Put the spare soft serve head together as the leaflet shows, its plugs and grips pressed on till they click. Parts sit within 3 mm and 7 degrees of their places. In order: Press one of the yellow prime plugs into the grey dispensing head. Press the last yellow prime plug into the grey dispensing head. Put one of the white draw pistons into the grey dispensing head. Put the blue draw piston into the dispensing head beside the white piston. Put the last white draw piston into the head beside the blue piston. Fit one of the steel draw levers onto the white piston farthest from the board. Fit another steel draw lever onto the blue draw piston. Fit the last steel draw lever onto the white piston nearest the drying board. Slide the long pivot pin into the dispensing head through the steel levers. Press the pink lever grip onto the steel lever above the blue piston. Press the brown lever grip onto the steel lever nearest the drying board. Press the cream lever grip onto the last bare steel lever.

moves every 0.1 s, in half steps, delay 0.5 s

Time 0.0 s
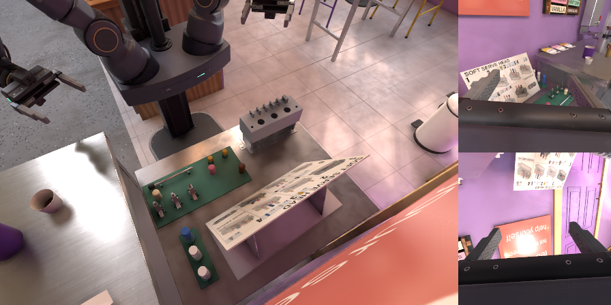C558 R394600351590515459541502591110e364519395 L519585412473507404404506527110e503514493

hold
R501500502
R506502504502496499500
R514506508504490500500
R525512514507482502500 L501498502
R534516521510476503500
R542522527511470506500
R545526532514462508500
R550530541515456511500
R548534546514452514500e506508472
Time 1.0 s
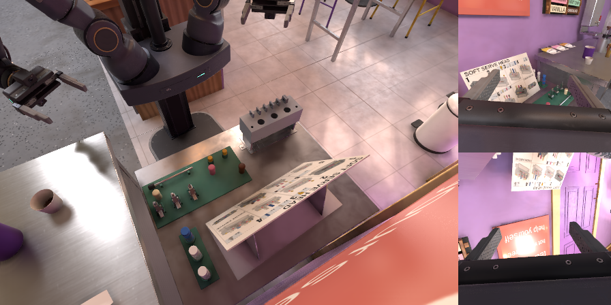C558 R395601352591516462538501592110e364520394 L519585411473507404404506527110e503514493

R545538551513446516500e510510466 L499500503
R541544555511442522500e512512463
R532546554506440526500e515508466
R525548553501436532500e520508464
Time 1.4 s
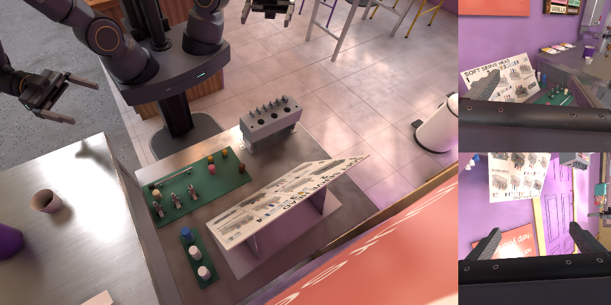C558 R403605357596521484517494598110e363521392 L519585412473507404404506527110e503514493

R517550545496436534500e527508464
R509552535490436534500e531508464
R505554519483436534500e538508464
R506552504476436533500e545506468
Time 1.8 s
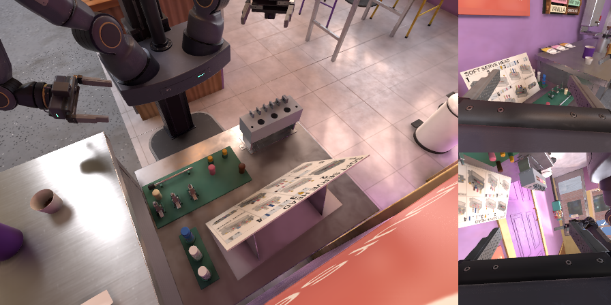C558 R413614367592532523482485597110e364523385 L519585412473507404404506527110e502514493

R511550489467436532500
R518544476461440528500
R531538462457442523500
R542530454454444515500
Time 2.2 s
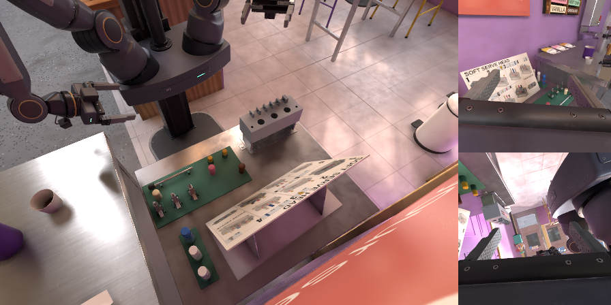C558 R417624377562552559444477579110e370525377 L519585412473507404404506527110e503514493

R558524450452446510500
R573516450452450503500
R584506457452454499500
R593498464455454494500
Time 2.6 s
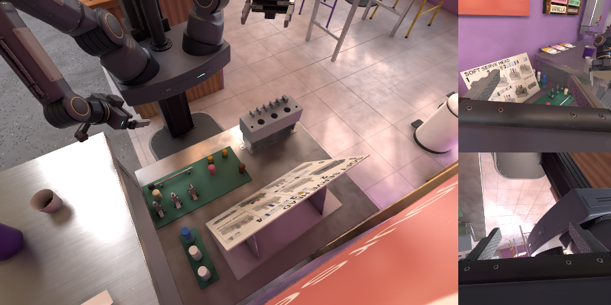C558 R419635375518575563418476552110e380526371 L519585412473507404404506527110e502514493

R601492474458456491500
R603488484463460488500
R600484493467464487500
R592484501473468485500e540496515
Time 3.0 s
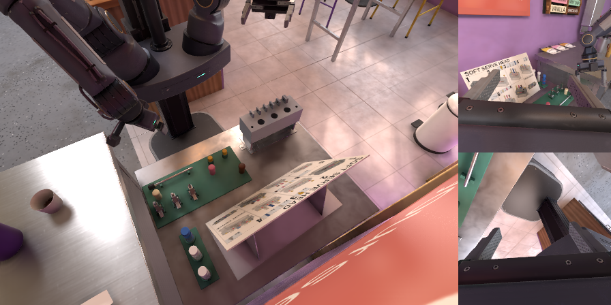C558 R431641364491593536405481524110e394526368 L519585411473507404404506527110e502514493

R585482508477472485500e533498513
R571484511482476488500
R557486514485480489500
R541488512490486491500
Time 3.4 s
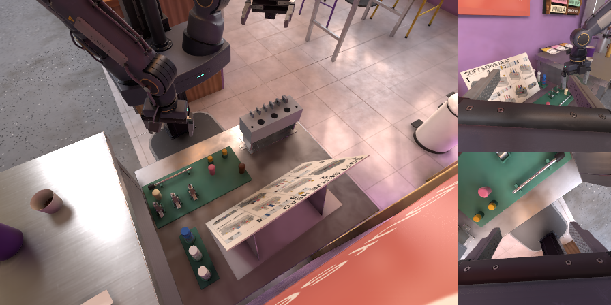C558 R452640358490599503401490497110e406525372 L519585412473507404404506527110e502514493

R525492510493492494500
R512496504497496497500
hold
hold
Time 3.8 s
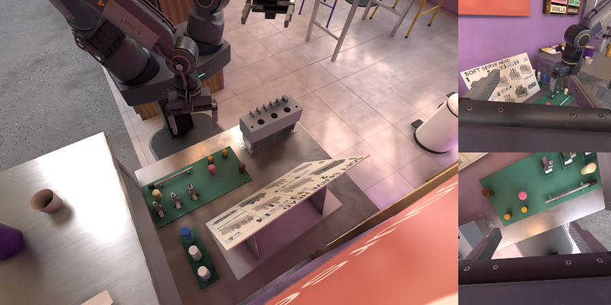C558 R469637359499599487402497479110e414524375 L519585412473507404404506527110e502514493

hold
hold
hold
R496498501
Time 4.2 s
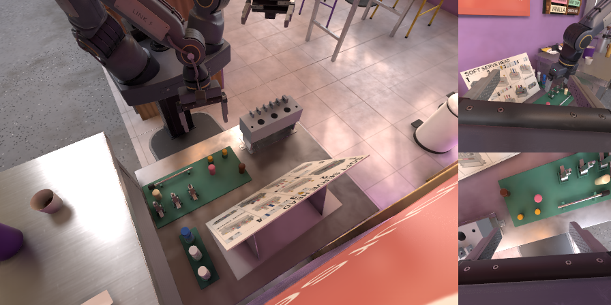C558 R477635361506598480405500470110e417523377 L519585412473507404404506527110e502514493

R494496502
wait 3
R499528498497498499460 L513498512500496500500
R497560493493496498460 L530498527500492500500
R498590490490496495460 L550500545500486500500
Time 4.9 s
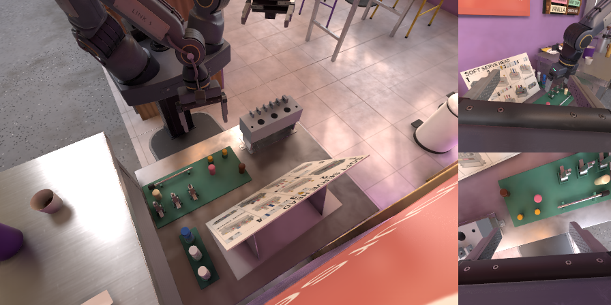C558 R477634361506598480404500470110e416523377 L519585412473507404404506527110e502514493

R499604487487496494500e592538505 L561498558500484500500
R498610490485494495460e611546521 L565498567500482500500
R498604490485494495460e622552545 L559498569500482500500
R496586495490494495465 L554500573500482500500
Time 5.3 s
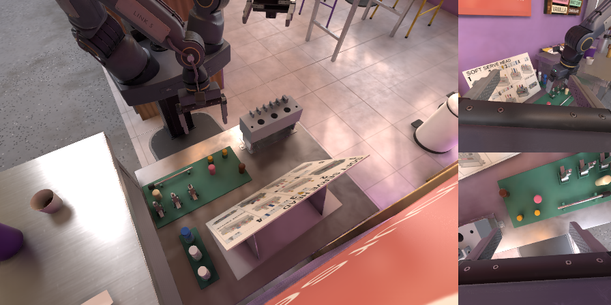C558 R477638361507598479405500470110e418524377 L521585413475507403403505525110e502514493

R495568498 L550500579499482498500
R497540499 L545498583499480498500
R497518499 L539498586500480500500
L527498571500484500500
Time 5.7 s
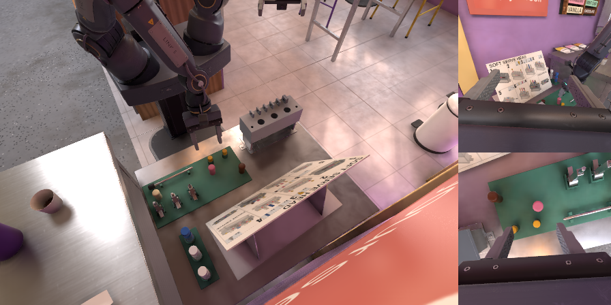C558 R477660358510595470406500466061e436531378 L534585425486507401401505514110e502514493

L519498555500488500500
L510498531
hold
hold
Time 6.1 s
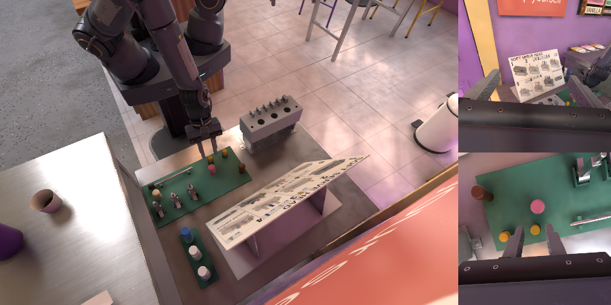C558 R477673357512594468407500464033e452541383 L545585442500507400400506500110e504514492

hold
hold
hold
hold
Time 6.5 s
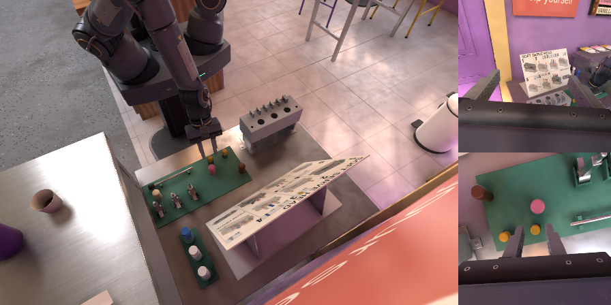C558 R476673357512594468407500464033e452542382 L549585452507507401400505493110e506515492

L496496500
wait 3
R499514498
R499528498500502500500
R497536499
R496532500e511530479 L496498501
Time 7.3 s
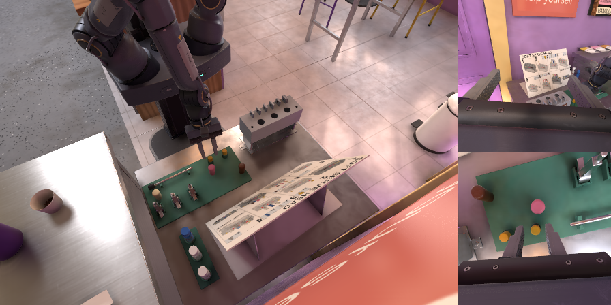C558 R477673357512594468407500464033e451542382 L549585452507507401400506493110e505515492

R496520500
R498506501
hold
R498498501500500500466
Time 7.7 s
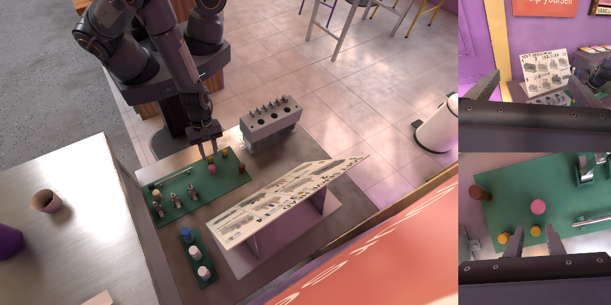C558 R477676357512594468406500465033e453544380 L549585452507507401400506493110e505515492

hold
hold
hold
hold
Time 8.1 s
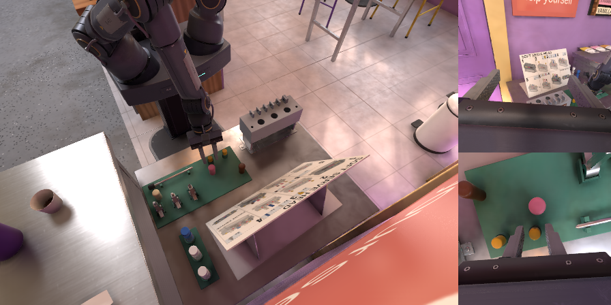C558 R477680357512594468406500465033e454548377 L549585452507507401400506493110e506515492

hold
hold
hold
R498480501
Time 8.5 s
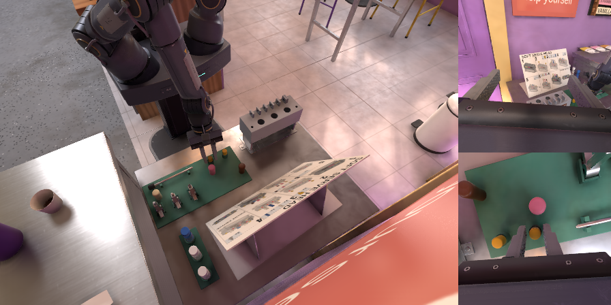C558 R477680357512594468406500465019e454548377 L549585452507507401400506493110e506515492

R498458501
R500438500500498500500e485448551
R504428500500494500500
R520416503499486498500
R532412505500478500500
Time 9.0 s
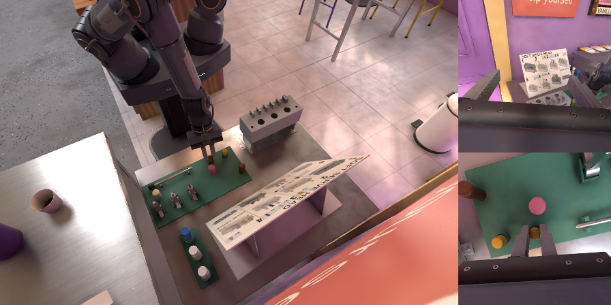C558 R477680357512594468406500465016e454548377 L549585452507507401400506493110e506515492

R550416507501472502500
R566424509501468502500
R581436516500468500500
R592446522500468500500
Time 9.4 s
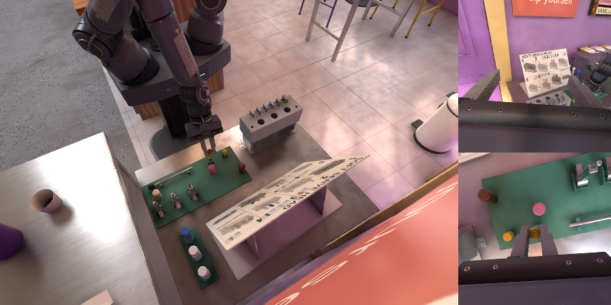C558 R478667357513594468407500462017e451539385 L549585452507507401400506493110e505515492

R600458530500468500500
R599468535500468500500
R598478542499468498500e534532489
R600482547499468498500
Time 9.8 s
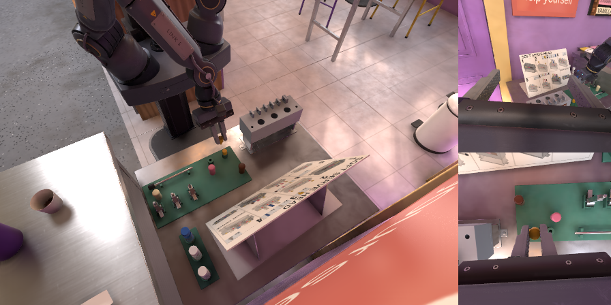C558 R490650359519594471417500445016e435530380 L549585452507507401400506493110e505515492

R597490551499468498500
R597492557502468499500
R590498562502468499500
R587500565499468498500
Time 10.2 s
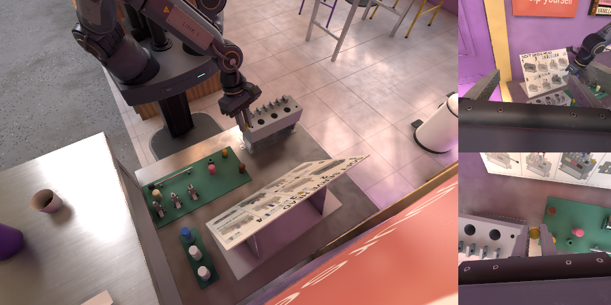C558 R511642365524594476432499427016e437533377 L549585452507507401400506493110e505515492

R586504572499468498500
R581508576499470498500
R571516573499476498500
R559522569499486498500e550552536
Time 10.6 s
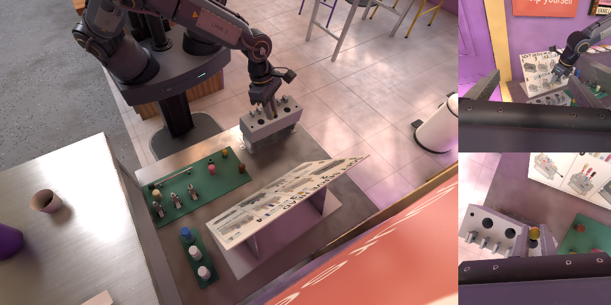C558 R531640376529594483450500414016e447542376 L549585452507507401400506493110e505515492

R538530549e539544528
R515532522
R501522504
hold
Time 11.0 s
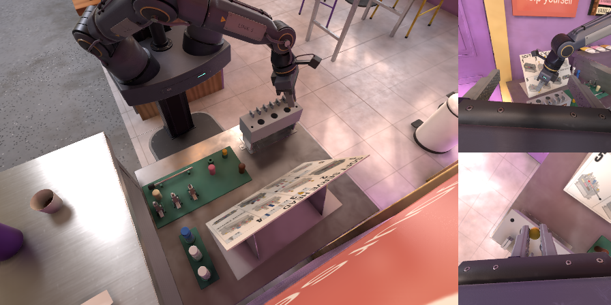C558 R549641391532594490470500405016e459552381 L549585452507507401400506493110e505515492

R496500500
hold
hold
R497506499
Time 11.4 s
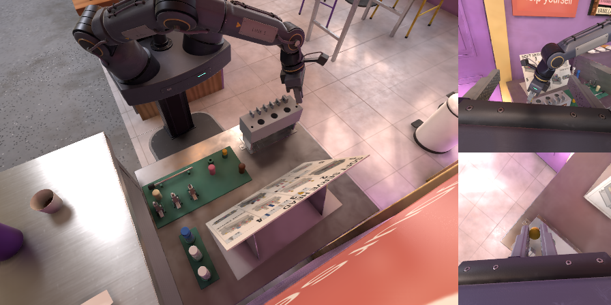C558 R556648399533594491474500403016e467560387 L549585452507507401400506493110e505515492

R497514499
R497520499
R498522501
R496526501
R496528501
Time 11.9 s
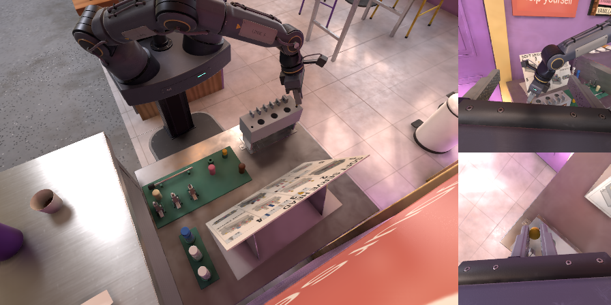C558 R556649399533594491474500403016e467561387 L549585452507507401400506493110e505515492

R496530501
R496538501
R496534501
hold
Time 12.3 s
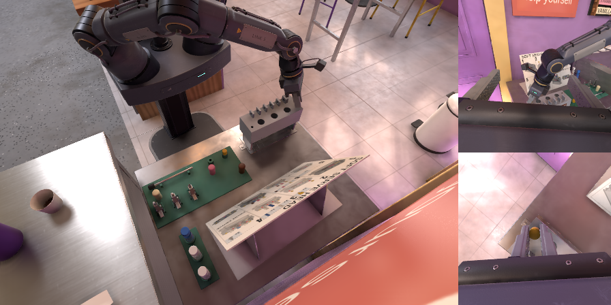C558 R556653399534594491474500403016e468562387 L549585452507507401400506493110e505515492

hold
R496516501
R496502501499498503513
R496500501
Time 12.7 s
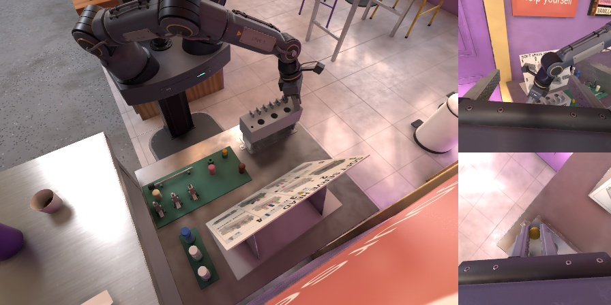C558 R556655399534593490474500404016e469564388 L548585452507507401400506493110e506515492

R496498501501500502500
hold
hold
hold
hold
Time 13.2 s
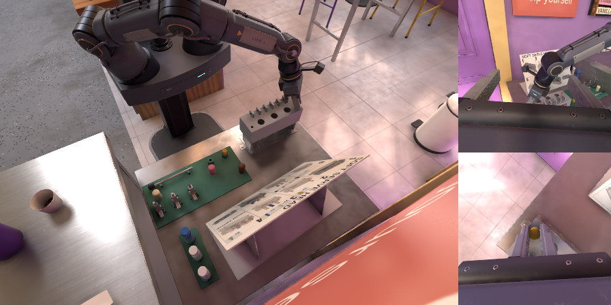C558 R556655399534594490474499403016e469564388 L549585452507507401400505493110e506515492

hold
R498480501500500500505
R493460498
R469448486499502498500
R442454471500504500500
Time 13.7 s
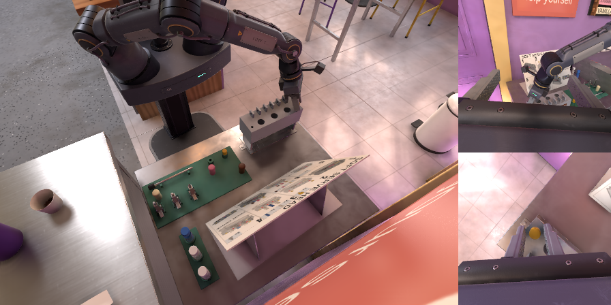C558 R556655399533594491474500403029e469564388 L549585452507507401400506493110e505515492

R420462458500508500500
R409472454500510500500e435440461
R402478452500510500500
R400484451500510500500
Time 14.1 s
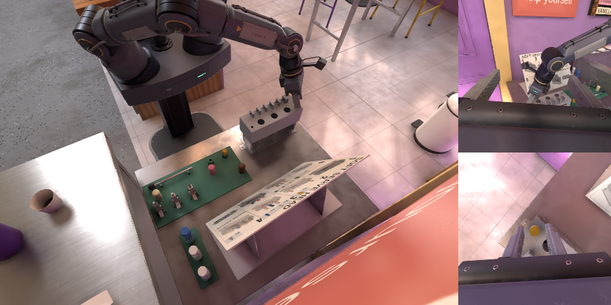C558 R555650399533594491474500403034e468561388 L549585452507507401400506493110e505515492

R401492450500510500500
R402498452500510500500
R401504448500510500500
R402512452500510500500
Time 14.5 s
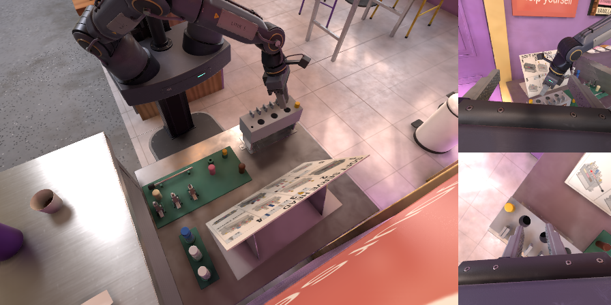C558 R539642390533594489468500405034e456548381 L549585452507507401400506493110e505515492

R407526454500510500500e455482483
R410540455500510500500e469490486
R420558460500510500500e497500497
R434570468500510500500e529508514
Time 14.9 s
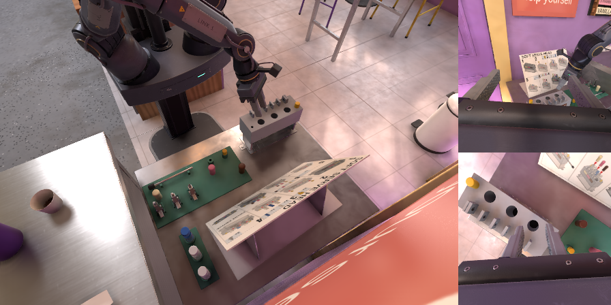C558 R518641380533594486462500408034e442537376 L549585452507507401400506493110e505515492

R458572480500508500500e554516529
R474566489e560524528
R481562495501504502500e541538490
R486562497e519552454
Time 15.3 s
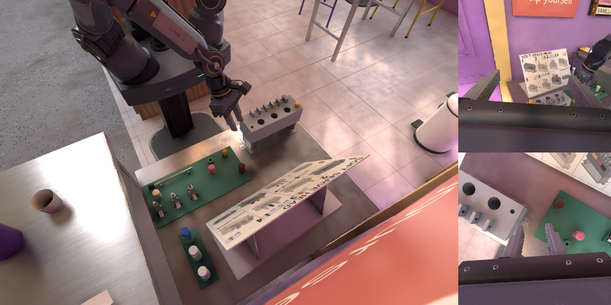C558 R499648369532593484455500411034e432532373 L549585452507507401400506493110e506515492

R492558497e505558440
R497536499499500498500e502540461
L496498501
hold
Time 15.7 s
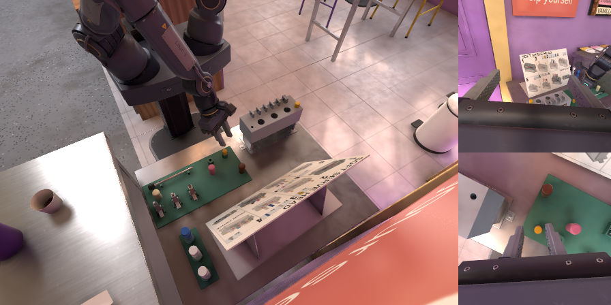C558 R491663365531594483451500413034e440535377 L549585452507507401400506493110e505515492

hold
R497514499
R497528499497502499500
R498534501
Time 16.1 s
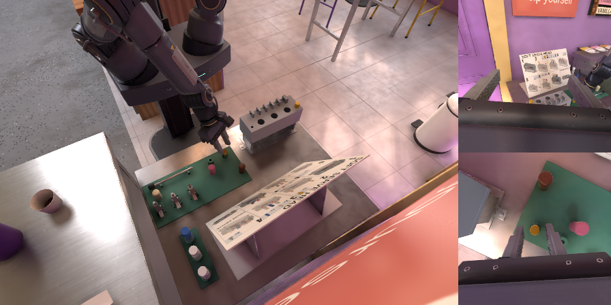C558 R490673365530594483450500413034e443545368 L549585452507507401400506493110e505515492

R498530501
R498518501
hold
hold
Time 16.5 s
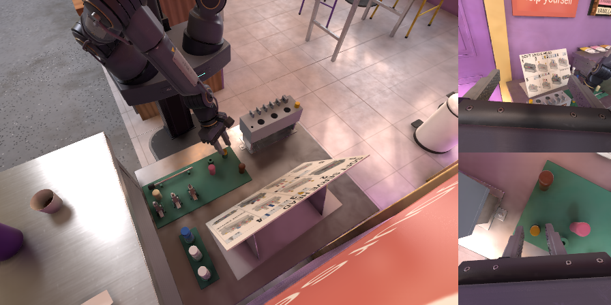C558 R490675365530594482450500414034e443546367 L549585452507507401400506493110e506515492

R498498501500500500466
hold
hold
hold
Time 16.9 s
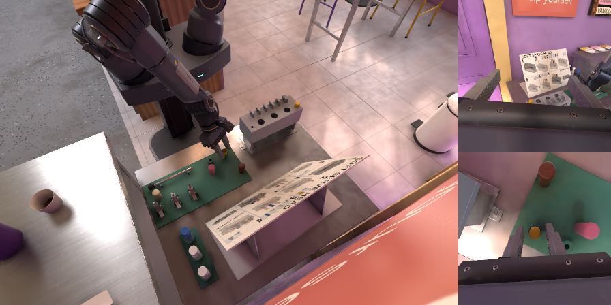C558 R490680365531593481449499414034e443554362 L549585452507507401400506493110e506515492

hold
hold
hold
hold
R496482500
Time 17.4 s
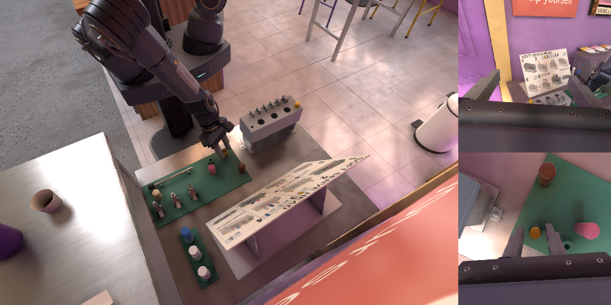C558 R490680365531593481449499414029e444554362 L549585452507507401400506493110e506515492

R498462501
R498444501e496442546
R501436504500498500500
R506428504e500428577
R513426506500498500500e484440558
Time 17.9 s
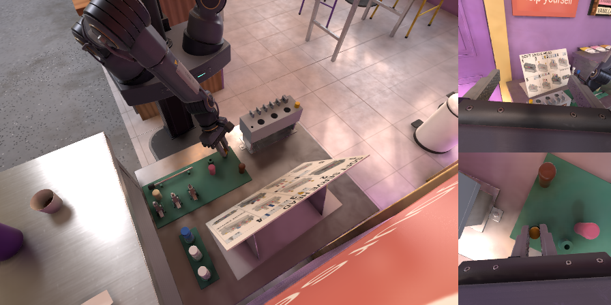C558 R490680365531593481449499414016e444554362 L549585452507507401400506493110e506515492

R526422511
R538422520502498499500
R551426526503496501500
R568434532
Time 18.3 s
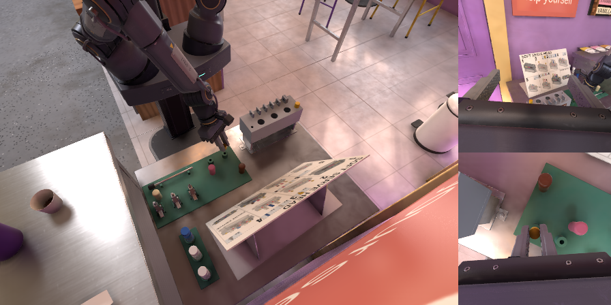C558 R490670365531593481450499414016e442543370 L549585452507507401400506493110e506515492

R573456534500496500500
R574478536
R558502527
R528522513
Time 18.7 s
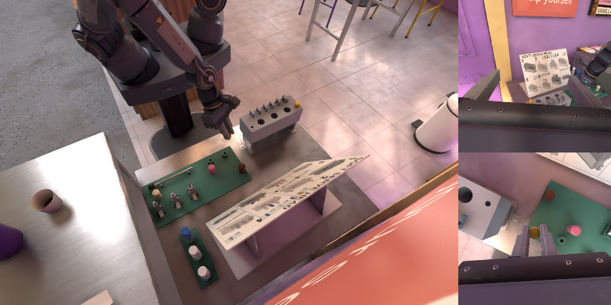C558 R496654367531593482451500413016e436533376 L549585452507507401400506493110e505515492

R505524502
R498514501
hold
hold
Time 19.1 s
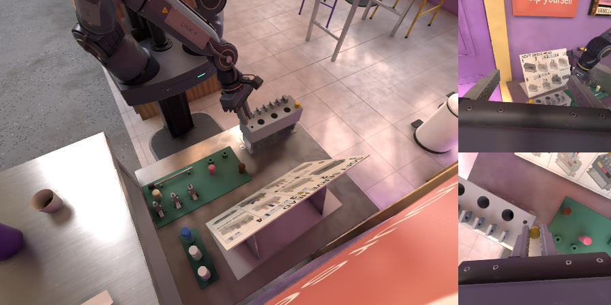C558 R511644374531594483453500412016e437534376 L549585452507507401400506493110e505515492

hold
R496508500
R496516500498500501500
R496522500
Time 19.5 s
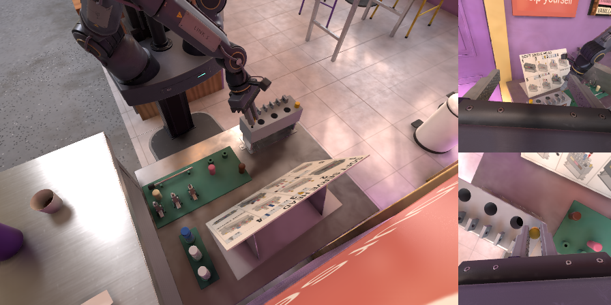C558 R515648376531593483453500412016e442537377 L549585452507507401400506493110e505515492

R497522499
R496526501
R496528501
R496528501
R496532500
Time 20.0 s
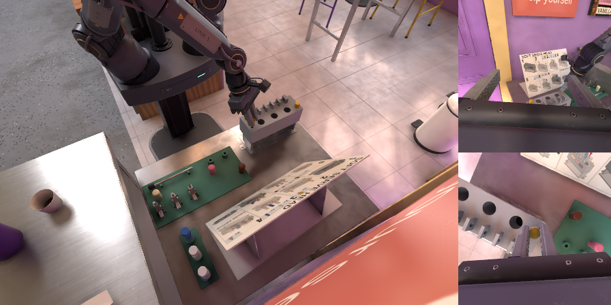C558 R515650376531593483453499412016e444537378 L549585452507507401400506493110e505515492

R496532500
hold
hold
hold
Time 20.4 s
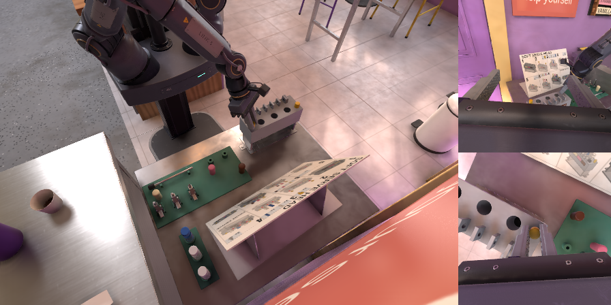C558 R515654376531593482453499412016e447539379 L549585452507507401400506493110e505515492

R496514501
R496500501501500504513
R496498501
hold
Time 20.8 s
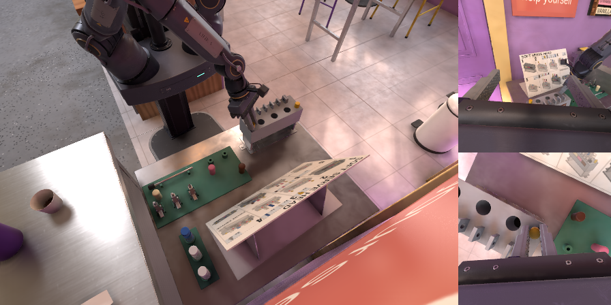C558 R515654376533593482453499412016e447539380 L548585452507507401400506493110e506515492

hold
hold
hold
hold
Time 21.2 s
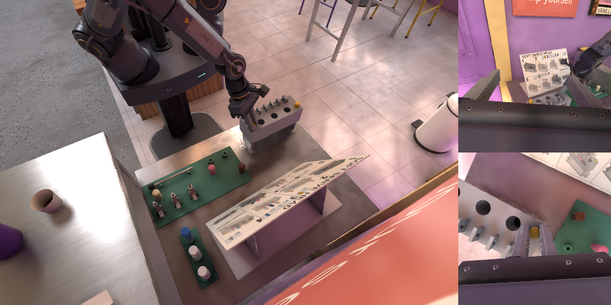C558 R515654376532593482453499412016e447539380 L549585452507507401400505493110e505515492

hold
R497478499500500500513
R494460496
R475456475500502500500
R453466452500506500500
R438474429499512498500e438478468
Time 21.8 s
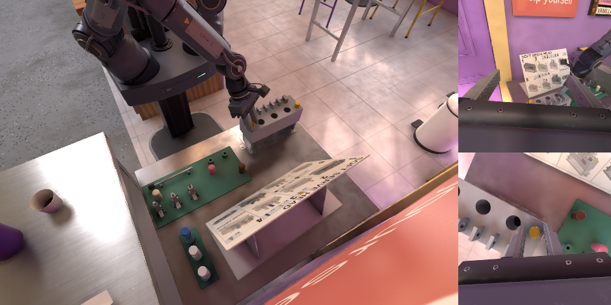C558 R515654376531593482453499412029e447539379 L549585452507507401400506493110e505515492

R433484421499516498500
R432488413499518498500
R438490410499520498500
R441494407499520498500
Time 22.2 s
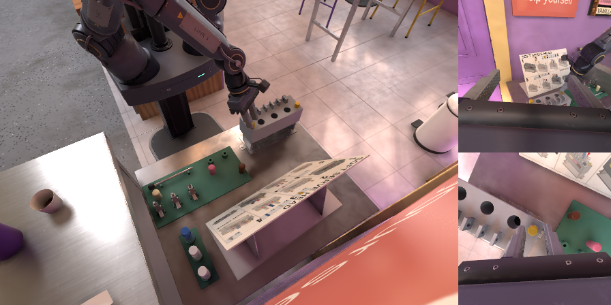C558 R513648374531593482453499412031e442536377 L549585452507507401400506493110e505515492

R445496408497518499500
R445496401497518499500
R450498404499518498500
R454498402499518498500
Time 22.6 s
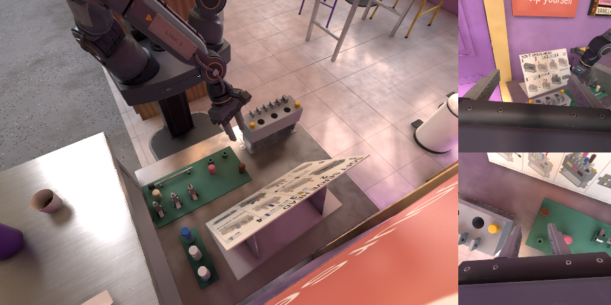C558 R500644357530593479444499417042e429532371 L549585452507507401400506493110e506515492

R457500401497518499500
R460502397497520499500
R462506397500520500500e477534462
R467508397499518498500e480540459
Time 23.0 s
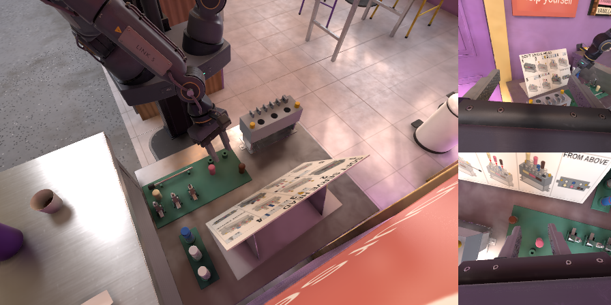C558 R488643337528592474433499426042e420532366 L549585452507507401400506493110e506515492

R471510398497518499500e487544462
R475514396497518499500
R479520396497518499500
R483532401497514499500
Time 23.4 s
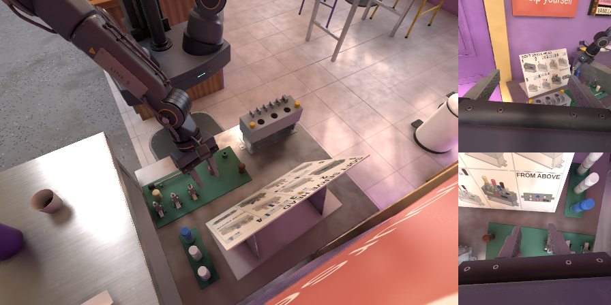C558 R480644316525592469423499436042e413536359 L549585452507507401400506493110e506515492

R490542414499510498500
R494548445499506498500
R496546474
R500528494
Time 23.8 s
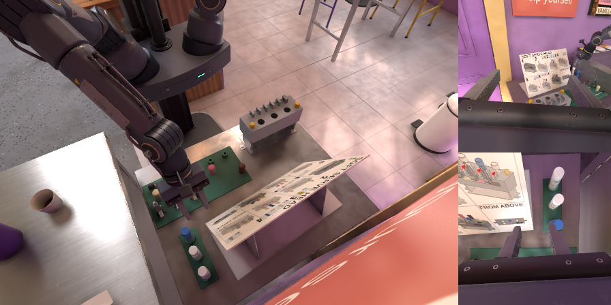C558 R474646294521592466415500447042e410546351 L549585452507507401400506493110e505515492

R500508500
hold
hold
hold
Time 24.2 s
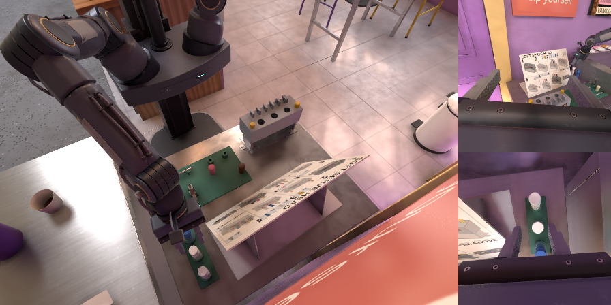C558 R471655277519592465411500454042e412559343 L549585452507508401400506493110e505515492

hold
R501498502
hold
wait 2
R498516501
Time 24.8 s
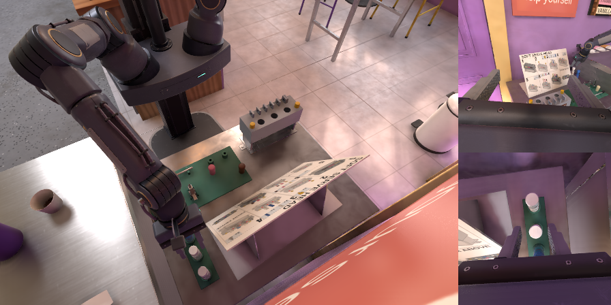C558 R471658276519591464411500454042e413562343 L549585452507507401400506493110e505515492

R496534501
R496542500
R496536500
R496522501
hold
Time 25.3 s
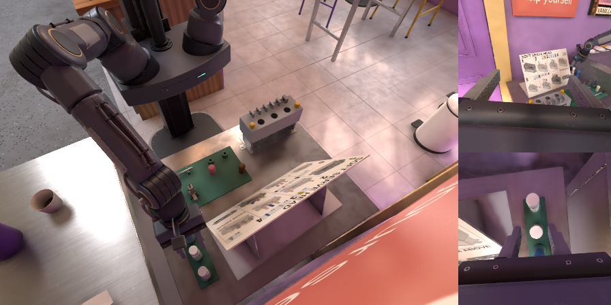C558 R472658276519591464411500454042e413562343 L549585452507507401400506493110e505515492

R501498502
R501498502500500500460
R499500503500500500460
R498500501500500500460
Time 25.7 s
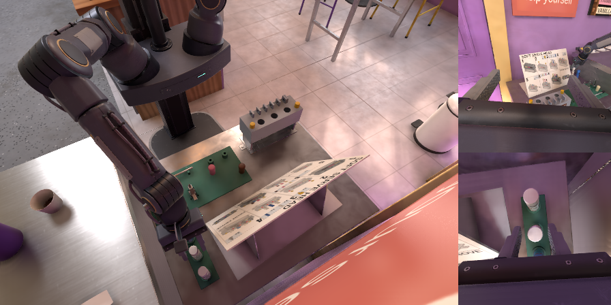C558 R471666276519591464411500454042e415566341 L549585452507507401400506493110e505515492

R498498501500500500463
hold
hold
hold
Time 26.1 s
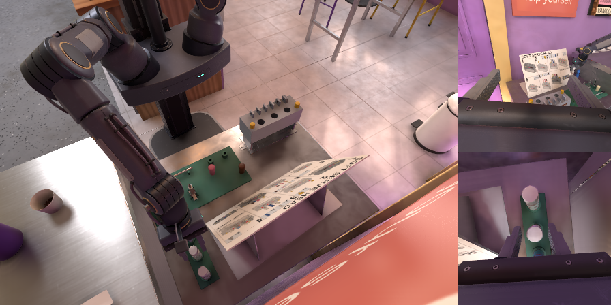C558 R471667276519591464411500454042e415567341 L549585452507507401400506493110e505515492

hold
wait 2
R498478501
R499456503
R501430504
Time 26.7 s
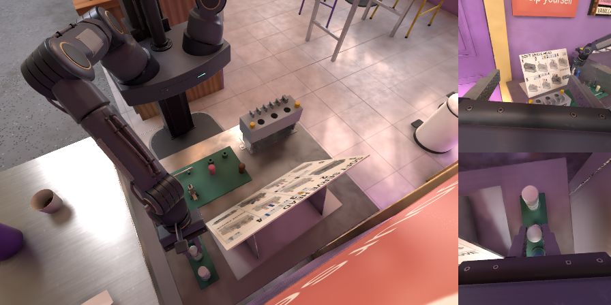C558 R471667276519591464411500454023e415567341 L549585452507507401400506493110e505515492

R503414507500496500500
R506398510500494500500
R508390516500492500500e474448521
R514392525500490500500
R519394533500488500500
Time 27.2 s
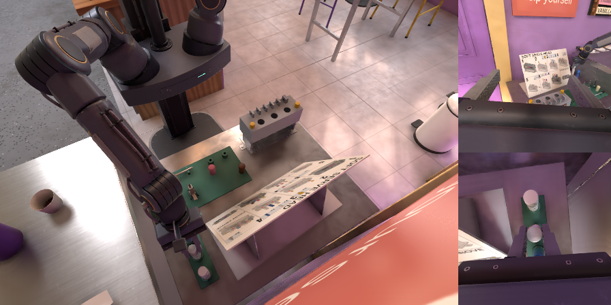C558 R471661276519591464411500454023e414564342 L549585452507507401400506493110e505515492

R529400547500486500500
R538408558500486500500
R544422571500488500500
R551434581500488500500
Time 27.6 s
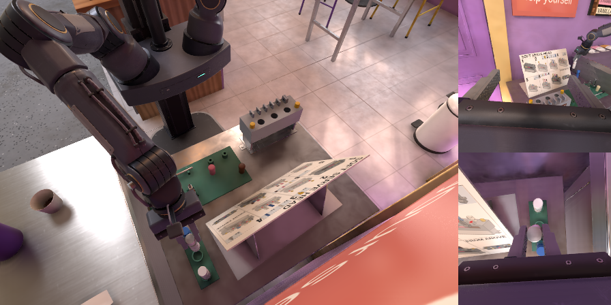C558 R473640278520591465414500450023e410553346 L549585452507507401400506493110e505515492

R555450588500488500500
R557462592502488499500
R558474595502486499500e518480523
R558482595500486500500e521486520
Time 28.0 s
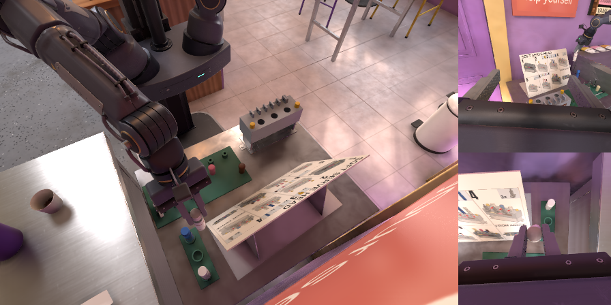C558 R479621288524591467419500442023e407542353 L549585452507507401400506493110e505515492

R561490597500488500500
R561496597500488500500
R560504599500488500500
R559508597500488500500
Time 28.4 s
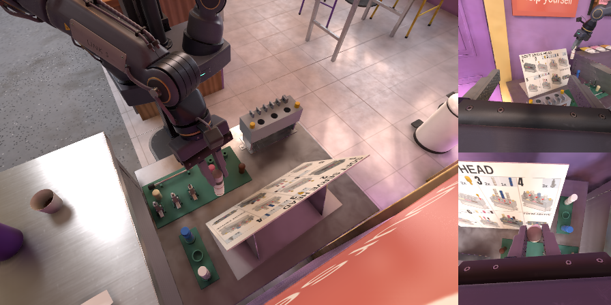C558 R492611307527591469424500435023e410534360 L549585452507507401400506493110e505515492

R559512597502486499500
R558514595502486499500
R558518595500488500500
R559522597500488500500e555512521
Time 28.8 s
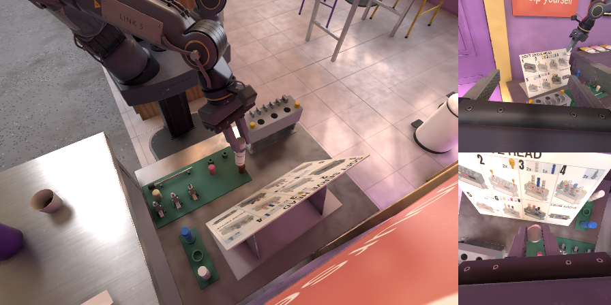C558 R504609327529591471431499428023e415532365 L549585452507507401400506493110e505515492

R559524597499488498500e555516521
R558524595499486498500
R558526594500486500500
R555528592502488499500
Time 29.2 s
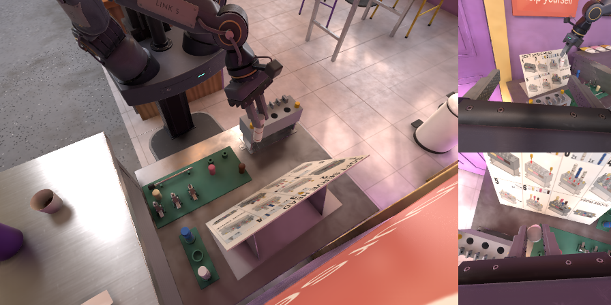C558 R517612347531592475438500422023e424531370 L549585452507507401400506493110e505515492

R556532594502488499500
R554534591499490498500
R552540585499494498500
R544542575
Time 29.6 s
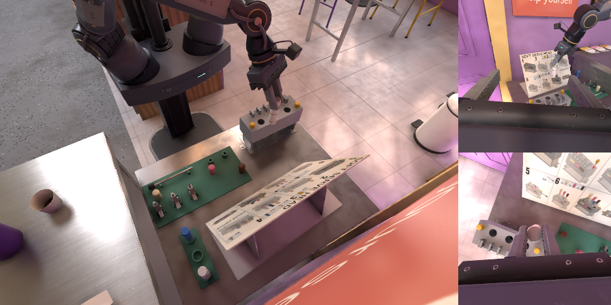C558 R530618367534591477445499416023e436534375 L549585452507507401400506493110e505515492

R527540548
R510534520
R500522504
hold
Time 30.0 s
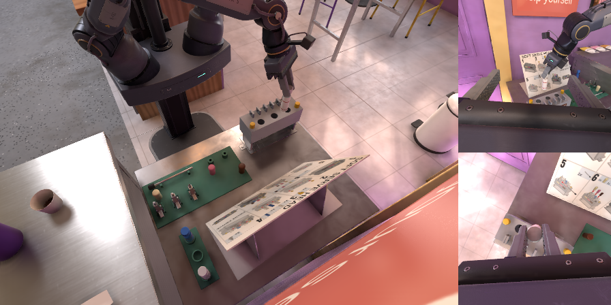C558 R542625387535591480451500413023e449539383 L549585452507507401400506493110e505515492

hold
hold
hold
hold
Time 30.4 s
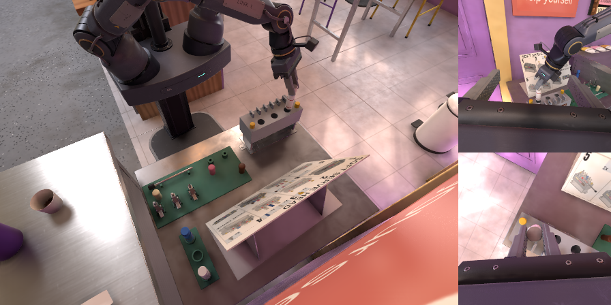C558 R548634395536591480452500412023e458544390 L549585452507507401400506493110e505515492

R496498500
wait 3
R496506500
R495516498e505510492
R495530498
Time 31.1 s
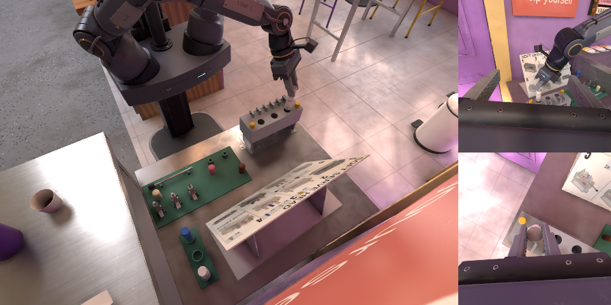C558 R547634395536591481452500412023e458545390 L549585452507507401400506493110e505515492

R496540500
R496552501
R496554501
R498548501
R498536501
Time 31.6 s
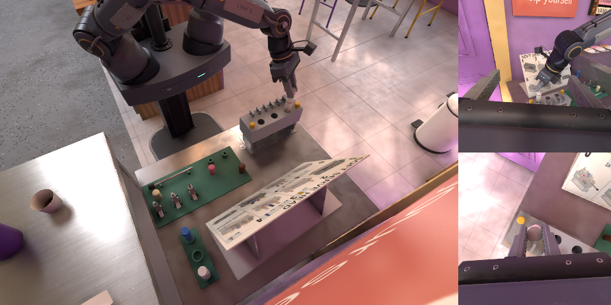C558 R547637395536591480452500412023e459546389 L549585452507507401400506493110e505515492

R496518501
hold
hold
hold
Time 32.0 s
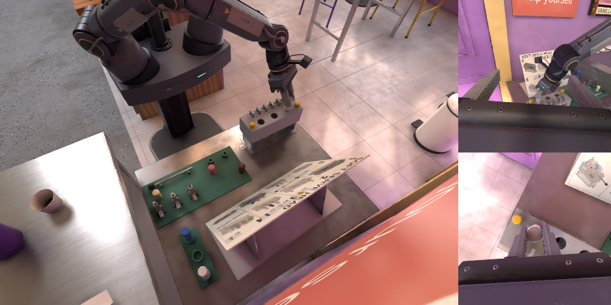C558 R547648395536591481452500412023e462550389 L549585452507507401400506493110e505515492

R497498499500500500512
hold
hold
hold
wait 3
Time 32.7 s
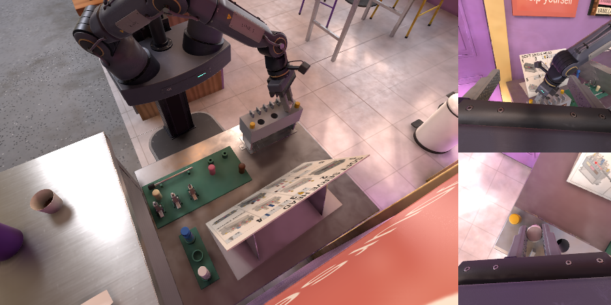C558 R547651395536591481452500412023e464552390 L549585452507507401400506493110e505515492

hold
hold
R498480501
R496460500500500500507
R487450488
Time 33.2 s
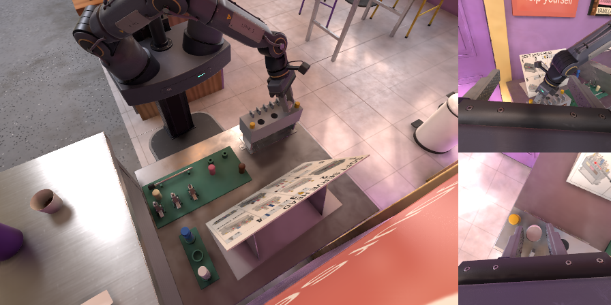C558 R547651395536591481452500412035e464552390 L549585452507507401400506493110e505515492

R473456470
R454466443500506500500
R438480423500512500500e451470457
R429488411500516500500
R429492410500516500500
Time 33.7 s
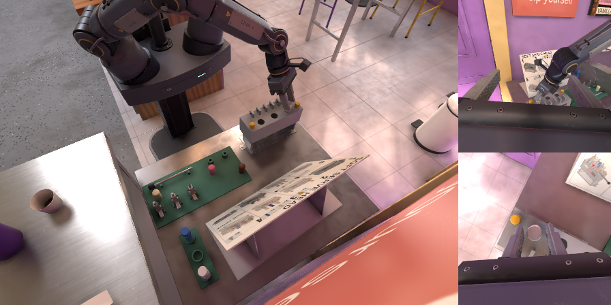C558 R547647395536591481452500412035e462550390 L549585452507507401400506493110e505515492

R427496410500516500500
R428498414501516502500
R427500410501516502500
R429500411500516500500
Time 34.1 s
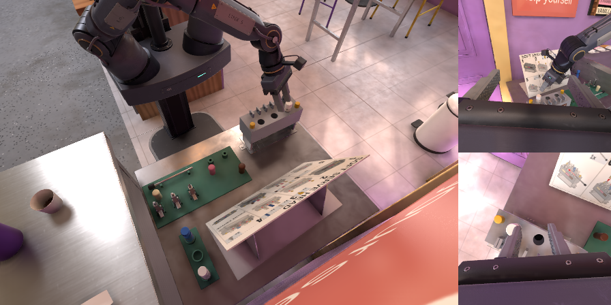C558 R539641384535591479448500414042e454543383 L549585452507507401400506493110e505515492

R429502411500516500500
R429500411500516500500e450498464
R426502408500516500500
R427504410500516500500
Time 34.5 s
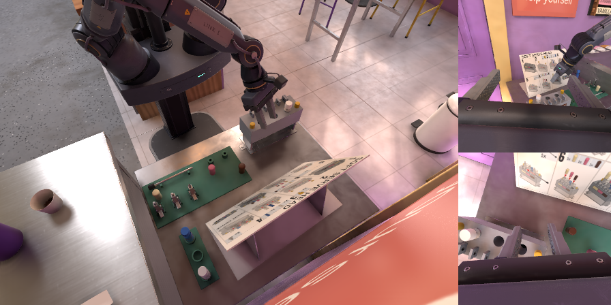C558 R524640365532591475439500421042e443538376 L549585452507507401400506493110e505515492

R428506414500514500500
R427506410501516502500
R427508410501516502500
R430510413500516500500
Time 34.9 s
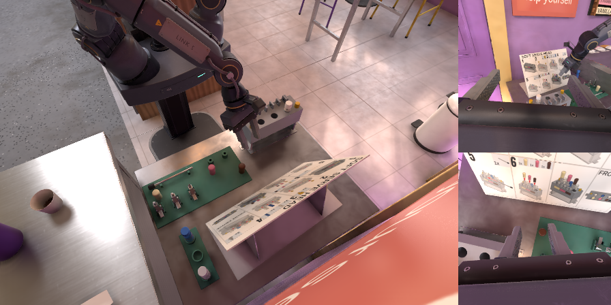C558 R510640346529592472430500429042e433536369 L549585452507507401400506493110e506515492

R429512410498516501500
R429514411498516501500
R431518415500516500500e461526466
R431524415500514500500
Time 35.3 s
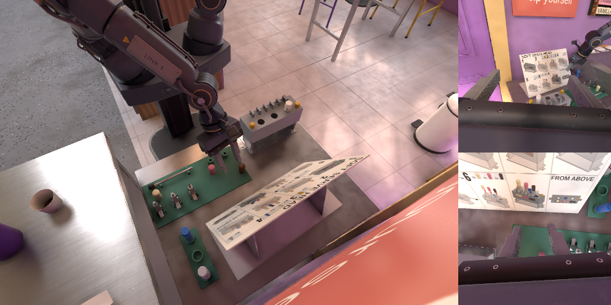C558 R495641327525592469422500437042e423537363 L549585452507507401400506493110e505515492

R435534420500510500500
R440544427500508500500
R460548453
R481546477
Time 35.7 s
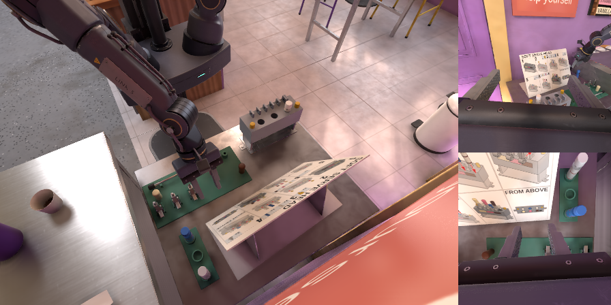C558 R480644309521592467416500446042e415540357 L549585452507507401400506493110e505515492

R494530496
hold
hold
hold
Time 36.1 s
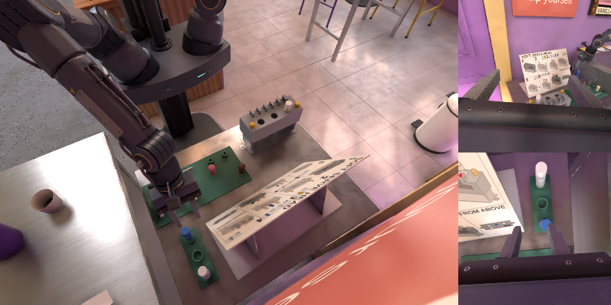C558 R467651291518592466412500453042e408548349 L549585452507507401400506493110e506515492

R498498501
hold
R498508501
R497524499499500498500
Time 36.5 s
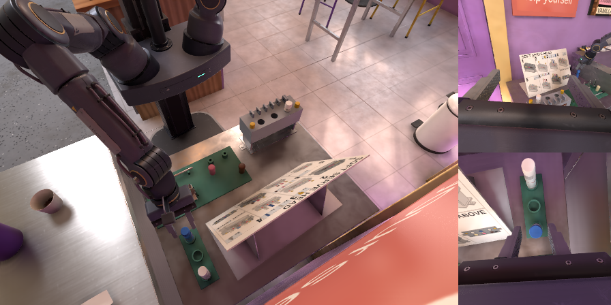C558 R464658288518592465411500454042e409552346 L549585452507507401400506493110e506515492

R497538499
R497542499
R498530501
hold
hold
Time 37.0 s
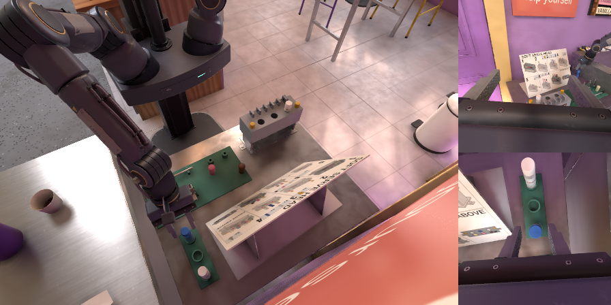C558 R464659288518592465411500454042e409552346 L549585452507507401400506493110e506515492

R499498503
R498500501498500501460
R498500501498500501460
R499498503500500500460
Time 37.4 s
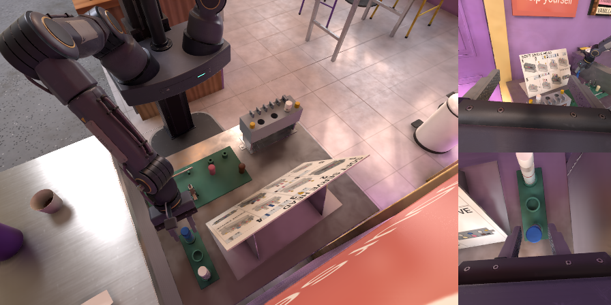C558 R464667288518592465411500454042e411557344 L549585452507507401400506493110e506515492

hold
R498498501500500500465
hold
hold
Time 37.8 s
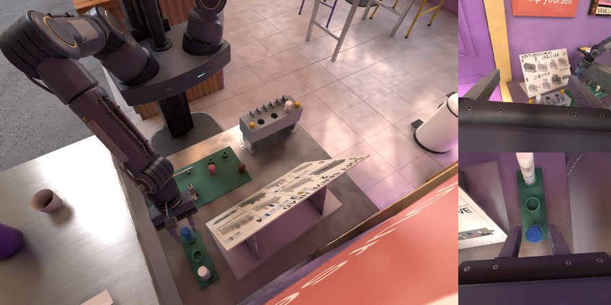C558 R464667288518592464411500454042e412557345 L549585452507507401400506493110e506515492

hold
hold
hold
hold
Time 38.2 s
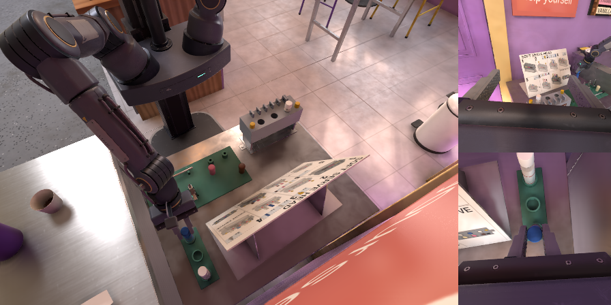C558 R464667288518592465411500454023e412557345 L549585452507507401400506493110e506515492

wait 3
R498500501
hold
hold
R498482501
R501462504
R514444518
R524440536500498500500e496460523
R541440557500494500500
R549446571500488500500
R557448581500486500500
R558450585500486500500
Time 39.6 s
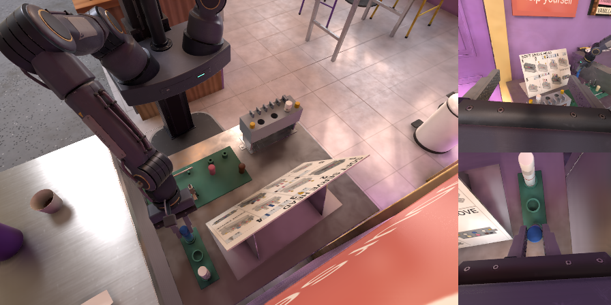C558 R464662289518592464411500454023e411554346 L549585452507507401400506493110e506515492

R558456585502486499500
R558456585502486499500
R558456585500486500500
R561458586500486500500
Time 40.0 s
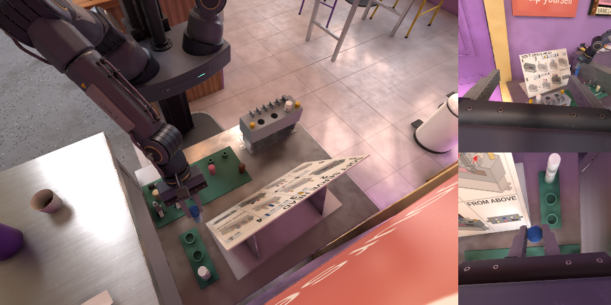C558 R473650301520592465414500449023e412545352 L549585452507507401400506493110e505515492

R560460584500486500500e518482525
R558460585500486500500
R559462587500484500500
R561462590500484500500
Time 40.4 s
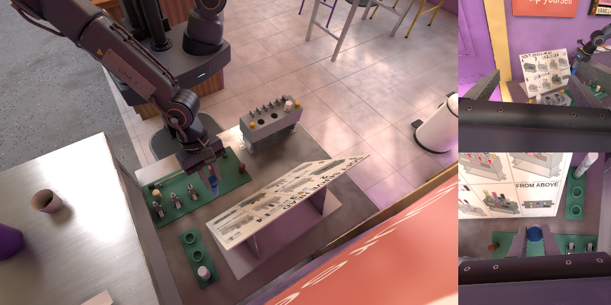C558 R486641319524592468420500440023e416537360 L549585452507507401400506493110e505515492

R559466587502486499500
R559468587502486499500
R561470586500486500500
R562470590499486498500
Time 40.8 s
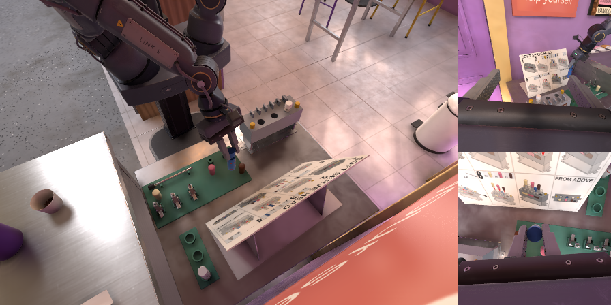C558 R499633336527592470426499432023e421532366 L549585452507507401400506493110e506515492

R562476590499486498500
R561482592500486500500e544512526
R561492592500486500500
R560506588499486498500
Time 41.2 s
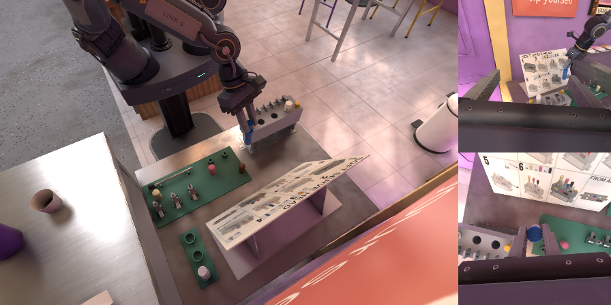C558 R512626355529592474434500425023e427530372 L549585452507507401400506493110e506515492

R550530573501490497500
R536552555
R519554527
R504542511
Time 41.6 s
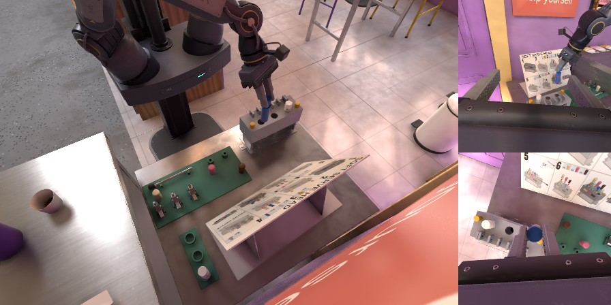C558 R525622374532592477442499419023e436531379 L549585452507507401400506493110e505515492

R498522501
R496508500
hold
hold
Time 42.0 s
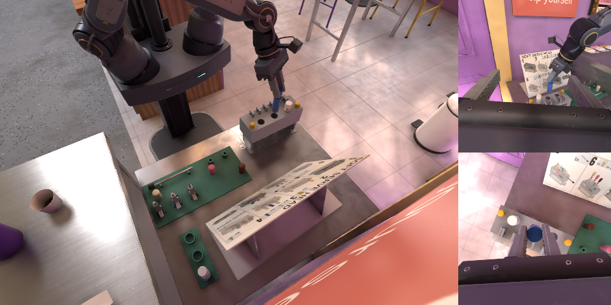C558 R535629387533592479446500416023e447536385 L549585452507507401400506493110e505515492

hold
hold
hold
R496496501
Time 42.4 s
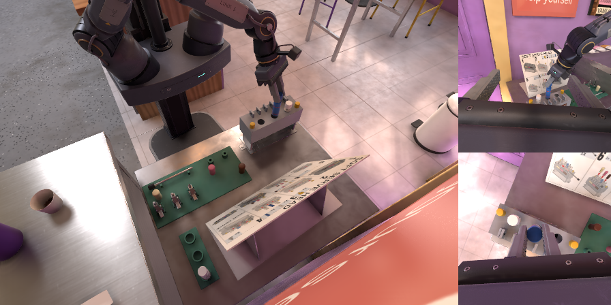C558 R535634388534592479446500416023e451538386 L549585452507507401400506493110e505515492

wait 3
R497506499498500501500
R496518500
R496530500
R496540500
R498552501
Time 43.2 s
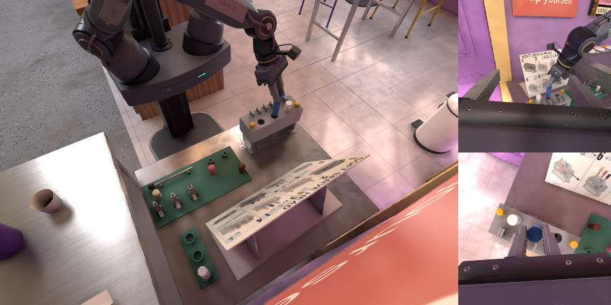C558 R535634388534592479446500416023e450538386 L549585452507507401400506493110e505515492

R498556501
R496550501e523526500
R496534501
R497518499
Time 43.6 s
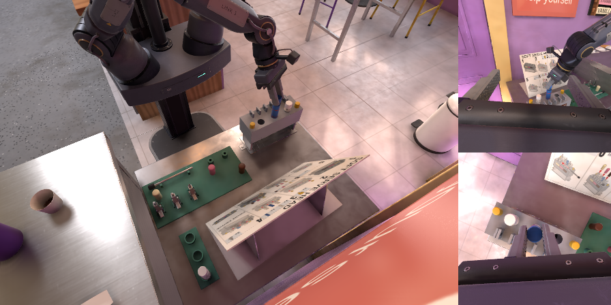C558 R535638388533592478446499416023e452539386 L549585452507507401400506493110e505515492

hold
hold
R496500501498500501512
hold
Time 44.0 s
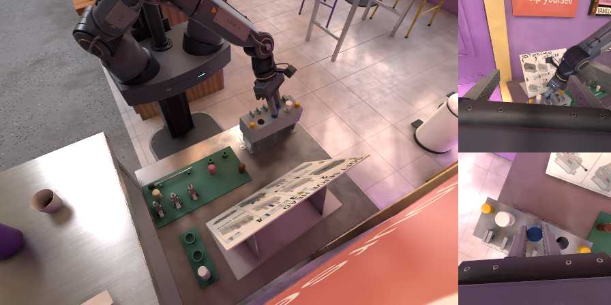C558 R535649388533592478446499416023e457544387 L549585452507507401400506493110e505515492

hold
R497498499
hold
hold
hold
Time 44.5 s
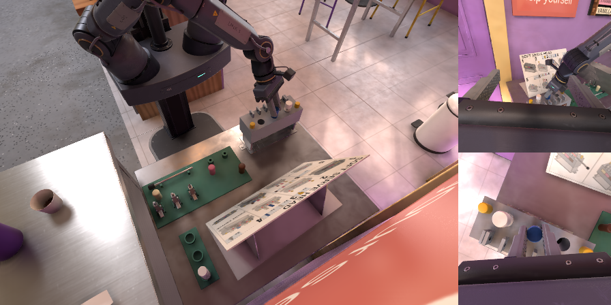C558 R535651388533592478446499416023e458546387 L549585452507507401400506493110e505515492

hold
hold
hold
hold
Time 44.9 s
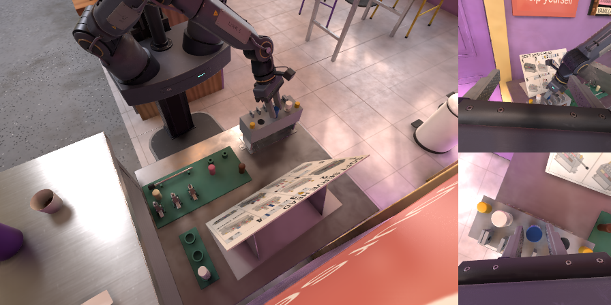C558 R535651388533592478446499416035e458546387 L549585452507507401400506493110e505515492

hold
R498478501
R496458500502500499507
R484444491
R466444479500500500500
R444444461
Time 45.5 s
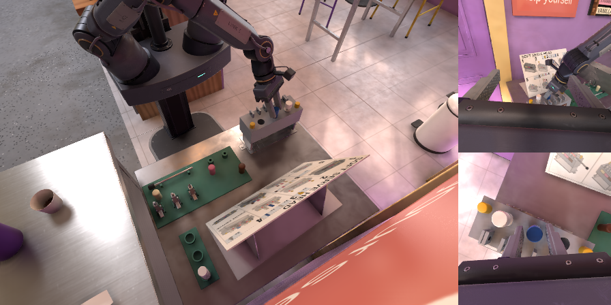C558 R535651388533592478446499416035e458546387 L549585452507507401400506493110e505515492

R427448445500504500500
R418448431500506500500
R421452428500506500500
R426456426500504500500e416472466
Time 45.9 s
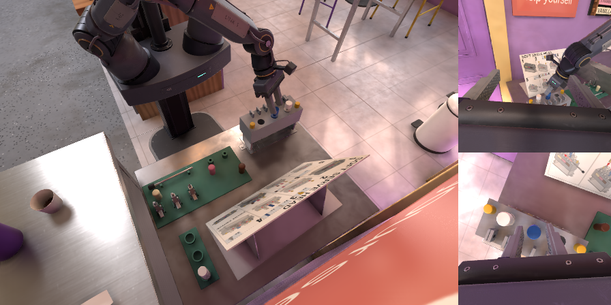C558 R534644387533592478446499416041e454542386 L549585452507507401400506493110e505515492

R427456421500506500500e414478467
R429458416500506500500
R433458414500506500500
R438460412500504500500
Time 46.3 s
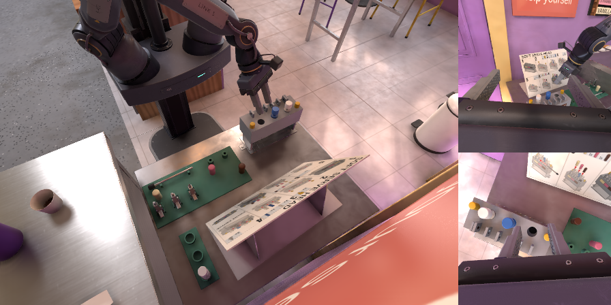C558 R521633376533592477445499417042e439532381 L549585452507507401400506493110e505515492

R441462407498506501500
R444466404
R447468402499506498500
R450472397499506498500
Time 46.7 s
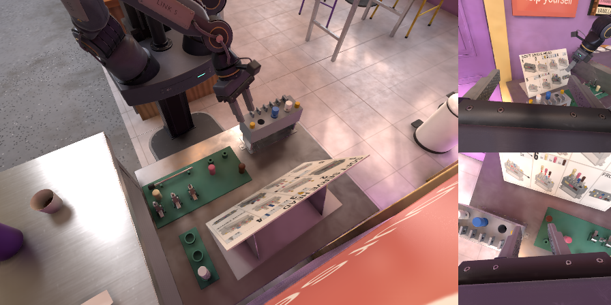C558 R506624360533591476442500419042e421527374 L549585452507507401400506493110e505515492

R457476399500506500500
R462480395500504500500
R463484392500504500500
R467494393499506498500
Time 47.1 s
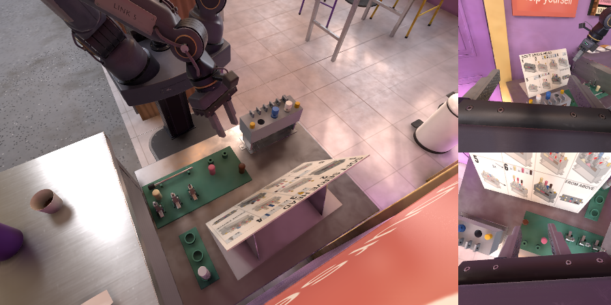C558 R494616341532591474439499421042e408525371 L549585452507507401400506493110e505515492

R473500392497506499500e500542455
R479512390497506499500
R484522391500506500500
R490536397500506500500
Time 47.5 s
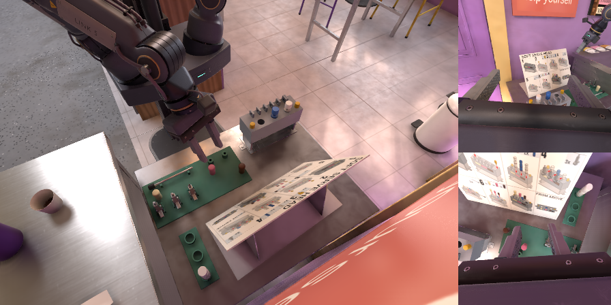C558 R485611319531591474436500423042e401528366 L549585452507507401400506493110e505515492

R496552405
R497570415497504499500
R500582427497506499500
R504594443497506499500
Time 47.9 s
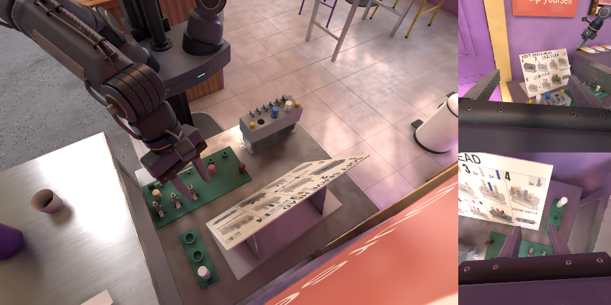C558 R479611295531591472433500426042e400537357 L549585452507507401400506493110e505515492

R504602455497506499500
R504608471
R502606482
R502590493
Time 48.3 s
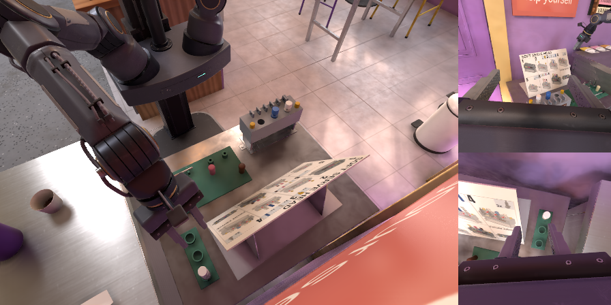C558 R478622275530591472431500428042e407552346 L549585452507507401400506493110e505515492

R499564498
R500534500
hold
hold
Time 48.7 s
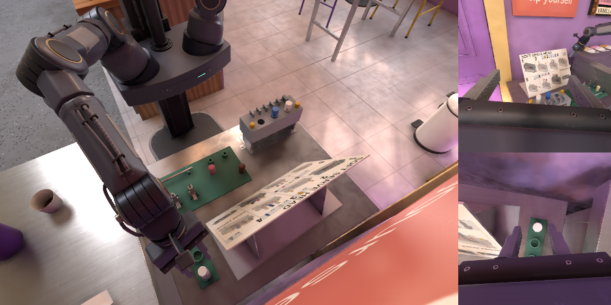C558 R478643264529591470428500431042e413568340 L549585452507507401400506493110e505515492

hold
R499498503
hold
R498508501
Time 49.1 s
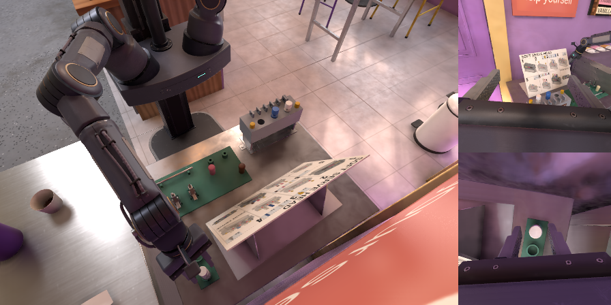C558 R479658263529591469428500431042e415577338 L549585452507507401400506493110e505515492

R496524501502502499500
R496538501
R498542501
R498532501
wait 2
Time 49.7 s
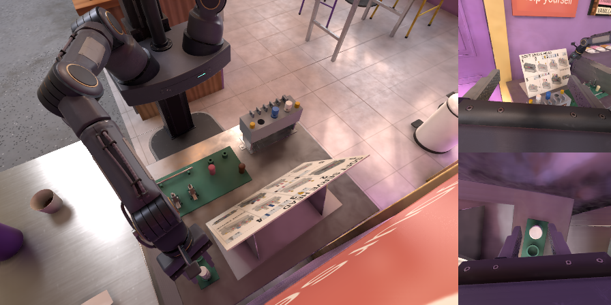C558 R479659263529591469428500431042e416578338 L549585452507507401400506493110e505515492

R499498503
R501498502500500500460
R501498502500500500460
R498498501500500500460
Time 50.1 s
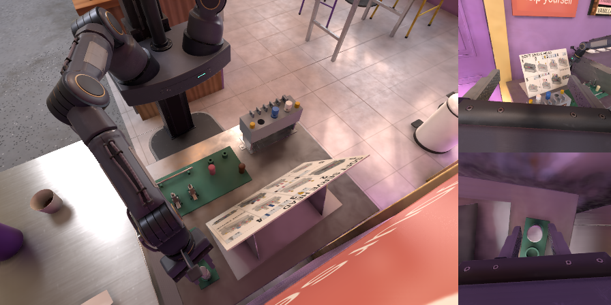C558 R479667263529591470427501431042e417583338 L549585452507507401400506493110e505515492

R498500501499500498465
hold
hold
hold
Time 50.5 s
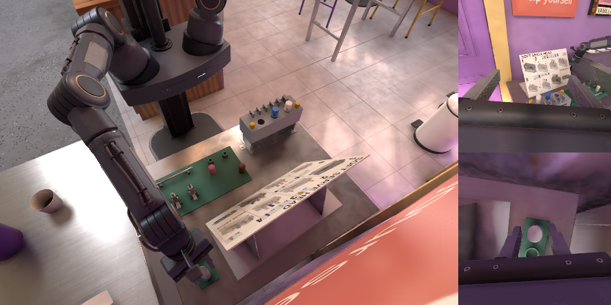C558 R479667263529591470427500431041e417583338 L549585452507507401400506493110e505515492

hold
hold
hold
R499480503
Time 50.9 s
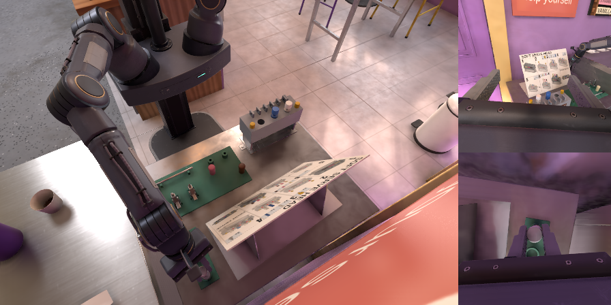C558 R478667263529591470427501431023e416583338 L549585452507507401400506493110e505515492

R499456503
R497430503e486458503
R497418510501498502500e484450508
R494402517500496500500e476434511
R493398531500494500500e472424517
R491398549500494500500e464414524
R491406566500492500500
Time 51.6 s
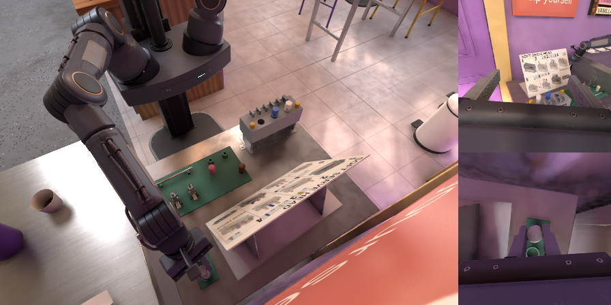C558 R479665263530591470427501431023e416580338 L549585452507507401400506493110e505515492

R489420577500492500500
R491428587500492500500
R494440596503492501500
R499448603503492501500
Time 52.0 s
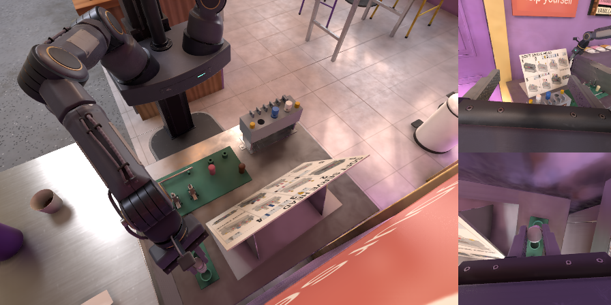C558 R478645266530591470429500430023e411567340 L549585452507507401400506493110e506515492

R505460607500494500500
R511468607500494500500
R516476608502492499500
R521480610502492499500
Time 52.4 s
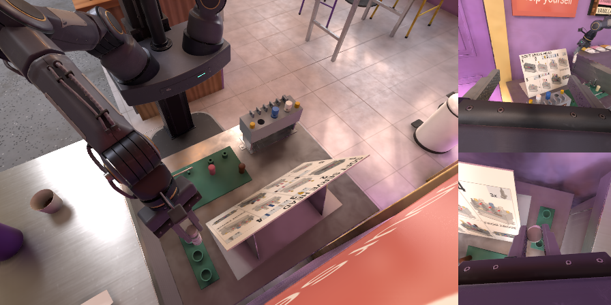C558 R476627282532590471433500426023e402548348 L548585452507507401400506493110e506515492

R525486610500492500500
R531490608500492500500
R537494606500492500500e517482528
R543498606500492500500e524486523
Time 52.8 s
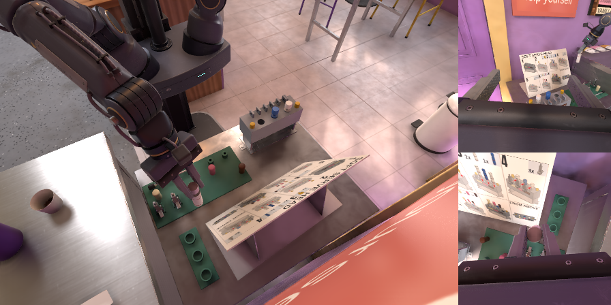C558 R477618304533591473437500423023e398534359 L549585452507507401400506493110e506515492

R548502603500492500500
R554506601500492500500
R557510598502494499500
R559512593502494499500
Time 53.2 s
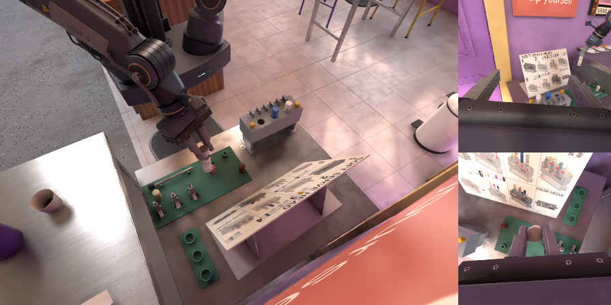C558 R482615326534591475441500419023e398526368 L549585452507507401400506493110e506515492

R562516588500492500500
R567518584500492500500
R572524581500492500500
R574530576500494500500e583526515
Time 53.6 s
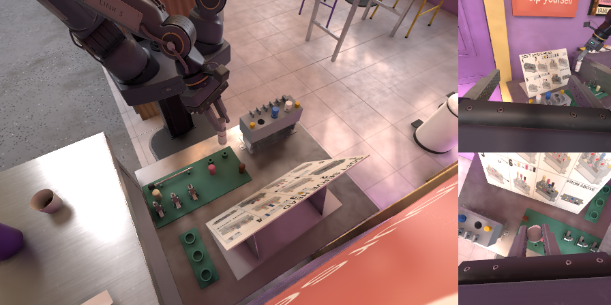C558 R493616348535591476446499416023e405523373 L549585452507507401400506493110e505515492

R569542563
R557548547
R534548528
R511538511
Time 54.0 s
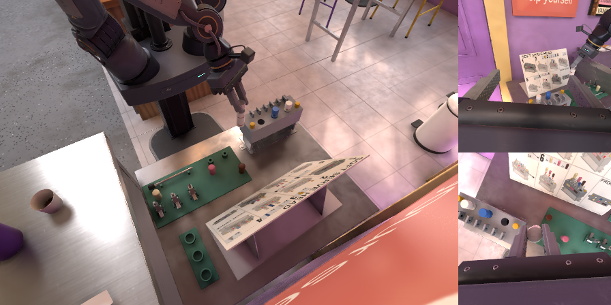C558 R506619366536591479450500413023e419524377 L549585452507507401400506493110e505515492

R499522503
hold
hold
hold
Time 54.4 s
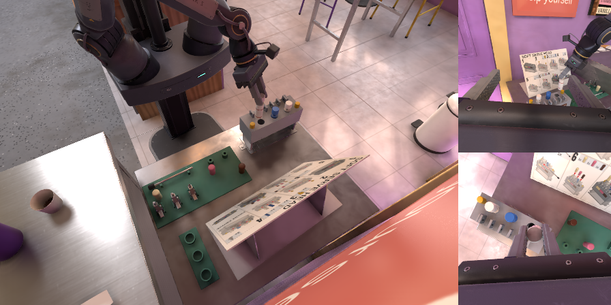C558 R521628380536591480452499412023e436530380 L549585452507507401400506493110e505515492

R496508500501498497500
R496518500
R496530500502500499500
R497538499
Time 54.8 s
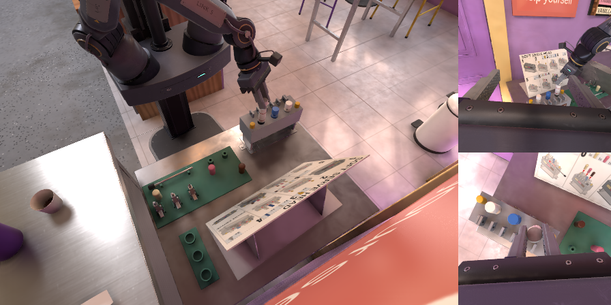C558 R523634381537591480452500412023e441532382 L549585452507507401400506493110e505515492

R498552501
R498556501
R496550501
R496534500
R496518500
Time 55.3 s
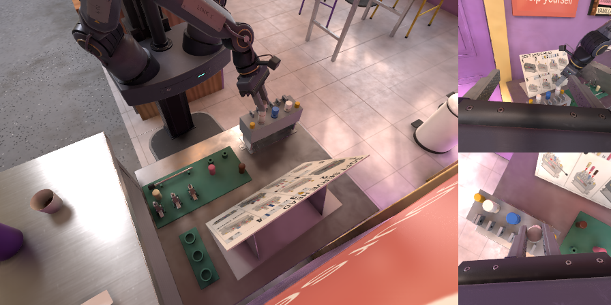C558 R523637381537591481453501412023e442534381 L549585452507507401400506493110e505515492

hold
hold
R498500501500500500512
hold
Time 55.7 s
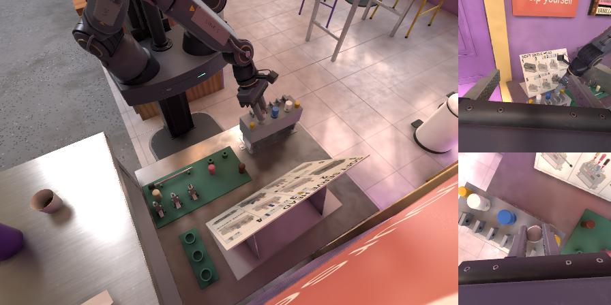C558 R523649381537591481453501412023e448538383 L549585452507507401400506493110e505515492

hold
hold
hold
hold
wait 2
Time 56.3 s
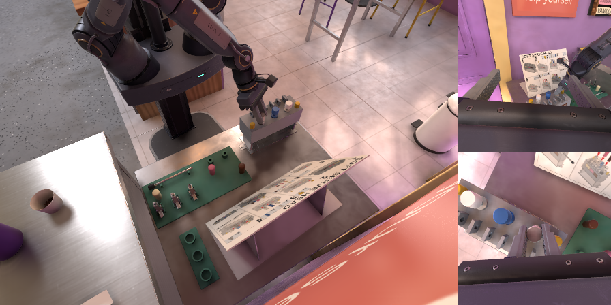C558 R523651381537591481453501412023e450539384 L549585452507507401400506493110e505515492

hold
hold
R497480499
R495462498500500500495
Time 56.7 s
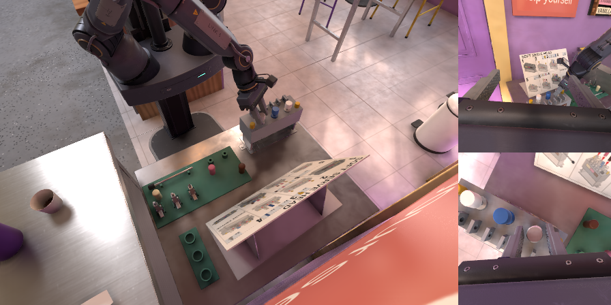C558 R523651381537591481453501412035e450539384 L549585452507507401400506493110e505515492

R488452492
R475458480500504500500e460480479
R452476459500510500500
R431496437501518502500
R421510428503522501500
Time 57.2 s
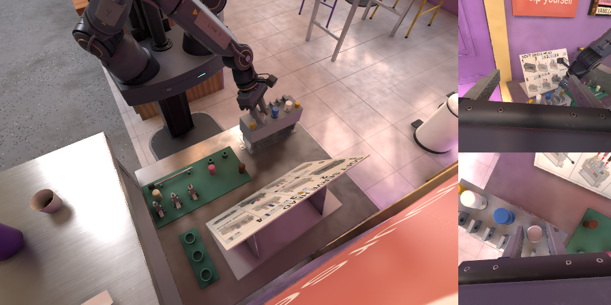C558 R523650381537591481453501412035e449538384 L549585452507507401400506493110e505515492

R421516428503524501500
R421518428501524504500
R419520428501524504500
R419522428501522502500
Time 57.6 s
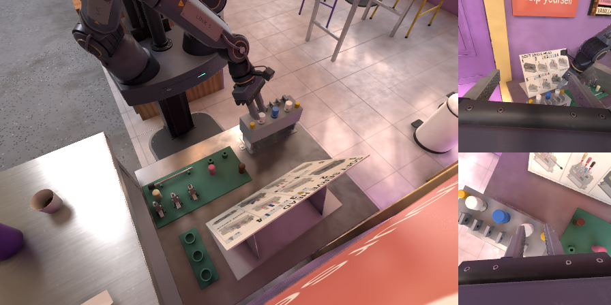C558 R518642376537591480450501414030e441534380 L549585452507507401400506493110e505515492

R419524428501522502500e474502476
R421524430501524502500
R421526428501524504500
R421528430501522504500
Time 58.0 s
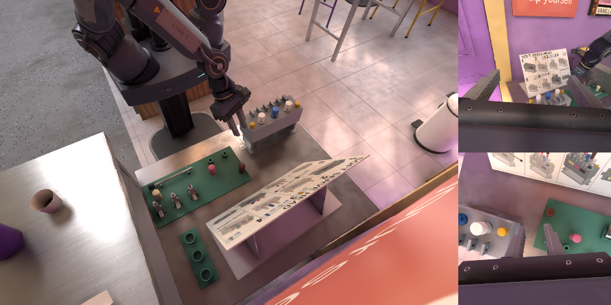C558 R502645361531592475436501423030e433531377 L549585452507507401400506493110e505515492

R421532430501522502500
R425536433501520502500
R432538440501516502500
R452542459
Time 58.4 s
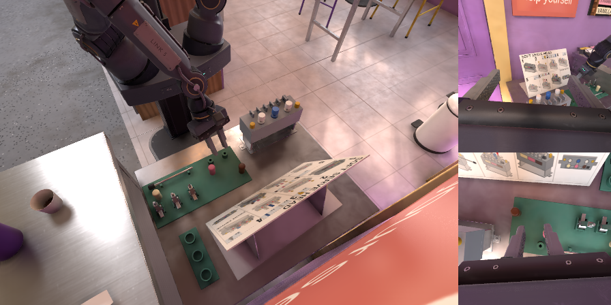C558 R485650346526592472424501435030e428531372 L549585452507507401400506493110e505515492

R474540478
R492524495
hold
R498500501
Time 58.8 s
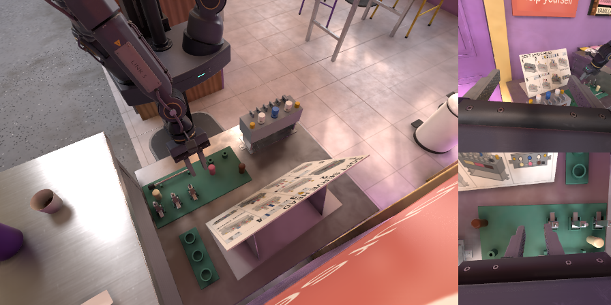C558 R470657331519593469415500447030e425534367 L549585452507507401400506493110e505515492

hold
R498502501
R499518503
R499534503e590528538
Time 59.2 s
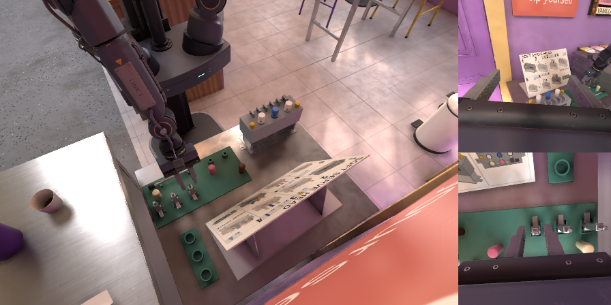C558 R463665325518593469413500450030e429538364 L549585452507507401400506493110e505515492

R498540501e613542555
R499538498e599550550
R499536498e567548530
R497534499
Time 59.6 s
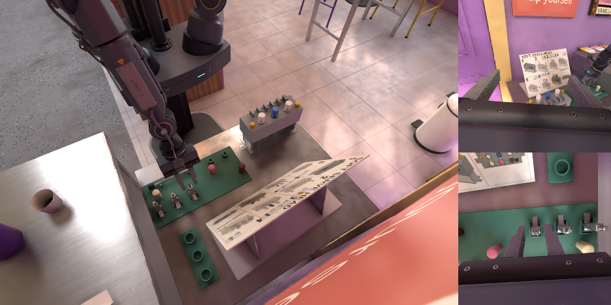C558 R463665325518593469413500451030e430539365 L549585452507507401400506493110e505515492

R497520499
R498506501
hold
R496500501500500500470
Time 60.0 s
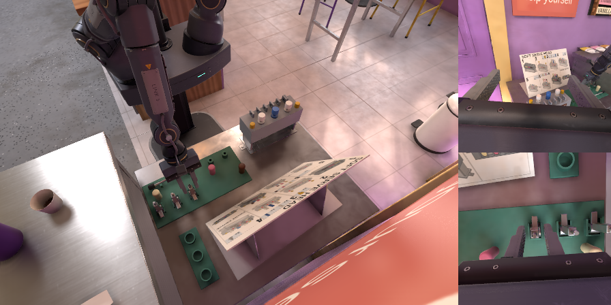C558 R463673325518593469413500450030e449546374 L549585452507507401400505493110e505515492

R498500501
hold
R498498501
hold
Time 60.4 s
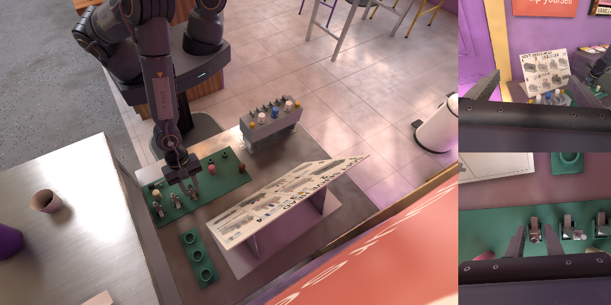C558 R463678325518593469413500450030e455552375 L549585452507507401400506493110e505515492

hold
hold
hold
R498478501
R499458503
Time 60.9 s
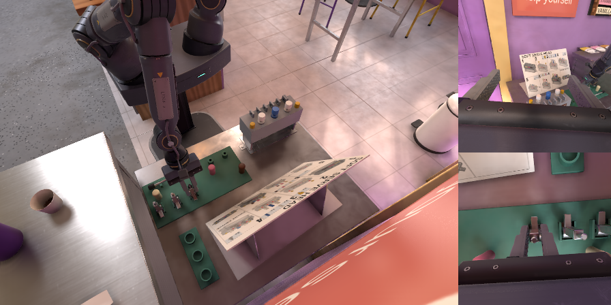C558 R463678325517593469413500450014e455552375 L549585452507507401400506493110e505515492

R504448511
R514448518e391444450
R521444522e378452446
R535434536e409458475
R552432557e453462512
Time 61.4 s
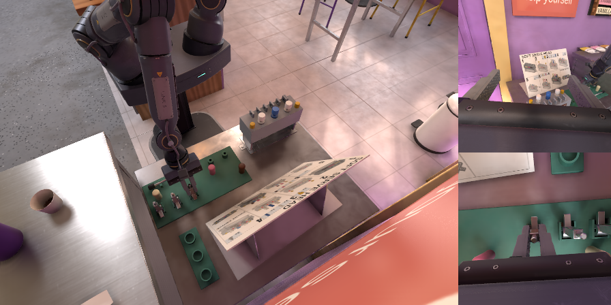C558 R463677325517593469413500451013e454550375 L549585452507507401400506493110e505515492

R567432568e483466528
R569440572e498474533
R571444573e507478534
R571448573
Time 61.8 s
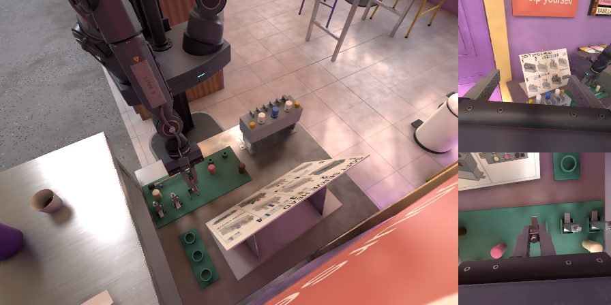C558 R466665328517593468413499451013e434538367 L549585452507507401400506493110e506515492

R572450575
R572452575
R574454574
R574456576
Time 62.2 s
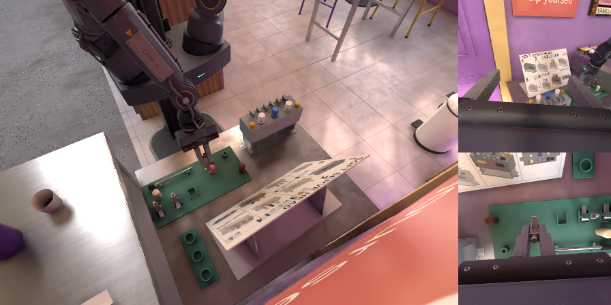C558 R479652341517593468413499450013e428531372 L549585452507507401400506493110e505515492

R575458578
R574460576
R574464576
R574466576e545518532
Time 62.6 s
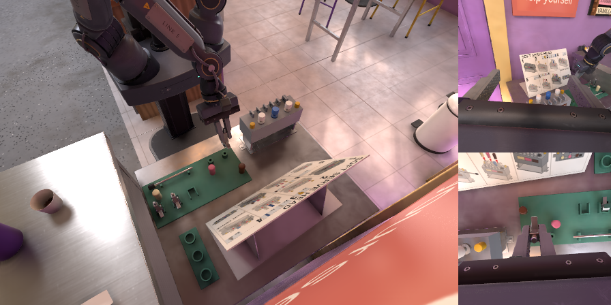C558 R494642356517593468413499451013e432528380 L549585452507507401400506493110e505515492

R578472579e550524534
R578478579e554528541
R578488581e558534546
R576502580
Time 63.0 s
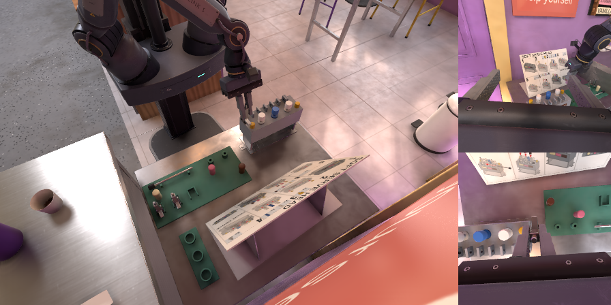C558 R510633372517593469413499451013e439528387 L549585452507507401400506493110e505515492

R561530564
R547554548
R525558527
R508546510
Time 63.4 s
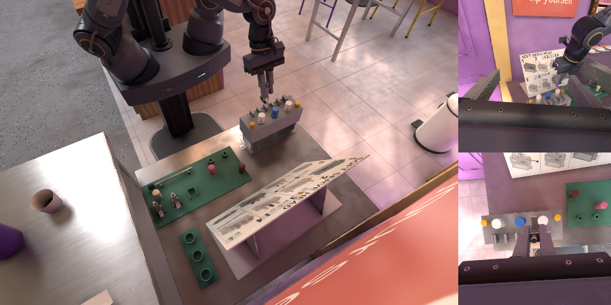C558 R524628387517593469413499451013e450533395 L549585452507507401400506493110e505515492

R498524501
hold
hold
hold
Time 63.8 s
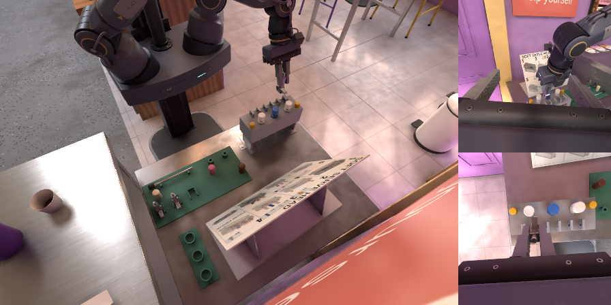C558 R540633403517593469413499451013e462543404 L549585452507507401400506493110e505515492

R497506499
R497516497501502497500
R497524497
R497524499
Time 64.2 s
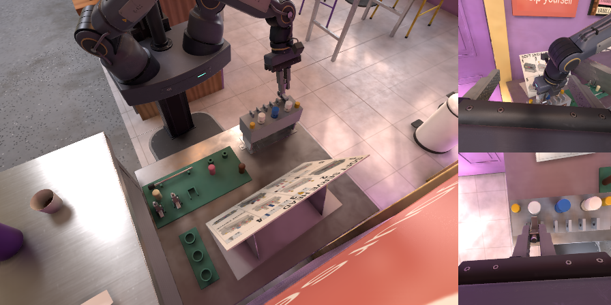C558 R542640404517593469413500450013e465546406 L549585452507507401400506493110e505515492

R499522498
R500516496
R502508493
R503504490
R502500493
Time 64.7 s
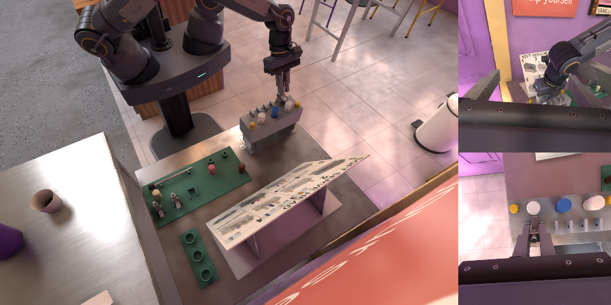C558 R542643403518593469413501451013e466548405 L549585452507507401400506493110e505515492

hold
hold
R498500501500500500512
hold
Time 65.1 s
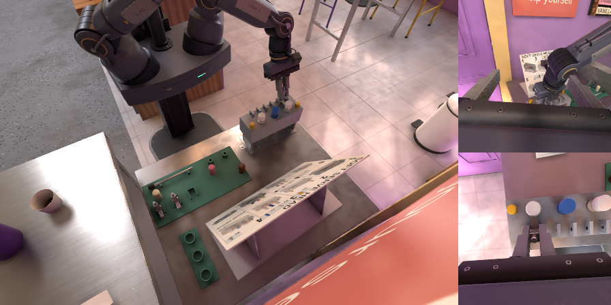C558 R542647403518593469413501451013e467550405 L549585452507507401400506493110e505515492

hold
hold
hold
hold
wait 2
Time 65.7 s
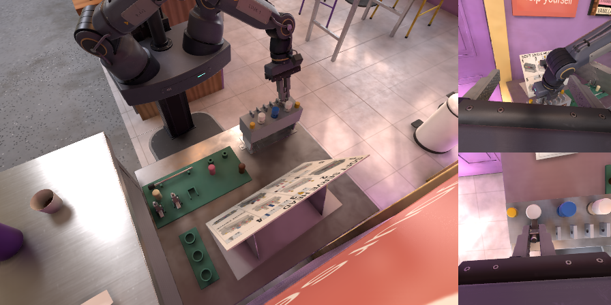C558 R543647402518593469413500451013e467550405 L549585452507507401400506493110e505515492

R496478501
R496456501
R498442501
R495442498500500500505
R481440484e471468481
R459446466
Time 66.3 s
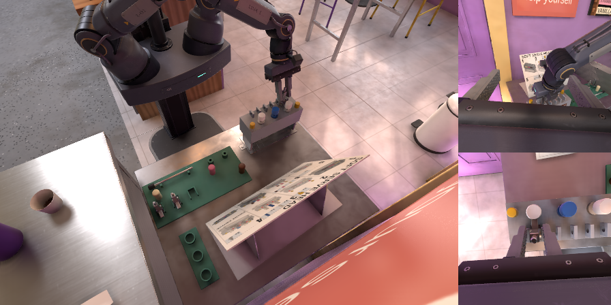C558 R543647402518593469413501451025e467551405 L549585452507507401400506493110e505515492

R438468445
R420488430
R414506426
R412512422
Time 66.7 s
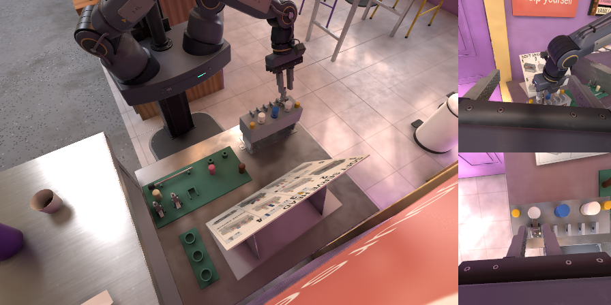C558 R543637401518593469413501451025e464546405 L549585452507507401400506493110e505515492

R412518422
R413520424e449480457
R413524424499500503500e451484457
R416524427
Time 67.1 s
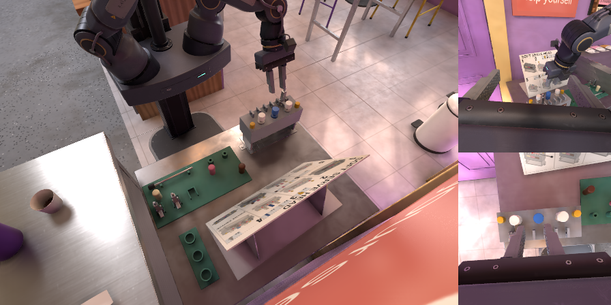C558 R531630391518593469413501451030e454536397 L549585452507507401400506493110e505515492

R415526425
R416528427
R414530426
R416530427
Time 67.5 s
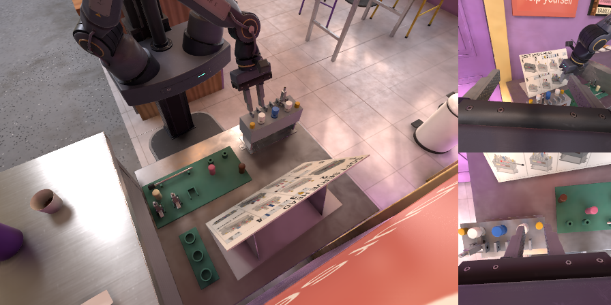C558 R513634375518593469413501451030e442530388 L549585452507507401400506493110e505515492

R413530424
R417532429
R416534427e463512461
R415534425
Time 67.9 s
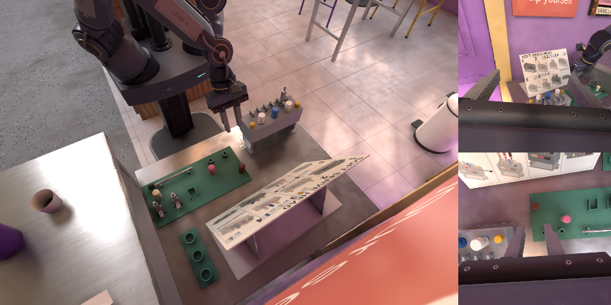C558 R496640359518593469413500451030e432527381 L549585452507507401400506493110e506515492

R416536427
R419538428
R420542430
R425544434
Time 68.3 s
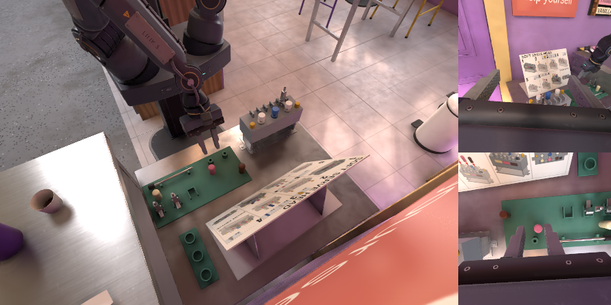C558 R479646344517593469413500451030e425528374 L549585452507507401400506493110e506515492

R446546454
R468542472
R488526492
hold
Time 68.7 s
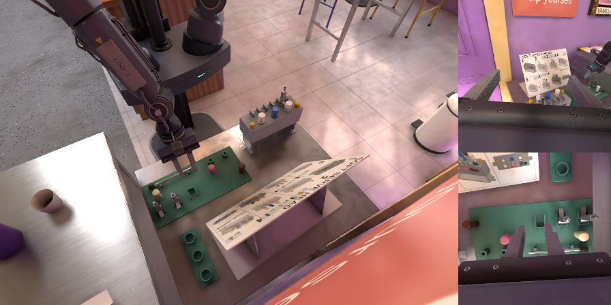C558 R462654328517593469413500451030e417532366 L549585452507507401400506493110e505515492

R498498501
hold
hold
hold
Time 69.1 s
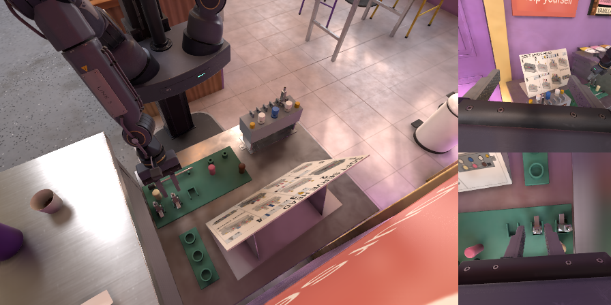C558 R450664318517593469413500451030e417538359 L548585452507507401400506493110e505515492

hold
R501500502
hold
R501500502
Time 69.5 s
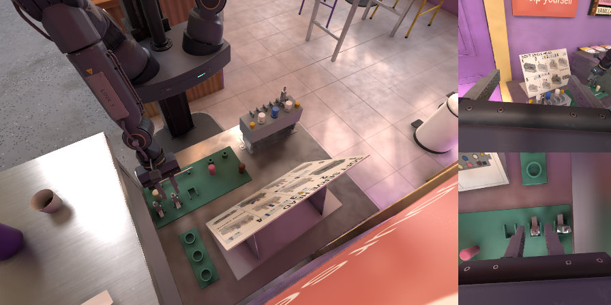C558 R450665318517593469413500451030e419538359 L549585452507507401400506493110e505515492

hold
hold
hold
R499518503
R499536503
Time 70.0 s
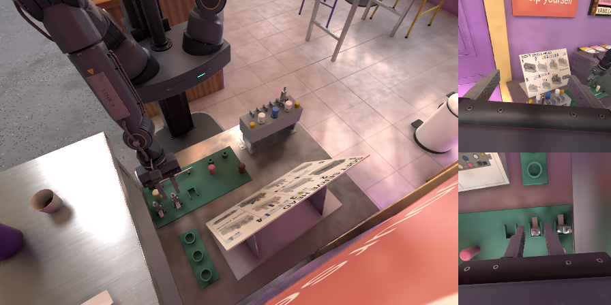C558 R450665318517593469413500451030e419538359 L549585452507507401400506493110e505515492

R499540503
R498538501499500498500
R497536499
R497532499
R498520501
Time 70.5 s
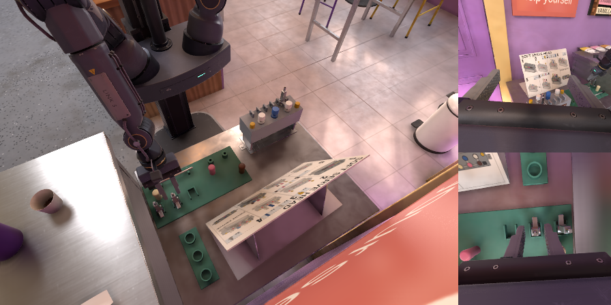C558 R450667318517593469413500451030e423539360 L548585452507507401400506493110e505515492

hold
R498500501
R498500501500500500470
hold
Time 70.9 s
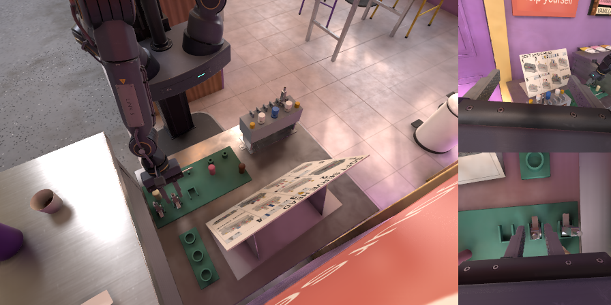C558 R450674318518593469413500451030e440547364 L549585452507507401400506493110e505515492

R498498501
hold
hold
hold
hold
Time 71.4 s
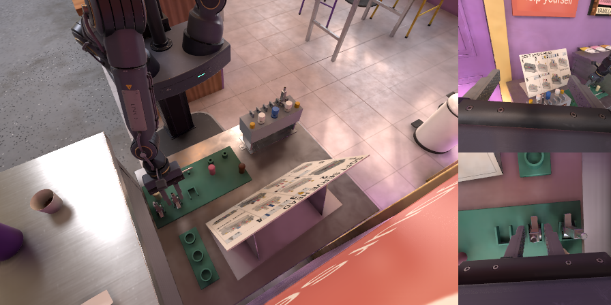C558 R450678318518593469413500451030e443550364 L549585452507507401400506493110e505515492

hold
R498480501
R501458504
R515442518
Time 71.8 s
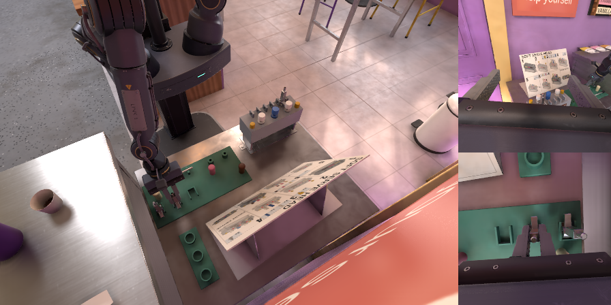C558 R450678318518593469413500451013e443550364 L549585452507507401400506493110e505515492

R533438536
R551436555
R564440565
R567444568
R568446570e485466534
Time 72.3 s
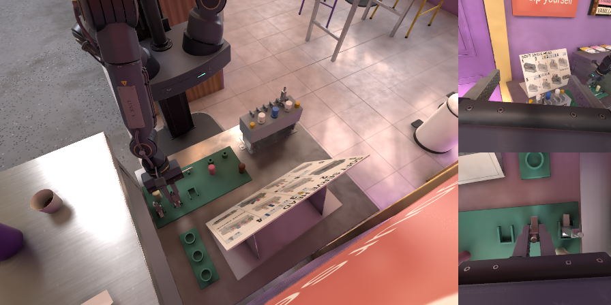C558 R450674318518593469413500451013e439546364 L549585452507507401400506493110e505515492

R570446571e489472532
R570450571e498476533
R571450573e505480535
R572450575e509484533
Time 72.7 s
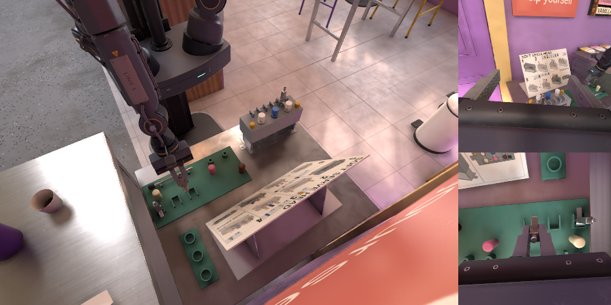C558 R460661328518593468413500451013e431534370 L549585452507507401400506493110e505515492

R571452573e513488534
R573454573e517494532
R573456573
R574458574
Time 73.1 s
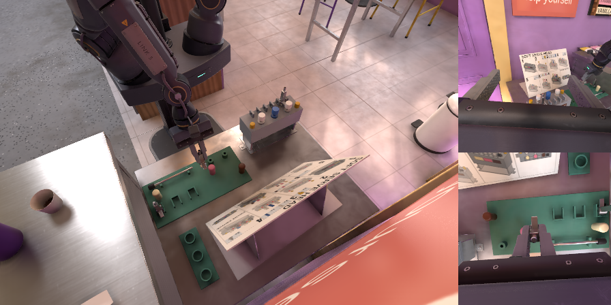C558 R475650343518593468413500451013e429528378 L549585452507507401400506493110e506515492

R574458576
R572462575
R575466578
R574472576
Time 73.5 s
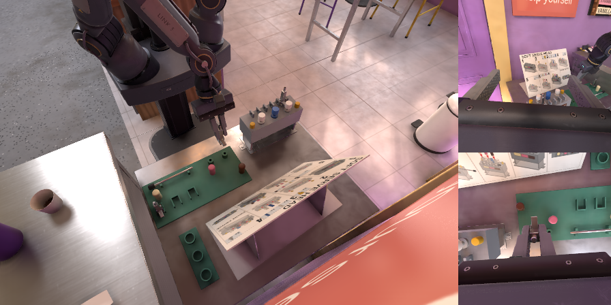C558 R491640358518593469413500451013e431525385 L549585452507507401400506493110e506515492

R578480579
R574494576
R562524566
R547550548e557546525
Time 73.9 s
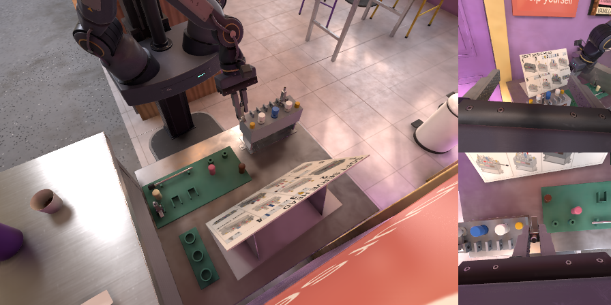C558 R507632374518593469413500451013e438525392 L549585452507507401400506493110e505515492

R525556527e544540513
R508546510
R498524501
hold
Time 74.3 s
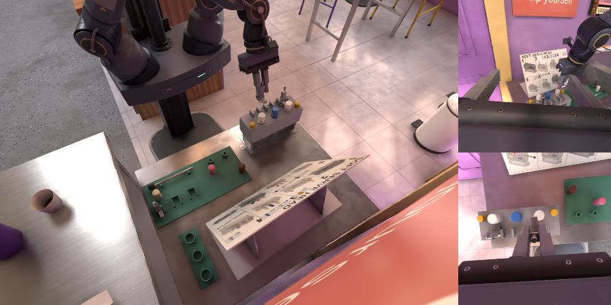C558 R523628390517593469413500451013e448530401 L549585452507507401400506493110e505515492

hold
hold
hold
hold
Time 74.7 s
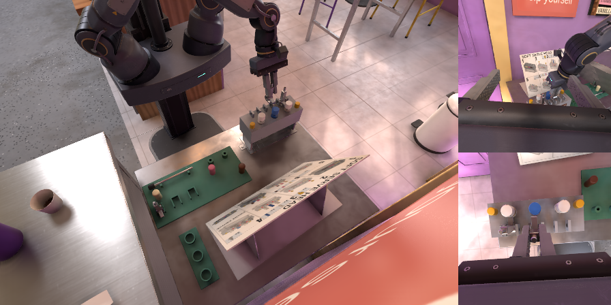C558 R530639397518593469413500451013e457537404 L549585452507507401400506493110e505515492

R496496501
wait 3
R496506500
R496516500
R496524500
R497526499
R499522496
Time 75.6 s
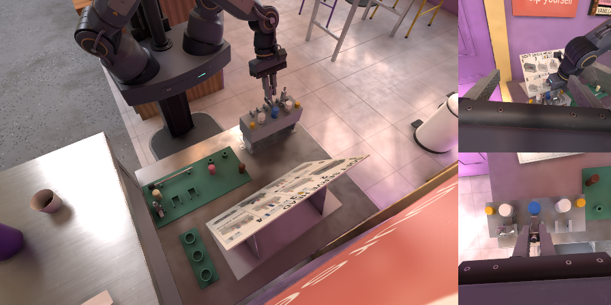C558 R530640397518593469413500451013e457538405 L549585452507507401400506493110e505515492

R502514493
R503508492
R503504492
hold
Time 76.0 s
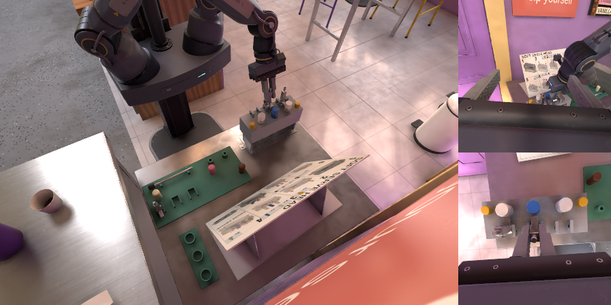C558 R529643397518593469413500451013e459539405 L549585452507507401400506493110e505515492

hold
R497498499
hold
R497498499498500501512
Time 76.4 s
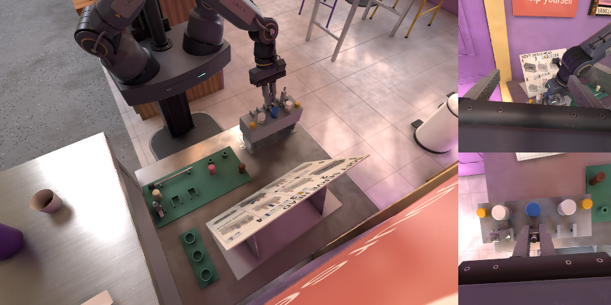C558 R530647395518593469413500451013e460541405 L549585452507507401400506493110e505515492

hold
hold
hold
hold
hold
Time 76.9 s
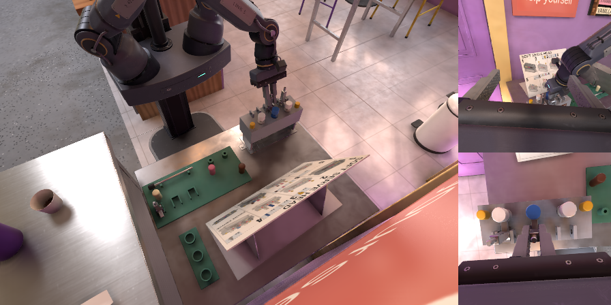C558 R530647395518593469413500451013e461541404 L549585452507507401400506493110e505515492

hold
hold
R496480501
R496458501
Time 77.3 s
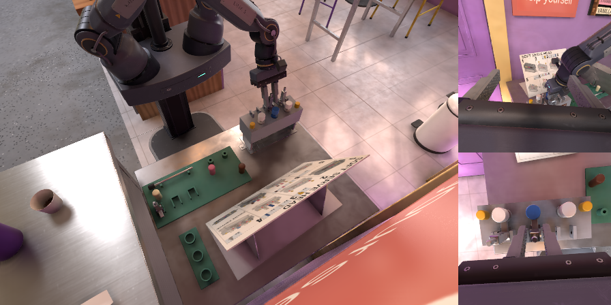C558 R530647395517593468413499451025e461542405 L549585452507507401400506493110e505515492

R498444501
R495442498
R482440486500504500500
R462446468500508500500
R438466445500516500500
R419486428500526500500e452468471
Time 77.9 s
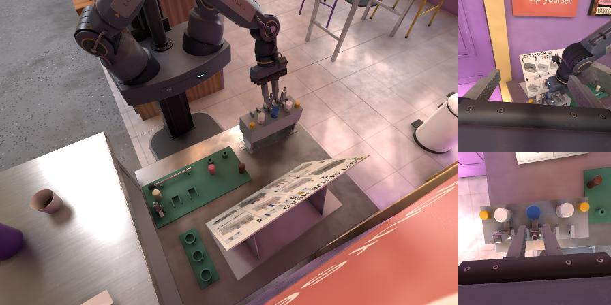C558 R530643395517593468413499451025e459540404 L549585452507507401400506493110e505515492

R411502425498530501500e457474472
R413510424497530499500
R410518423498530501500
R413520424498530501500
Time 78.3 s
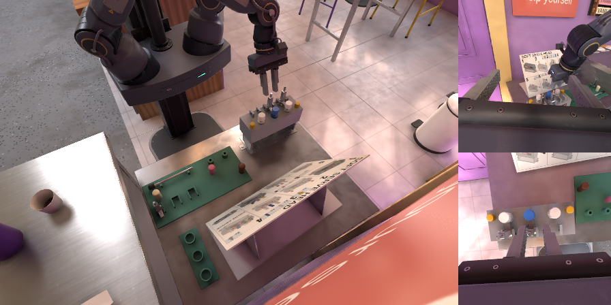C558 R527631392517593468412500453025e452533402 L549585452507507401400506493110e505515492

R413522424498530501500
R411522425498530501500
R412524427498530501500
R413526424497532499500
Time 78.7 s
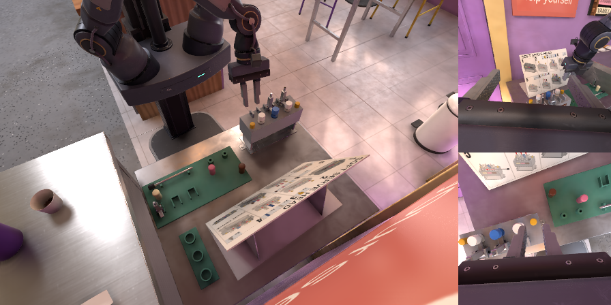C558 R510631376510593464404500472025e443527397 L549585452507507401400506493110e505515492

R414528426497530499500
R412530427498530501500
R414530428498530501500e490512463
R414530426498530501500
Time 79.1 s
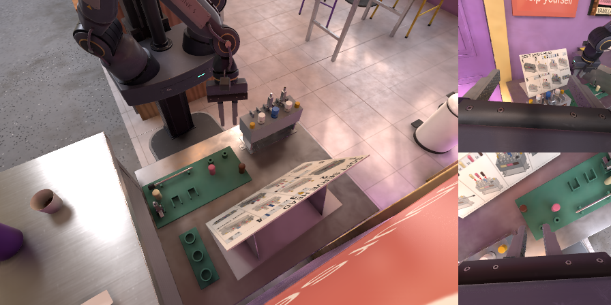C558 R492636360502592462400499493025e437525393 L549585452507507401400506493110e505515492

R414532426497530499500
R414532428497530499500
R414536428498530501500
R417536429498528501500
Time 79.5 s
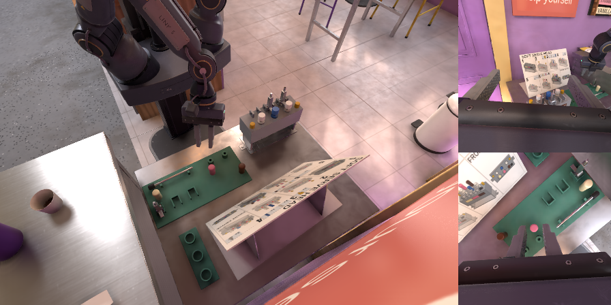C558 R474642345494592461401499515025e435526387 L549585452507507401400506493110e505515492

R415542430500524500500
R426542436499516498500
R446544454
R469542475498502501500
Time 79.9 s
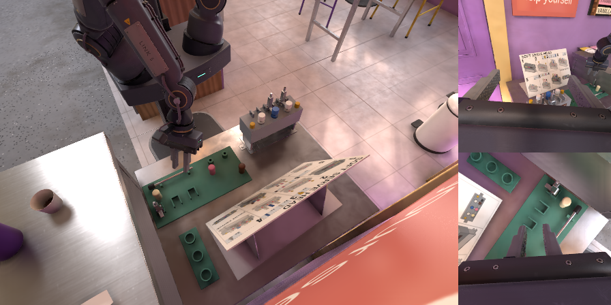C558 R456649329485592463407500536025e433529379 L549585452507507401400506493110e505515492

R486528491
hold
hold
hold
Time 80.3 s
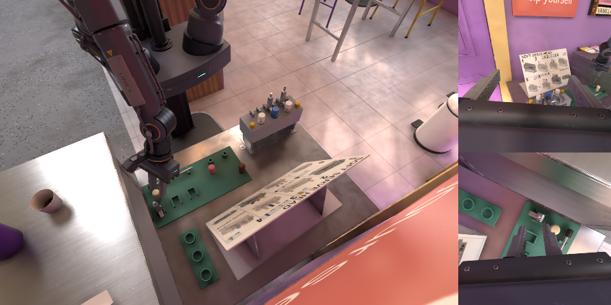C558 R440657314479591466414500552025e431536368 L549585452507507401400506493110e505515492

hold
hold
R501498502
hold
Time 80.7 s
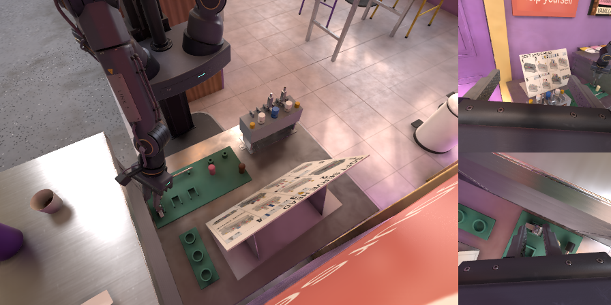C558 R436664311478591465415500553025e434541365 L549585452507507401400506493110e505515492

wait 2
R498512501
R496526501501500497500e505518485
R494532502e509524484
R496528500e511522489
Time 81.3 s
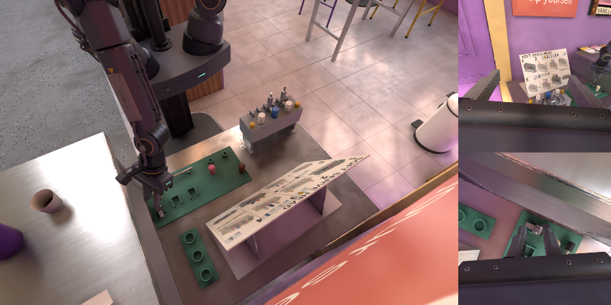C558 R436663311478591465415500553025e434541365 L549585452507507401400506493110e505515492

R498516501e511514496
Re503506497
hold
R498500501500502500475
hold
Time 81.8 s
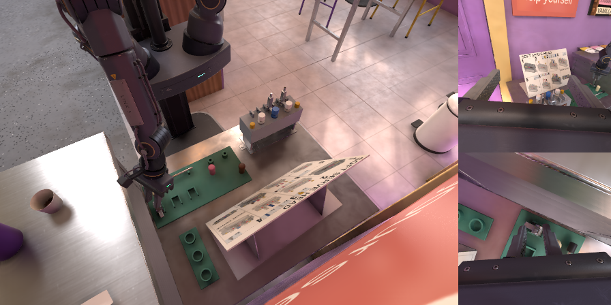C558 R436667311479591466415500553025e435544363 L549585452507507401400506493110e506515492

R498498501500500500500
hold
hold
hold
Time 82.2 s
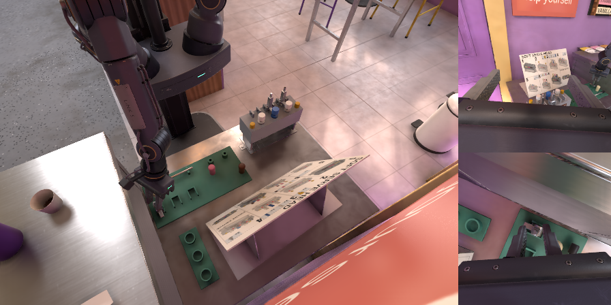C558 R436670311479592466415500553025e436545362 L549585452507507401400506493110e505515492

hold
hold
R498480501
R501458504
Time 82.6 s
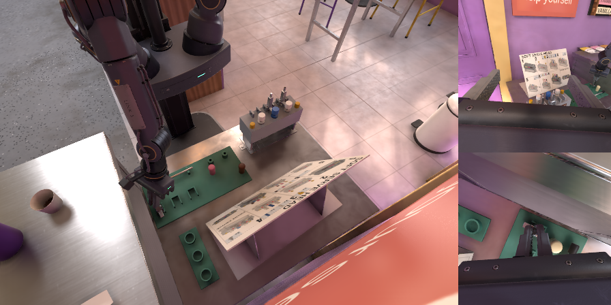C558 R436670311479592466415500553007e436545362 L549585452507507401400506493110e505515492

R511438513
R523432526
R540434542
R557438559
R566448567
R568454570e509474546
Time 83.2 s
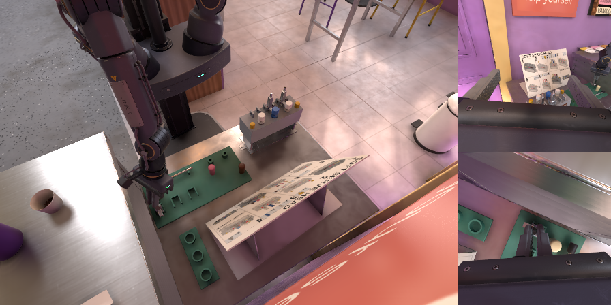C558 R436666311479592466415500553007e434542363 L549585452507507401400506493110e505515492

R570460571e512480542
R570462571e516484541
R573466573e520490541
R574468574e522492541
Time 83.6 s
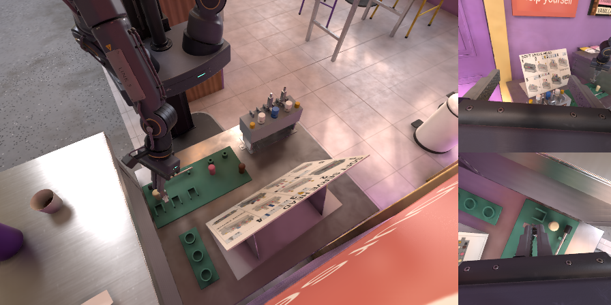C558 R444653319479592466415500553007e431532373 L549585452507507401400506493110e505515492

R572470575e524496540
R573470573e525498537
R571472573e527504537
R571472573500502500500
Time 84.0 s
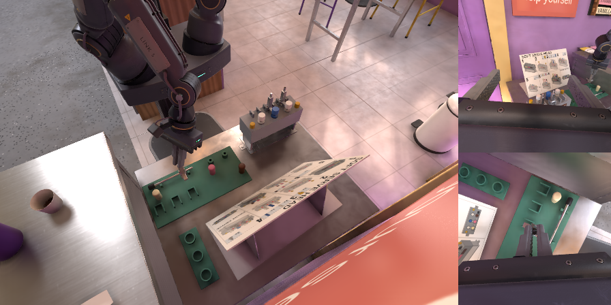C558 R459644334479591466415500553007e434527382 L549585452507507401400506493110e506515492

R574472574
R574474576
R574476576
R574478576
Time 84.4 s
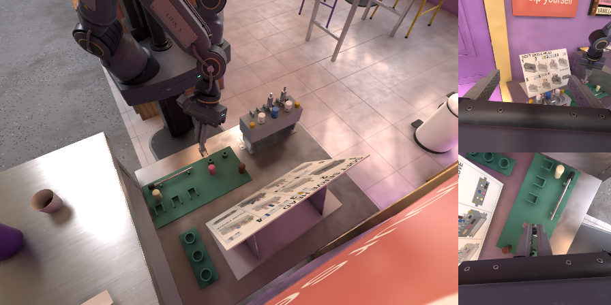C558 R475637350479591466415500553007e439526391 L549585452507507401400506493110e506515492

R574480574
R571484573
R570490571
R564498565
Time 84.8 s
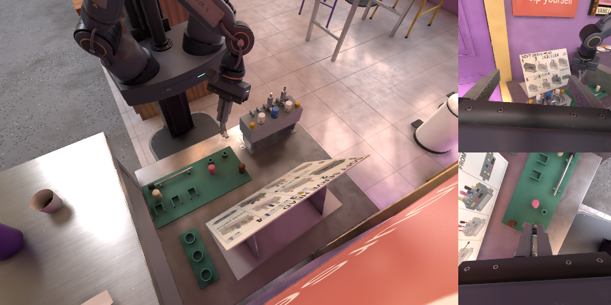C558 R491632366478591466416500554007e445528399 L549585452507507401400506493110e505515492

R539514541
R515526518
R501520504e509512495
hold
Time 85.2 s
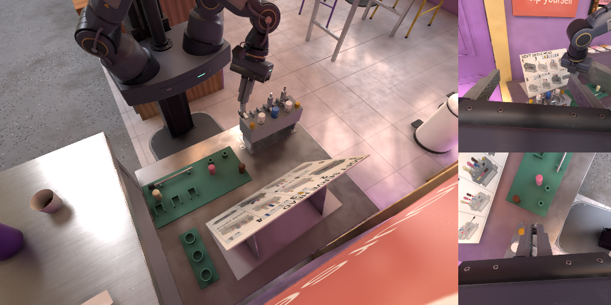C558 R507628381478591466416500554007e453533408 L549585452507507401400506493110e505515492

hold
hold
hold
hold
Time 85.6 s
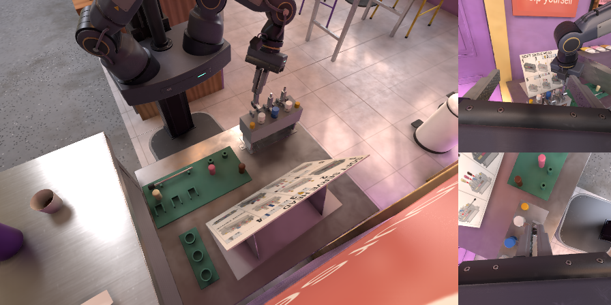C558 R516631391478591466416500554007e460539413 L549585452507507401400506493110e505515492

R496498500
hold
R496498500
hold
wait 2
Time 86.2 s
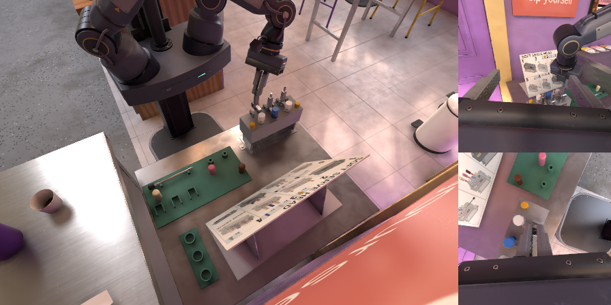C558 R516632391478591466416500554007e460540412 L549585452507507401400506493110e505515492

R496506500
R494516500499498498500
R494524500
R496526501
R501522497
R502516493
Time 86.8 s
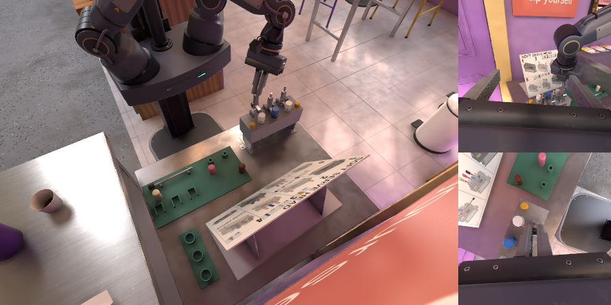C558 R516632391478591466416500554007e460539412 L549585452507507401400506493110e505515492

R503508490
R503504490
hold
hold
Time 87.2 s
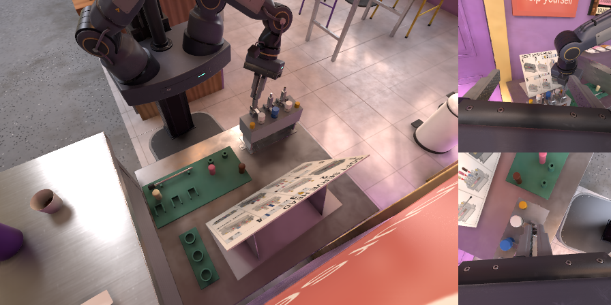C558 R516636391479592465415501553007e461541412 L549585452507507401400506493110e505515492

hold
hold
R498498501500500500511
hold
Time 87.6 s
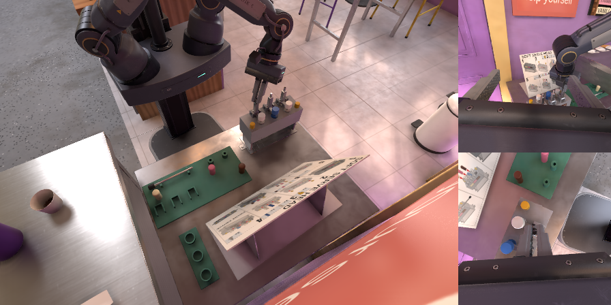C558 R517639389479592465415501553007e463543411 L549585452507507401400506493110e505515492

hold
hold
hold
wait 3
R496478501
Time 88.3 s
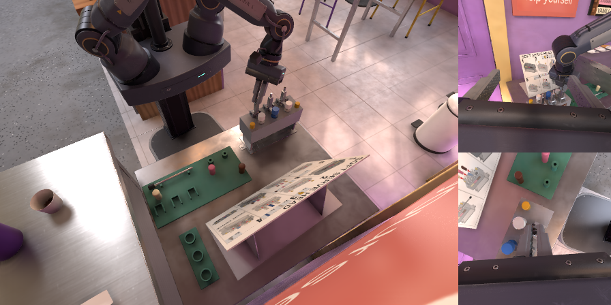C558 R517639389479591465415501553007e463543411 L549585452507507401400506493110e505515492

R493460498500500500510
R473462485499502498500
R447482467501504497500
R424502454500510496500
R411518447499512492500
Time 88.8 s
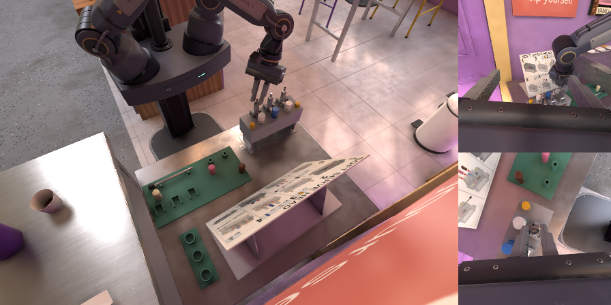C558 R517639389479591465415501553018e463543411 L549585452507507401400506493110e505515492

R405528442498514490500
R406532444500516489500
R408534445501516491500e466478466
R407534444499514492500e467484465
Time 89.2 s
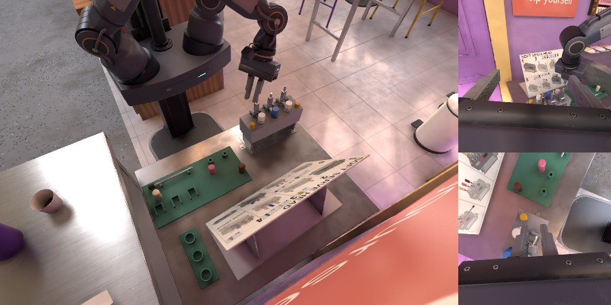C558 R510633384480592466416502555022e458537409 L549585452507507401400506493110e505515492

R407534444499514492500
R408536445498514490500
R411536447498514490500
R407538444499514492500
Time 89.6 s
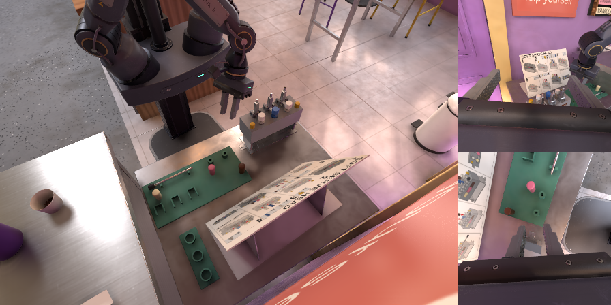C558 R493638374482593467422507562028e448529404 L549585452507507401400506493110e505515492

R408538445499516492500
R410538445500516489500
R408540445500514489500
R410542445498514490500
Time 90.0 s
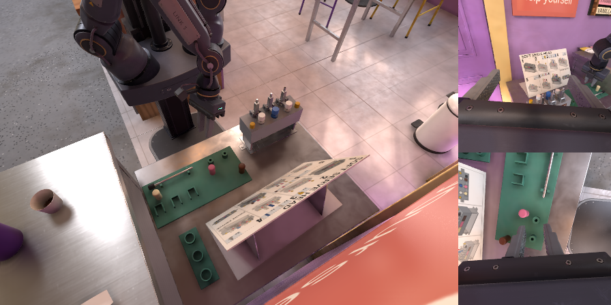C558 R472647361486594469430513571028e442526398 L549585452507507401400506493110e505515492

R408544445499514492500
R413544448499514492500
R411548447499512492500
R419550450498508494500
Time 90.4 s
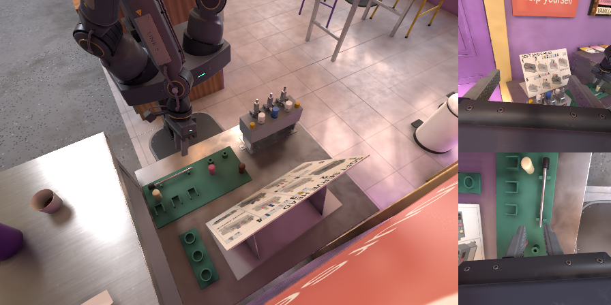C558 R453655349489595470440517578028e440528391 L549585452507507401400506493110e505515492

R441550465499504498500
R467546481e529554470
R484528493e527536487
Re515514499
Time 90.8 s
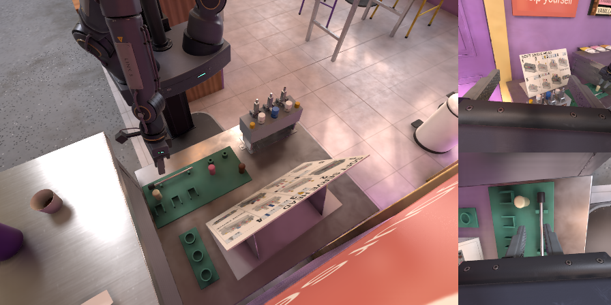C558 R435665337492595471449521584028e441534380 L549585452507507401400506493110e505515492

hold
hold
hold
hold
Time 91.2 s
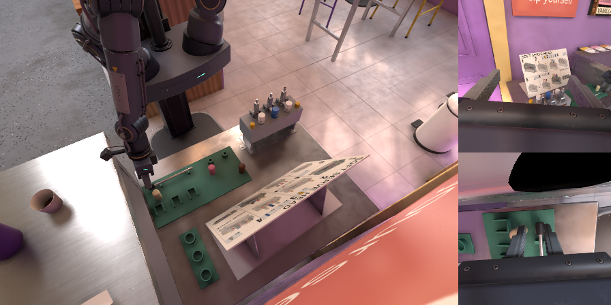C558 R424675331492595471452522585028e443544369 L549585452507507401400506493110e505515492

R501500502
hold
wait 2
R498516501499502498500
R501534502
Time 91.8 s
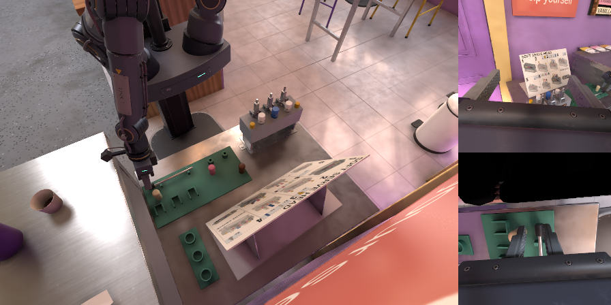C558 R424675331492595471452522585028e445546369 L549585452507507401400506493110e506515492

R501542502
R499536503
R498522501
R498508501
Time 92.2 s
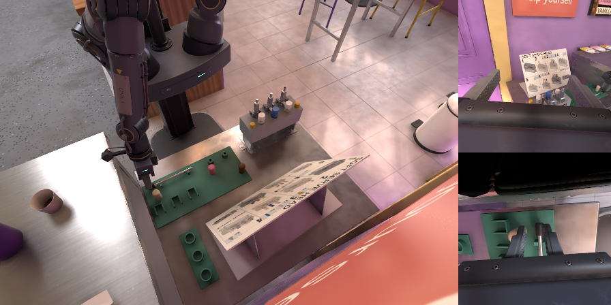C558 R425676331492595471452522585028e445546369 L549585452507507401400506493110e506515492

hold
R498498501500500500472
hold
hold
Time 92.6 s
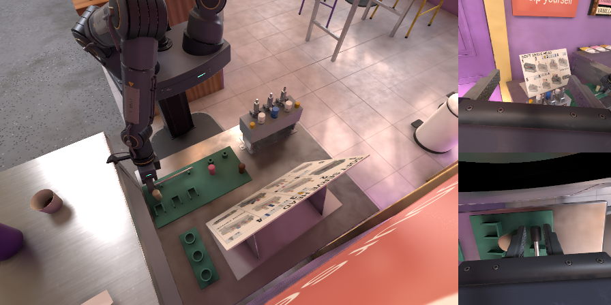C558 R425684331493595470453523585028e451555368 L549585452507507401400506493110e506515492

hold
hold
hold
hold
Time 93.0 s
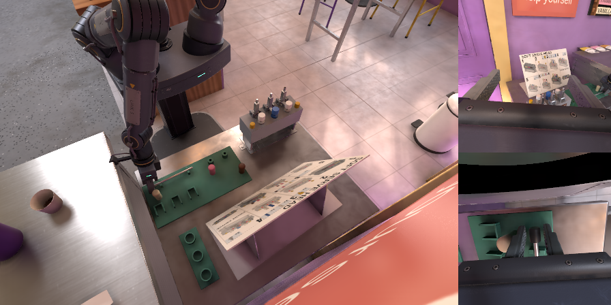C558 R425684331493595470453523585028e452556368 L549585452507507401400506493110e506515492

hold
R498500501
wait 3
R499480503
R501458504
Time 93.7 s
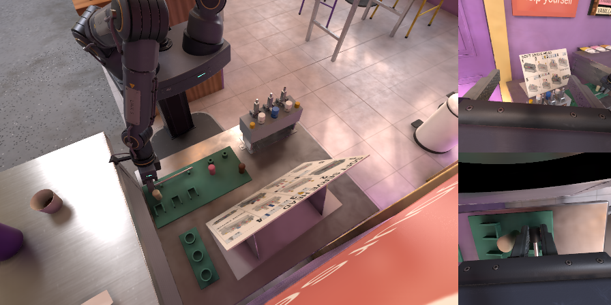C558 R425684331493595470453523585016e452556368 L549585452507507401400506493110e506515492

R519440516503500501500
R540436532505500502500
R560436545508500503500
R572438554510500505500
R576442559511500506500e448446522
R576448559511500506500e460462520
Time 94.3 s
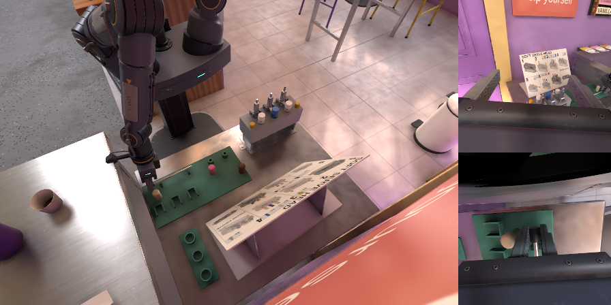C558 R425680331493595470453523585016e449551369 L549585452507507401400506493110e506515492

R580452557511500506500
R581456561513500506500
R582460563512500504500
R584468562510500505500
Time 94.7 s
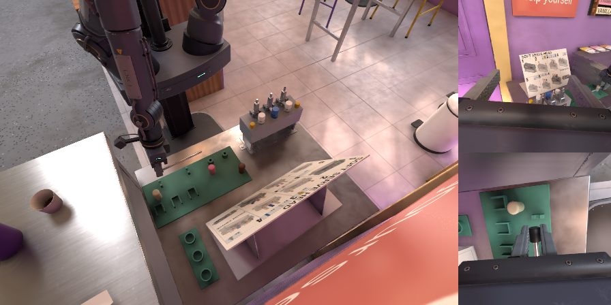C558 R437667340490596475452517586016e439535376 L549585452507507401400506493110e506515492

R580486557508500505500
R573502551
R558508540504500500500
R538508526e524516501
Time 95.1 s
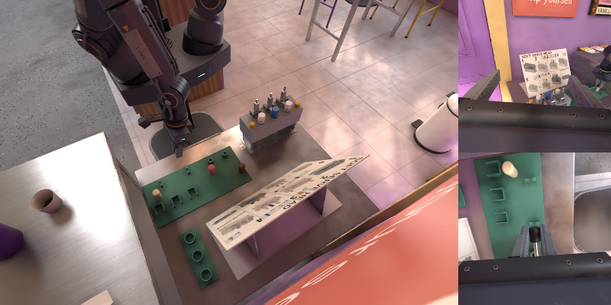C558 R454657352485597483451508587016e434529380 L549585452507507401400506493110e505515492

R515506511e509508496
R503502503e504504499
hold
hold
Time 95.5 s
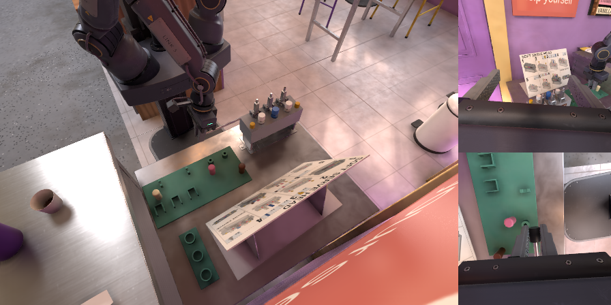C558 R471653364482598489451501587016e441531385 L549585452507507401400506493110e505515492

R501498504
R507498508499500498500
R513498510
R514498509
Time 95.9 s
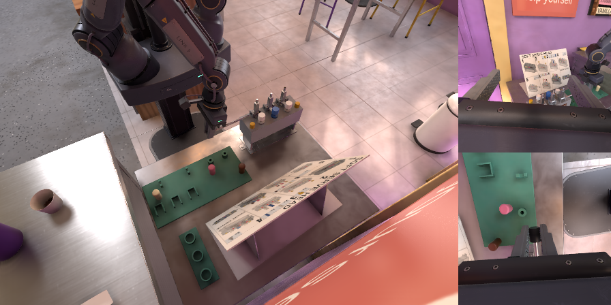C558 R476655367482598490451500587016e444533385 L549585452507507401400506493110e505515492

R520498512
R524498517
R529498519
R531498520
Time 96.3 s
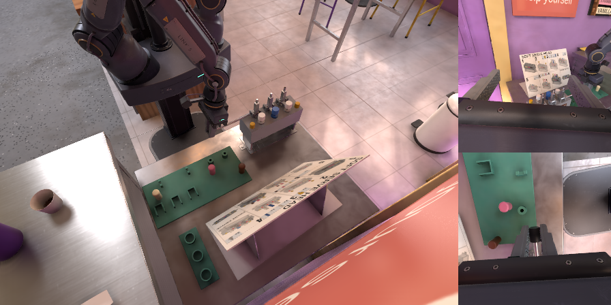C558 R478655368482598490451500587016e445533386 L549585452507507401400506493110e505515492

R533498519
R533498519
R533498519
R531498520
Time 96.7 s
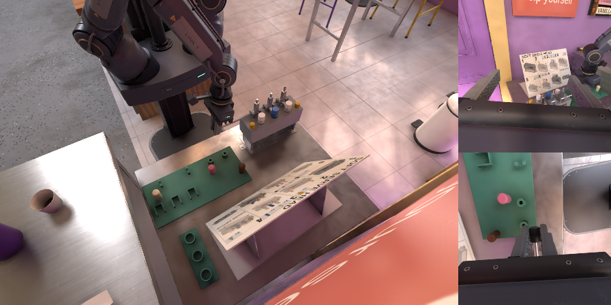C558 R482654371482598490451501587016e447534388 L549585452507507401400506493110e505515492

R534498521
R534498521e517516506
R534500521e517516506
R533500519e518516508
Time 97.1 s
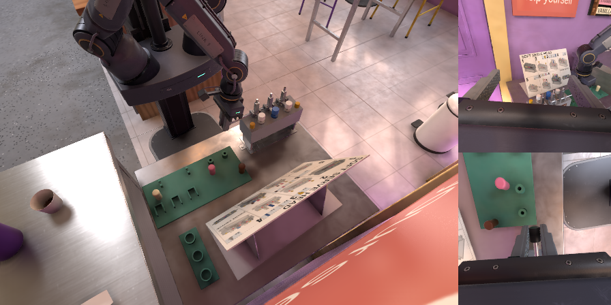C558 R490654375482598490451500587016e451536390 L549585452507507401400506493110e505515492

R534498521
R533498519
R531498520
R531498518
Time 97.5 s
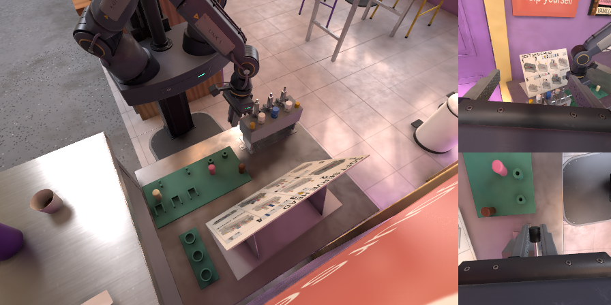C558 R497654379482598490451501587016e455539393 L549585452507507401400506493110e505515492

R525498516
R520498514
hold
R503498503
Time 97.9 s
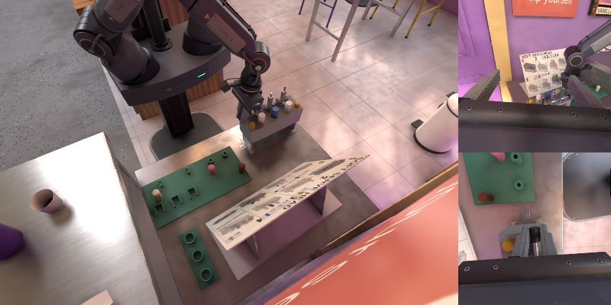C558 R505654384482598490451500587016e459542395 L549585452507507401400506493110e505515492

hold
hold
R501498502
R501498502499500498510
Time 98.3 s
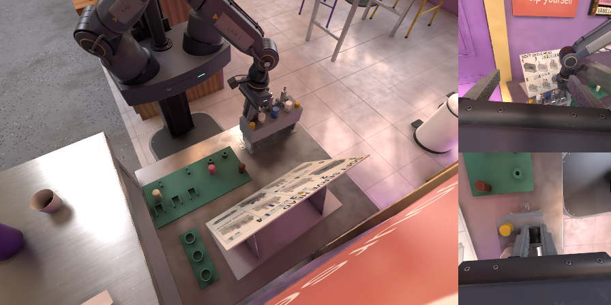C558 R510654386482598489451500587016e462545397 L549585452507507401400506493110e505515492

hold
hold
R498500501
hold
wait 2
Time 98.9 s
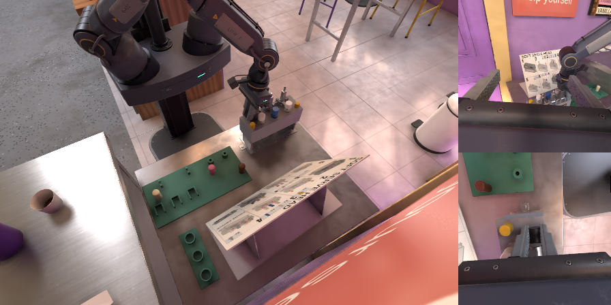C558 R510654386482598489451501587016e462545398 L549585452507507401400506493110e505515492

hold
hold
hold
hold
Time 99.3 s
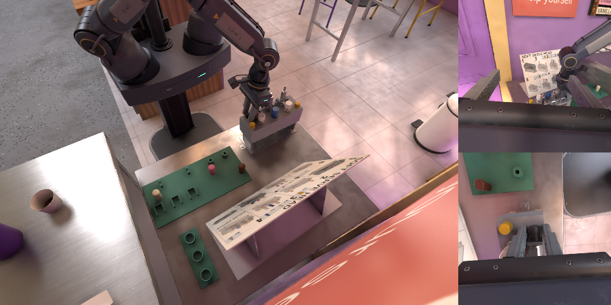C558 R510655387482598489451501587026e462545398 L549585452507507401400506493110e505515492

R496498500
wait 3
R498478501
R498458501
R498444501
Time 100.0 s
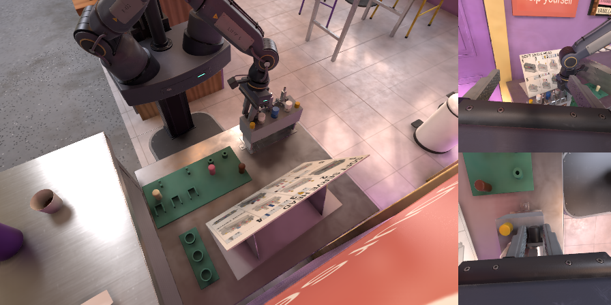C558 R510654386482598489451501587026e462545398 L549585452507507401400506493110e505515492

R498440501
R498438501
R496442500500498500517
R487458488502490499500e473478487
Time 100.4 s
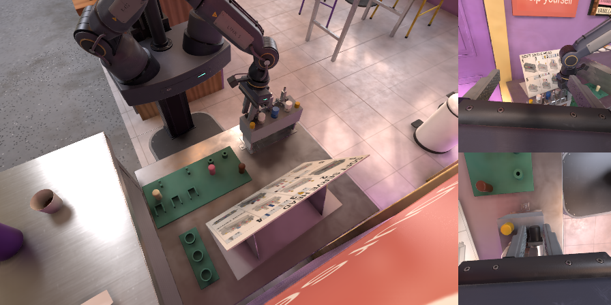C558 R510652386482598489451501587026e461544398 L549585452507507401400506493110e505515492

R478476476501482497500e472480477
R473498470503472497500
R474508471503464497500
R477516473503462497500
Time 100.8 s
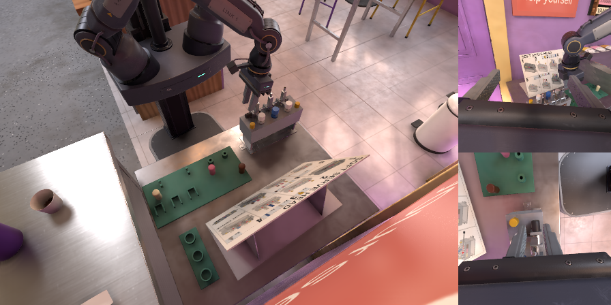C558 R510640386483598489451501587026e456538399 L549585452507507401400506493110e505515492

R477518473500462496500
R477518474500462496500
R477518473500460496500
R477518474500460496500
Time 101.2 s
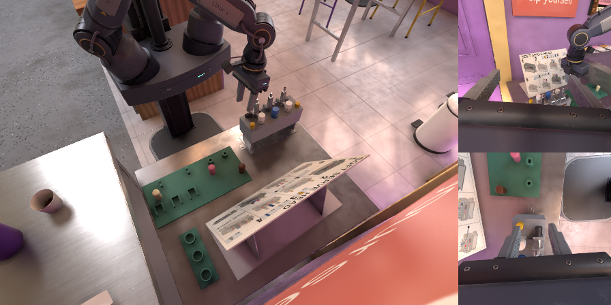C558 R506636381486598488438501579043e450534395 L549585452507507401400506493110e505515492

R477520474499460496500
R477520474497462497500
R479520474497462497500
R479520474497462497500
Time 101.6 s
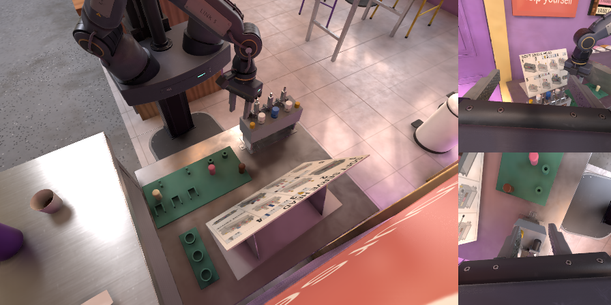C558 R502640376492599486419502558043e446532390 L549585452507507401400506493110e505515492

R477520473497462497500
R477520474497460497500
R477520474495462498500
R478520476495462498500e485506473
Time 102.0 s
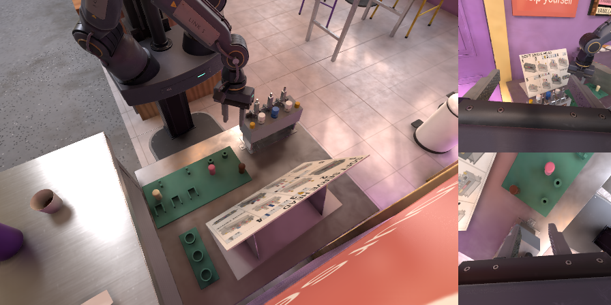C558 R498644371498599484407504536043e442532385 L549585452507507401400506493110e505515492

R477522474493462498500e485508473
R479522474493462498500e488508479
R480522476493462498500
R480522476493462498500
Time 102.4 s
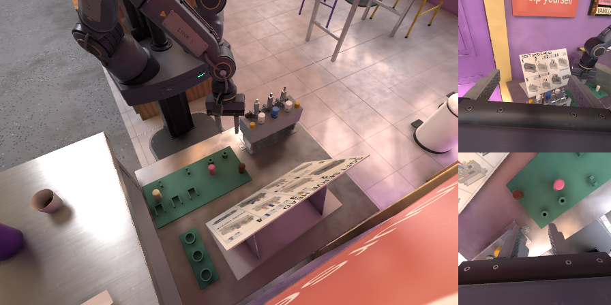C558 R493649365506598482400507504043e439532380 L549585452507507401400506493110e505515492

R478522476491462499500
R478522476491462499500
R478522476491462499500
R480524476489462500500
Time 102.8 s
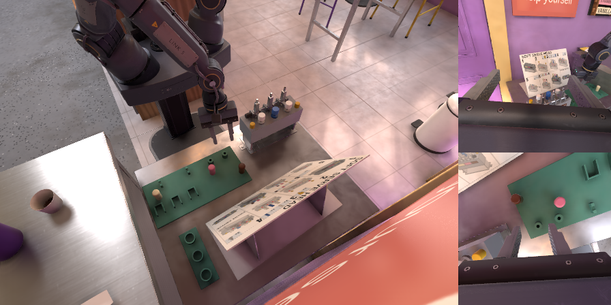C558 R489654359513597480403508476043e436533375 L549585452507507401400506493110e505515492

R481526477489464498500
R481530479489466500500
R478532481492470501500e578516564
R482538481494480500500e597530578
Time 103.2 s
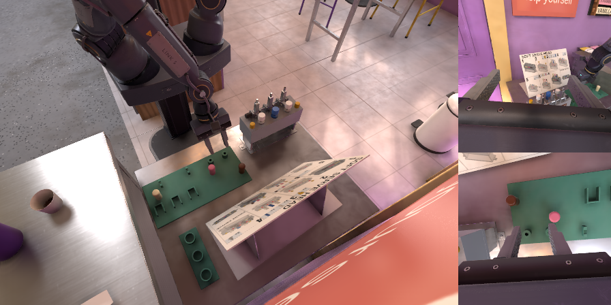C558 R485659354519596479414506450043e435535373 L549585452507507401400506493110e505515492

R489540483e588546562
R493530488497498499500e549536528
Re521516509
hold
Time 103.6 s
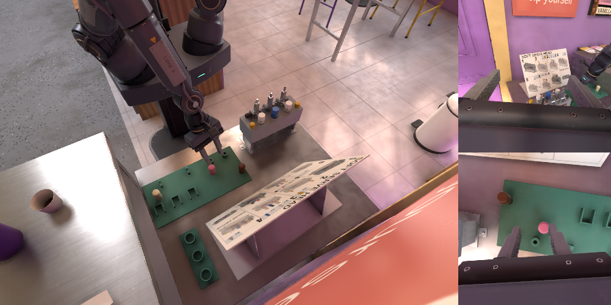C558 R482665349525594477429502429043e440536375 L549585452507507401400506493110e505515492

hold
hold
hold
R498520501499502498500
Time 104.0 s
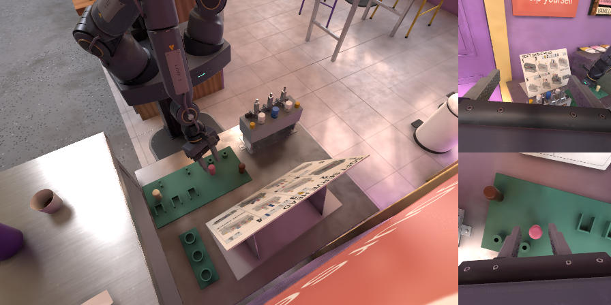C558 R479672346526594477435500424043e456544386 L549585452507507401400506493110e505515492

R497540503
R497548503
R498540501
R497526499
hold
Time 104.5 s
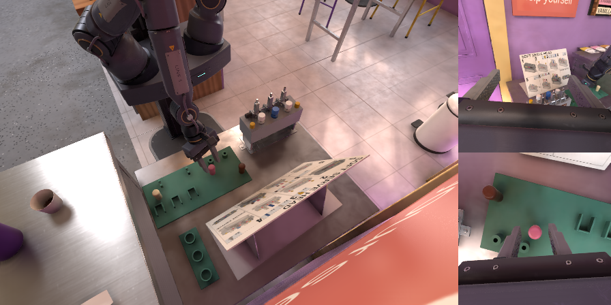C558 R479672346527594477434500424043e456544387 L549585452507507401400505493110e506515492

hold
R496498501500500500460
R498498501500500500460
R498498501500500500460
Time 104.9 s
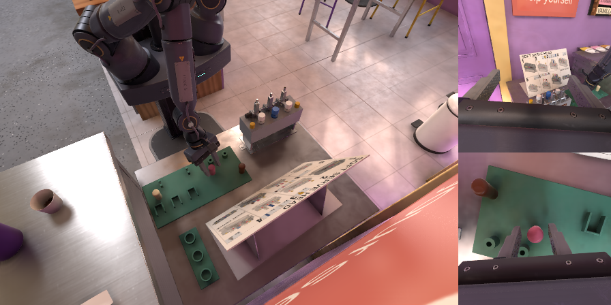C558 R479681347527593476434500425043e465554390 L549585452507507401400506493110e506515492

hold
R498500501500500500468
R498500501
hold
hold
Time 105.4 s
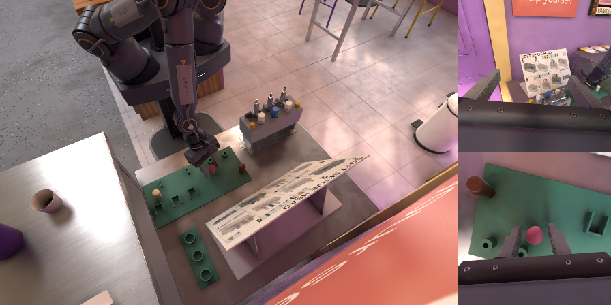C558 R479682347527593476434500425043e465555390 L549585452507507401400506493110e506515492

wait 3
R503474501
R510448505500498500500
R524434508500496500500
R535436512500492500500
R544434515500488500500
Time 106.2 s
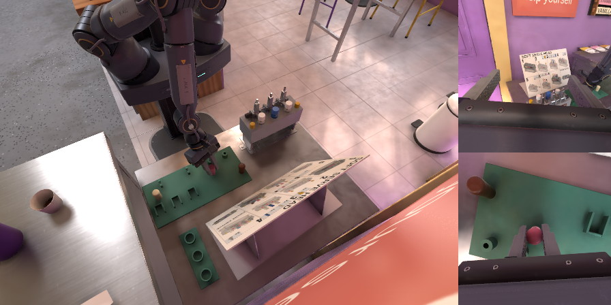C558 R479682347527593476434500425022e465555390 L549585452507507401400506493110e506515492

R557426521499486498500
R566418526499486498500
R571420539502484499500
R572422547502484499500
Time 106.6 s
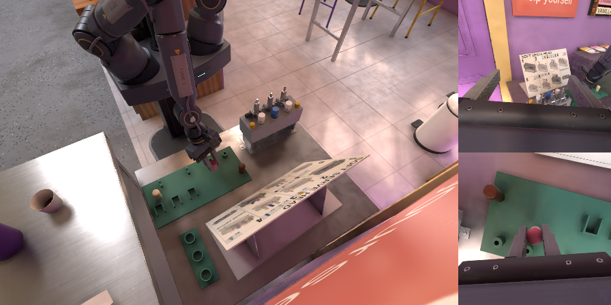C558 R482674348527593477435500424022e458545387 L549585452507507401400506493110e506515492

R572426554500484500500
R570426559500484500500
R564432561500484500500
R561434564500484500500
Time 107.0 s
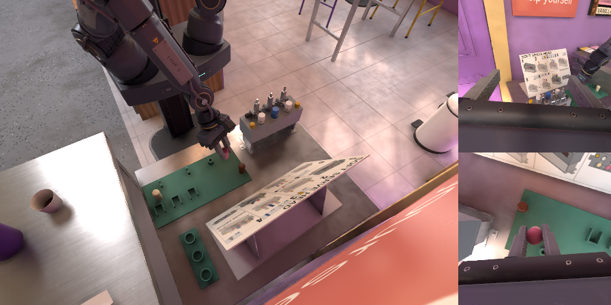C558 R494659352529593479442499419022e437537371 L549585452507507401400506493110e506515492

R562434572500484500500
R558438578502486499500
R551446581502486499500
R546456585499486498500
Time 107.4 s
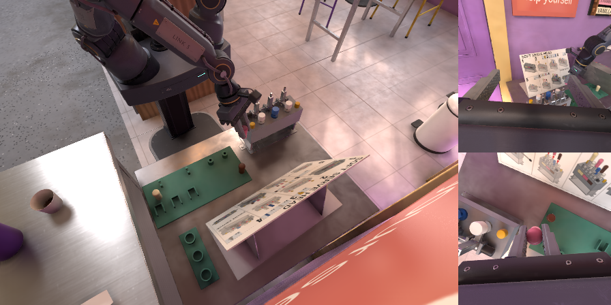C558 R509643362531593482452499412022e433535371 L549585452507507401400506493110e506515492

R537480584499488498500
R529506575
R514526542500498500500
R501532515
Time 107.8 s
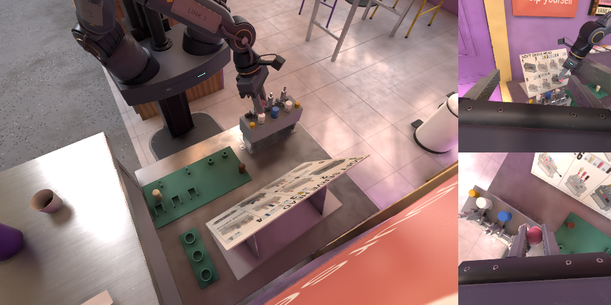C558 R522629377532594486462500408022e437533376 L549585452507507401400506493110e506515492

R496520501
hold
R498498501
hold
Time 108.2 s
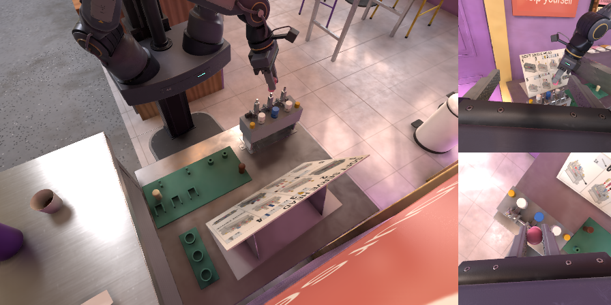C558 R531625394534593489469500405022e443533383 L549585452507507401400506493110e506515492

R497500499
R497508499
R498514501
R498518501e509512495
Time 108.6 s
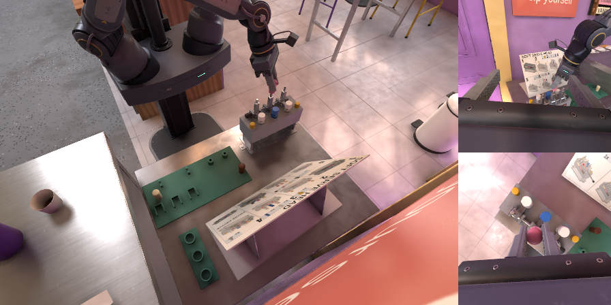C558 R531629396534593489470500405022e446535385 L549585452507507401400506493110e505515492

R496516501
hold
R498500501
R498498501
hold
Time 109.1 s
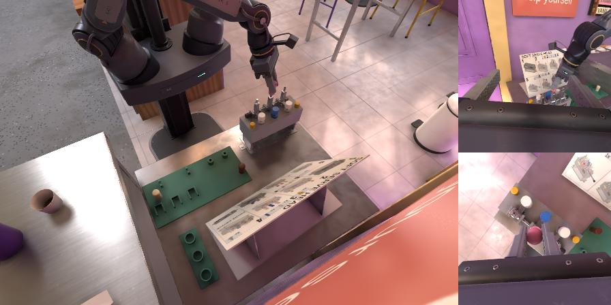C558 R531631396534593489470500405022e447535385 L549585452507507401400506493110e506515492

R498500501
R498508501
R497514499
R496518500
R496520500
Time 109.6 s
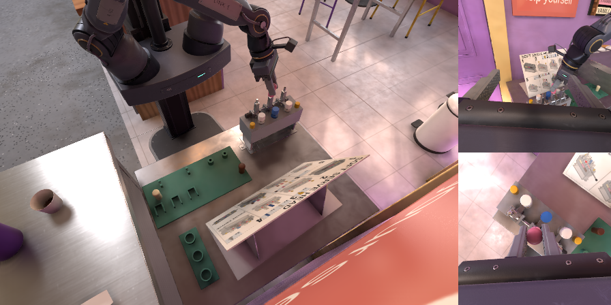C558 R531634396534593489470500405022e448537384 L549585452507507401400506493110e505515492

R496528500
R496532500
R496534500
hold
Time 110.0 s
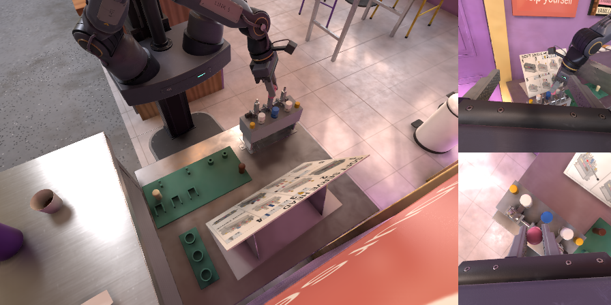C558 R532635396534593489470500405022e449537384 L549585452507507401400506493110e505515492

hold
R496516500
R496502500501500504513
R496498500
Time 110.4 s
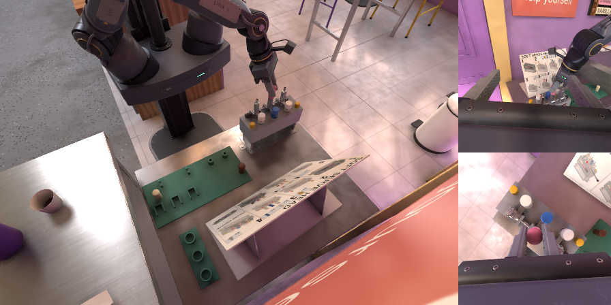C558 R532635396536593488470500405022e449537385 L548585452507507401400506493110e506515492

hold
hold
hold
hold
hold
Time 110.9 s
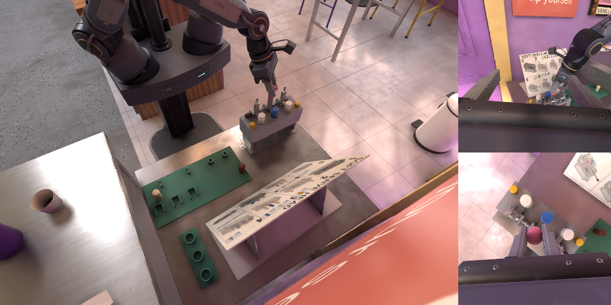C558 R532635396535593489470500405022e449537384 L549585452507507401400505493110e506515492

hold
R498478501
R497458499500500500508
R492440490
R484442476500504500500
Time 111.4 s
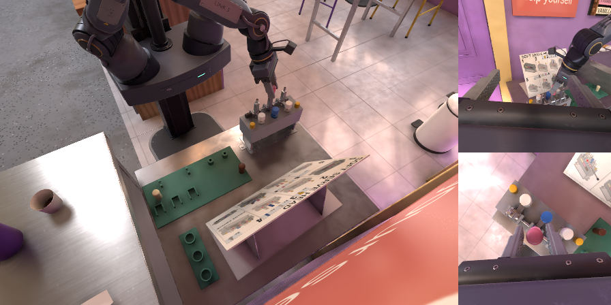C558 R531635396534593489470500405035e448537384 L549585452507507401400506493110e505515492

R468468446500508500500
R456500418499510498500
R448530404499512498500
R450544410500512500500e472510460
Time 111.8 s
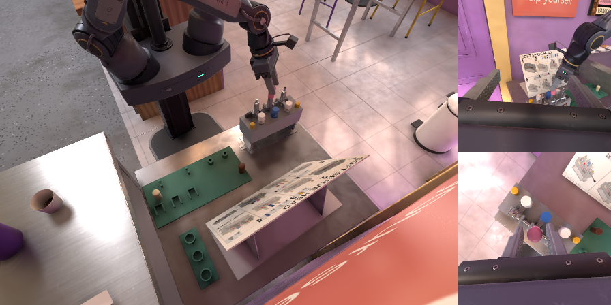C558 R531630396534593489470500405035e447536384 L549585452507507401400506493110e505515492

R451556412500512500500e480516460
R454562419499512498500e489518466
R455570423499512498500
R459574428499512498500
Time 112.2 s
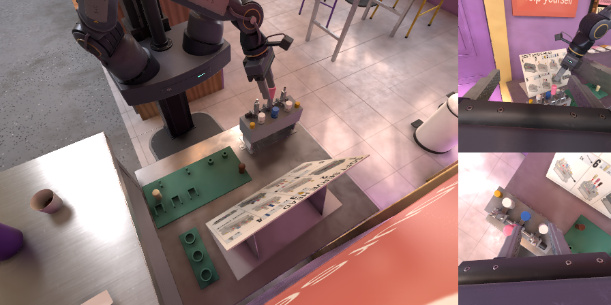C558 R525625383534593487464500407043e438532380 L549585452507507401400506493110e505515492

R462582435499512498500
R467588442498512501500
R475592456498510501500
R481594467499510498500
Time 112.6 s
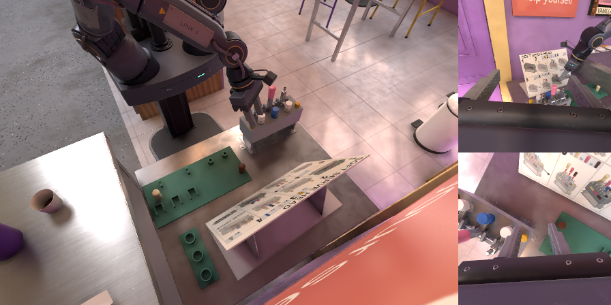C558 R516636367533593484457500410043e434534372 L549585452507507401400506493110e505515492

R486584482
R493560494
R497532499
hold
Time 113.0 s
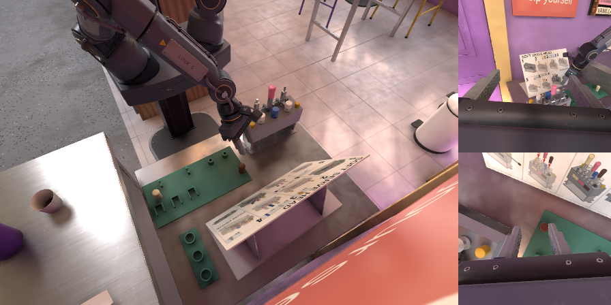C558 R508656352532593481449500414043e437541367 L549585452507507401400506493110e505515492

R498498501
hold
R498502501
R496518501
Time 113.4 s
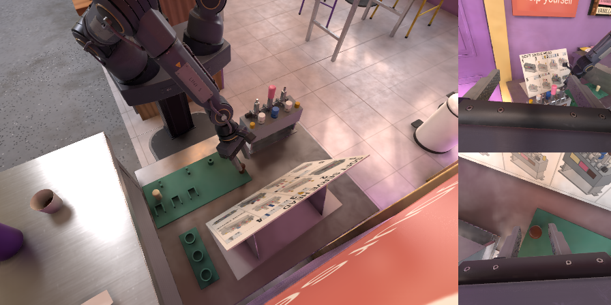C558 R506671348532593480446500416043e447550368 L549585452507507401400506493110e505515492

R496536501
R496546501
R498542501
R498524501
R498508501
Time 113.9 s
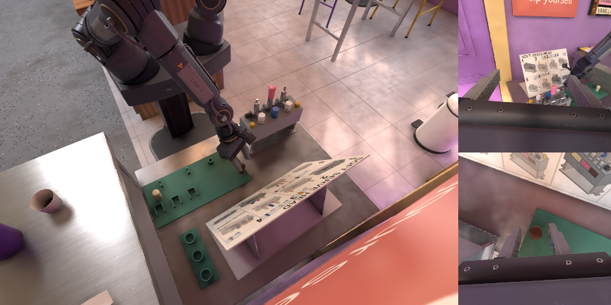C558 R506672348532593480446500416043e449551369 L549585452507507401400506493110e505515492

hold
R498498501500500500460
R498498501500500500460
R497498499500500500460
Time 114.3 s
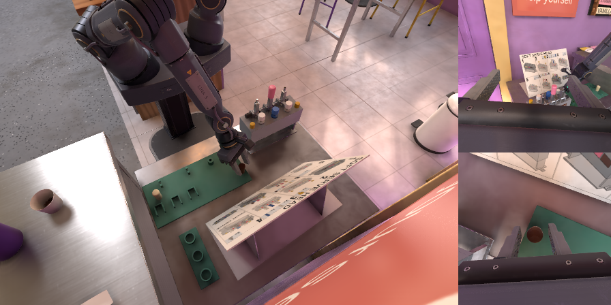C558 R506681348532593480446500416043e455556372 L549585452507507401400506493110e505515492

hold
hold
hold
hold
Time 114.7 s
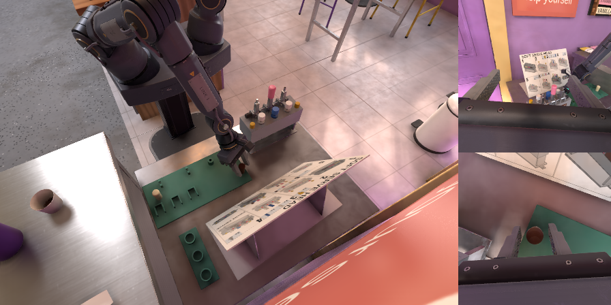C558 R506682348532593480446500416043e456557372 L549585452507507401400506493110e505515492

hold
R496500501500500500468
hold
hold
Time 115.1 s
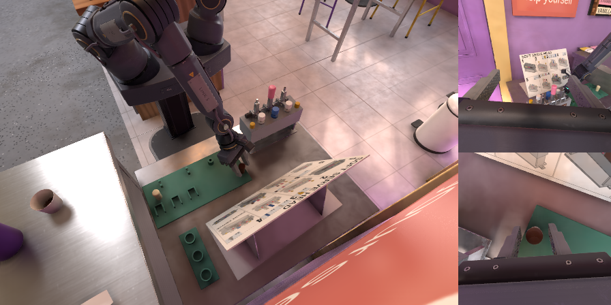C558 R506682348532593480446500416043e456557372 L549585452507507401400506493110e505515492

hold
hold
hold
R499472503e475482484
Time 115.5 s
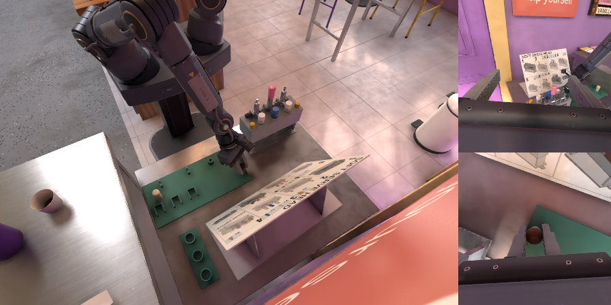C558 R506682348532593480446500416023e456557372 L549585452507507401400506493110e505515492

R500440506e451462472
R503408514500496500500e433444472
R506394526500492500500e428440481
R511388539500490500500e433440494
R512394549500490500500e445446506
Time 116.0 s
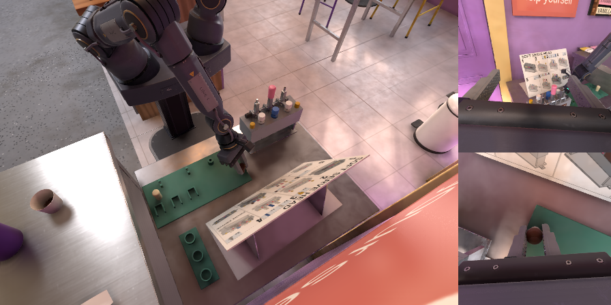C558 R506682348532593479446500416023e456557372 L549585452507507401400506493110e505515492

R517398556500490500500
R518402564500490500500
R520406569500490500500
R522408575500490500500
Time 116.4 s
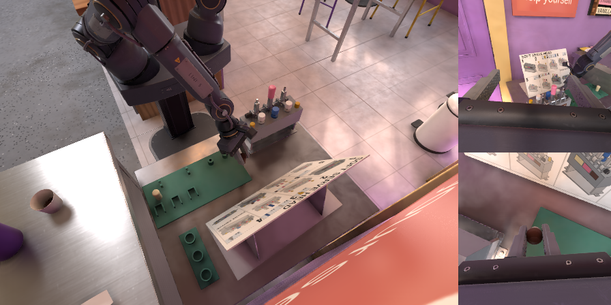C558 R507665351532593480448500415023e444546368 L549585452507507401400506493110e506515492

R524416579502490499500
R525426581502490499500
R525452582500492500500
R522486575
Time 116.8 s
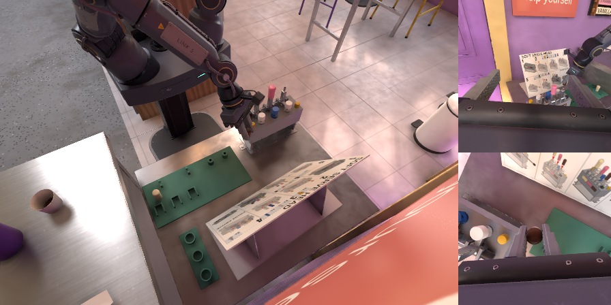C558 R511644362533593482454499411023e434535371 L549585452507507401400506493110e505515492

R515518550500498500500
R503534520
R496524501
R496508500
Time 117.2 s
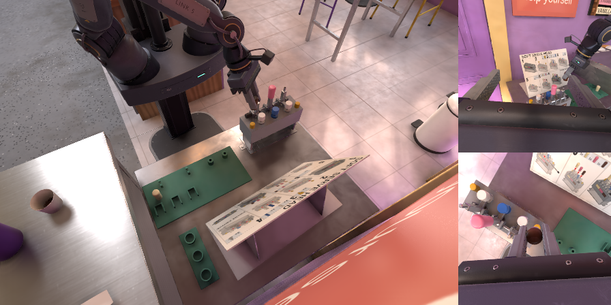C558 R516626378535593485461500408023e431529378 L549585452507507401400506493110e505515492

hold
hold
R497506499
R496514500e507506495
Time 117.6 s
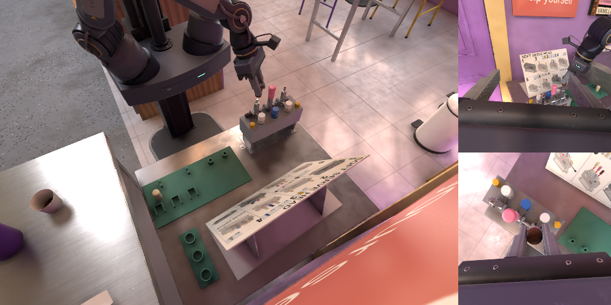C558 R519628389535593486463499407023e436529383 L549585452507507401400506493110e505515492

R496518500497500499500e509508496
R496518501e511506500
R496512501e507504502
Re503502501
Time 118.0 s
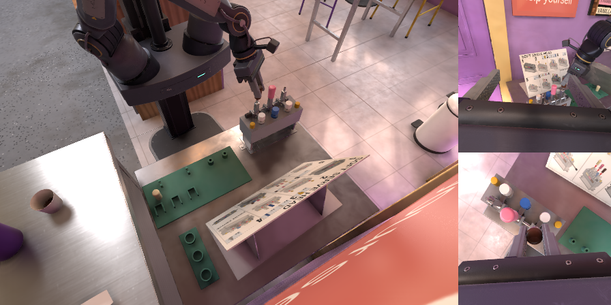C558 R519629389535593486463500407023e437529383 L549585452507507401400506493110e505515492

hold
hold
R498506501
R498514501
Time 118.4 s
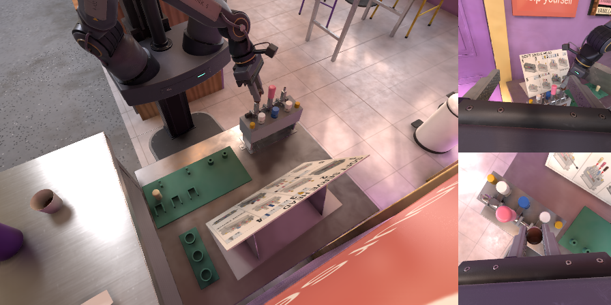C558 R519633389535592485463499407023e439530383 L549585452507507401400506493110e505515492

R498518501
R498518501
R496526500
R496532500
R496534500
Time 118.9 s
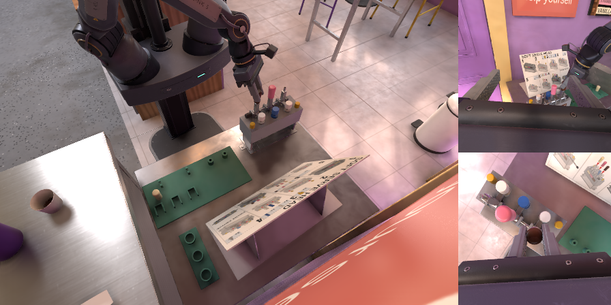C558 R519634389535592485463499407023e439531383 L549585452507507401400506493110e505515492

hold
hold
R496516500
R496502500502500506512
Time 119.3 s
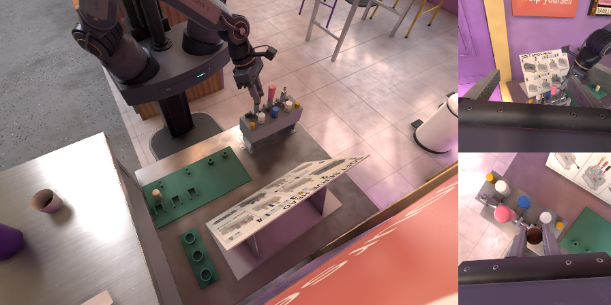C558 R519635389536592484463499407023e440531383 L548585452507507401400506493110e506515492

R496500500
R496498500
hold
hold
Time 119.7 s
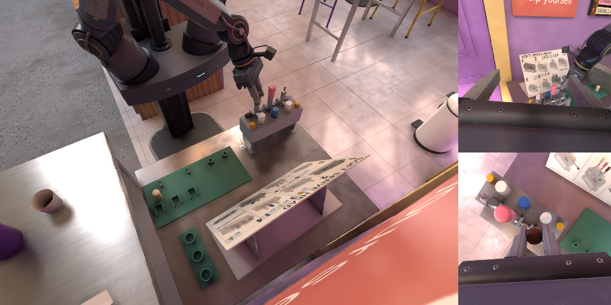C558 R519635389537592484463499407023e440531384 L548585452507507401400506493110e506515492

hold
R498480501
R496460500500500500508
R486446491
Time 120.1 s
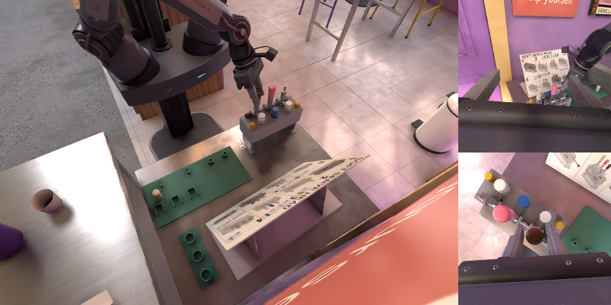C558 R519636389535593485463499407035e440531383 L549585452507507401400506493110e505515492

R474448482502506499500
R455470466502518499500
R439492453500530500500
R430510446500538500500
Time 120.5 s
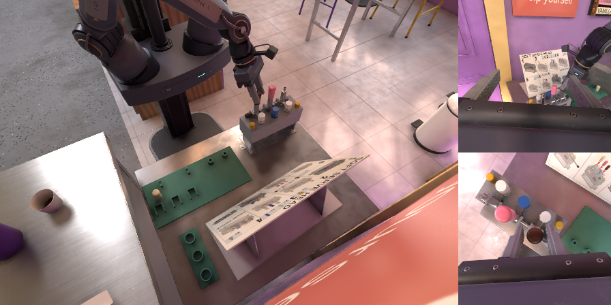C558 R519633389535593485463499407035e439531383 L549585452507507401400506493110e505515492

R430518448500538500500
R430522446500538500500
R430524448500538500500
R429528448500538500500
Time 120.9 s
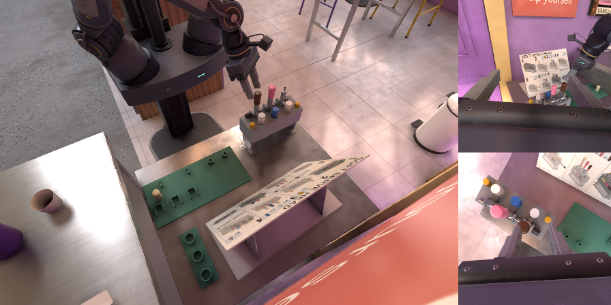C558 R512625384534593483455500411043e431526382 L549585452507507401400506493110e505515492

R432530451500536500500
R434530451500538500500e493500494
R434532451502538499500e496502491
R432532451503536501500e502502493
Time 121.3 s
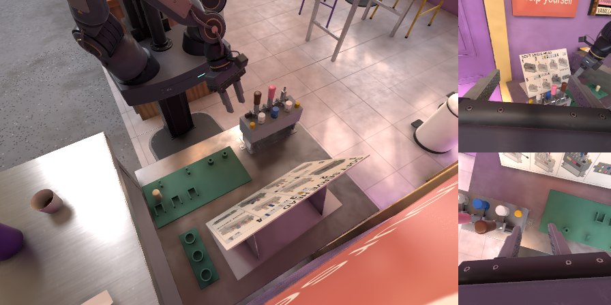C558 R498629372528593474432500426043e424522384 L549585452507507401400506493110e505515492

R432532451501536502500e506504493
R432534451500538500500e508508493
R434534452500538500500e511510489
R432534451500538500500e512512487
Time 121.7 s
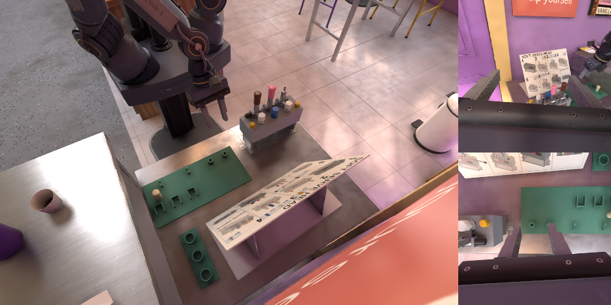C558 R485635361520593468415500448043e422521384 L549585452507507401400506493110e505515492

R433536453500538500500e515514483
R433538455500538500500
R435538454500538500500
R435536454500538500500
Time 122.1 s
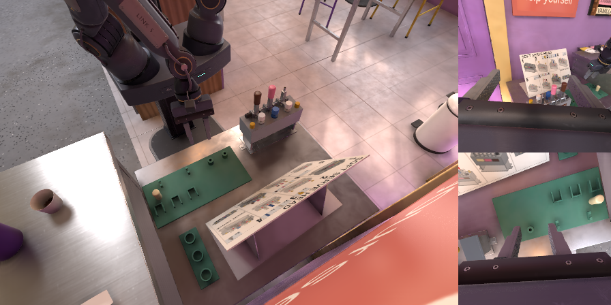C558 R471643351511593465404501472043e423522383 L549585452507507401400505493110e506515492

R435538454500536500500
R435540454500536500500
R433542455501536502500
R435546454500530500500
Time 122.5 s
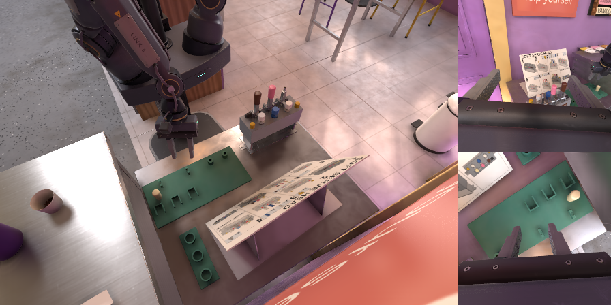C558 R457651341500593464400500500043e426525379 L549585452507507401400506493110e506515492

R436550456500522500500
R455552468500512500500
R476544482
R489526494
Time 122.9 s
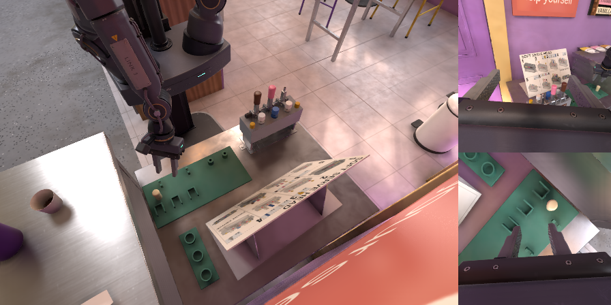C558 R444659331491594466403500526043e429531373 L549585452507507401400506493110e506515492

hold
hold
hold
hold
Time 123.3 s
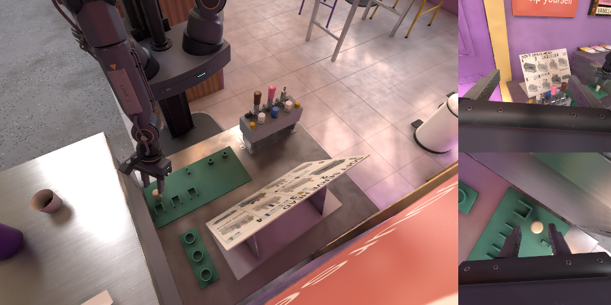C558 R434669324486594468408500539043e433539366 L549585452507507401400506493110e506515492

hold
R500500500
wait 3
R496520501
R496540500501500497500
R496548500
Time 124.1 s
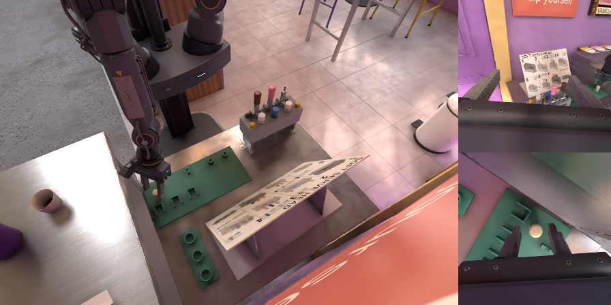C558 R433672323486594468408500539043e436542365 L549585452507507401400506493110e506515492

R497542499
R498524501
R498508501
hold
R498498501500500500460
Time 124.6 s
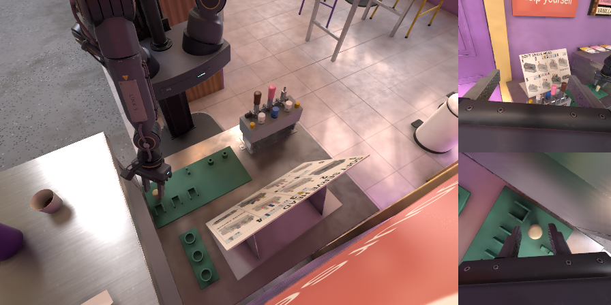C558 R432676323486594468408500539043e441547365 L549585452507507401400506493110e506515492

R498498501500500500460
R498498501500500500460
hold
R498500501500500500463
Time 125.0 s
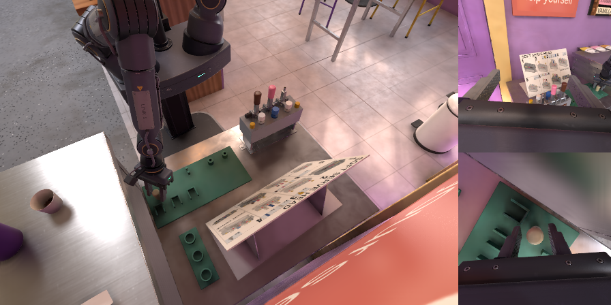C558 R432682322487594468408500539043e448553366 L549585452507507401400506493110e506515492

hold
hold
hold
hold
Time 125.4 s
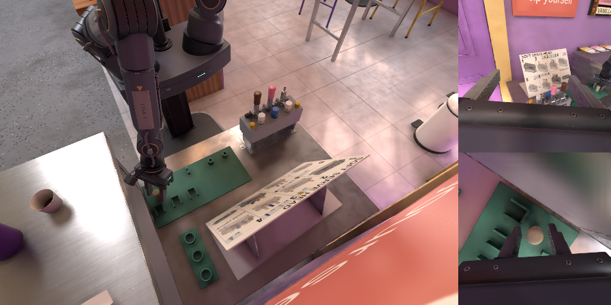C558 R432682322487594468408500539037e447553365 L549585452507507401400506493110e506515492

hold
R508478510e479474502
R522454519500498500500e456448504
R543436533500486500500e454432520
R562432545500472500500e462432534
R573430551500464500500e466436541
R577432554500460500500e463442538
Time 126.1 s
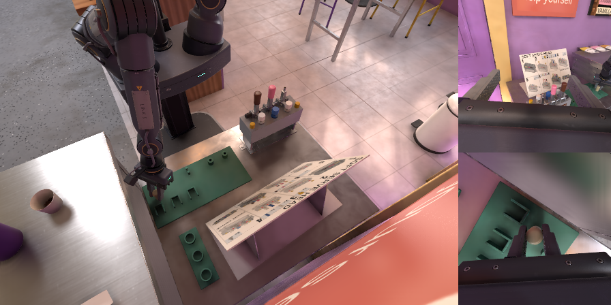C558 R432682322487594468408500539023e447553365 L549585452507507401400506493110e506515492

R577434556500460500500e461450532
R575438555500460500500
R579438555500460500500
R580440557500462500500
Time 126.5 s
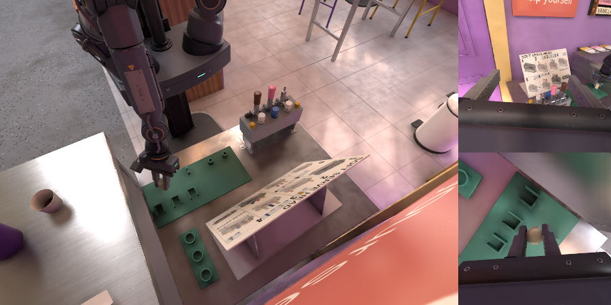C558 R441670329490594467405500530023e440541370 L549585452507507401400506493110e505515492

R580440557500462500500
R580440557502460499500
R578442558502460499500
R581442559500460500500
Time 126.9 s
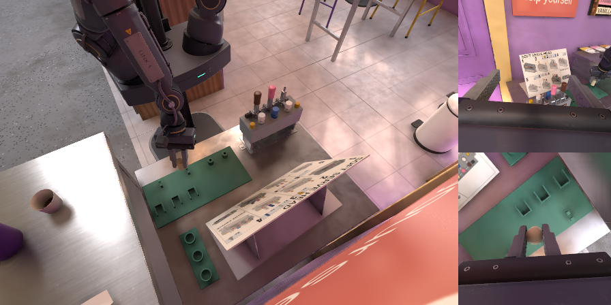C558 R457656340500594465400500501023e432529377 L549585452507507401400506493110e505515492

R581442561500460500500
R581444561502460499500
R581446561502460499500
R581448561499460498500e514506497
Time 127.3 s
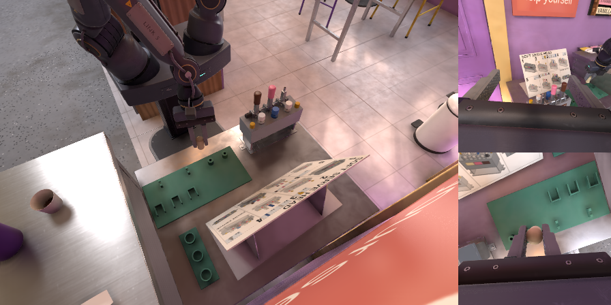C558 R474644352509594466404500473023e426524382 L549585452507507401400506493110e505515492

R585448564499460498500
R582452563500460500500
R583456565500460500500
R585458566500460500500
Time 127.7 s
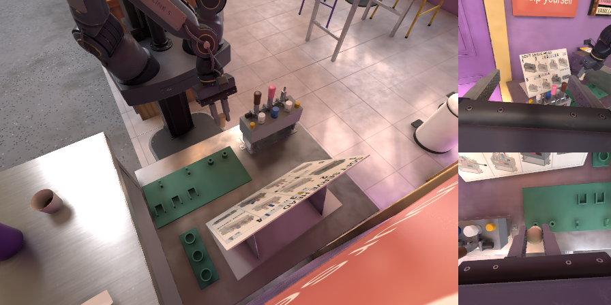C558 R492632365518594471416500446023e425523384 L549585452507507401400506493110e505515492

R585464566500462500500
R586474568501462497500
R589490569501460497500
R585512564499464498500
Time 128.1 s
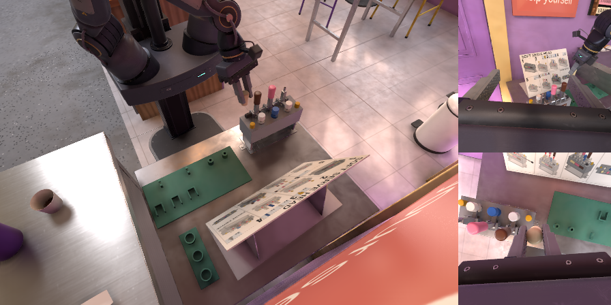C558 R510622377526594477434500424023e429524383 L549585452507507401400506493110e506515492

R564544550500478500500e566552511
R541570534499490498500e555550509
R519568516
R505552507
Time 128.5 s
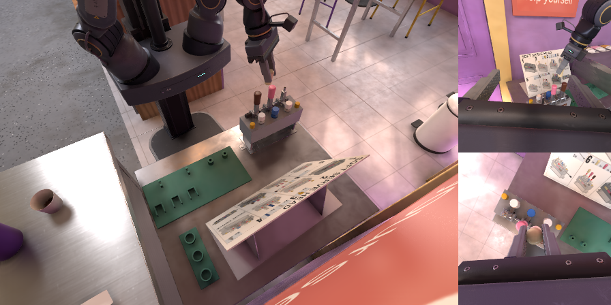C558 R528614391531594486459500409023e439529385 L549585452507507401400506493110e506515492

R498524501
hold
hold
hold
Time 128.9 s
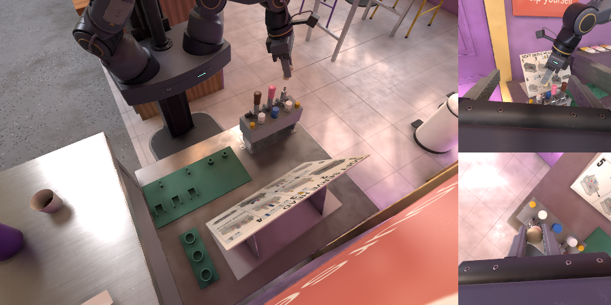C558 R543622402533594491475499403023e453540387 L549585452507507401400505493110e505515492

hold
hold
R496498500
hold
hold
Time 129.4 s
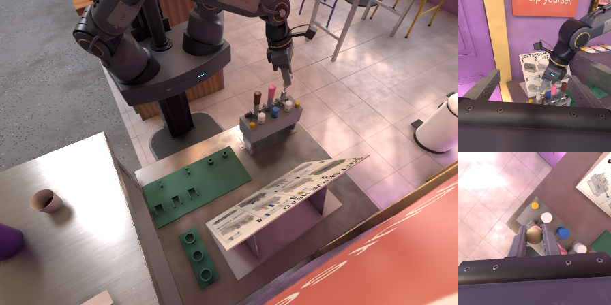C558 R544629403533594491476499403023e455542388 L549585452507507401400506493110e505515492

hold
R498506501502500499500
R496514501504500499500
R496518501
R496518501
hold
R498502501
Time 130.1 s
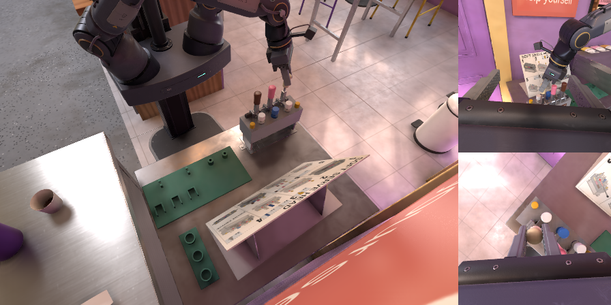C558 R544629403533594491476500403023e455542388 L549585452507507401400506493110e505515492

hold
hold
R497506499
R497514499
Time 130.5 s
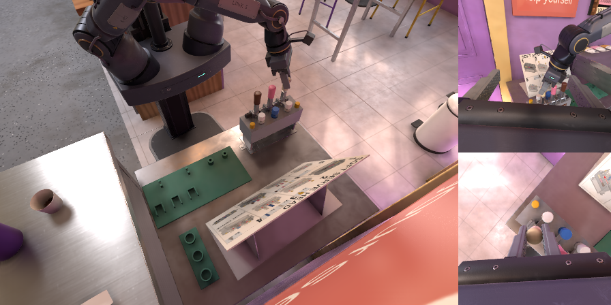C558 R543633403534594493476501403023e456544387 L549585452507507401400506493110e505515492

R496520501
R496518501
R496526501
R496532501
R496534500
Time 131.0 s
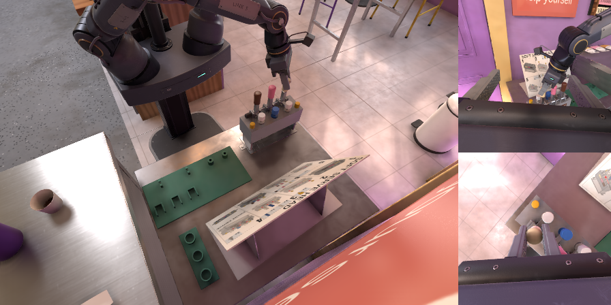C558 R544634403534594493476501403022e456544387 L549585452507507401400506493110e505515492

R494534500
hold
hold
R496516500
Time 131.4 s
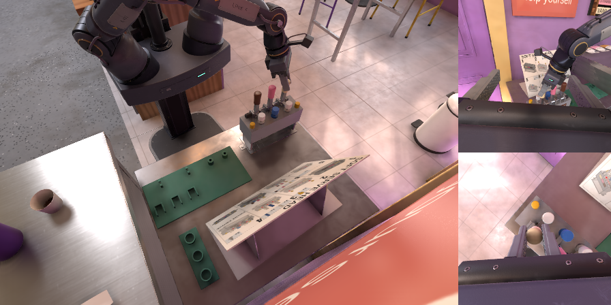C558 R544635403535593492476501403023e457544387 L548585452507507401400506493110e505515492

R495502498502500506512
R496500500
R494498500
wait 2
R498498501
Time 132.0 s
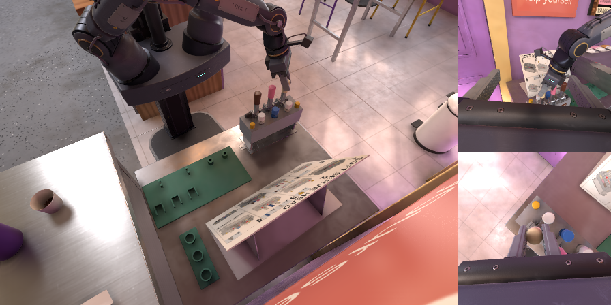C558 R544635403535593492476501403023e457544387 L549585452507507401400506493110e505515492

hold
hold
R498482501
R496464501500500500535
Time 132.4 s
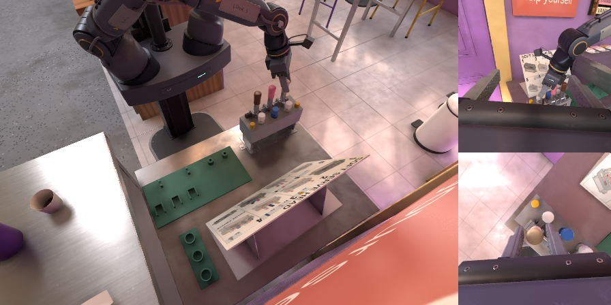C558 R543635403534594493476502403035e457545387 L549585452507507401400506493110e505515492

R494452502
R488452502
R464456505
R436460512
R418464516
R417468519
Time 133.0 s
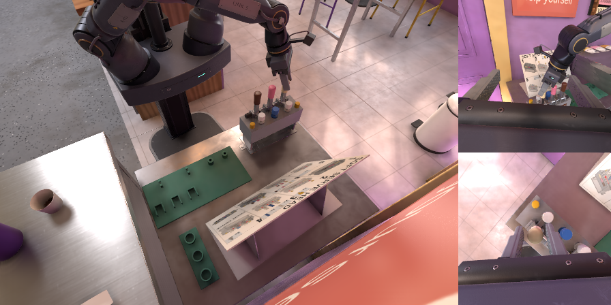C558 R544632403533594493476502403035e456543387 L549585452507507401400506493110e505515492

R429474515e447462495
R449482511500500500500
R472490504
hold
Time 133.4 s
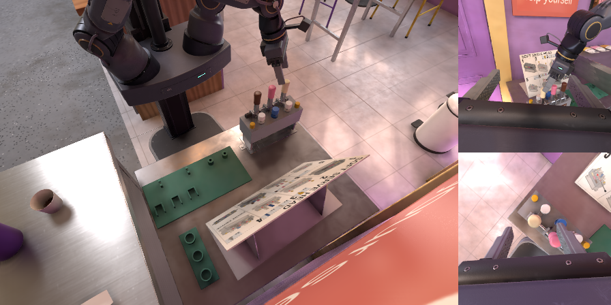C558 R539624404533594493476502403070e448536387 L549585452507507401400505493110e505515492

hold
hold
hold
hold
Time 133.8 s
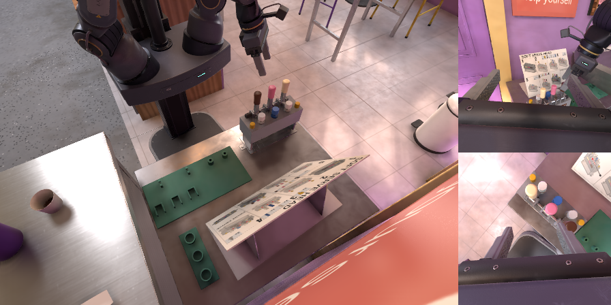C558 R523617407534594493476502403070e437527386 L549585452507507401400506493110e505515492

hold
hold
hold
hold
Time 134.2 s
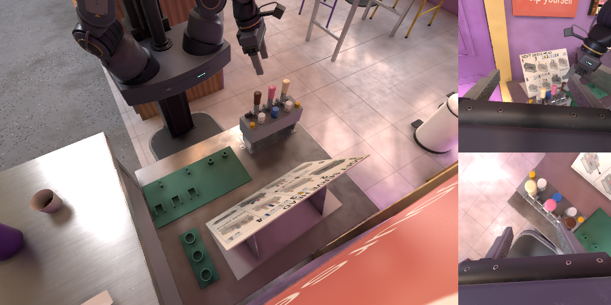C558 R521617407534594493476502403070e436527386 L549585452507507401400506493110e506515492

hold
hold
hold
hold
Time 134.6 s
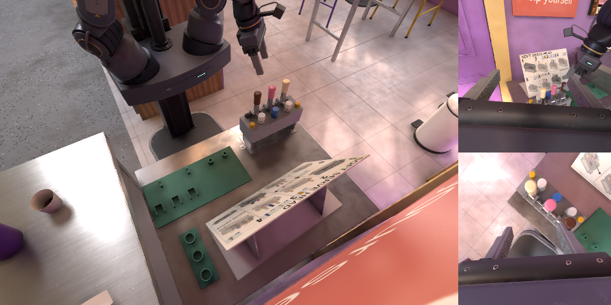C558 R521617407534594493476502403070e436527386 L549585452507507401400506493110e505515492

done
